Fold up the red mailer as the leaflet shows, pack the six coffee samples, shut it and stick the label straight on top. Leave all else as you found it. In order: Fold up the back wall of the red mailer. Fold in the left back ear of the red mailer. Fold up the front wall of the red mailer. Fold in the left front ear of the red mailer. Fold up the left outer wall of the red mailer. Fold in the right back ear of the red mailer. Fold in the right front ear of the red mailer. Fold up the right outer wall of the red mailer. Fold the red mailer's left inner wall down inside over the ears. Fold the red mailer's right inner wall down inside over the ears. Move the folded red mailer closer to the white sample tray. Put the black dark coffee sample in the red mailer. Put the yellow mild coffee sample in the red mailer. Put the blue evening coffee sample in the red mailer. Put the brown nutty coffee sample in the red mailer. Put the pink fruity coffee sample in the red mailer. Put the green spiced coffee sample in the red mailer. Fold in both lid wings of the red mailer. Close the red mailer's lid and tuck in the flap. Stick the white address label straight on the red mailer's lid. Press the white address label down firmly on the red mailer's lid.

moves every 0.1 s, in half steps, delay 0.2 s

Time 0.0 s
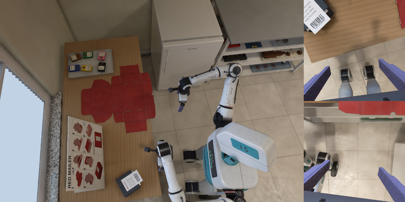C566 R555838400500600500501500600128e627764420 L518828301500600500501500600128e542782233

hold
R500496500 L500496500
R500488500e500488500 L500488500e500488500
R500476500e500474500 L500476500e500476500
R500466500e500464500 L500466500e500464500
R500458500e500460500 L500458500e500458500
R500448500e501456499 L500448500e501454501
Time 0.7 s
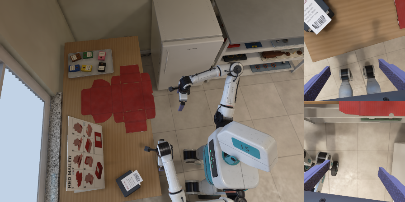C566 R555833400500600500501500600128e627760420 L518822301500600500501500600128e543777233

R500450500e501456499 L500448500e501454501
R500456500e500458500 L500456500e500458500
R500460500e500460500 L500462500e500460500
R500460500e500460500 L500462500e500460500
R500460500e500460500 L500460500e500460500
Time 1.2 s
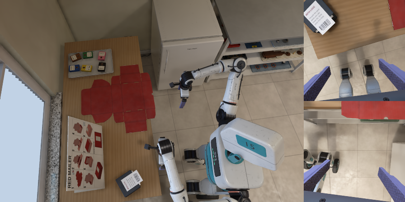C566 R555820400500600500501500600128e627748420 L518809301500600500501500600128e543765233

R500462500e500460500 L500462500e500462500
R500462500e500462500 L500462500e500462500
R500462500e500462500 L500460500e500462500
R500464500e500462500 L500464500e499462499
R500462500e500460500 L500464500e500462500
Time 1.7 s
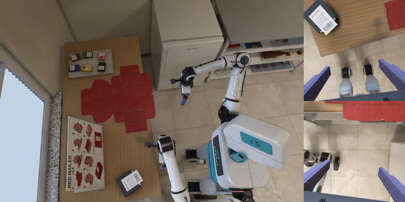C566 R555809400500600500501500600128e627737420 L518798301500600500501500600128e543754233

R500462500e500462500 L500462500e500460500
R500462500e500462500 L500462500e500462500
R500462500e500462500 L500462500e500462500
R500464500e500462500 L500464500e500462500
R500470500e499464501 L500470500e499466499
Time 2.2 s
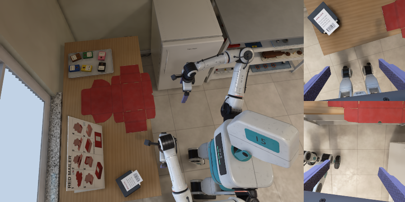C566 R555798400500600500501500600128e627726420 L518788301500600500501500600128e543743233

R500482500e499472504 L500482500e497476497
hold
hold
L500498500
hold
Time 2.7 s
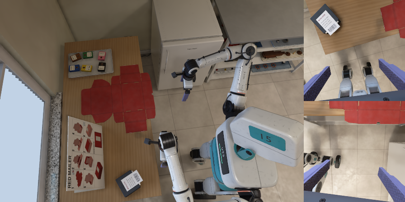C566 R555794400500600500501500600128e627720420 L518784301500600500501500600128e542738233

hold
hold
B500500495
B499500488
B498500479
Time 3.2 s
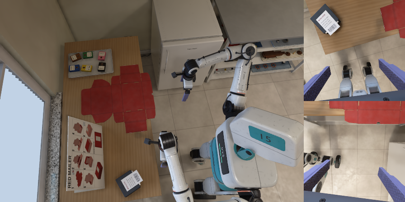C566 R555794400500600500501500600128e627720420 L518783301500600500501500600128e542738233

R501500501 B498500471
B497500464
R501500501 L499500501 B497500457
B496500450
L502500501 B496500443
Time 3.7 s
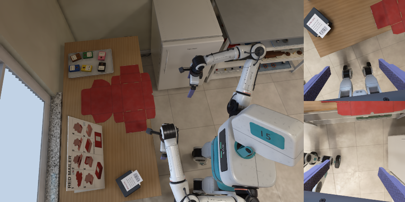C566 R570794409500600500513500599128e644720419 L521783314500600500513500599128e536738244

B496500438
B495501433
B494501429
R503498499 L502498501 B494500425
B495500423
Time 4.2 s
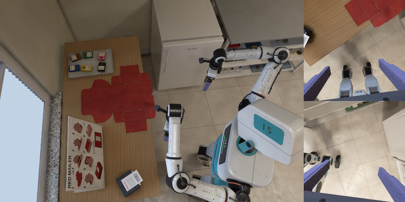C566 R602794419500600500537500593128e676720411 L531784340500600500537500593128e529738268

B495501421
R500500500 B494501420
B494500420
B494500420
B494500422
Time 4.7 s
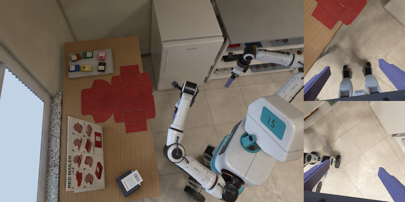C566 R644794421500600500564500577128e712721391 L552783367500600500564500577128e528738299

B494501424
B495501427
B495500431
B496500436
B496500442
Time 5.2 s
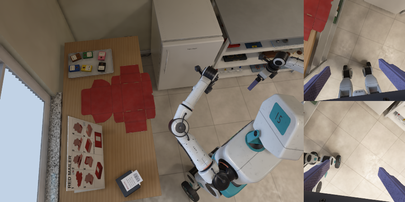C566 R682794411500600500583500556128e739721362 L579783385500600500583500556128e536738327

R498500500 L498500499 B496500447
B496500453
B497500461
B498500469
R498500501 B498500476
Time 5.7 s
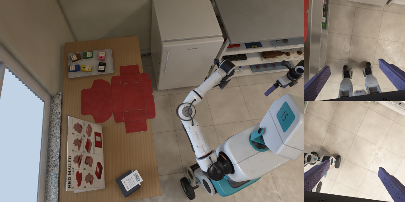C566 R705794398500600500592500538128e751720339 L599783393500600500592500538128e546738344

B499500483
R498500501 L497500499 B500500492
B502500498
B507500501
B514500501
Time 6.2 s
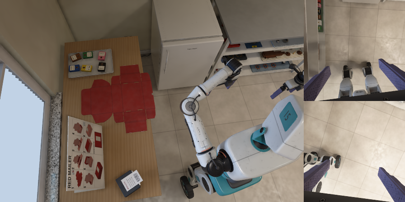C566 R711794394500600500594500533128e754720333 L605783395500600500594500533128e549738349

B521500501
R499500503 B527500502
B534501503
B540501503
B546500503
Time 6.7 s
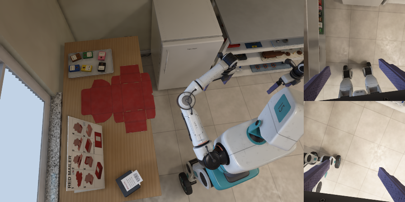C566 R705794407500600500594500534128e749720346 L599783406500600500594500534128e544738360

B551500503
B555500504
B559500505
B562500505
B565500504
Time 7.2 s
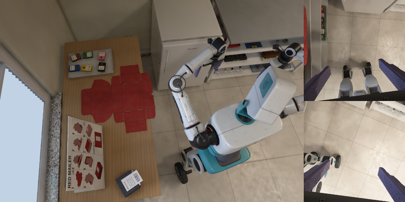C566 R694794435500600500594500535128e738720375 L588783433500600500594500535128e533738386

B568500505
B570501505
B570501505
B570500505
B570500505
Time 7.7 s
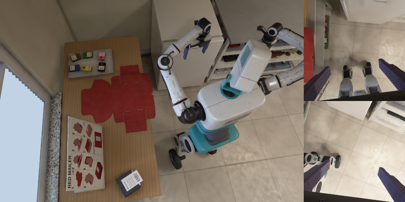C566 R678794472500600500593500537128e723720413 L572783468500600500593500537128e518738420

B569500505
B567500505
B565500505
B562501504
B558501504
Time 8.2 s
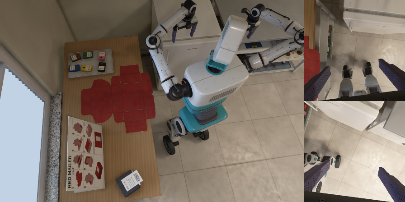C566 R661794509500600500592500539128e708720450 L555783503500600500592500539128e503738454

B553500504
B548500504
B543500503
B538500503
B532500502
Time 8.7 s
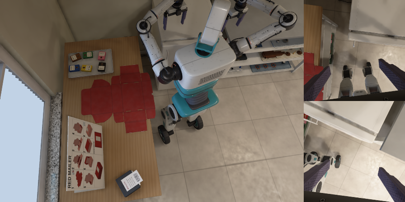C566 R648794536500600500592500540128e696720478 L543783529500600500592500540128e490738479

B525500502
B518500501
B511500501
hold
B500500504
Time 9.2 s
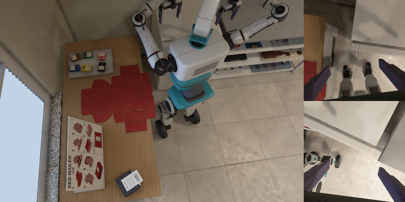C566 R642794548500600500591500541128e690720491 L537783540500600500591500541128e485738490

B499500510
B499500518
B499500526
R498500501 B498500533
B497500540
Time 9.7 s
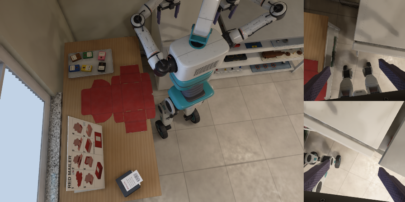C566 R637794551500600500589500546128e688720496 L532783537500600500589500546128e483738484

B497500547
L498500499 B497500553
R498500500 B496500559
B495499564
B495499568
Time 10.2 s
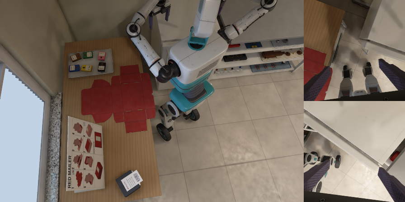C566 R615794558500600500579500562128e675720514 L514783525500600500579500562128e476738463

R500500500 B495500572
B494500576
B494500578
B494500580
B494499581
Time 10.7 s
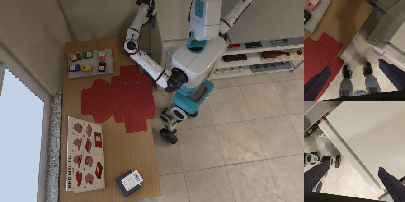C566 R581794561500600500558500581128e652720536 L494783500500600500558499581128e475738431

B494499581
B494499580
B494500579
B495500578
B495500575
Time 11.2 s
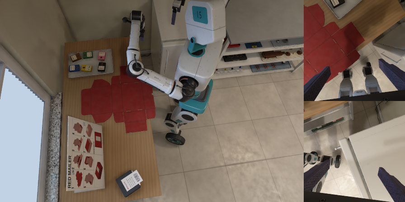C566 R545794553500600500530500595128e620720551 L481783469500600501530499595128e484738396

B495499571
B495499567
B495500563
B496500557
R500500500 B496500551
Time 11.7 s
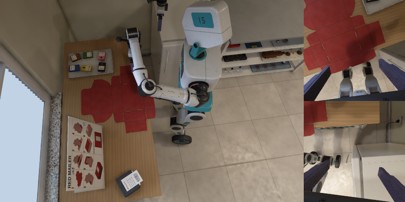C566 R517794537500600500503500600128e589720555 L478783439500600501503499600128e500738370

B497500545
B497500538
B498500531
R501500502 B498500524
L500500503 B499500517
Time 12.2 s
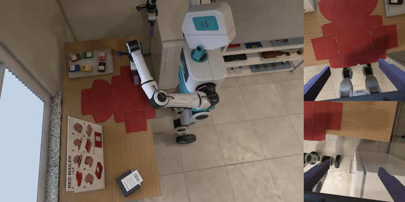C566 R502794524500600500487500599128e571720554 L480783421500600501487499599128e513738357

R501500502 B500500509
hold
hold
hold
hold
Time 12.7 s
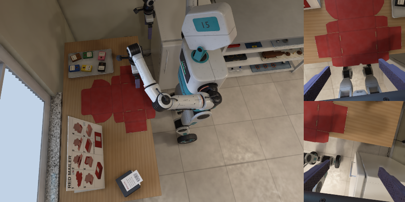C566 R500794522500600500484500599128e567720553 L481783417500600500484500599128e516738355

hold
E502502
E518516
E545539
E568559
E573563
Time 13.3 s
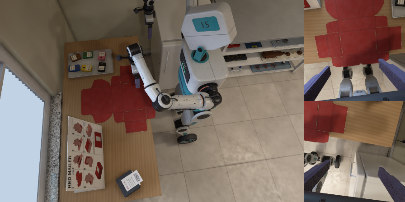C566 R500794522500600500484500599128e567720554 L481783417500600500484500599128e516738355

E556548
hold
hold
hold
hold
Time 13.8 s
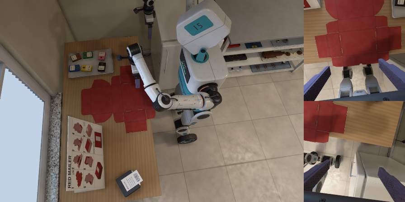C566 R500794522500600500484500599128e567720554 L481783417500600500484500599128e516738355

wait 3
L501500502
L504502507503498497500
L509506518511498493500
L516508527516496491500
L523510537522492488500e499510488
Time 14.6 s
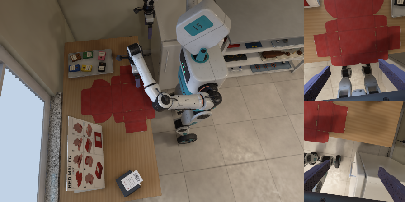C566 R500794522500600500484500599128e567720553 L482784419502600504483496598128e516739354

L530506548526490483500e499512488
L534502557531488477500e495524489
L539496566536484472500e494530487
L542484571540480464500e496532485
L545470575543476459500e497538480
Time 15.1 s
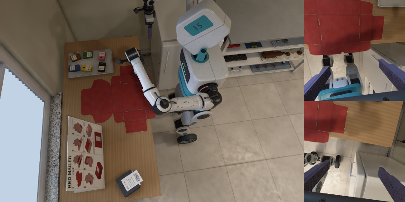C566 R500794522500600500484500599128e567720554 L490785434519593531469475592128e515744351

L544454577545472453500e498542478
L537436575547470444500e500544477
L527418567549468437500e500548477
L509400556549464429500e505550472
L488386540546464419500e507556473
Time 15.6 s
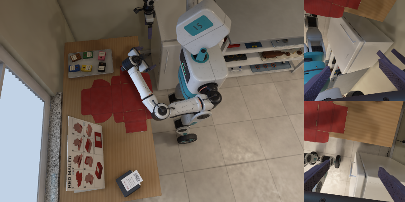C566 R500794522500600500484500599128e567720554 L501770454541555573432466564128e514755346

L465380522546464411500e506556476
L436380503546464403500e511558472
L407390479545466397500e514560474
L381410458543470391500e518564474
L359440437543474385500e520566476
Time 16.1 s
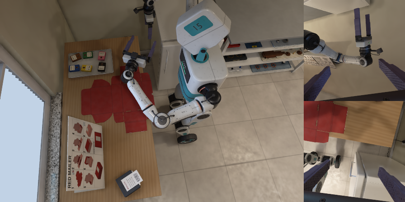C566 R500794522500600500484500599128e567720554 L488738458527484595407522530128e517770339

L344476420544478378500e524564475
L336516408543482376500e529564476
L341560402543486374500e531562477
L353602401545490374500e535558476
L375634405544492378500e535554478
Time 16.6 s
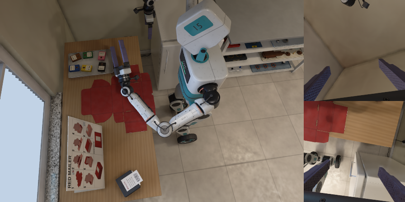C566 R500794522500600500484500599128e567720554 L446736436464452580473587540128e524786332

L401648409540490386500e537544476
L426646410533490394500
L451642412531490400500e532520473
L471644408532488402500e535524476
L491646405536488403500e535520476
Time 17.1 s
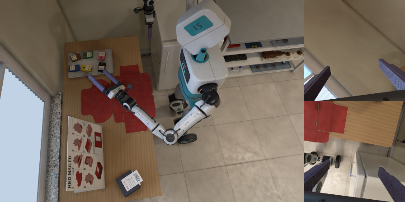C566 R500794522500600500484500599128e567720554 L421775410423490563551550570128e533794324

L509638404539486407500e535516476
L529628416538486411500e533514477
L547610429536488418500e533510477
L559592443533490425500e528510482
L566574453533492429500e527508484
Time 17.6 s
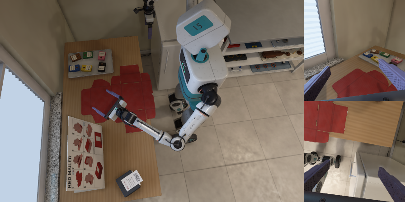C566 R500794522500600500484500599128e567720554 L426811386428536559551471581128e543799317

L571558462530494436500e525504485
L571544471526496443500e523502485
L567532478524498450500e521500486
L561522481521498457500e518502489
L554512485519498464500e516502491
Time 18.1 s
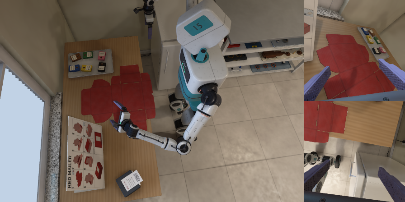C566 R500794522500600500484500599128e567720554 L445826376452554569516428568128e550800313

L546508487514500469500e512500492
L537504490510502477500e509500495
L527502493508502483500
L517500495505500488500
L510500497
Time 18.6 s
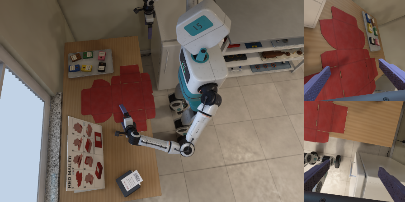C566 R500794522500600500484500599128e567720554 L457828373466555576495418557128e554801311

hold
hold
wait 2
R499502502
R497508505500502500500e498512507 L501500502502500499500
R494516510498504501500e495522514
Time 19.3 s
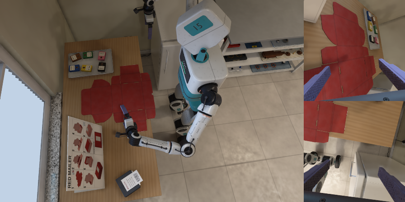C566 R499794522500600500484500599128e567720554 L458828373467555577492418556128e554801310

R491522513498506501500e495528518
R487528514499508502500e491536521
R485534514499508502500e488546526
R483542515496508501500e485554527
R481552513496510501500e482562526
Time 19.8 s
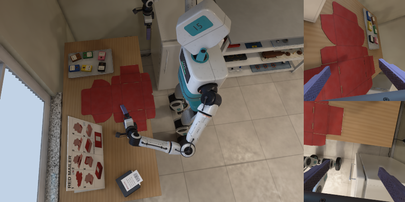C566 R497801525499600498490502599128e565730559 L459828373467555577492417556128e554801310

R477558508499510502500e475570523
R473564501499508502500e470576520
R471570493499508502500e465582516
R469574484501508502500e459586511
R464576474501506502500e451588503
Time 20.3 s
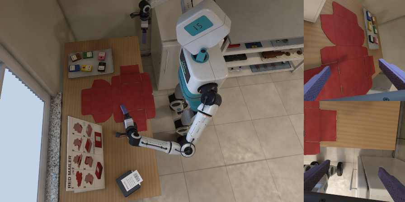C566 R490818526497600495498505600128e558750565 L459828373467555577492417556128e554801310

R461576463501506502500e449592497
R459576449501504504500e444590486
R456572435502502508500
R455564425503500510500
R456558414503498510500e437574457
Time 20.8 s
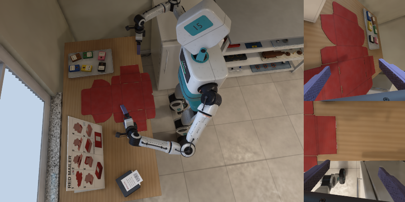C566 R479839514494600496503504600128e542775562 L459828373467555577492417556128e554801310

R454548405503496512500e435566449
R456538398502496516500e439562442
R459530393503494518500e442554437
R461518388503494520500e442546431 L500500500
R465508385501494520500e445538428
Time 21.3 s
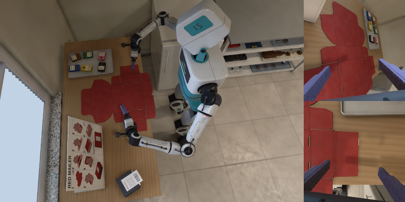C566 R467852487483598499499501600128e524794547 L458828373467555577492417556128e554801310

R470498388499492521500e452532428
R473490393499492521500e456524431
R478486396497494521500e461518432
R484482403497494521500e468512436
R489478414497492519500e474508443
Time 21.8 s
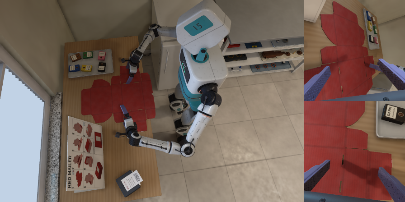C566 R458851457464593498493499600128e511802526 L458828373467555577492417556128e554801311

R494476423496494518500e478506450
R497480435496496516500e482504455
R496482447497496513500
R498486461498496509500
R500490475498496507500
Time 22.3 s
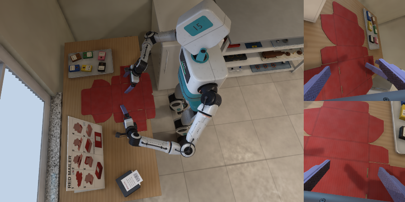C566 R457845437450586495488499599128e505804512 L458828373467555577492417556128e554801310

R501496487
R501498496
hold
hold
R500528500500500500487 L494516500502500501460
R501556498 L487534499504500501460
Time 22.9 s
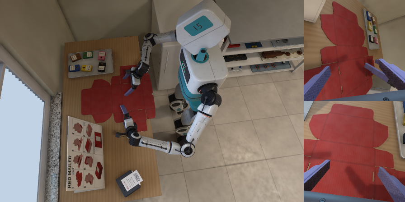C566 R456844433447585493487500599128e504804510 L458828373467555577492417556128e554801310

R501566498 L487540497506500500460
R501560498 L487538499508500500460
R501556498e513514501 L487538499506500500460
R501548498e510510499 L485538500507500502460
R502534499e508510500 L485538498507500502460
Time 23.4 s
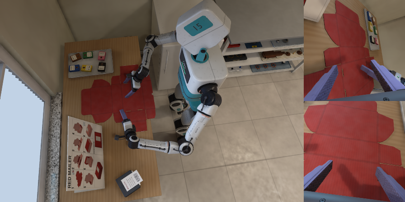C566 R457858433447585493487500599115e508810510 L455837373468550580493414551088e552806315

R507524502 L487540497506500500460
R533514508 L487538499506500500460
R564516514 L487536499506498500500
R581516515 L492522500
R579516516 L496508499500500500500
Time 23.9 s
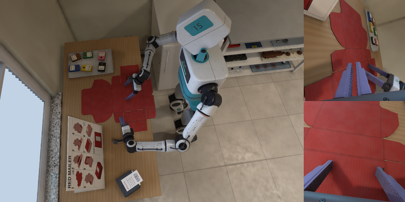C566 R460864433445584493487500599115e511813512 L452848372467544584494411545000e548810322

R553516513e509506512 L498500501
hold
hold
R511516503
R516516504
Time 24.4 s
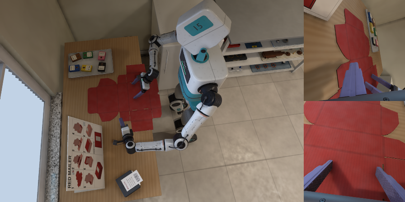C566 R472864435445583492486500599115e513814515 L451850372467543584494410544000e547810322

R533516506500498494500
R552512509
R556496508
R550480509501500496500
R558476509499500502500
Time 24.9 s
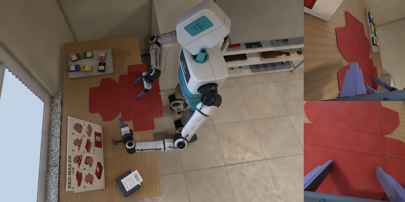C566 R479864436446584492485500599115e515816516 L451850372467544584494410544000e547811322

R576490513500502506500e519516501
R578504512500502506500e522520496
R567512509499502504500e524522498
R537522507
R511528501501500502500
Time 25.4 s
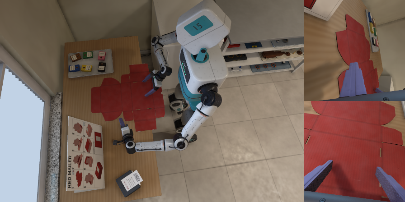C566 R497861439444582492486500599115e521820517 L451850372467544584494410544000e547810322

R498530501501500502500
R498530499
R498520501500500500500
R500508500
hold
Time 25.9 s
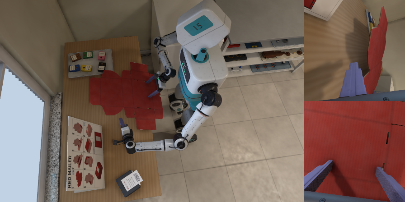C566 R500868439442581492487500599115e523822518 L451850372467544584494410544000e547810322

hold
L501508533510504499500
L501514566521508501500
L499514579521508501500
L496508578516506500500
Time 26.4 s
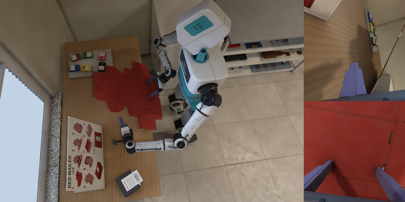C566 R500868439442581492487500599115e523822518 L451851377469539587495408539000e545813327

L494502578515506500500
R498498501 L493500572515504500500
R498478499 L494500545508502500500
R493456498
R476450496499500504500e477484492
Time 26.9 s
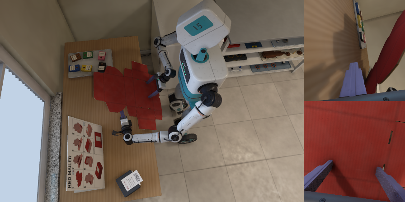C566 R500867440442581492487500599115e523822517 L450852398474525593497403525000e540817338

R455460494500502508500
R442484493499502511500
R440506491499502513500 L500500500
R459524494499502513500
R485536498498500509500
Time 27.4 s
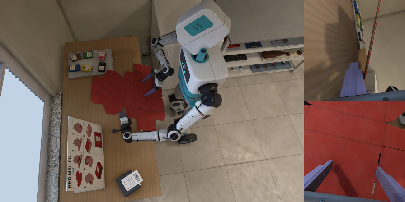C566 R490858438437577492488500599115e518818516 L450852398474525593497403525000e540817338

R498542501499500504500e510506508
R499550502502500499500e507506502 L502498501
R501550502e507506504 L522498504502506499500
L546494508501510498500e530510473
L558496509501510496500e539510467
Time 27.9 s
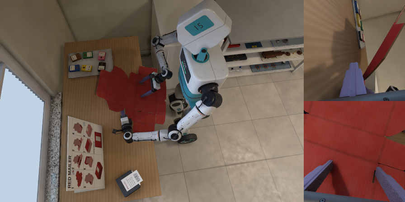C566 R485863437430571492489500599113e520819517 L451852398474525593497403525000e542818338

L563504510501510496500
L559508513501508498500
L551502511
L543494507502498499500
L543496507498496501500
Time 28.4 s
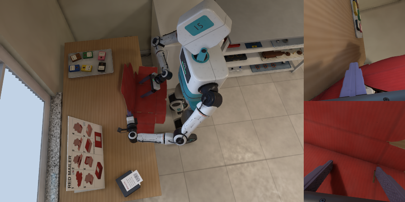C566 R485863437430571492489500599113e520819517 L466850400482524595498403524000e552821330

L543504507494496500500
L544510509489496499500
L540516510489496497500
L530516511491498496500
L500506506503504497500
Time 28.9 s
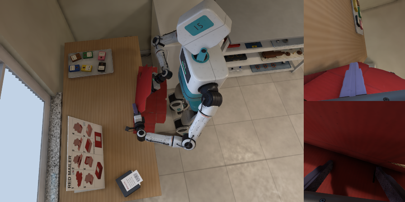C566 R486863437430571490488502599113e520819518 L476850401477530593498405530000e565821323

L458494497516506498500
L436496492516506498500
L436508492506506498500
L436514486496500499500
L439516481490494501500
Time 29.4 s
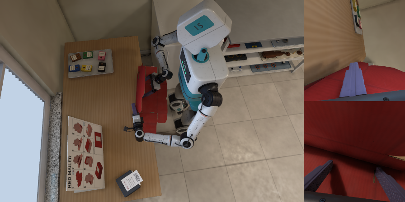C566 R486863437430571491487500599114e520819517 L469850401481524595497403524000e553821330

L461510486492494500500
L484506494
hold
hold
hold
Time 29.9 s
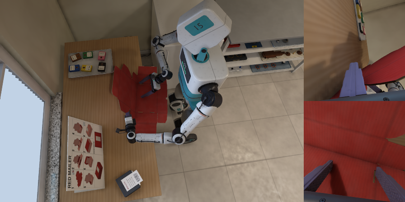C566 R486863437430571491487500599114e520819517 L459852398479528594497404528000e547819333

hold
L496502499
L494504500
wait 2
R501528504 L492504486498498499500
R499522502 L488506472494496500500
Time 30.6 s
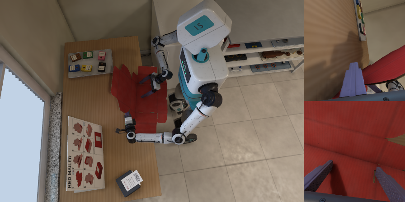C566 R486863437430571491487500599114e520819517 L459852398479528594497404528000e546818333

R488520501500496494500 L488506464494496500500
R474518497501492496500 L489506466494496500500
R464518495501490496500 L487506466494496500500
R462520496501488498500 L487506466494498500500e494484485
R460518496499488498500 L489506466494498500500e494482485
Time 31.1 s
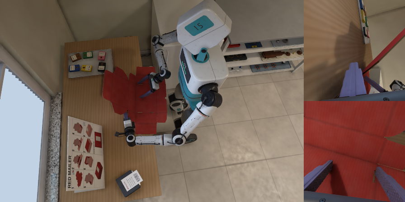C566 R482863436432573488482500598115e518817519 L456853389476534591496406534000e546816330

R460520496501488498500 L489506468494496500500
R458520497501486498500 L493504481496498499500
R464518497501488498500
R473518499499494498500
Re496494501
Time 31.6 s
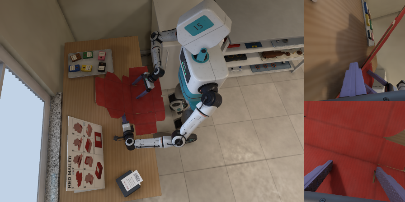C566 R472863434434573479470500595115e516812523 L454854383474538589495408538000e545813328

R496518501501500498500
hold
R499518502
hold
L500502500
hold
L500504500
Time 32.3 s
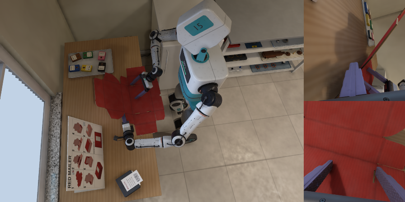C566 R471863434434572479469500595115e515810523 L454854383474538589495407538000e545813328

hold
hold
R501498502
R508482500501502498500
R529478494499510498500
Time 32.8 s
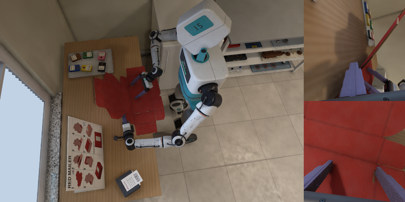C566 R471863434434572479469500595115e515810523 L455854383474538589495407538000e545813328

R555488487500516500500
R560498486500516500500e508534452
R555506487500516500500e508532454 L499500502502500501500
R533520493 L495500520513498501500
R512530497500504500500 L492498533521496501500
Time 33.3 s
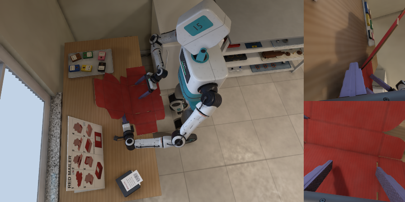C566 R482860432433573486480500598115e516817514 L455854383474537589495407537000e545814328

R500532500 L495498526515496502500
R500532500 L501498512
R502534501 L517496516504504499500
L530492527508508498500
L539494523506508498500
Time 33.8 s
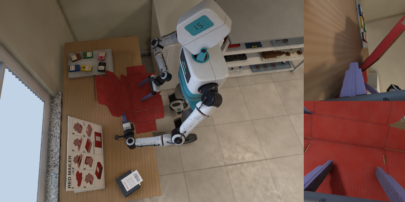C566 R485863431431571488484500599115e518819513 L455853388472527592496404527000e546817331

L545496515504506499500
L541494507
L539496506502500499500
L537498507500496500500
L537500507496496499500
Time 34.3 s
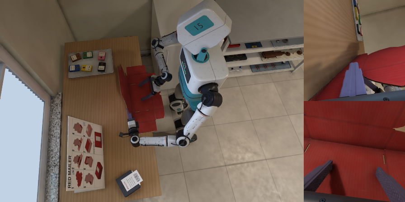C566 R485863431430571488484500599115e518820513 L466850393477524594496403523000e556821327

L537504507489496499500
L537508507487498499500
L526510503491500498500
R501536502 L506506500
L476500494508504500500
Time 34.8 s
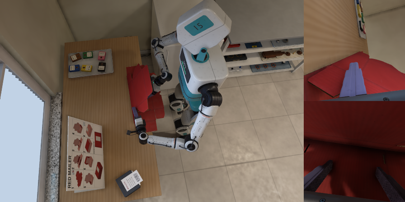C566 R485863431430571488483500599115e518819513 L476851395473531591495405531000e568821321

L452494490516506500500
L439498490512506499500
L439508490504506499500
L440514485496500499500
L445518480489494499500e458478507
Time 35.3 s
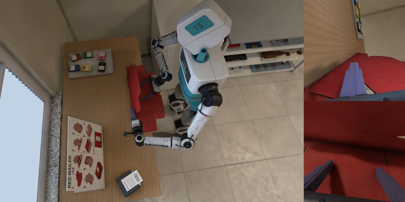C566 R485863431430571488483500599115e518819513 L466850393476524594496403523000e553820329

L465514485491494498500
hold
L495504497
hold
L497504495496498501500
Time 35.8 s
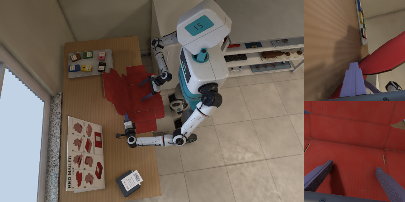C566 R485863431430571488483500599115e518820513 L457852390475528593495404528000e547817330

L497508474484496500500
L499514449472492497500
L502522439466488499500
L512530445467486501500
L531528461474488503500
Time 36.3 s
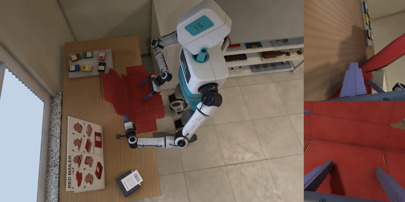C566 R485863431430571488483500599115e518820513 L457854382470542586493409542000e552814322

L547516483482490503500
L562504508491496498500
L566494528499502496500
L554488546501504498500
L541488559499504498500e513490488
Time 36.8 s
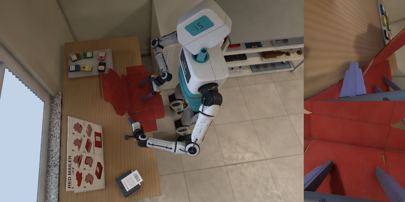C566 R485863431430571488483500599115e518820513 L470858377463557574490419557000e569811311

L529490569499506496500
L515492572
L500502568
L487512559
L477520546
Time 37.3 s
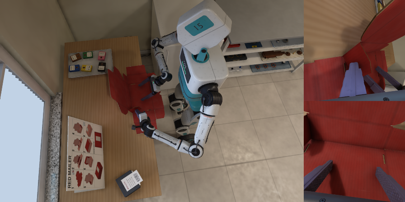C566 R485863431430571488483500599115e518820513 L479855395466558574490419558000e568812312

R499532502501500489465 L476522527
R493512512505500480500 L501510479
R488490524506500469500e478470516 L531496430496498501500
R484466533506500467500e471458524 L547486406492496502500
R488450526505500472500e473460514 L552484409490494503500
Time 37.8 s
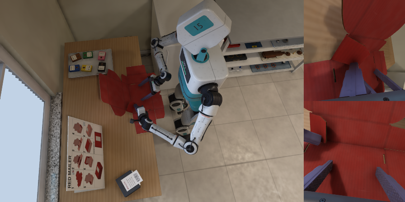C566 R485863432437577489483500598115e516817515 L477858398467558574490419558000e569812312

R494468516504500484500 L553488411486492504500
R497490505 L553490419483490505500
L533494452486494504500
L511498487
L500502500
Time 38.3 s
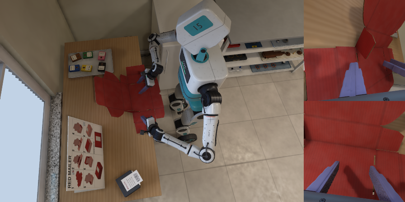C566 R482855437451587492483500599080e512811516 L491854375459565563488427567000e586795299

hold
hold
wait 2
L500500500
hold
R500500500
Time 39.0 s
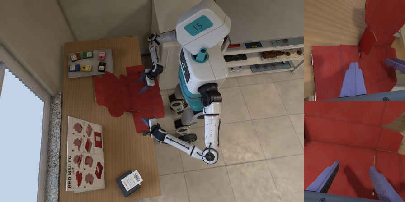C566 R482855437450586492483500599080e512811516 L492854374459566563488428568000e586795299

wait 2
B496500500
B483500500
B468500500
B457500500
B454500500
B460500500
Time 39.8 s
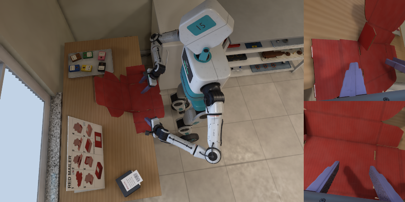C566 R491856438451587492483500599080e524811518 L501854376459566563488428568000e598795301

R500502500499500498500 B475500500
hold
hold
hold
hold
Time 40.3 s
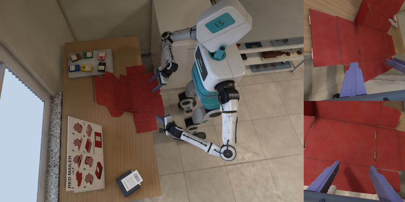C566 R506855441451587492483500599080e536811520 L516854378459566563488428568000e610795303

hold
hold
R462508496504500484500 L516508527488502509500
R426512493506500469500 L534516555474502517500
R415512492505500464500 L539514566471502522500
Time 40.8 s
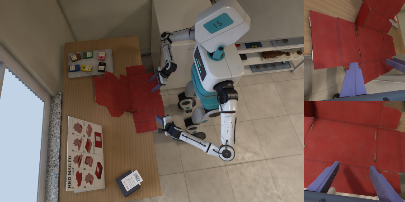C566 R505856441453588492483500598080e534810519 L515854378458566562489429569000e609795303

R417512491505500464500 L538512564473504522500
R425514489506498467500 L538512562473504522500
R437520490503498472500 L533514561471502522500
R464528497502500485500 L533520561473502522500
R490534501 L530528558477502521500
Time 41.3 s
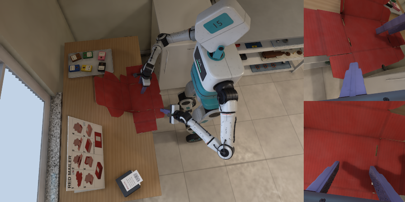C566 R483860438484599497482500598080e525803506 L526858397446571545504449586000e613810312

R502532501 L523542548483502513500
R503526503 L514556536491500506500
R503522503 L508566529
L502564524
L480536510
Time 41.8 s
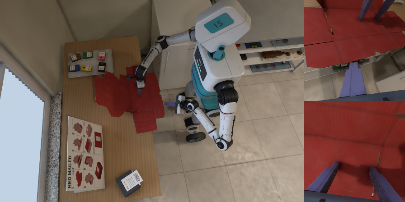C566 R480865438488599498482500598080e525804504 L533870410437570535511464593000e620825327

L460504496
L463478493
L480460495
L489450497
L489446499
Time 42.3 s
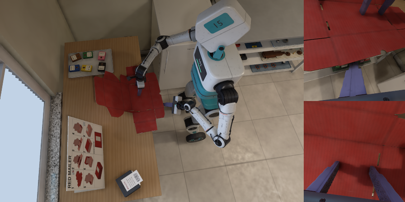C566 R480865438488599498482500598080e525804504 L527873412437570535511464593000e615827329

L481444499500500500500e467494492
L472442497502500499500e458492491
L464448495505502497500e454490490
L457454495509502494500
L452462492510502491500
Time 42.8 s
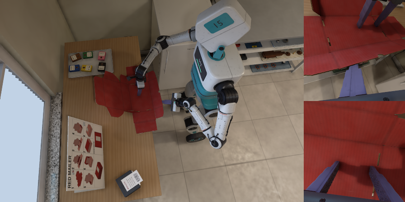C566 R480865438487599498483500598080e525804504 L523859411439571535510463592000e606825327

L448468491509502489500
L443478488509500489500
L439486490512500491500
L441500489512500491500
L443510488510498491500
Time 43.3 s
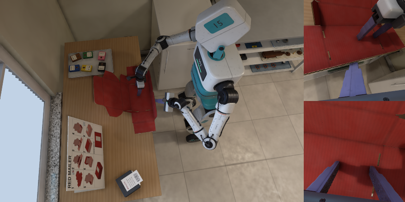C566 R480865437487599498483500599079e525804504 L511851409448574543508454588000e593821325

L451518488508498492500
L460524490508498492500
L466524490506496492500
L477520492503496495500
L501498498495498505500
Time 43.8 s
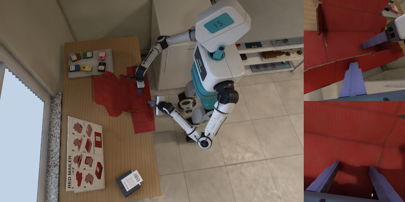C566 R479865437487599498483500599079e525804504 L500855407455574551503445583000e586820327

L529478500489498513500
L551476505486498516500
L561486510485498514500
L563504512485500514500
L560516509489500513500
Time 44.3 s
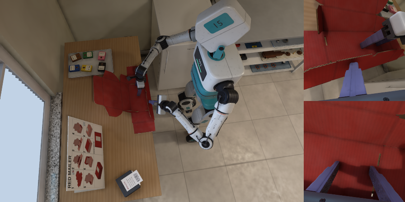C566 R479865437487599498483500599079e525804504 L507851408449573545507451587000e593821325

L548518493501496502500
L535518478513494488500
L524516467520494480500
L518512460524494475500
L518508458526494472500
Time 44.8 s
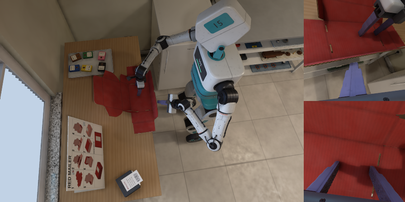C566 R479865437487599498483500599079e525804504 L521855406447572543504451587000e606818319

L517506454524494475500
L513508442521500478500
L503506433515506479500
L475502447510508485500
L448502470507508488500
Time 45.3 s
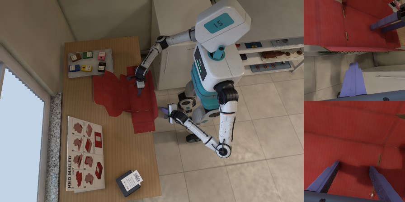C566 R479865437487599498483500599079e525804504 L525857391462572557488435575000e611802307

L433504491506508490500
L429502505504508493500
L434498524502508493500
L441498543502508491500
L449498557502506491500
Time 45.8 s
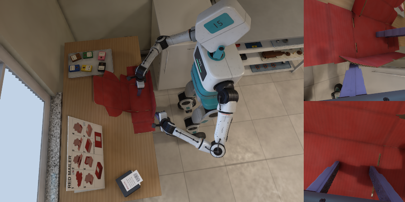C566 R479865437487599498483500599079e525804504 L510857386474572565487431571000e594809314

L457500563501504496500
L472504564501502498500
L490512561501502498500
L506518552499502498500
L513518534
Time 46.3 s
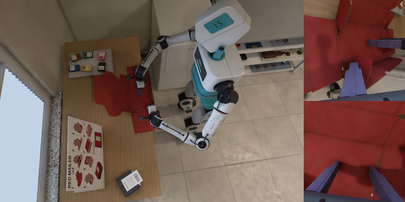C566 R479865437487599498483500599079e525804504 L500857402482572567487431571000e578815325

L508508475501498502500
L498500416499496504500
L500492392494492508500e547468444
L512490397489488511500
L536486418475482521500
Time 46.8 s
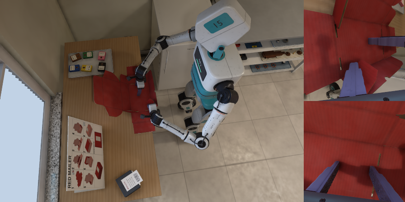C566 R479865437487599498483500599079e525804504 L501859396480572566487431572000e585812319

L559488441462478529500
L560508476459484532500
L546532502457496532500
L535548515455502531500
L528552517454504529500
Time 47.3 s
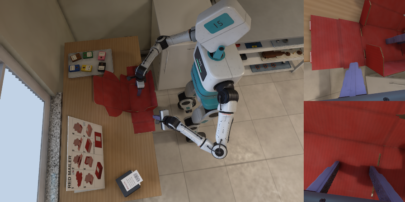C566 R479865437487599498483500599079e525804504 L514858380453580538490453587000e605805308

L516534512468504521500
hold
L498502501
hold
hold
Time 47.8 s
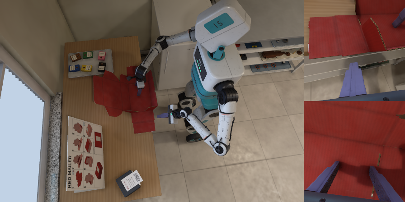C566 R479865437487599498483500599079e525804504 L519867383439577518499477597000e609813314

L498502499
L493512496
L479536491498504501500
L466550489500506500500
L457542487500504500500
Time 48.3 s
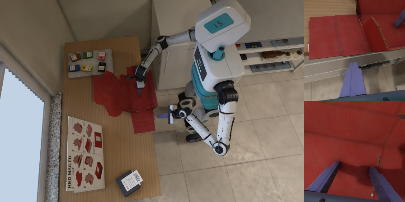C566 R479865437487599498483500599079e525804504 L517870382439577518500477597000e609814315

L460516488500504500500
L475484490501504498500
L489460489499506496500
L495450491493518498500
L496448493485530500500
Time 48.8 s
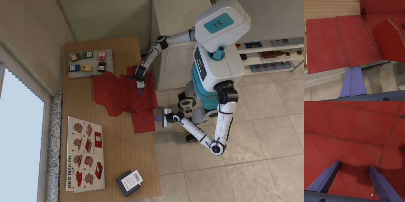C566 R479865437487599498483500599079e525804504 L509871379441578521505477597000e604812314

L496458501480542501500
L496466507478552502500
L494470510478554504500
L493470512479554506500
L493472514481554505500
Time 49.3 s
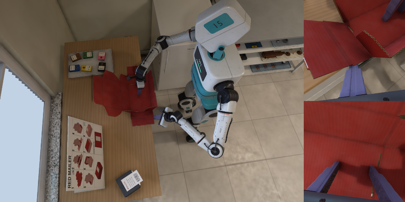C566 R479865437487599497483500599079e525804504 L509861380451582529544494590000e596802308

L493474519483556505500
L492472525486556504500
L489472530491556498500
L484474540498554492500
L480478547504546491500
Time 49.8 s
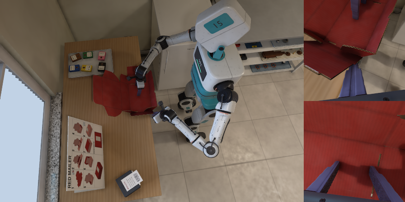C566 R479865437487599498483500599079e525804504 L508854386468586539583506555000e585797309

L479486551505528497500
L482492548502510499500
L487490537
L497476521
L517452502
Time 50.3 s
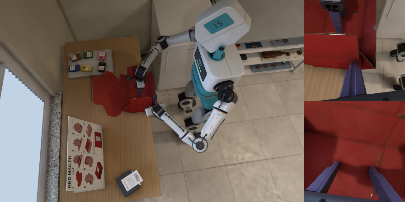C566 R479865437487599497482500598079e525804504 L504850397482587546594501534000e572799317

L538440488
L557446489
R505516505501502498460 L551462499501492496540
R505502503501504498460 L507484511497470490500
R505486503499506498460 L465498518492452486500
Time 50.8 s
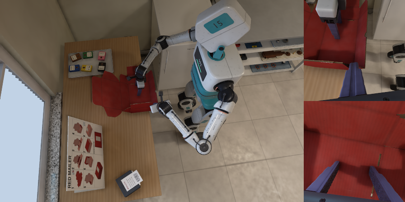C566 R480865438487599498482500598079e525804504 L514837396481587546593501537000e577793311

R501468502500506500500e493484504 L451502519491448484500
R495466514492506502460 L453502519491448484500
R485480543474504503460 L455502516491446484500
R474494573460504505461 L455500518492446486500
R469494585455506508500 L456500520490446486500
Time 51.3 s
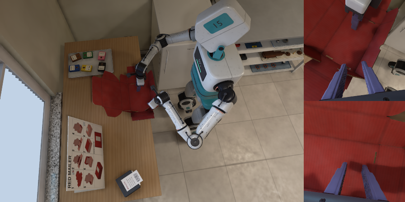C566 R479859442487599490487509599039e527803513 L503837400476593528564493576040e561795323

R471492584453506509500 L458502520490446486500
R471490583453504509500 L457502518492446486500e445482567
R466490580453506509500 L457502518491448484500
R454492575453508511500 L458506520492448486500
R436496561458510511500 L463516518492452488540
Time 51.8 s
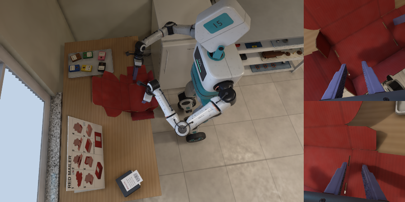C566 R470856465478583449489550586029e546804543 L491837406481598508517495598040e546791342

R415504531464512512500 L470530512494462491500
R404512503470512512500 L479542508497476495500
R398514490476514511500 L490550503498490499500
R414512488482512509500 L496552501500498500500
R456508489 L498550501
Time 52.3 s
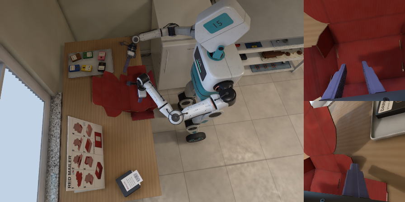C566 R447858473463559428491575565000e545811535 L484846409489599498486501599063e541792355

L498550499
L498550499
L498550501
L498546501
R500500500500500500500 L500542500
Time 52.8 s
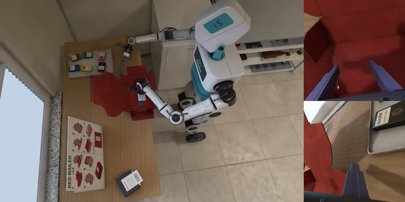C566 R441859472460555427491577563000e542812530 L483860409489599499486500599080e543798356

L504534501
L504524501
hold
hold
hold
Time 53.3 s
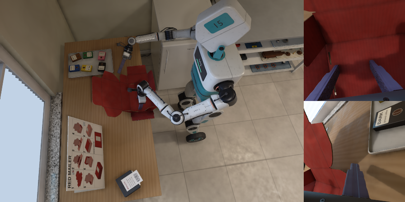C566 R441858472460555427491577563000e542811530 L483865409488599498486500599080e544800357

hold
hold
hold
R496504499
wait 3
R494508469
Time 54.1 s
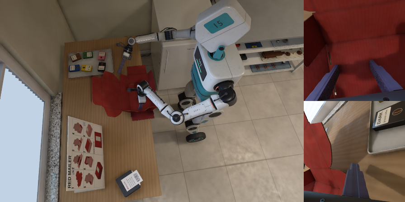C566 R441859472460555427491577563000e542812530 L483865409488599498486500599080e544800357

R495512443499500496500
R525504454498494492500e500500500
R557490480497488490500
R582492482496482485500
R588500474499478482500
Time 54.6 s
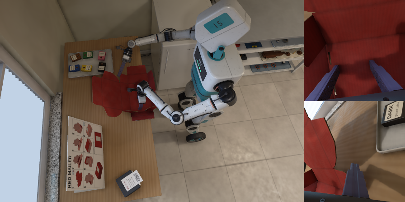C566 R445856465464555425491579561000e542811531 L483865409488599498486500599080e544800357

R571496458499476482500
R550478447498478484500
R540480433498482486500
R529486432499488490500
R517500440
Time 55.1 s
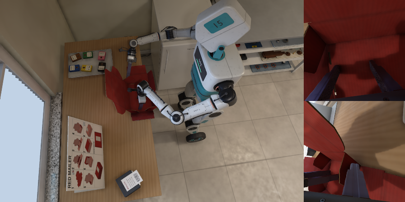C566 R462853453487558420492580559000e542811531 L483865409488599498486500599080e544800357

R506514447
R499524457500498500500
R495524472
R500508523502502501500
R508488575507502502500
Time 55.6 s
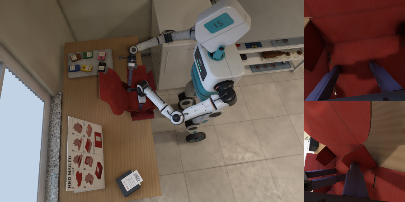C566 R464856440490558419492580559000e539813524 L483865409488599498486500599080e544800357

R516480599509502502500e531474575
R526482597509502502500
R546496585511502503500
R565508573513502503500
R575514569515502502500
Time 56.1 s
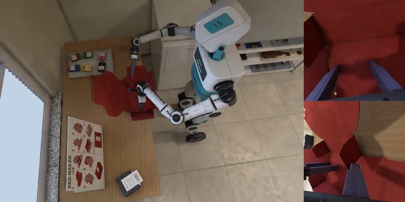C566 R471852463486565425491575566000e550807543 L483865409488599498486500599080e544800357

R575516565513500503500
R583516552509500502500
R591514538506500500500
R596512524
R594512510
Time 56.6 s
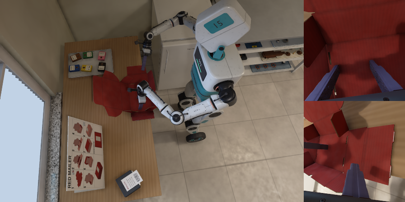C566 R495856479483572433490567574000e569794562 L483865409488599498486500599080e544800357

R572520483499496496500
R540524458498494494500
R494512454498494492500e481560476
R457496462497494490500e461570463
R437488467499492490500
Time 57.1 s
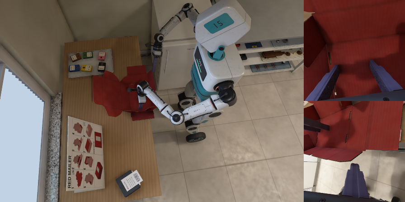C566 R509860474487572432490567573000e574790565 L483865409488599498486500599080e544800357

R435484468500492492500
R447482456500494492500
R461482440500494492500
R471486431498494494500
R479492431499494496500
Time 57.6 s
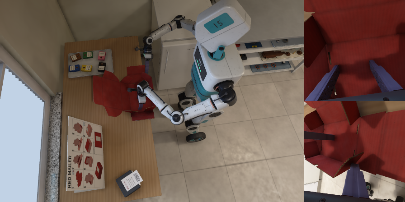C566 R495855462499572431491569572000e558804551 L483865409488599498486500599080e544800357

R495504437499496496500
R508514444501498496500
R517522454
R515522473499498498500
R495510526499500502500
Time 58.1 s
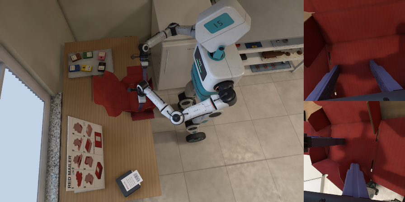C566 R495856445504572431491569572000e550810540 L483865409488599498486500599080e544800357

R473496578500506506500
R468490604503510510500
R476488604509512516500
R501496589518518528500
R526504572524522537500
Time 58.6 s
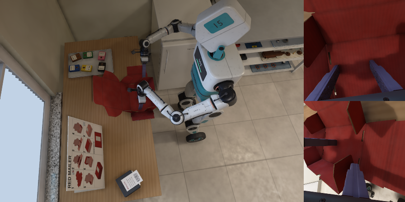C566 R491855464494574433490566574000e557804551 L483865409488599498486500599080e544800357

R536518540527514540500
R533532514529506538500
R531542498528500536500
R529546492529496538500e543556484
R525544491528496534500e559582472
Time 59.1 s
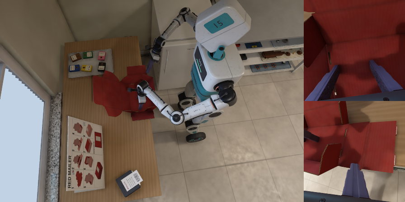C566 R500861474459579455478539589000e572794563 L483865409488599498486500599080e544800357

R510524499518498520500e541556476
R499508502e516520491
Re501504498
hold
R498508501
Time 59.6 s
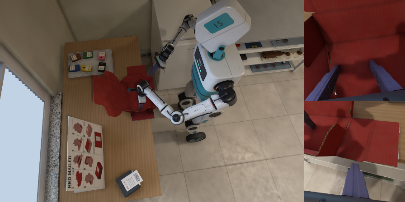C566 R503867473447577464471523593000e581805558 L483865409488599498486500599080e544800357

R491536498
R480556495
R467542492
R460516496
R472484505499498498500
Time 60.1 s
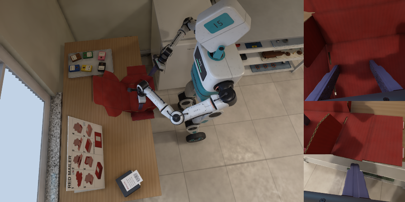C566 R499875472447577465471523593000e580811555 L483865409488599498486500599080e544800357

R489460511501494496500
R496450509508482500500
R497450503516468504500 L506524500499500498500
R497458497519456507500
R496466493521450509500
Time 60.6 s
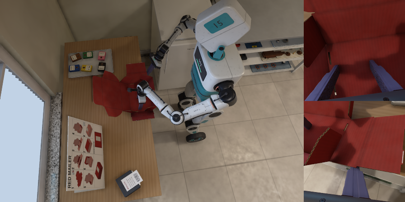C566 R496866473453580462459518589000e573803558 L483865409488599498485500599080e544800357

R497468490519446509500
R496470486519446509500
R498474484517446510500
R499474482513446511500
R498474476510446506500
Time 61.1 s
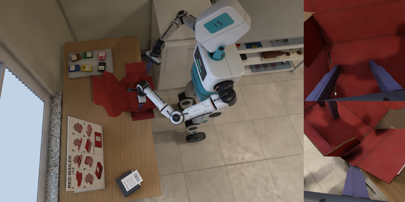C566 R496858470467584457420498559000e564796559 L483865409487599498485500599080e544800357

R497474468508446500500
R495474458505446495500
R493478450499450490500
R494486446498470494500
R496492447498490499500
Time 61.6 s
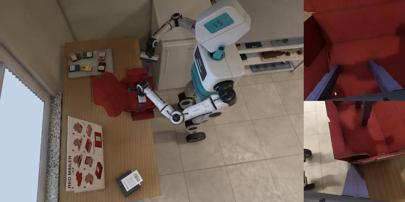C566 R496852461492587451401498512000e551799550 L483865409487599498485500599080e544800357

R498490461
R502478477
R515458500
R530442519
R550444526
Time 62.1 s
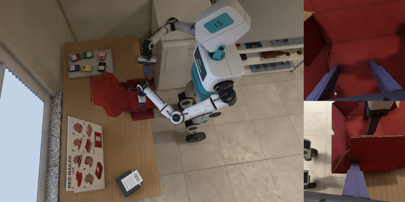C566 R497846455495587450400498508000e547799547 L483865409488599498486500599080e544800357

R551458519501498498500
R506472500509494495500
R457482485517490495540
R437486480519486495540
R437488482519486495540
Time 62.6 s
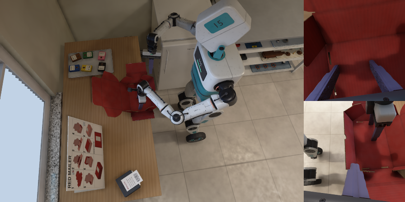C566 R501835457498590456400499504000e543795546 L483865409487599498486500599080e544800357

R443496488516490498540
R447506496512494499540
R448512500510494499540
R448512500510494499540
R448510500510496499540
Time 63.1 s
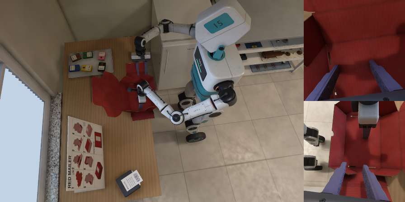C566 R486834455504595468400503494064e529793530 L483865409487599498486500599080e544800357

R448510500508496500540
R449512501508494500525
R446512500510494499500
R448510500510494499500
R454510500508494500500
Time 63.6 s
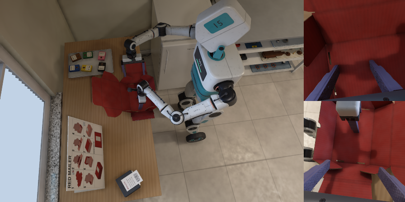C566 R472837455508597477401505489128e521789518 L483865409487599498486500599080e544800357

R471506502
R489502499
hold
hold
R492524500503498489500
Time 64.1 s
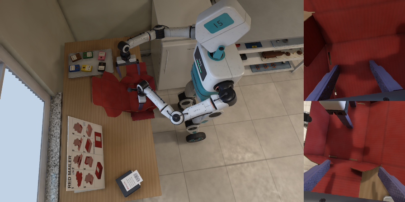C566 R466838455509598481401506486128e519786511 L483865409487599498486500599080e544800357

R490542503503496479500
R511530503502496483500
R533510506
R541500507
R546502508
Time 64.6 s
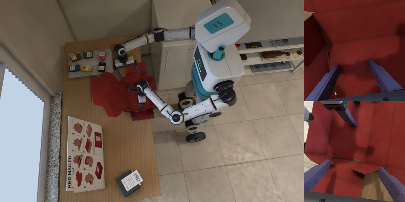C566 R468843455519597483403517484128e518786507 L483865409488599498486500599080e544800357

R550506507e515516541
R552508507500498494500e513512534
R551510505501496487500
R547512504501494487500
R530514504501496496500
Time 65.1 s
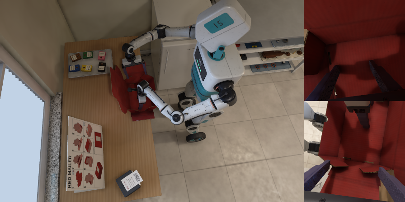C566 R481843457521596483403518483128e522791518 L483865409487599498486500599080e544800357

R515516502500498506500
R507518502499500513500
R504516501497500513487
R498512499
R491510496501500498478
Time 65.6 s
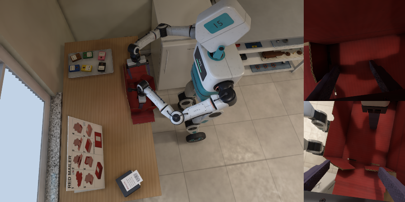C566 R485845457512598482402508481128e526794524 L483865409487599498486500599080e544800357

R488508495
R488510495501502496470
R490510494
R490510494500502500492
R486512495501502502500
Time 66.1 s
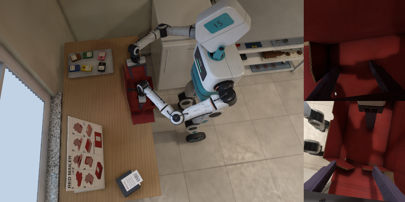C566 R483846456512598482402509482096e525794522 L483865409487599498486500599080e544800357

R488510495501502502492
R488512495499502504500
R488512495498504509493
R488514495499504511500
R490514494499504511493
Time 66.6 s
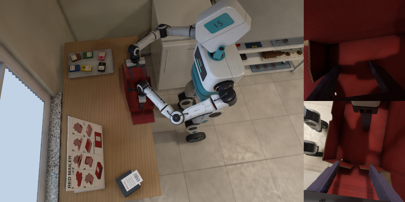C566 R480846455507598481401503484072e526794522 L483865409487599498486500599080e544800357

R495518489
R502520483501500498500
R505526480
R506530484501500498506
R504530491
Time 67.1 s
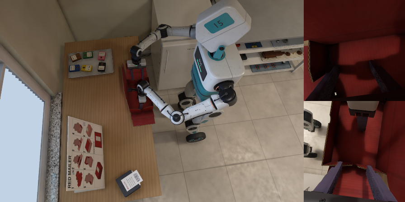C566 R480847452502598480401499485063e526795522 L483865409487599498486500599080e544800357

R504530499
hold
R503530505 L506524498
hold
hold
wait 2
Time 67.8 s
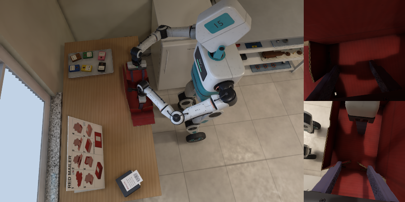C566 R480847450501598479401498485067e526796521 L483865409487599498486500599080e544800357

L504478501501500498460e495486491
L504434501501500498460e486468487
L496400501500500500460
L498398499501500498500
L503410479509502495500
L508428452517502493460
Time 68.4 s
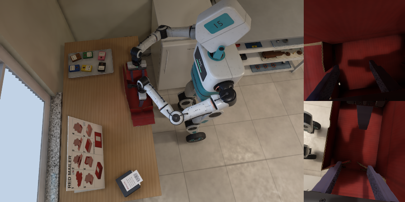C566 R480847450501598479401498485067e526796521 L484846409488599499486499599057e541793355

L514452428525500491460
L518472414530502490500
L519486408531502492500
L516496407528502495500
L514504405524500498500
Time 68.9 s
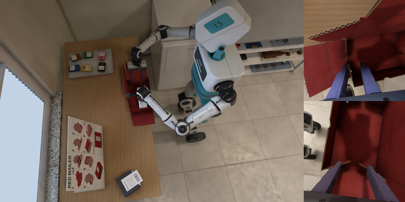C566 R480847450501598479401498485067e526796521 L488833389494597523487477596009e551792334

L511510404520500499500e559502436
L511512404519500501500
L510514406519500501500
L509528412519500501500
L508544423517500502500
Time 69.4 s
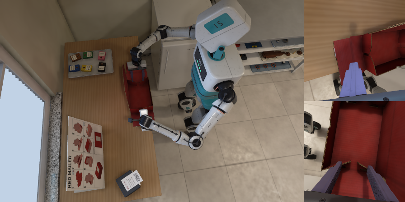C566 R480847450501598479401498485067e526796521 L492835363494590543488457589000e567794318

L504572453513500501500
L499588490508500500500
L494562533
L490520561
L488484570
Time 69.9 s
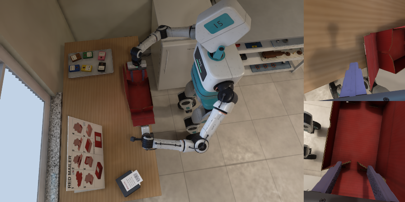C566 R480847450501598479401498485068e526796521 L494851355493584553488446584000e573800317

L490462561
L490450555
L490450555
L489466559500500500500
L488486561498500501500
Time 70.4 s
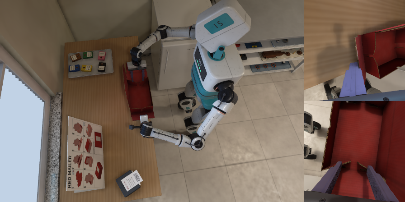C566 R480847450501598479401498485067e526796521 L491841371493585552488447584000e567800320

L490502561
L488506557498500499500
L489510553e479500522
L492512548498500499540
L495510526498500501540
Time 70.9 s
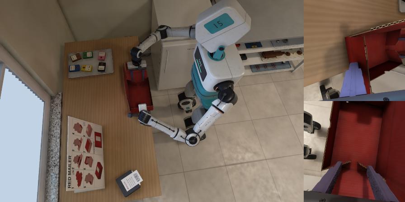C566 R480847450501598479401498485067e526796521 L489840387493586550488449585000e561800327

L496506507500500500540
L498506499500500500540
L496502501502500499540
L497502503502500499540
L496506507502500499517
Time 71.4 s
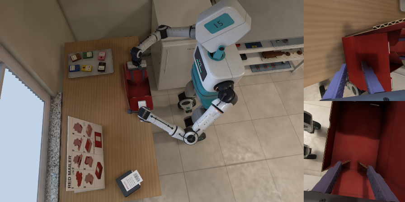C566 R480847450501598479401498485068e526795521 L489841390493587549488450586058e560800328

L496510522
L493516535
L493518541
L494520539496500499492
L496522530485500498500
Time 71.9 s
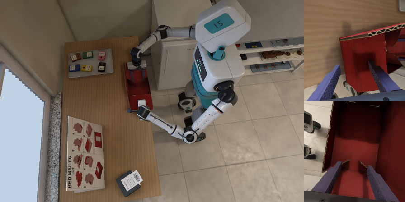C566 R480848449501598479401498485068e526796521 L488844395493587550488450586075e559802331

L497526519472500495490
L497526511464500495500
L498526501461500494491
L498530499463502493500
L498540499465502493500
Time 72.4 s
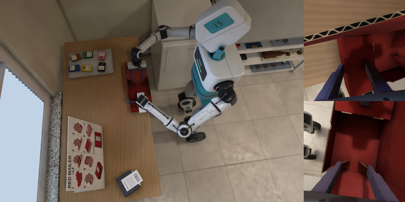C566 R480848449501598479401498485068e526796521 L487849399496597526486474596050e550798340

L499544496470500496500
L500540492476500496490
L501536487485500498488
L501534489494500500490
L501526487498500499500
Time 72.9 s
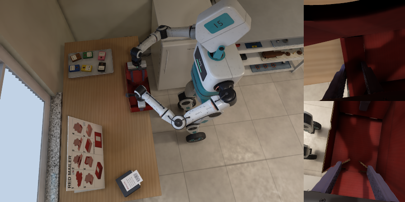C566 R480848450502598479401499485068e526796521 L487858398500600501486499599036e545797350

L500514492496500499495
L499506488491500498500
L500504484489500499490
L499502482487498497500
L500500477485498498490
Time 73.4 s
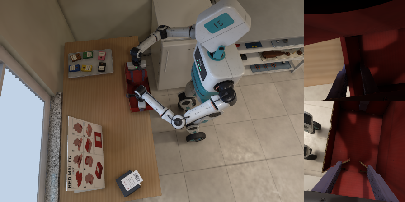C566 R480848450502598479401499485068e526796521 L488860397500600498487502599028e545798350

L500498477
L499498480489500499490
L500496484491500498490
L499496488493500498490
L499496490
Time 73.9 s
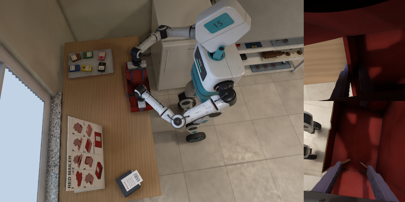C566 R480848450502598479401499485068e526796521 L488859395501600494486506599015e545797350

L498494492
L498492492
hold
L498504492
L498512492
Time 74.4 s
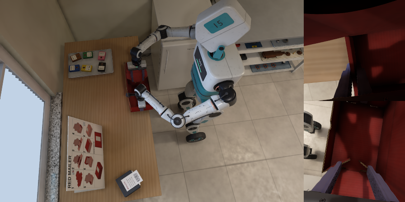C566 R480847450502598479401499485068e526796521 L488858394501600493486507599011e544796351

L498518492498500499497
L498520492
L498522492
L500530492
L499534490
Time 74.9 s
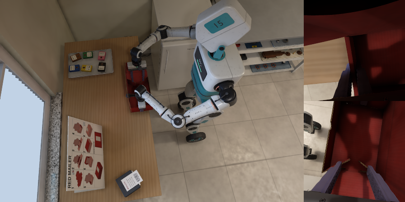C566 R480848449502598479401498485068e526796521 L488860394501600494487506599013e545797351

L500536492
L502532491
L502524491493500498506
L502520491493500498505
hold
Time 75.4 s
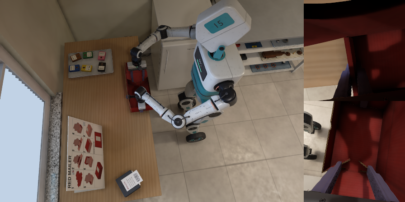C566 R480848450502598479401498485068e526796521 L488863394500600494487506599013e545798351

hold
hold
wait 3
R497514511
R496496516503502497460
R504464515503506497460
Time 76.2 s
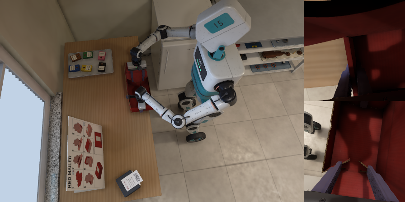C566 R480848450502598479401499485067e526796521 L488863394500600494486506599012e545799351

R513434509501512498460
R510442508501522496460
R504470507502532491460
R498484509501544487473
R494488510501552487500
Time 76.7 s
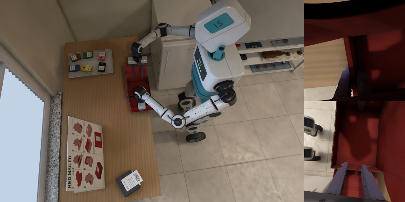C566 R483836453503598480400502499027e525792523 L488864394500600494486506599012e545799350

R493494512501554487500
R492494510498554486500
R492496510498554486500e502496508
R492496510501554487500
R493496512501554487500
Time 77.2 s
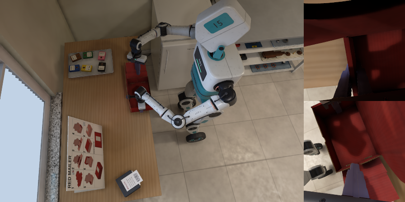C566 R481833456504597478413514547000e525792524 L488864394500600494486506599012e545799350

R492496515500554485500
R490498517498554486500
R491498519498554486500
R491498527496554485500
R488498539494552485500
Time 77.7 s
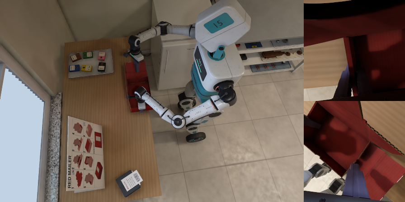C566 R480832460504597475450524584000e527792527 L488864394500600494486506599012e545798350

R487502559489538489500
R486506580485524490500
R483508592481512493500
R484510593480502495500
R487522589479500498500
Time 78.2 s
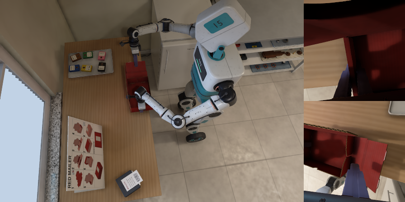C566 R476832476505593464487537592000e535793539 L488864394500600494486506599012e545799350

R488538578481500499500
R492566548487500499500
R495584512491500498500
R503562466
R508520431
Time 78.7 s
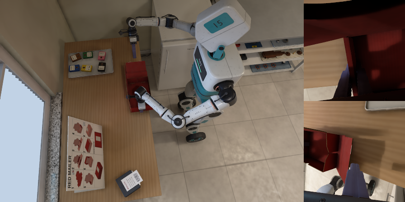C566 R474843495507585448488553584000e542797544 L488864394500600494486506599012e545799350

R509478425e491502490
R506456432e485492492
R509458433502500499500 Le495496503
R510474431502500499500
R508490431502500499500
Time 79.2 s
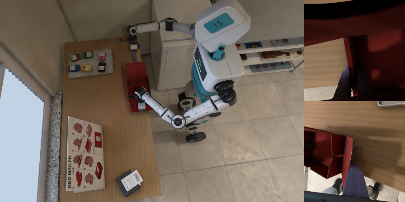C566 R476842479507585448488553584000e539798540 L488864394500600494486506599012e545798350

R506502432502500499500
R506510438502500501500
R506512447502500501540
R502508470502500499540
R500506492500500500540
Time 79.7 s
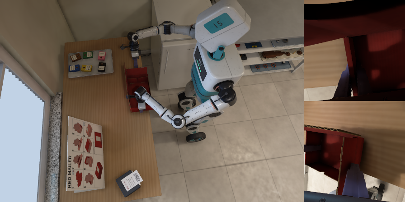C566 R479841461506587450488550586000e535801533 L488864394500600494486506599012e545798350

R499504502500500500540
R497504503500500500540
R497500497498500501540
R498498494498498501540
R500500494498498499528
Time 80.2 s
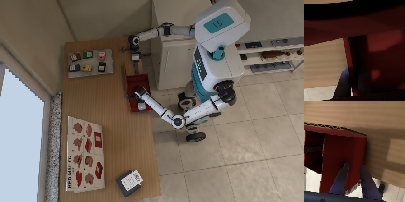C566 R479842460506587452489549586048e535801533 L488864394500600494486505599015e545798349

R498500494498500499500
R499500496
hold
hold
hold
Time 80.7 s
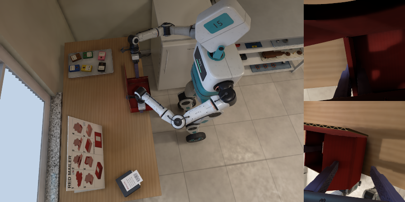C566 R479842459507587451488550586084e535801532 L488864393500600494486506599013e545798350

R499502496500500500490
R500508485
R502514470
R504518460
R504522462502500499493
R504522470515500502500
R503524481528500505489
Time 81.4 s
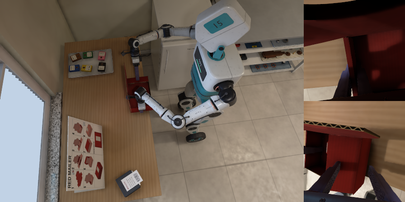C566 R480845452507587451488549586066e534803529 L488864393500600494486506599013e545798350

R499524490535500505500
R498526501538500504491
R499528502538500504500
R499534502536500505500
R499540504530500504500
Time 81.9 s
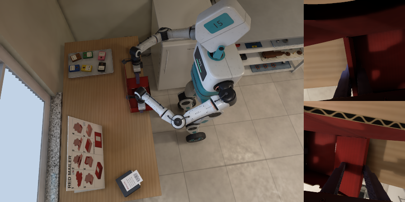C566 R480851450502598482487519597047e527800518 L488864393500600494486506599013e545798350

R498542507521500503488
R497540511513500501500
R498538509506498500492
R499526513504500499500
R500514508504500499494
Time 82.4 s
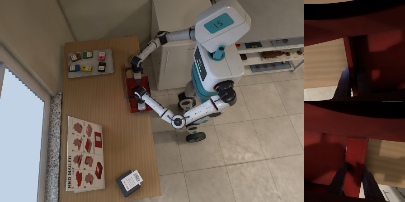C566 R479860452500600501486499599029e525801511 L488864393500600494486506599013e545798350

R497506513506500500500
R498504515509500502490
R497502519513502501500
R496498522515502502490
R496496518
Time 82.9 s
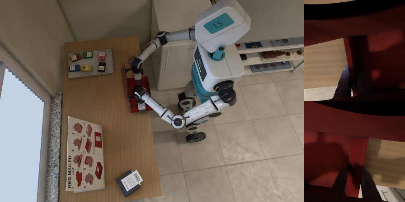C566 R479860453499600503486497599026e525801511 L487864394500600494486506599013e545798350

R496496516511500501490
R497496513508500500490
R497494511508500500490
R498492507
R497492505504500501495
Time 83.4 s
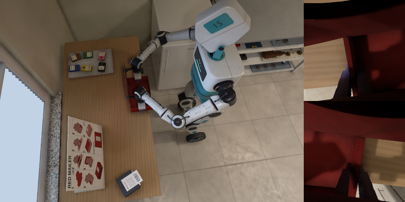C566 R479859455499600506486493599014e524800511 L487864394500600494486506599013e545798350

R499492502
hold
R499502502
R499512502
R499518502
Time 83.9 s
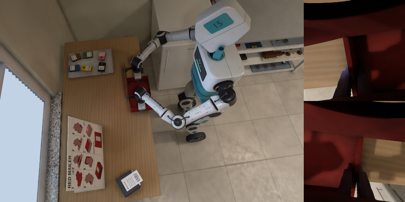C566 R479858456499600507486493599011e524799511 L487864394500600495486505599013e545798350

R499518502
R499522502
R499530502
R499534504
R501534504
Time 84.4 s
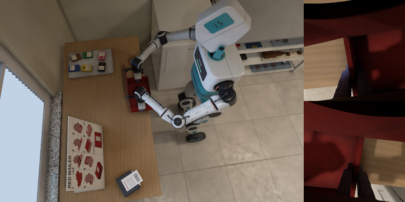C566 R479861456498600507486493599013e525801511 L487864394500600494486506599012e545798350

R501528504
R501522504506500498504e499498496
hold
hold
R503518503
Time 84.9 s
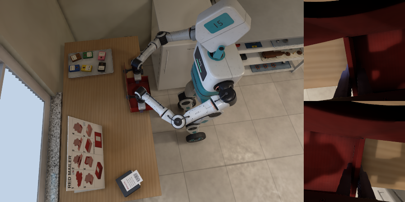C566 R479863456498600506486493599013e525801511 L488864394500600494486506599012e545798350

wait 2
R502510499495500497490 L502506499503498497490
R501498496488500495500 L501496504510498499500
R501476498495500497497 L503474503508500500495
R501452498 L502452501
R500440500502500499497 L501442502
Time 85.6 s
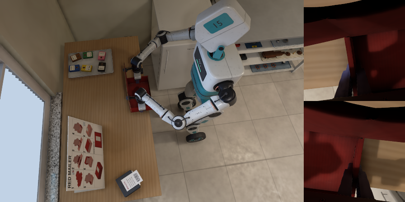C566 R479863455500600499486501599009e526801514 L488863395500600500486500599010e546798347

R500448500500500500504 L499446502
R499470498 L500468500499500498504
R499490498 L500490500
hold
hold
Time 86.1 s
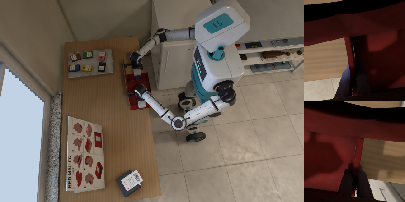C566 R479851455500600500486500599009e524797514 L488851395500600499486501599009e545794347

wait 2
B500500497
B499500487
B497500472
R501500502 L501500504 B495500458
B494500447
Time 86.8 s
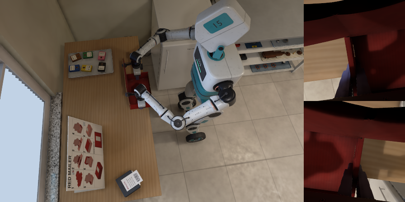C566 R480851459500600500489500599009e528797518 L487851398500600500488500599009e541794350

R501500502 B493501439
L499500503 B492501432
B492500429
B492500429
R500500500 B492501432
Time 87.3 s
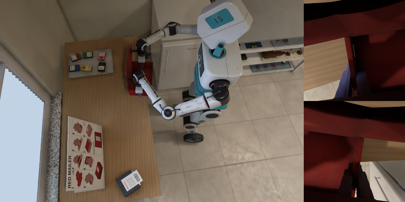C566 R492851489500600500512500599009e554797536 L485852428500600500511500599009e527794370

L502500499502500499500 B493501438
B494500447
R499500498 B495500459
R499500499 L500500500 B496500472
B498500485
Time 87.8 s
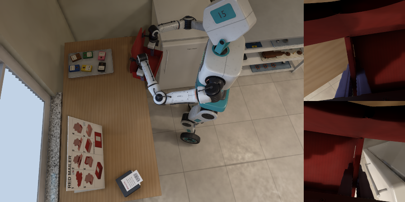C566 R512851516500600500535500594009e581797547 L491851459500600500534500594009e518794391

R496500496 L500500497 B504500497
R497500497 B515500504
B528500507
B540500508
B549501510
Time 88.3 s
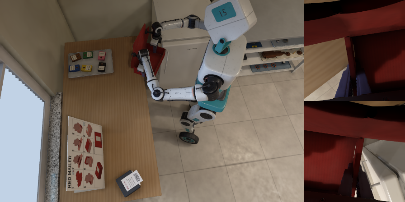C566 R512850521500600500537500593009e577797550 L489851464500600500537500593009e512794394

B556501512
B560501513
R499500499500500500500 B560500513
R499500499 L500500500 B556500512
B549501511
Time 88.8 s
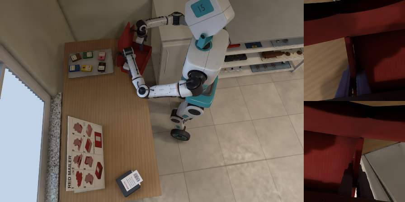C566 R480851526500600500533500594009e543797558 L460851468500600500533500594009e485794400

B540501509
B529500506
B516500503
B504500503
B499500509
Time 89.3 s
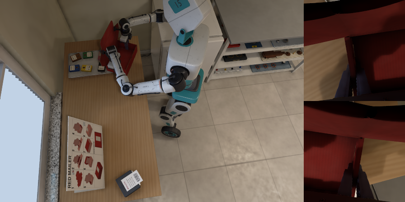C566 R455851529501600500530500595009e520797562 L437852470501600500530500595009e467794402

R502498499 B499500519
B501500530
R497502497 B501500541
L500500497500500500500 B501500550
B501500557
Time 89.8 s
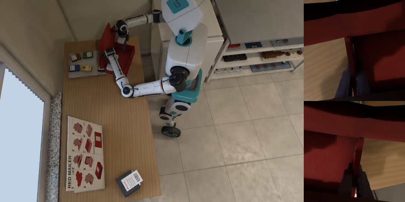C566 R450851520500600500523500597009e511797557 L436852461500600500523500597009e473794393

R499498498 B502500564
B502500569
R499500498 B501500573
B501500576
B501500577
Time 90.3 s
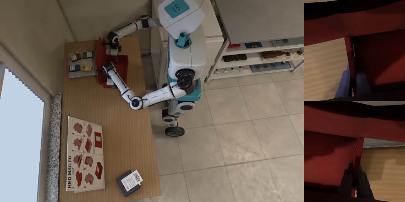C566 R436851490500600500499500600009e486797540 L437852428500600500499500600009e490794371

B501500576
B501500574
B501500571
B501500566
B501500559
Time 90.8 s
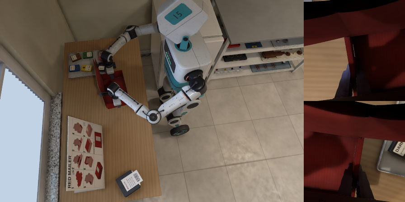C566 R431851450500600500470500595009e464797512 L450852392500600500470500595009e516794352

B501500551
B501500542
B500500533
R500500502 B500500522
L498498504 B500500511
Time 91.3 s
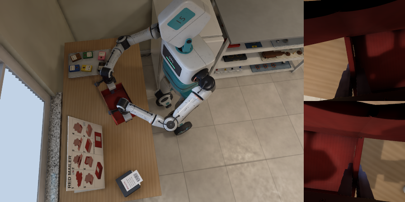C566 R434851423500600500451500587009e454797492 L464852369500600500451500587009e536794345

hold
hold
R500498500
hold
hold
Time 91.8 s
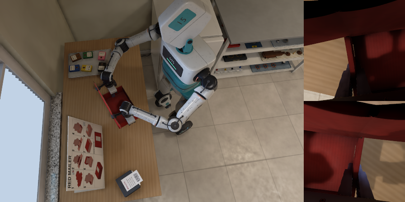C566 R435851419500600500449500586009e454797491 L466851367500600500449500586009e537794344

hold
R488520515 L490520517
R474538529500498500500 L480538532500498500500
R469546536 L475546539
R472544533500498500500 L475544535500498500500
R483534520 L487536521
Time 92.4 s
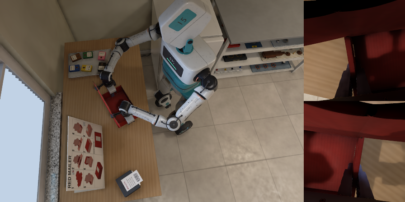C566 R431856423501600500448500585009e454799495 L463857371501600500448500585009e534796350

R495524505500500502515 L495524505500500502515
R500512500 L500512500
hold
hold
hold
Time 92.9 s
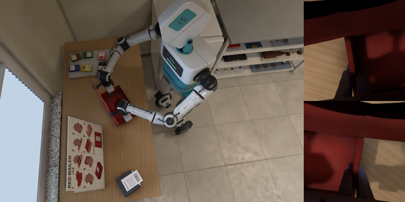C566 R428863427500600500447500585009e455800497 L461864375500600500447500585009e533799353

hold
R500496500 L500496498
R502472500 L500470500
R502444500 L502444500
R502432500 L502432500
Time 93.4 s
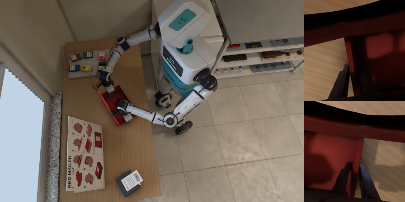C566 R428862427500600500447500585024e455800497 L461863375500600500447500585024e533798352

R504434501 L504432503
R504436503 L502432502
R501436510500496500540e485464508 L504434497500502500522
R487450551498478502540e487464553 L512442471501520510500e524476459
R474470593496462501540e499474597 L517450446503542521500
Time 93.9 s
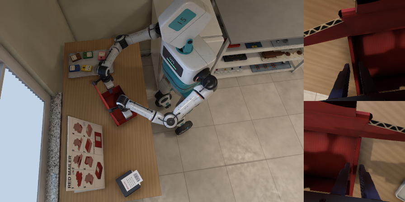C566 R429844427500600499447500585024e451792498 L461844375499600500448500585024e531791349

R463494612494458497540 L515456444505552521500
R455514613493460493540 L508456451504554519500
R451522615495460491534 L499458460504554515500
R454520617501456492500 L492458467504554513500
R460516618504450497500 L492460469504554513500
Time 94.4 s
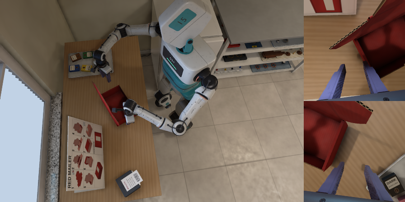C566 R420841454503600494421506562073e454787524 L465830362484598507488491599046e544787335

R463514616506444503500 L492464469506554515500
R461516612505442509500 L495468465506552517500
R461518600502446512500 L497468463505552521500
R474512561501468510500 L492470469505550525500
R491504519501490504500 L485472476504548529500
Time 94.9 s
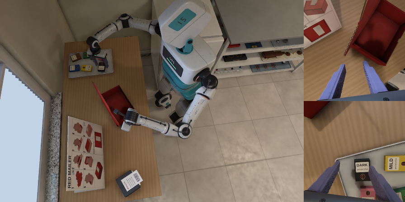C566 R409845485503600499401503516077e461782540 L463820353477595523540488591046e549783331

L476472487502550529500
L470474498503548525500
L477482503500528514500
L492494501499508504500
hold
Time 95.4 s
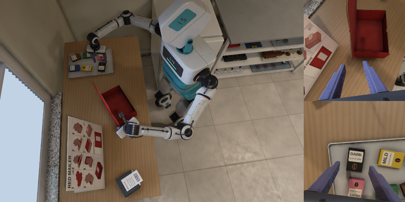C566 R406846490500600500400500507077e462782541 L457812349469587539577499564046e547781331

hold
hold
hold
R502500502
hold
hold
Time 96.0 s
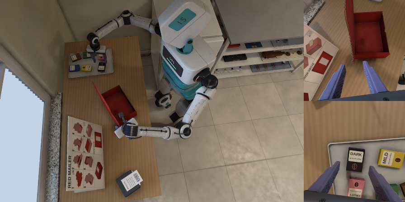C566 R407846490500600500400500507077e462781541 L457812349469587539578500563046e547781331

hold
R500532498500498500500
R499562496500496500500
R499568496
R498556498500498500482
R498542500
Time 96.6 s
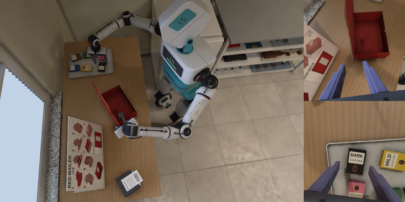C566 R407855490500600500400500505077e462785540 L457812349469587539578500563046e547781331

R500530498500500502473
R502516500
hold
hold
R500494500
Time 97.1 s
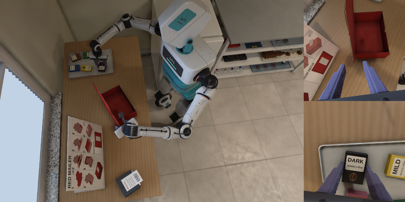C566 R407864490500600500400500505054e462787539 L457812349469587539578500563046e547781331

R500466500500500500494
R501432494500502500500e495472507
R514424470502508502500
R530432443503516506500 L500500500
R539442420501522506500
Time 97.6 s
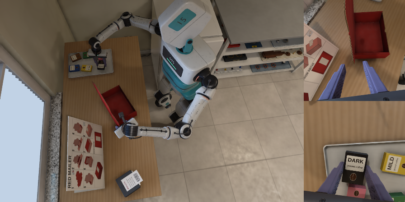C566 R408852487499600500400499508054e462783540 L457812349469587539578500563046e547781331

R542452407499526504500
R544460397498530500500
R544464393496532497500
R547470391495534493500
R549472391491536493500e477508426
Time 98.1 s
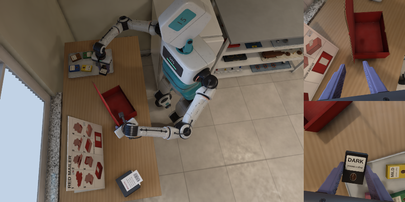C566 R419839461496600501406496533054e455786527 L457812349469587539578500563046e547781331

R552474394490536497500e480494435
R558478397492536499500e482488435
R562484397494534499500e485486433
R562492397496530501500e490494422
R560502397498528500500e496496409
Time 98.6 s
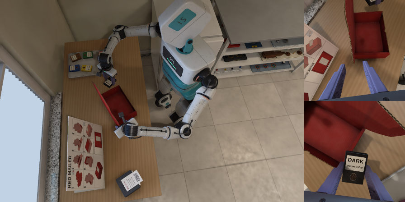C566 R435832432498600495422501563054e449785506 L457812349469587539578500563046e547781331

R556510396500526498500e500490405
R552518396502524498500e509492398
R550524396503522496500e520500394
R548528395503520496500
R545528403503518496500
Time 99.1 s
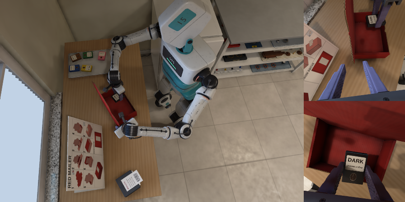C566 R450836403498600498440500580054e451783478 L457812349469587539578500563046e547781331

R528516441500512498500
hold
R498500502498500500500
hold
R500506500
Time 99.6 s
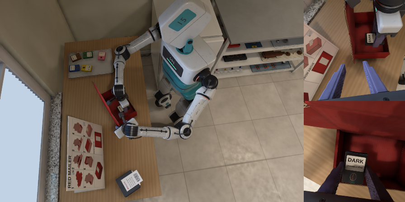C566 R456839390500600500448500585054e457784464 L457812349469587539578500563046e547781331

R500530500
R500556500
R500566500
R500564500
R500560500
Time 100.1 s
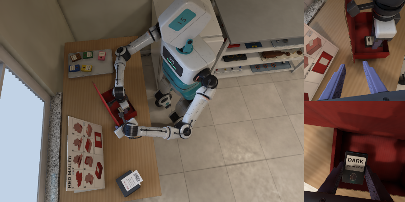C566 R457850389500600500447500585054e458789464 L457812349469587539578500563046e547781331

R500554500
R498542500
R500528500500500500515
R500514500500500500506
hold
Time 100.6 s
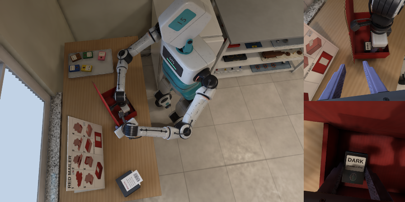C566 R456863389500600500447500585054e460795464 L457812349469587539578500563046e547781331

hold
hold
hold
R500494500
R500462500
R500428500e484464500
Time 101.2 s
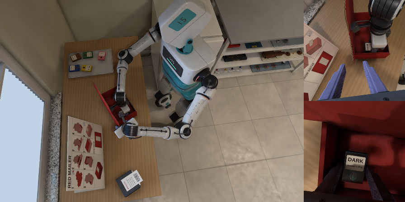C566 R456863389500600500447500585060e460795465 L457812349469587539578500563046e547781331

R500414500
R495418507500502500517
R466444542502506502500
R433470580503510506500
R420484600503512506500
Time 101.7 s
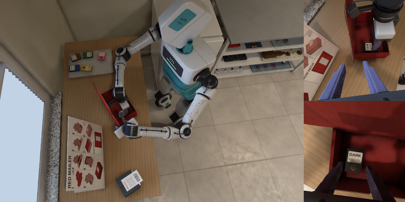C566 R455844391499600499448500586060e455786468 L457812349469587539578500563046e547781331

R420486602501512506500e471488595
R424488601499512504500
R426490601497510504500
R428494604496508501500
R430496604492506499500
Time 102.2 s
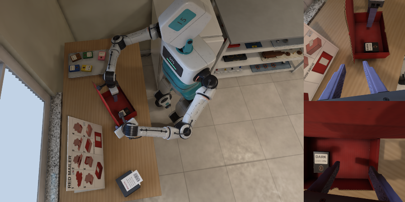C566 R434839418494600500458497591077e449784495 L457812349469587539578500563046e547781331

R432498602490506499500
R434502604492508499500e514486591
R430508604496516499500e516484575
R424510601500526502500
R417512598505532507500
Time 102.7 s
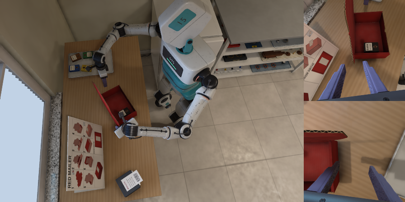C566 R414839448494600493466505594077e452782521 L457812349469587539578500563046e547781331

R409514595509536511500
R407516593506536513500
R405516590504534513500
R408518589502530512500
R415518582499524510500
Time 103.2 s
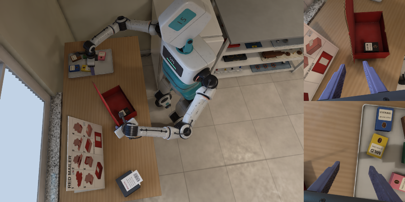C566 R390843474485599500496500600077e454781527 L457812349469587539578500563046e547781331

R447512550499514508500
R482502514e498494502
hold
hold
R499512496500498500503
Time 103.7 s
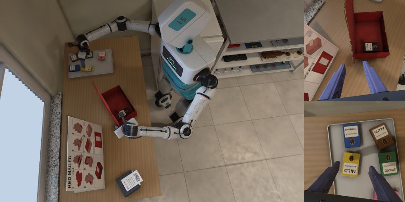C566 R376846488480598502511500599077e453780527 L457812349469587539578500563046e547781331

R499526492
R501530490500496500500
R501530490
R501544494500498500497
R500558498500498500479
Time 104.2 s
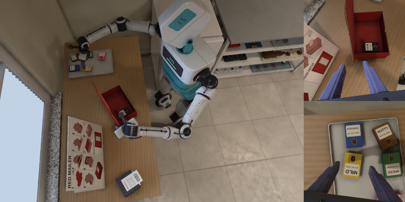C566 R376851487479598502509500600080e453783525 L457812349469587539578500563046e547781331

R500554500
R500538500500500500470
R500518500
hold
hold
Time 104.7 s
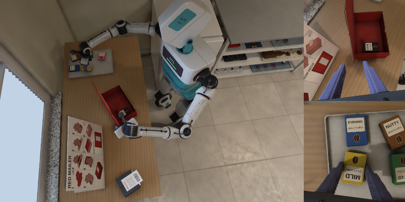C566 R376862486479598501508500600054e454787523 L457812349469587539578500563046e547781331

R502502500500500500494
R502470500
R505434495500498502500
R521422464503488510500
R541434431504478519500e506476531
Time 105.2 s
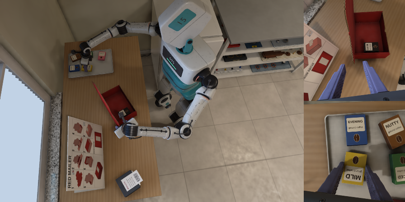C566 R376858486479598501508500600054e454784525 L457812349469587539578499563046e547781331

R560452413502472518500
R573460407499470510500
R587468408496470499500
R595470410495472491500
R598472412494478487500
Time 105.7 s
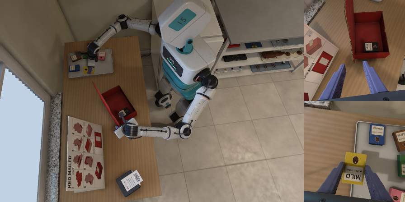C566 R391842465466594496485499599054e456781530 L457812349469587539578500563046e547781331

R596470412493482489500
R593474409497486494500e482498455
R589478407500488498500
R585482404502488500500
R583488402502488502500
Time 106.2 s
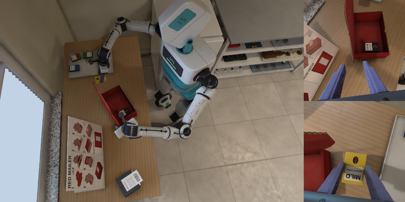C566 R417835441474596487467504594054e452782520 L457812349469587539578500563046e547781331

R580498400504488501500
R578512399506484499500
R576528401507480493500
R570538410506478487500e510510407
R543526447503486490500
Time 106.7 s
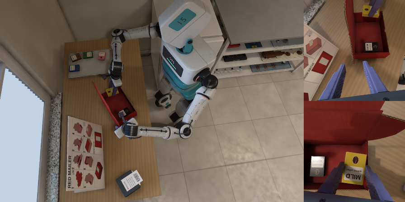C566 R440835413476596488455500589054e449786492 L457812349469587539578500563046e547781331

R514508484
hold
hold
hold
hold
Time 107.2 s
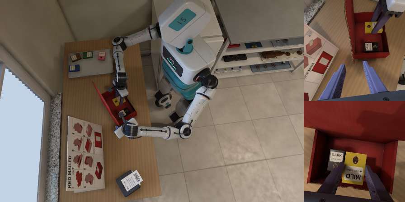C566 R447839404482598489448500585054e450787485 L457812349469587539578500563046e547781331

R500530500
R498558498
R498568498500498500500
R498562500
R500560500
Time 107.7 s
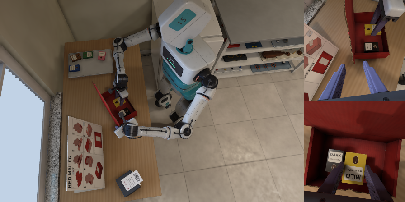C566 R447848403483598489448500585054e452791485 L457812349469587539578500563046e547781331

R500554500
R500542500
R500528500500500500514
R500514500500500500506
hold
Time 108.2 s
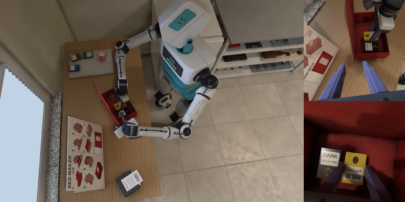C566 R447862404483598489447500585054e454797486 L457812349469587539578500563046e547781331

hold
hold
hold
R500492500
R500462500
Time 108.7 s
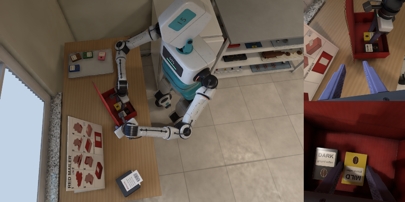C566 R447863403483598489447500585060e454797486 L457812349469587539578500563046e547781331

R500428500e486466498
R500414500e484460496
R493418507500502502517e486462500
R462438541499504508500
R430460575498504514500
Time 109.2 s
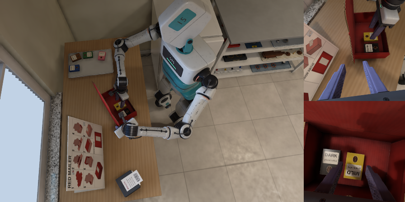C566 R447847403482598488447500585060e451789486 L457812349469587539578500563046e547781331

R415472592498504514500
R413478593498504514500
R411484591496506512500
R411492591495506509500e512480594
R412502589495506505500e517480587
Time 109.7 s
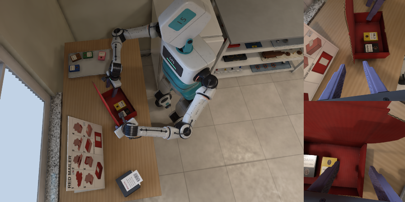C566 R427837425470594487451496587077e450784511 L457812349469587539578500563046e547781331

R412512587494506501500
R412524585494506497500
R412530585494508497500
R410524585494516503500
R406516585495522509500
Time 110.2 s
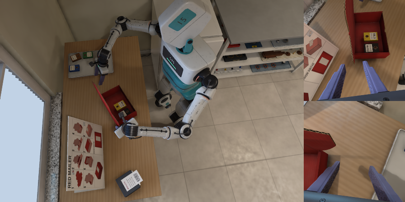C566 R402841450468593483456501590077e456781530 L457812349469587539578500563046e547781331

R397506579498522516500
R391500575499522520500e501492506
R388500570499520520500
R386502568497518520500
R387508564496516518500
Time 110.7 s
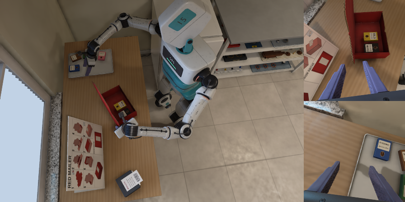C566 R374844472454588488474500597077e457781534 L457812349469587539578500563046e547781331

R396510557496514514500
R437506534499510508500
R479500509
hold
hold
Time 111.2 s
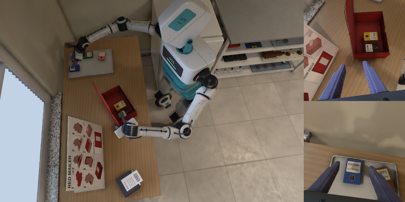C566 R350846486444583492486501599077e454783527 L457812349469587539578500563046e547781331

hold
hold
R501500496
hold
hold
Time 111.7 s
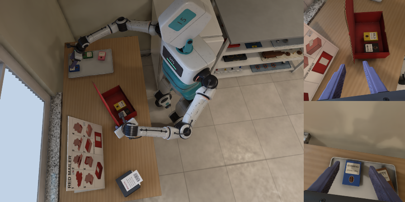C566 R350845486444582492486500599077e454783527 L457812349469587539578500563046e547781331

hold
R502532498
R504564499
R504570501
R502556502500500502482
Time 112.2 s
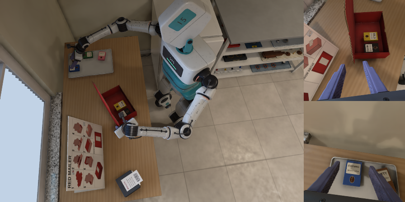C566 R351850485444582492486500599077e455786525 L457812349469587539578500563046e547781331

R500542500
R500530500500500500473
R500514500
hold
hold
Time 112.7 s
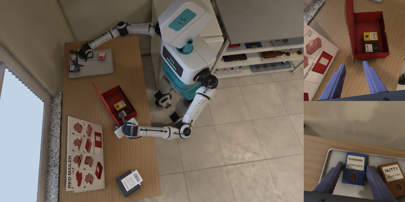C566 R351862485443582492486500599054e455790523 L457812349469587539578500563046e547781331

R502498500500500500494
R502466500
R507430495502498500500e499466526
R538422475504494503500
R570436455507490505500
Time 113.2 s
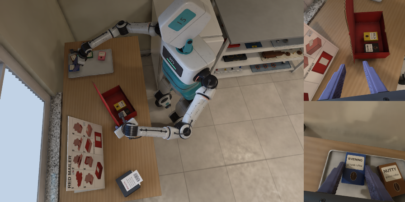C566 R351855485443582492485500599054e455786526 L457812349469587539578500563046e547781331

R590452441509486505500
R602460433507484505500
R606468429506482501500
R608474427503482494500
R609482425500482486500e498490500
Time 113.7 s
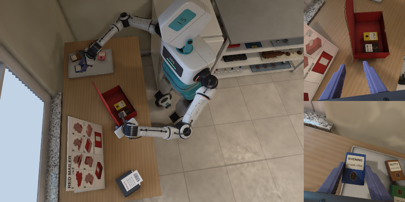C566 R376841469440579489472492596054e459781537 L457812349469587539578499563046e547781331

R611484424494482483500
R609480420492486485500
R607476419493490491500
R602478417494492497500
R598484414496494503500e477516447
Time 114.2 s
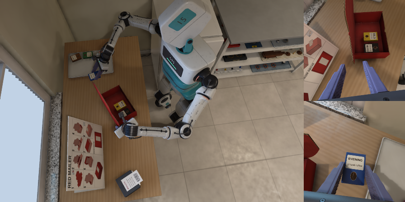C566 R406835448450584478459499591054e458781535 L457812349469587539578500563046e547781331

R596498412497492504500
R594512412499488504500
R591528409500486502500
R582534414498486502500
R549524448498490500500
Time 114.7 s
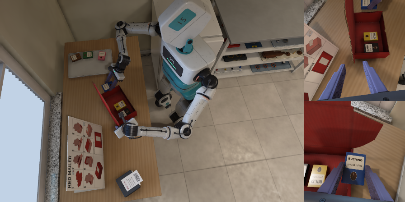C566 R432836423450582472451500587054e453789516 L457812349469587539578500563046e547781331

R516508484
hold
hold
hold
hold
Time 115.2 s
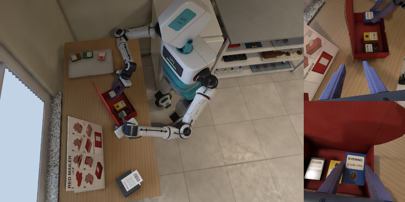C566 R439839417451582469447500585054e453793510 L457812349469587539578500563046e547781331

hold
R498500502
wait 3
R500528500e502504502
R500558500
R500568502
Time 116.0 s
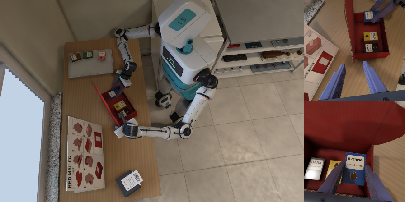C566 R439839417451582469447501585054e453793510 L457812349469587539578500563046e547781331

R502564500
R500560500
R500556500
R500542500
R502526500500500500514
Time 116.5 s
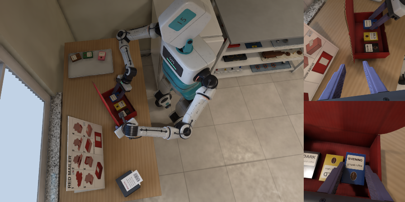C566 R438857417451582470447500585054e456800511 L457812349469587539578500563046e547781331

R501524504504500499506
hold
hold
hold
hold
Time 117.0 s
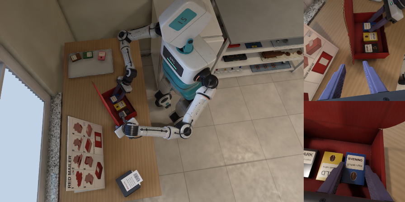C566 R439859416451581467447503585060e457801512 L457812349469587539578500563046e547781331

R501518506
R499486506e489486489
R499448506e483472488
R498414500e481466489
R495414507502500502510e484464498
R460436541503502504500e491458537
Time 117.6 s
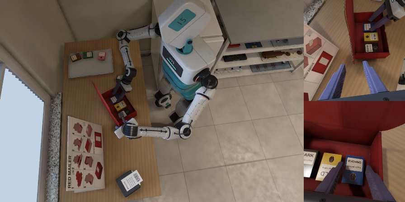C566 R438852417452582469447501585060e454796511 L457812349469587539578499563046e547781331

R426458575503504506500
R411472591501504506500
R409476593501504506500
R407482591
R407490591500504502500
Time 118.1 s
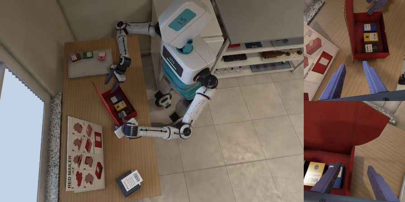C566 R423838434447580472449497586070e456785530 L457812349469587539578500563046e547781331

R407500591498504502500
R409508591496504499500
R410516589496504497500
R410524587495504495500e517476526
R410526589494504497500e512484518
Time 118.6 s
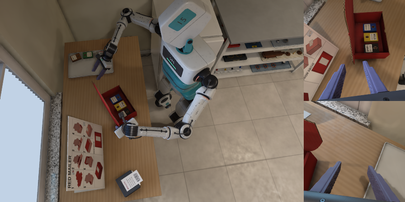C566 R397837459446579472452498588070e465777547 L457812349469587539578500563046e547781331

R409520591496504501500
R413510595499504508500
R411498597500506514500
R411500597500508512500
R413508595499508510500
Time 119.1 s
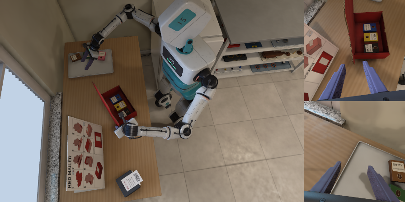C566 R372842484444577471455501589070e467775550 L457812349469587539578500563046e547781331

R413514592497508506500
R418518584498508502500
R451516552500506502500
R484508516
hold
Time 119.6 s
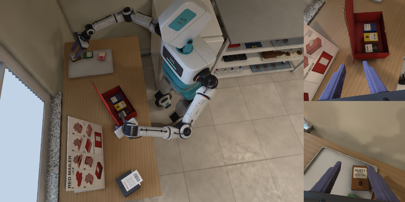C566 R349845509438573473461500592070e463780543 L457812349469587539578500563046e547781331

hold
hold
hold
R498532500500492500504
R494562497500484500500
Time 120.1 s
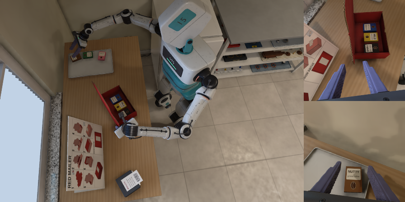C566 R348845510437573474462500592070e463780543 L457812349469587539578500563046e547781331

R495570495498486500500
R498558500500492500489
R500542500502496500500
R500530500500498500476
R500518500500500500500
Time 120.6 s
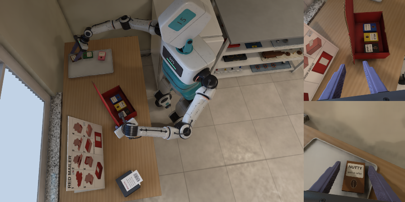C566 R347860509440573468453500588074e460790533 L457812349469587539578500563046e547781331

hold
hold
R502504500500500498494
R502472500e503474521
R507438495502500498500
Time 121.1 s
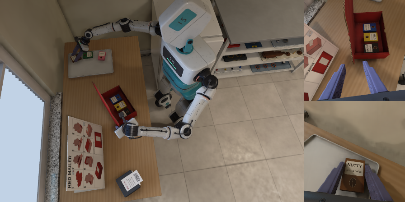C566 R347861509439572467453500588054e460791533 L457812349469587539578500563046e547781331

R527430475
R553448450502500498500
R569462432504498499500
R581470420504498497500
R588474413503498496500
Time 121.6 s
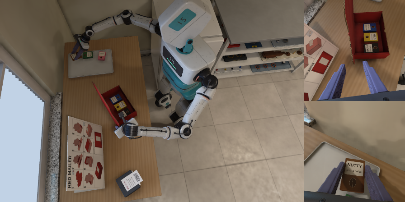C566 R355848502440574470453498588054e465778547 L457812349469587539578500563046e547781331

R588476411503498496500
R586478410503498496500
R583480406503498494500
R583482404503498494500
R581484404501498494500
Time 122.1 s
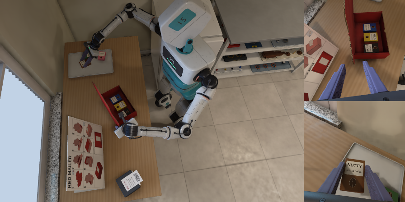C566 R379841478442576472452496588054e468775551 L457812349469587539578499563046e547781331

R577484403e474514466
R576484401497500496500e469516458
R576482401496500497500e468522449
R576478401496500501500e467526441
R575476403495502505500e467528431
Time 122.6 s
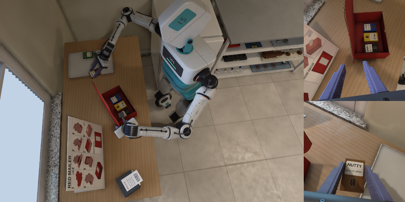C566 R401836451445578471452498587054e461780540 L457812349469587539578500563046e547781331

R575476405495502507500e468530421
R577476405495500507500e472530410
R579480405495500507500e475530398
R579488405497500508500e482532389
R581498406497498506500e494532380
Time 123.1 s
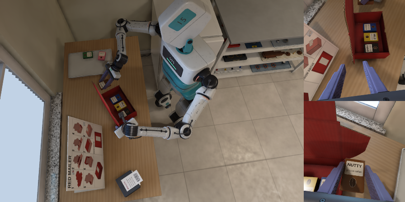C566 R422829424440574468453499588054e452788517 L457812349469587539578500563046e547781331

R581512406497496504500e503530383
R579526405500494500500e513530389
R575538407501492496500e523528398
R572548411501490494500e532528407
R550536438e524520443
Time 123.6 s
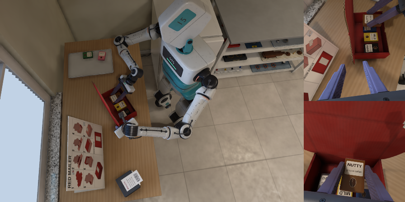C566 R444832398439571466450499587054e454796485 L457812349469587539578500563046e547781331

R521516475498496498500
hold
hold
R498532500
R500564498
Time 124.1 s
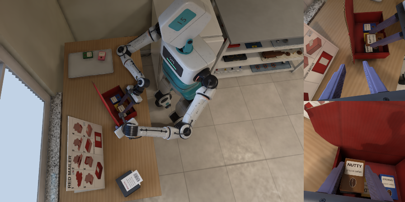C566 R453838387442573463447500585054e457799478 L457812349469587539578500563046e547781331

R500574498500500500500
R500566500e511522506
R500550500e508514503
R500534500500500500514
R502516500500500500506
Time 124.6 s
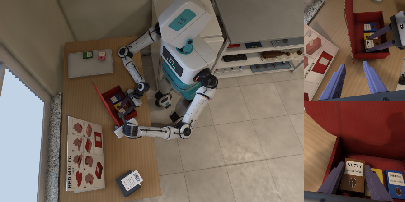C566 R453855387442573464447500585054e461805479 L457812349469587539578500563046e547781331

hold
hold
hold
hold
R498496500
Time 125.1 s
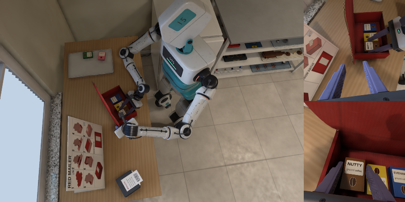C566 R453858387442573464447500585060e461806479 L457812349469587539578500563046e547781331

R498472500
R500444500
R502434500
R497436508502500498517e482470498
R481454550506500497500e473468537
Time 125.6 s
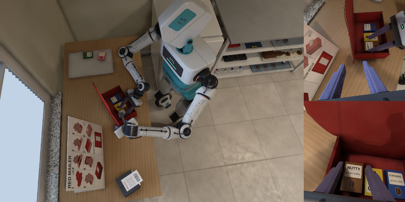C566 R453848387442573464447500585060e459803479 L457812349469587539578500563046e547781331

R463474596511498495500e469472585
R454484617513496494500e471470613
R454488619513494492500e482468621
R455490615513488490500e493458630
R453494615514484488500e504450638
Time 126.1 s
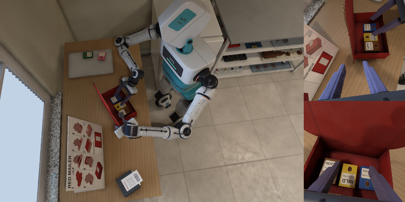C566 R444839411447579469444495583077e452794501 L457812349469587539578500563046e547781331

R449496614512478487500e522444642
R449498612512474485500e535442630
R451502613514470486500e544442611
R453504613516466484500
R455506615520466484500
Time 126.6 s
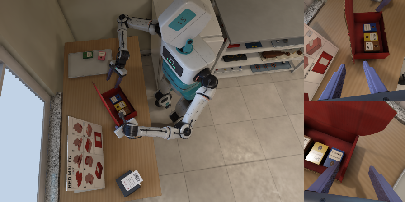C566 R430838442465588469426494567077e459779538 L457812349469587539578500563046e547781331

R456508617522466485500
R460510620524466485500
R462510622526468485500
R462512622528470488500
R462514622526470489500
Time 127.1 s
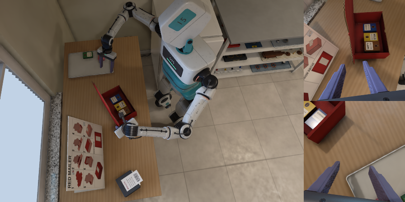C566 R418840475487597480408496539077e468771551 L457812349469587539578500563046e547781331

R460516622521472491500
R456518621519472492500
R452518619515470494500
R454518607513472496500
R471512565508482499500
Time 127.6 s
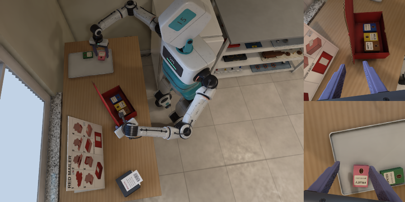C566 R406845509499600496401500511077e469771553 L457812349469587539578500563046e547781331

R491506521
hold
hold
hold
hold
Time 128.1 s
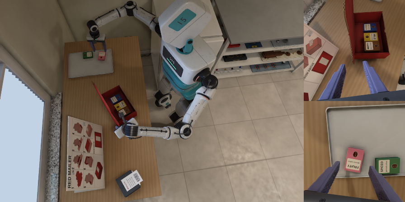C566 R403846517500600500400500504077e469771552 L457812349469587539578500563046e547781331

R502532498500504500500
R504562497500506500500
R503568496500504500500e495508493
R502556498500504500482
R500540500
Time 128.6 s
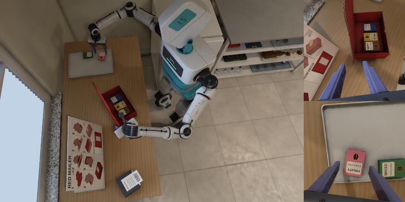C566 R404857517500600500400500506077e468773551 L457812349469587539578500563046e547781331

R502530500500500500473
R500516500
hold
hold
R500494500
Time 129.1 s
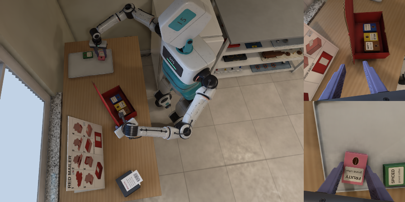C566 R404864517501600500400501507054e467775550 L457812349469587539578500563046e547781331

R500464500500500502494
R503432492500502502500
R518430458498512502500
R533446420496524503500
R540462394496532503500
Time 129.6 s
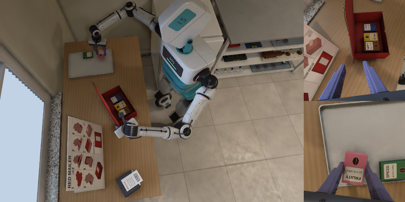C566 R405852513499600499401499512054e469771552 L457812349469587539578500563046e547781331

R543472387494536503500
R542478380492538503500
R542478380492538501500
R540474382495536495500e459512446
R539470384497532492500e453510431
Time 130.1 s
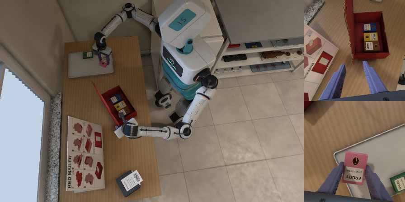C566 R417844482494600495410496544054e464774547 L457812349469587539578500563046e547781331

R541464386501524492500
R543462389503518496500
R545468387504516499500
R547476387504516499500
R547488385502518498500e472502389
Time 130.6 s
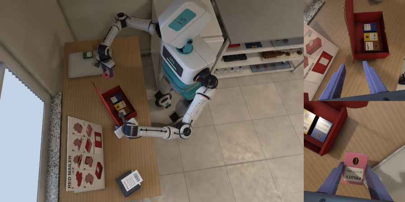C566 R429835450497600497423499563054e452777523 L457812349469587539578500563046e547781331

R548498383500520498500
R545508385500522498500
R545520385500524498500
R543528385498526498500
R540532392498526498500
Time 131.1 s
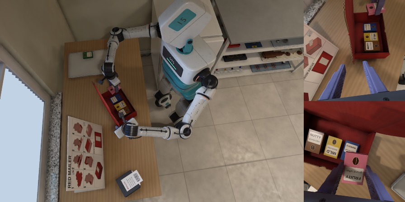C566 R442835418499600501437499578054e448779491 L457812349469587539578500563046e547781331

R525522435498516500500
hold
hold
R498500502
R500506498
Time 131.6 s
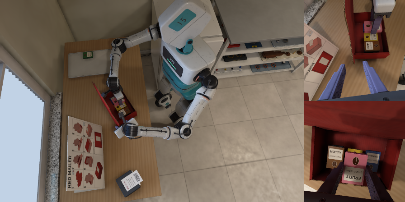C566 R447840403500600500447500585054e451782478 L457812349469587539578500563046e547781331

R500532500e502508502
R500560502e504518503
R500572502
R500568500
R500550500
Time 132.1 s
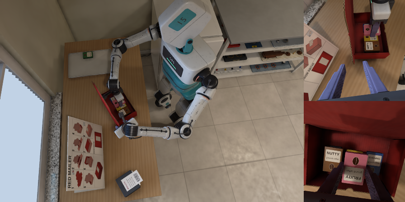C566 R447851403500600500447500585054e452786478 L457812349469587539578500563046e547781331

R500532500500500500514
R500516500500500500506
R500506500
hold
hold
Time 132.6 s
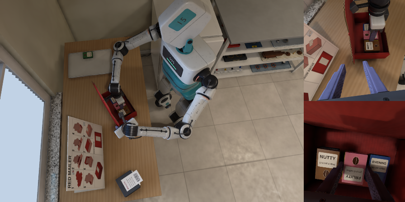C566 R447859403500600500447500585068e453789478 L457812349469587539578500563046e547781331

hold
R500494500
R500470500
R500444500
R500432500
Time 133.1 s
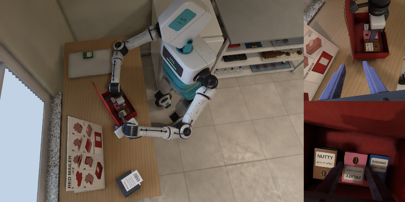C566 R447856403500600500447500585060e453788478 L457812349469587539578500563046e547781331

R495436507500498500540
R472450545506490503540
R448464586511482506540e481470556
R438474605515478506540e483472568
R436478607516478504540e487474565
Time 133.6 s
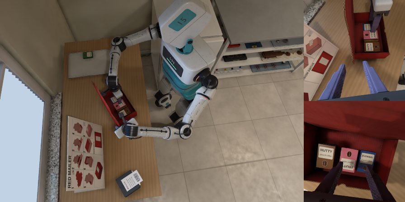C566 R441841413497600504441495581061e449781485 L457812349469587539578500563046e547781331

R436482603514476502519
R434486604514476500500
R432492604514474498500
R430498602515472496500
R430506600515470492500
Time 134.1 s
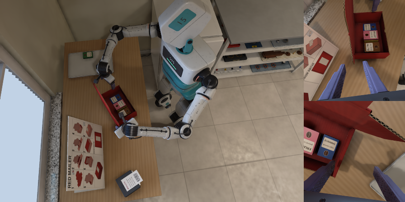C566 R423837442494599515424485563102e447775504 L457812349469587539578500563046e547781331

R430510600513466490500e505484541
R430510600513464490500
R432508602513460490500
R434508604513456490500
R434506604515456492500
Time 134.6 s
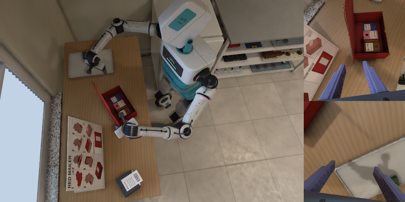C566 R404839470496596526406488532102e448772515 L457812349469587539578500563046e547781331

R436504605515458494500
R438506607513462494500
R438512607511468493500
R438518603511474493500e503498506
R438524601509480493500e494498487
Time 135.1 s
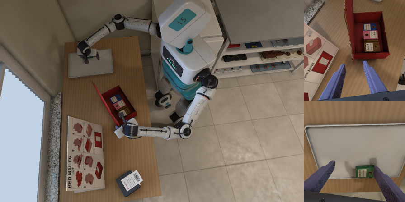C566 R386841500493593536400494495102e450772521 L457812349469587539578500563046e547781331

R440524591507484493500
R463516554504490497500
R488506515
hold
hold
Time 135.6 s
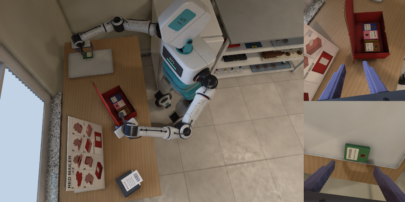C566 R374846519494592540401501483102e449773517 L457812349469587539578500563046e547781331

hold
R500500500
R500518500
R500548500
R498566500
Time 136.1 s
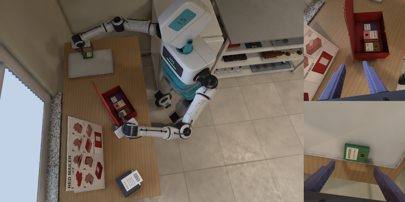C566 R375847519493591540401500483102e449773517 L457812349469587539578500563046e547781331

R500562500
R500548500500500500482
R500536500
R500522500500500502473
R500510500
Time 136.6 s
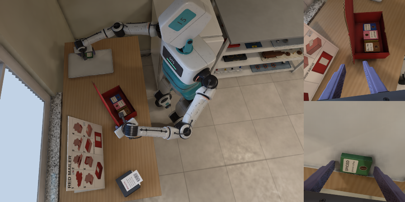C566 R374862519494591540401501483092e449781511 L457812349469587539578500563046e547781331

hold
hold
R498484500500500500494
R498446500
R506430483500492502500
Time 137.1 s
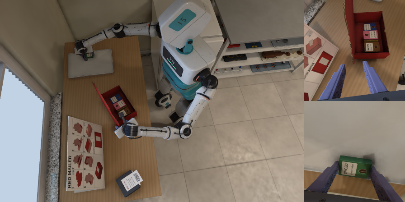C566 R374862519493591540401500483079e449781511 L457812349469587539578500563046e547781331

R520448452501478504500
R529468429501470504500
R540472410497468504500e511476538
R552470396489466505500
R564466393483472504500
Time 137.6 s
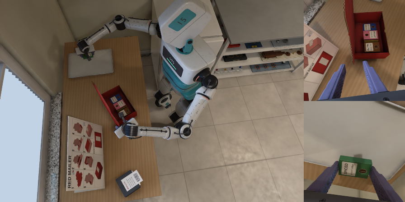C566 R380848504481591537407495463079e452773525 L457812349469587539578499563046e547781331

R572460396478480499500
R578460399476484495500
R585462404479488493500
R589470405483488492500
R589476403489488492500e489490478
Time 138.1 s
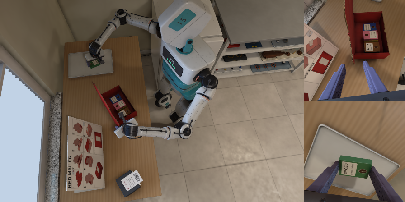C566 R401838476474595515416486447079e454770532 L457812349469587539578499563046e547781331

R586484400495488491500
R584490400499490492500
R578498397505492495500
R572504396510496497500
R562510393516500498500
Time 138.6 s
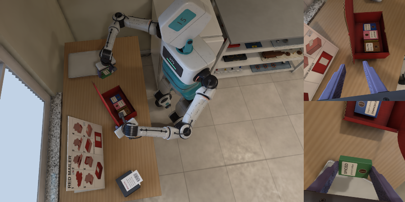C566 R424834449479597510421489439079e449770517 L457812349469587539578500563046e547781331

R554516392520506501500e494500344
R545522391524514505500e514486330
R534522396525518507500e535472323
R519514432515512506500e531478385
R503504474 Le502500498
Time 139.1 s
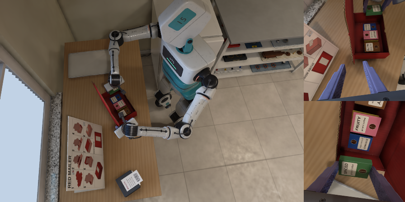C566 R438838420479592532416500446079e450768473 L457812349469587539578500563046e547781331

Re500500502
hold
hold
R500500498502500500500
hold
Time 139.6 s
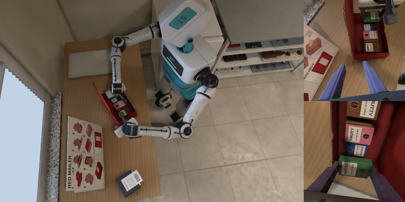C566 R439839416479592534415500447079e452767468 L457812349469587539578500563046e548780331

R500514502
R498544500
R498568498
R500572498
R500562500
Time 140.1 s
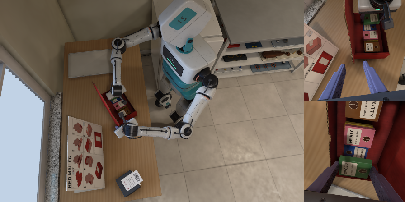C566 R439847416479591535415500447079e453772467 L457812349469587539578500563046e548780331

R500544500
R500526500500498500514
R500510500500498500509
hold
R500500500
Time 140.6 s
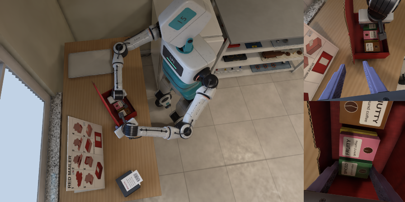C566 R439858416478591535415500447079e455778466 L457812349469587539578500563046e548780331

hold
hold
R500486500
R500460500
R500438500e491464507
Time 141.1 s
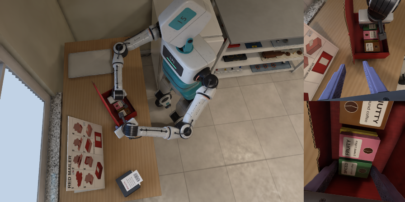C566 R439857416479591535415500447088e454777466 L457812349469587539578500563046e548780331

R500432500e491456507
R493438509490504501460e481462534
R478450529469508504460e465474598
R463458550455512502460
R457466563452516494500
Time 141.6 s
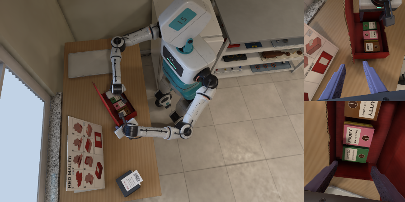C566 R436841419477594525414493449088e449768477 L457812349469587539578499563046e548780331

R453472568455518486500
R442478571460514479476
R432476570463508475500
R423468563463500475500
R420456542463492477500
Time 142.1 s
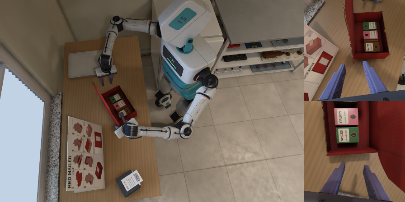C566 R422832438492599486407488466048e449768519 L457812349469587539578500563046e548780331

R424446514462484479500
R436444483466478479500 L498504500500502500500
R460452452478478481500 L492512503
R479458431490480483500 L487520504500504502500
R491472444495486489500 L492516503
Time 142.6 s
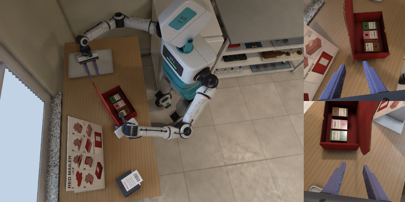C566 R403819439518588457411496455046e448768516 L456813350469587539578500562046e547780332

R499488476
hold
hold
hold
hold
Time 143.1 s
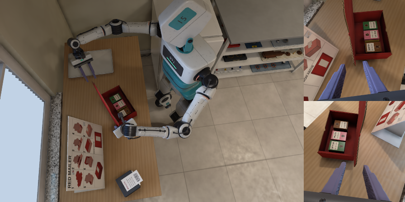C566 R403815431525586456414499449046e446766504 L455815350469586540579501561046e546781332

hold
hold
hold
R508524489e498504500 L492522511500498498500
R515548478500500498500 L485546522500494498500
R516556474 L482556528500492500500
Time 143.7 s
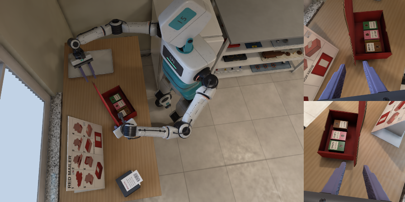C566 R403817430525587456414499449046e446767504 L454817351469586540579500562046e546782333

R515550476500502498460 L485550524500494500460
R510530485500502500460 L492530515500498500460
R503510494500500502460 L497510506500498500460
hold
L500498498500500500468
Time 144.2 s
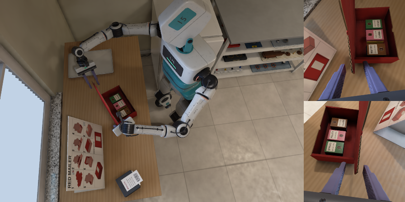C566 R406827425525586456413500450046e447771503 L451827356468587538576500565032e545787335

R500500500500500500471
hold
hold
hold
hold
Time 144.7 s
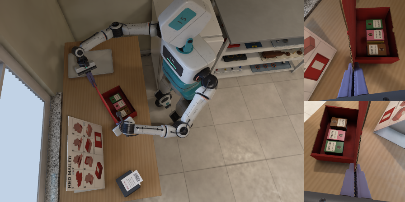C566 R406827425525587457413500450003e447771503 L451827356468587538576500565003e545787335

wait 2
R502500500500504500500 L502500502500496500500
R508500503500520500500 L505500507500480500500
R515500508500538500500 L510500513500464500500
R521500509500548500500 L514500518500458502500
R523500507500548500500e519492573 L514500520500456502500
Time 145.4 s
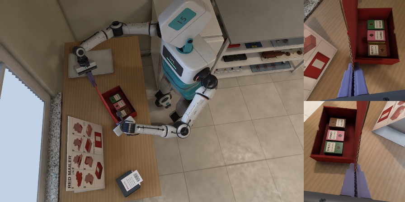C566 R407827426520587454408500460002e448772512 L452827357464587534568500573003e550790333

R524500505500548502500 L512500520500456502500
R526502503500548502500 L512500520500456502500
R526504501498546502500 L509502521500456502500
R524504499498546502500 L507502521499456504500
R525504497496546501500 L507502521499456506500
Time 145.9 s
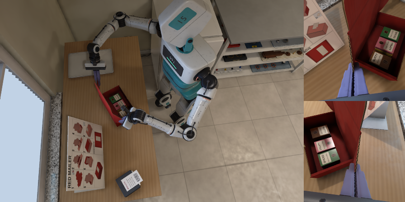C566 R414827427494586448400497506002e453771530 L455827362450585514532503595003e557795332

R527504497496546501500 L505504523499458506500
R525506495494548503500 L503504523499458506500
R523506493494548503500 L503506523499456508500
R523506491492546503500 L501506522501456510500e470518528
R521508491492546503500e488514470 L501506522501458510500
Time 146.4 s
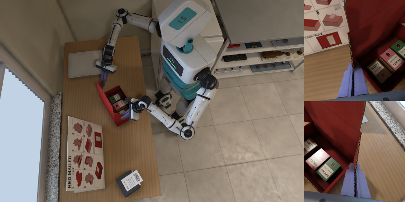C566 R420828427468582452414495550002e455772532 L457828368443582490489504599003e553800337

R520508488489546505500e485518460 L499506522500458512500
R518508486487546504500e484526450 L497508524500456514500
R518510486485546504500e485532442 L495508522502456514500
R514510486485542506500 L495508520502462516500
R504514488484526514500 L491514507495478520500
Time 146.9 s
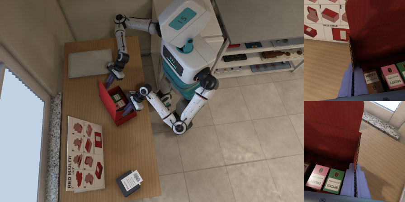C566 R426830423444575464445499584002e451778520 L457830374444575465448500585003e543806349

R491518491483508522500 L488518496487494524500
R483520490482500526500 L485520490484500526500
R481522489484500526500 L483522490482500526500
R481522489486498526500 L483522488482502526500
R479522493488492529500 L486524486479508523500
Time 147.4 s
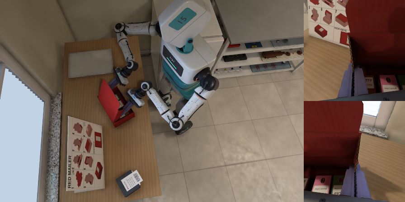C566 R425834420427557462458506591002e453788517 L453834374434557451437494577003e546812352

R474524497494484531500e513514522 L486524480473518519500e532498474
R474522499500478534500e511504524 L489524478470522516500e533490466
R486514500503486521500 L494516485481514508500e521494481
R496504499501496506500 L499506496494504501500
hold
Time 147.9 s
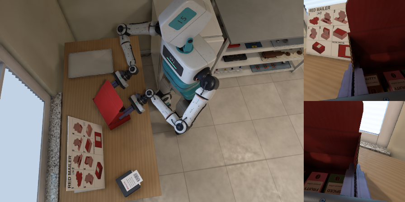C566 R419840419420531448445498584002e457793522 L450840370419531451449502586003e554812346

hold
R498500500500500500514
hold
hold
hold
R504498503
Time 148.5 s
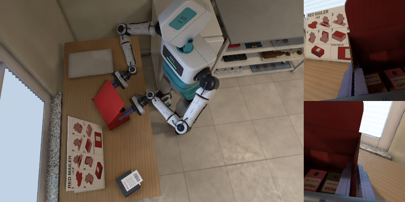C566 R419841419420531448445498583016e457793522 L450840369418531451449503586003e554812346

R530486518
R556476536
R565470543
R557466544504498501505e507482535
R513458540518482502500
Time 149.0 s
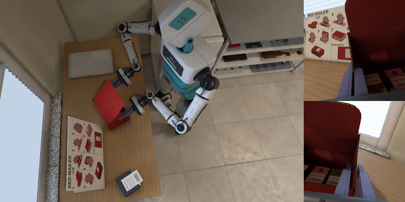C566 R429836425420531448445498583016e459792528 L450840369418531451449503586003e554812346

R467446534532468504534
R452440528538460505500
R457440521538458505500
R467442508534462504500
R478444495532464504500
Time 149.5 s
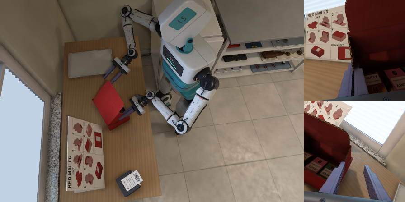C566 R424822434436544438424475560050e466770549 L450840369418531451449503586003e554813346

R488446486532464504500
R490446485534464504500
R492446483536464505500
R492446483538462505500
R495448473538458505540
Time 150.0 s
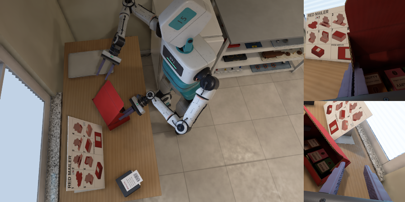C566 R420806432455562436412458521050e465761548 L450840369418531451449503586003e554813346

R506458456538458505500e455450428
R514474437538460505500
R523496420534464504500
R528512411530468504500
R531520415528470504500
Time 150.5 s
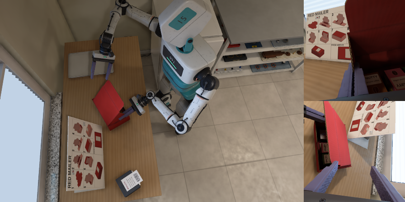C566 R422796417475581448415456471090e453749526 L450840369418531451449503586003e554813346

R534526438524476499500
R535534478515488494500e494494455
R531542510507498493500e499504496
R526548518e498516512
R518556514500500498496e498520514
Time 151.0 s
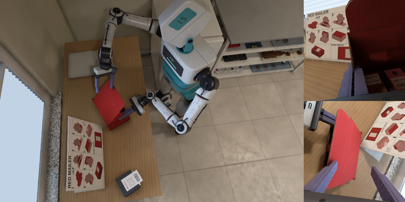C566 R431804405485590460421465450089e449746507 L450840369418530451449503586003e554813346

R507560509500500498500 L498498500
R498558502503500496500
R492556497505500495505
R487552494505500495475
R489550494503500494500
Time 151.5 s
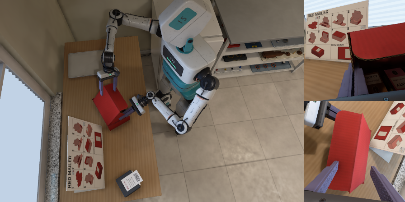C566 R432817406488592462420468449084e448751507 L450841369418530451449503586003e554813346

R485538494501502496477
R492524499
hold
hold
R496512501502500500500
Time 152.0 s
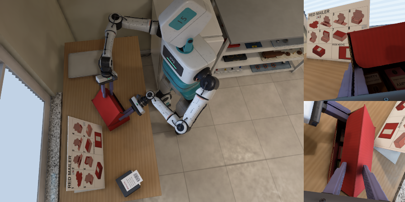C566 R431824405491592463419472449042e447754504 L450841369419531450448503585003e554813347

hold
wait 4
L499498504502504500514
hold
hold
hold
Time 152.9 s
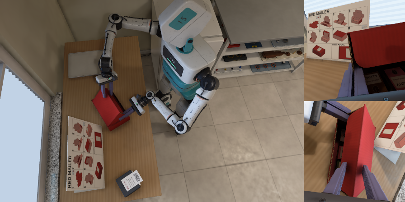C566 R431824405491593464419472448042e447754504 L450841369419531450448503585003e554813347

R498506502 L511496508
R498502500 L539482523
R500498500 L562472538e514506498
L571470542e512508502
L570474523e521506495
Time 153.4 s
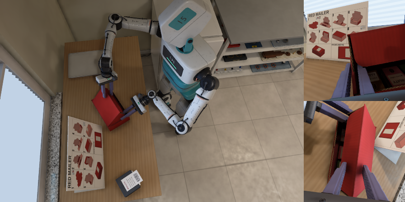C566 R431824405492593464419473448042e447754503 L456837373418531452450502586017e556814346

L565488478e544494471
R502506502497500506500 L555500437493504493532e566470442
R507518507490500517500 L537504404481516479500e575432419
R515530512485500524500 L521504390470524468500e580406414
R517536512482500526500 L517506385465528463500e584398426
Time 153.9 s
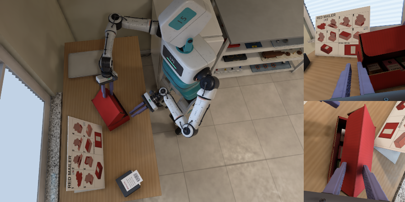C566 R431824405488592462420468449042e447754507 L473833368418533453453508588017e570807334

R515538512482500526500 L519506386465528461500e582400444
R515540510482500526500 L519506386467528461500e580408462
R513540510482500526500 L519506386466528463500e574416475
R511540508482500526500 L521506386466530463500
R509532507488500517540 L521504386467530461500
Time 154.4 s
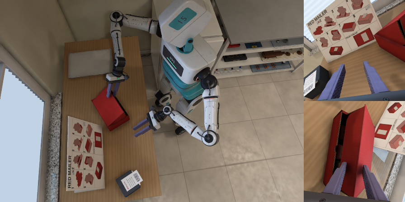C566 R436834408466578447432441457042e448763516 L478835336421547462487548587049e592780320

R507520505503498494540 L521504386465528461500
R507510505515498478540e494466485 L521504384464528463500
R506504503518500472537e493454477 L522506382467530461500e508478499
R508500503520500472500 L522504382465530461500e497466496
R507500505520498472500 L523502384464530463500
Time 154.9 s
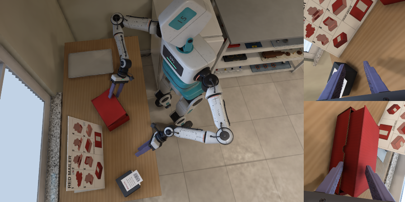C566 R438840410467578447432441456080e448762515 L484836304430563465531570564049e601768319

R507500507520500472500 L519498402470524470500
R507502505518500472500 L510504451484512482500
R507500505518500472500 L504502488
R509500505518500472500
R513508506517498476500
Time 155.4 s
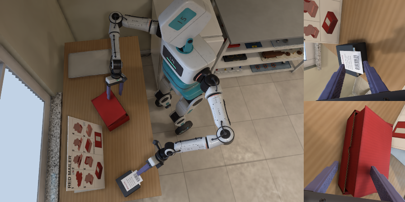C566 R440840411490592462420470448085e447757508 L488836281440571462560571538049e598763318

R513522508510500485500
R513532508
R509534507
R505530505500500500500
R502526502
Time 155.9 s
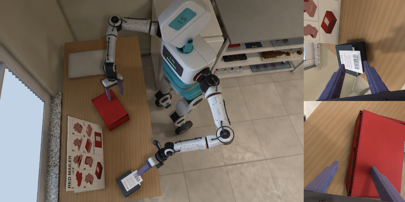C566 R443844412503596471417486446085e446759504 L488836281440571462559571538049e598763318

R502520502
hold
hold
hold
hold
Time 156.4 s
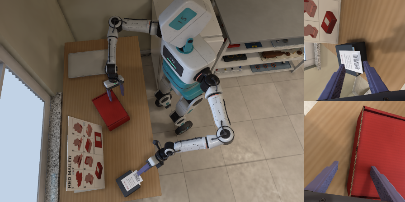C566 R443847413502595470417485446085e446761504 L488836281440571462559571538049e598763318

R500476502e500484498 L487516488
R498448502502498498460e502468502 L475534477
R486438498500490502460 L473536476
R477452503501480506460 L479532479
R465470504501472508500 L482524484
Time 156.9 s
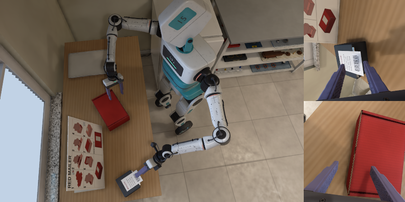C566 R442839413503596471419485443085e447756505 L484842277441571462560571538049e592764318

R459488503501470510500 L483518488
R460494501501468510460 L489502492
R459494503501468510460 L496490497500500500460
R459494505500468512460 L500488500500500500460
R459494505500468512469 L502494500500500500460
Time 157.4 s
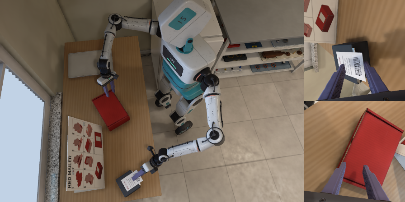C566 R431834414503596473441480422031e447756504 L481845275440571462560571538049e587765318

R459494503500468512500 L502496500500500500469
R459494503502468512500e500496488 L504496503
R459494503503468510500e500498486 L503494504
R457494502501468510500e500502488 L504496503500500500493
R457494504500468512500e499502490 L502498500
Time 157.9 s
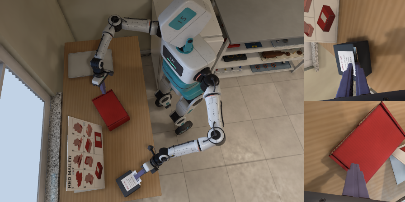C566 R420832415501597475470476408000e446757501 L481843275441571462560570538006e588765318

R459494503500468512500e500500488 L500496498
R459494503500468512500 L495482495
R461494503501470510500 L489468492
R477498503501482506500 L483458488
L483460490
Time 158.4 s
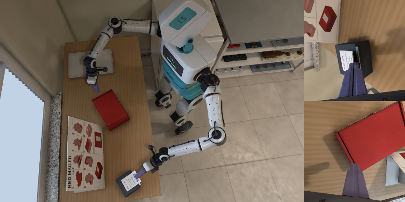C566 R408831416499597475502475403000e446757498 L481839275441571462560570539000e588763318

R498500500 L485458492
L485456492
L483458490
L479454489
L470450500e479476503
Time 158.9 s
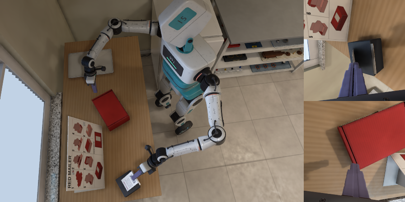C566 R408831416498597475505475403000e446758497 L476827272441571462560570538000e586760318

L461448521500500502500
L459466565500498502500
L460488606500498502500
L462498620
L462500622500500502500e463494505
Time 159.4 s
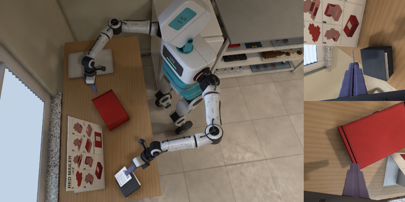C566 R408831416498597475505475403000e446758497 L466817285440570462559571539000e580755318

L460502622e448492509
L460502624e438492514
R500500500 L460502624e429496519
L458502622500502498500e424494524
L458504622e419492532
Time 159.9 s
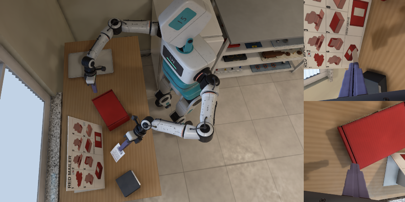C566 R408831416498597475505475403000e446758497 L455817319439569461558572538000e565753322

L460502622
L460502622
L458502622
L458502622e413498567
L460502622
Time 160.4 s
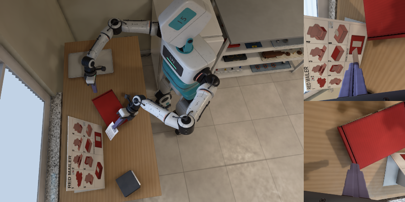C566 R408831416498597475505475403000e446758497 L444818353440570462559571538000e542753334

L460502622
L460504622
L460504622e433510598
L463504612500500498500e445504598
L477502570e470506561
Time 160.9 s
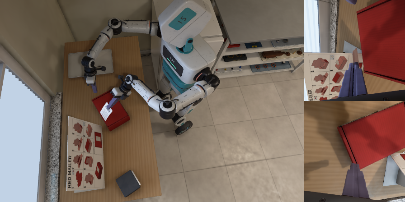C566 R408831416498597475505475403000e446758497 L432819387440570461559571538000e520755357

hold
L500500498
hold
Re500510500 L502506502
L509534507
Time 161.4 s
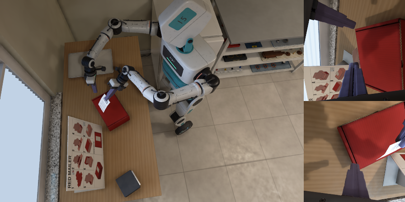C566 R408831416498597475505475403000e446758497 L429819396441571462560571538000e516756365

R503500494 L519558511
R514506472 L521560513
R527516447 L519550513
R535520434 L515544510
R535518432e505506446 L515542508
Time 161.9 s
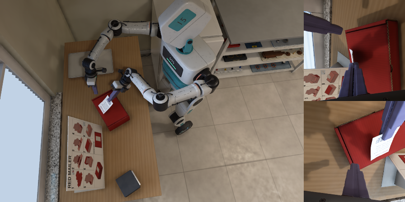C566 R411832410498597475505475403000e446760493 L434832399441571462559571538000e516764366

R533518434e508502442 L515542510
R533520436 L513538510
R527524445 L507524505
R520528456 L504508503
R511532475
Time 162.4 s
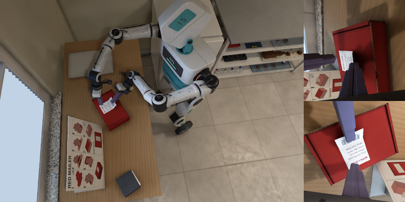C566 R420838392499597476505476403000e449762478 L437842401440571462559571538000e515769367

R503536490
R500532500
R502524502 L500500500500500500514
R502514502
hold
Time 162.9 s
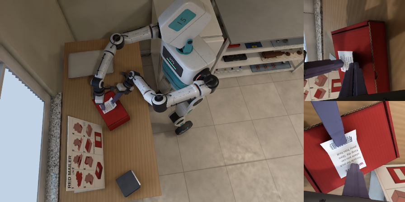C566 R421845389498597475505475403000e450767474 L437842401440571462559571538000e515769367

hold
hold
hold
L504496503
L511482508e500482498
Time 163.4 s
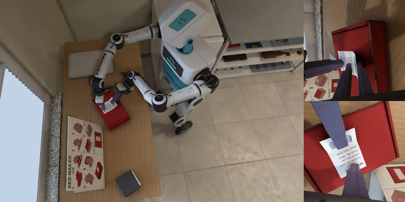C566 R421845389498597475505475403000e450767475 L437842401440571462559571538014e515769367

Re500502498 L523466511e501472496
L535460509
R502510502 L542460501500500500526
R500494502 L548460484
R503476504 L553462467
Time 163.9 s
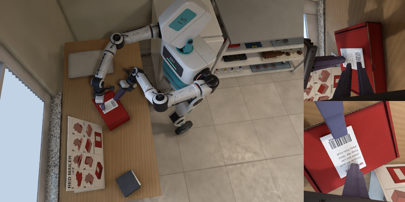C566 R421845389498597475505475403000e450766475 L445833403440570462559571538014e517763364

R528478518 L550468444
R552496533e487478551 L546472425e545470433
R541520528 L541474419
R517532512 L541476417500498498500
R506526503 L541478415
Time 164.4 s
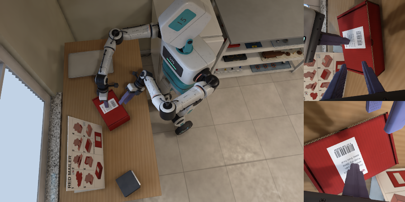C566 R429844394498597475505475403000e448763482 L458824387440570462559571538040e528755347

R502508500 L536480422
R500492500 L522488453
R504476503
R528478518
R552496535
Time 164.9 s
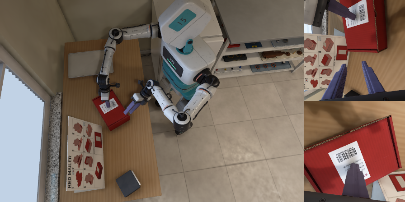C566 R429843394498597475505475403000e448763483 L466820372440571462559571539040e541753334

R541520528e496494528 L500500500
R515532510
R504524501
R502508500
R500486500
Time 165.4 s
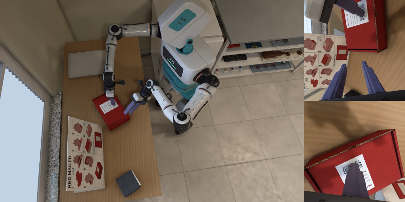C566 R437846399498597475505475403000e447762489 L466820372441571462559571539040e541753334

R497462504500500498540
R485448520
R474450543
R466456560
R461462569e502482561
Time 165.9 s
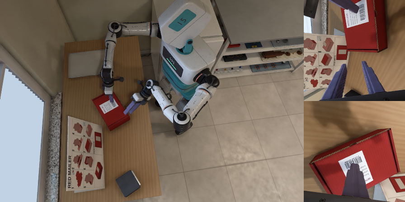C566 R434836404498597475504475403018e446758495 L466820372441571462559571539040e541753334

R462464574e506480563
R462464576
R460464575
R461466569
R478480544
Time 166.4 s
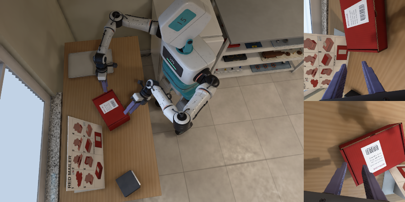C566 R423826425498597474505474403040e448754513 L466820372441571462559571539040e541753334

hold
hold
hold
R498500500
hold
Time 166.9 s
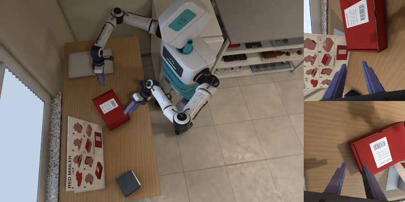C566 R421823430499597475505475403040e449754517 L466820372441571462559571539040e541753334

hold
hold
hold
hold
hold
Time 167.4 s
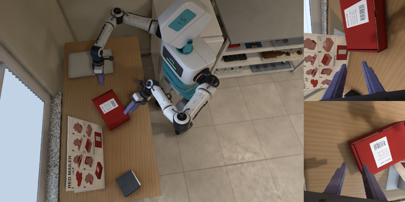C566 R420823430498597475504475403040e449754517 L466820372441571462559571539040e541753334

hold
hold
hold
hold
hold
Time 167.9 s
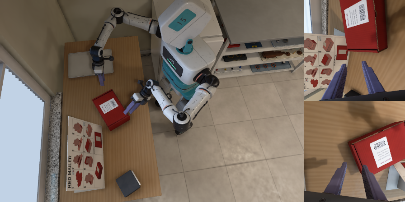C566 R420823430498597475504475403040e449754517 L466820372441571462559571539040e541753334

done
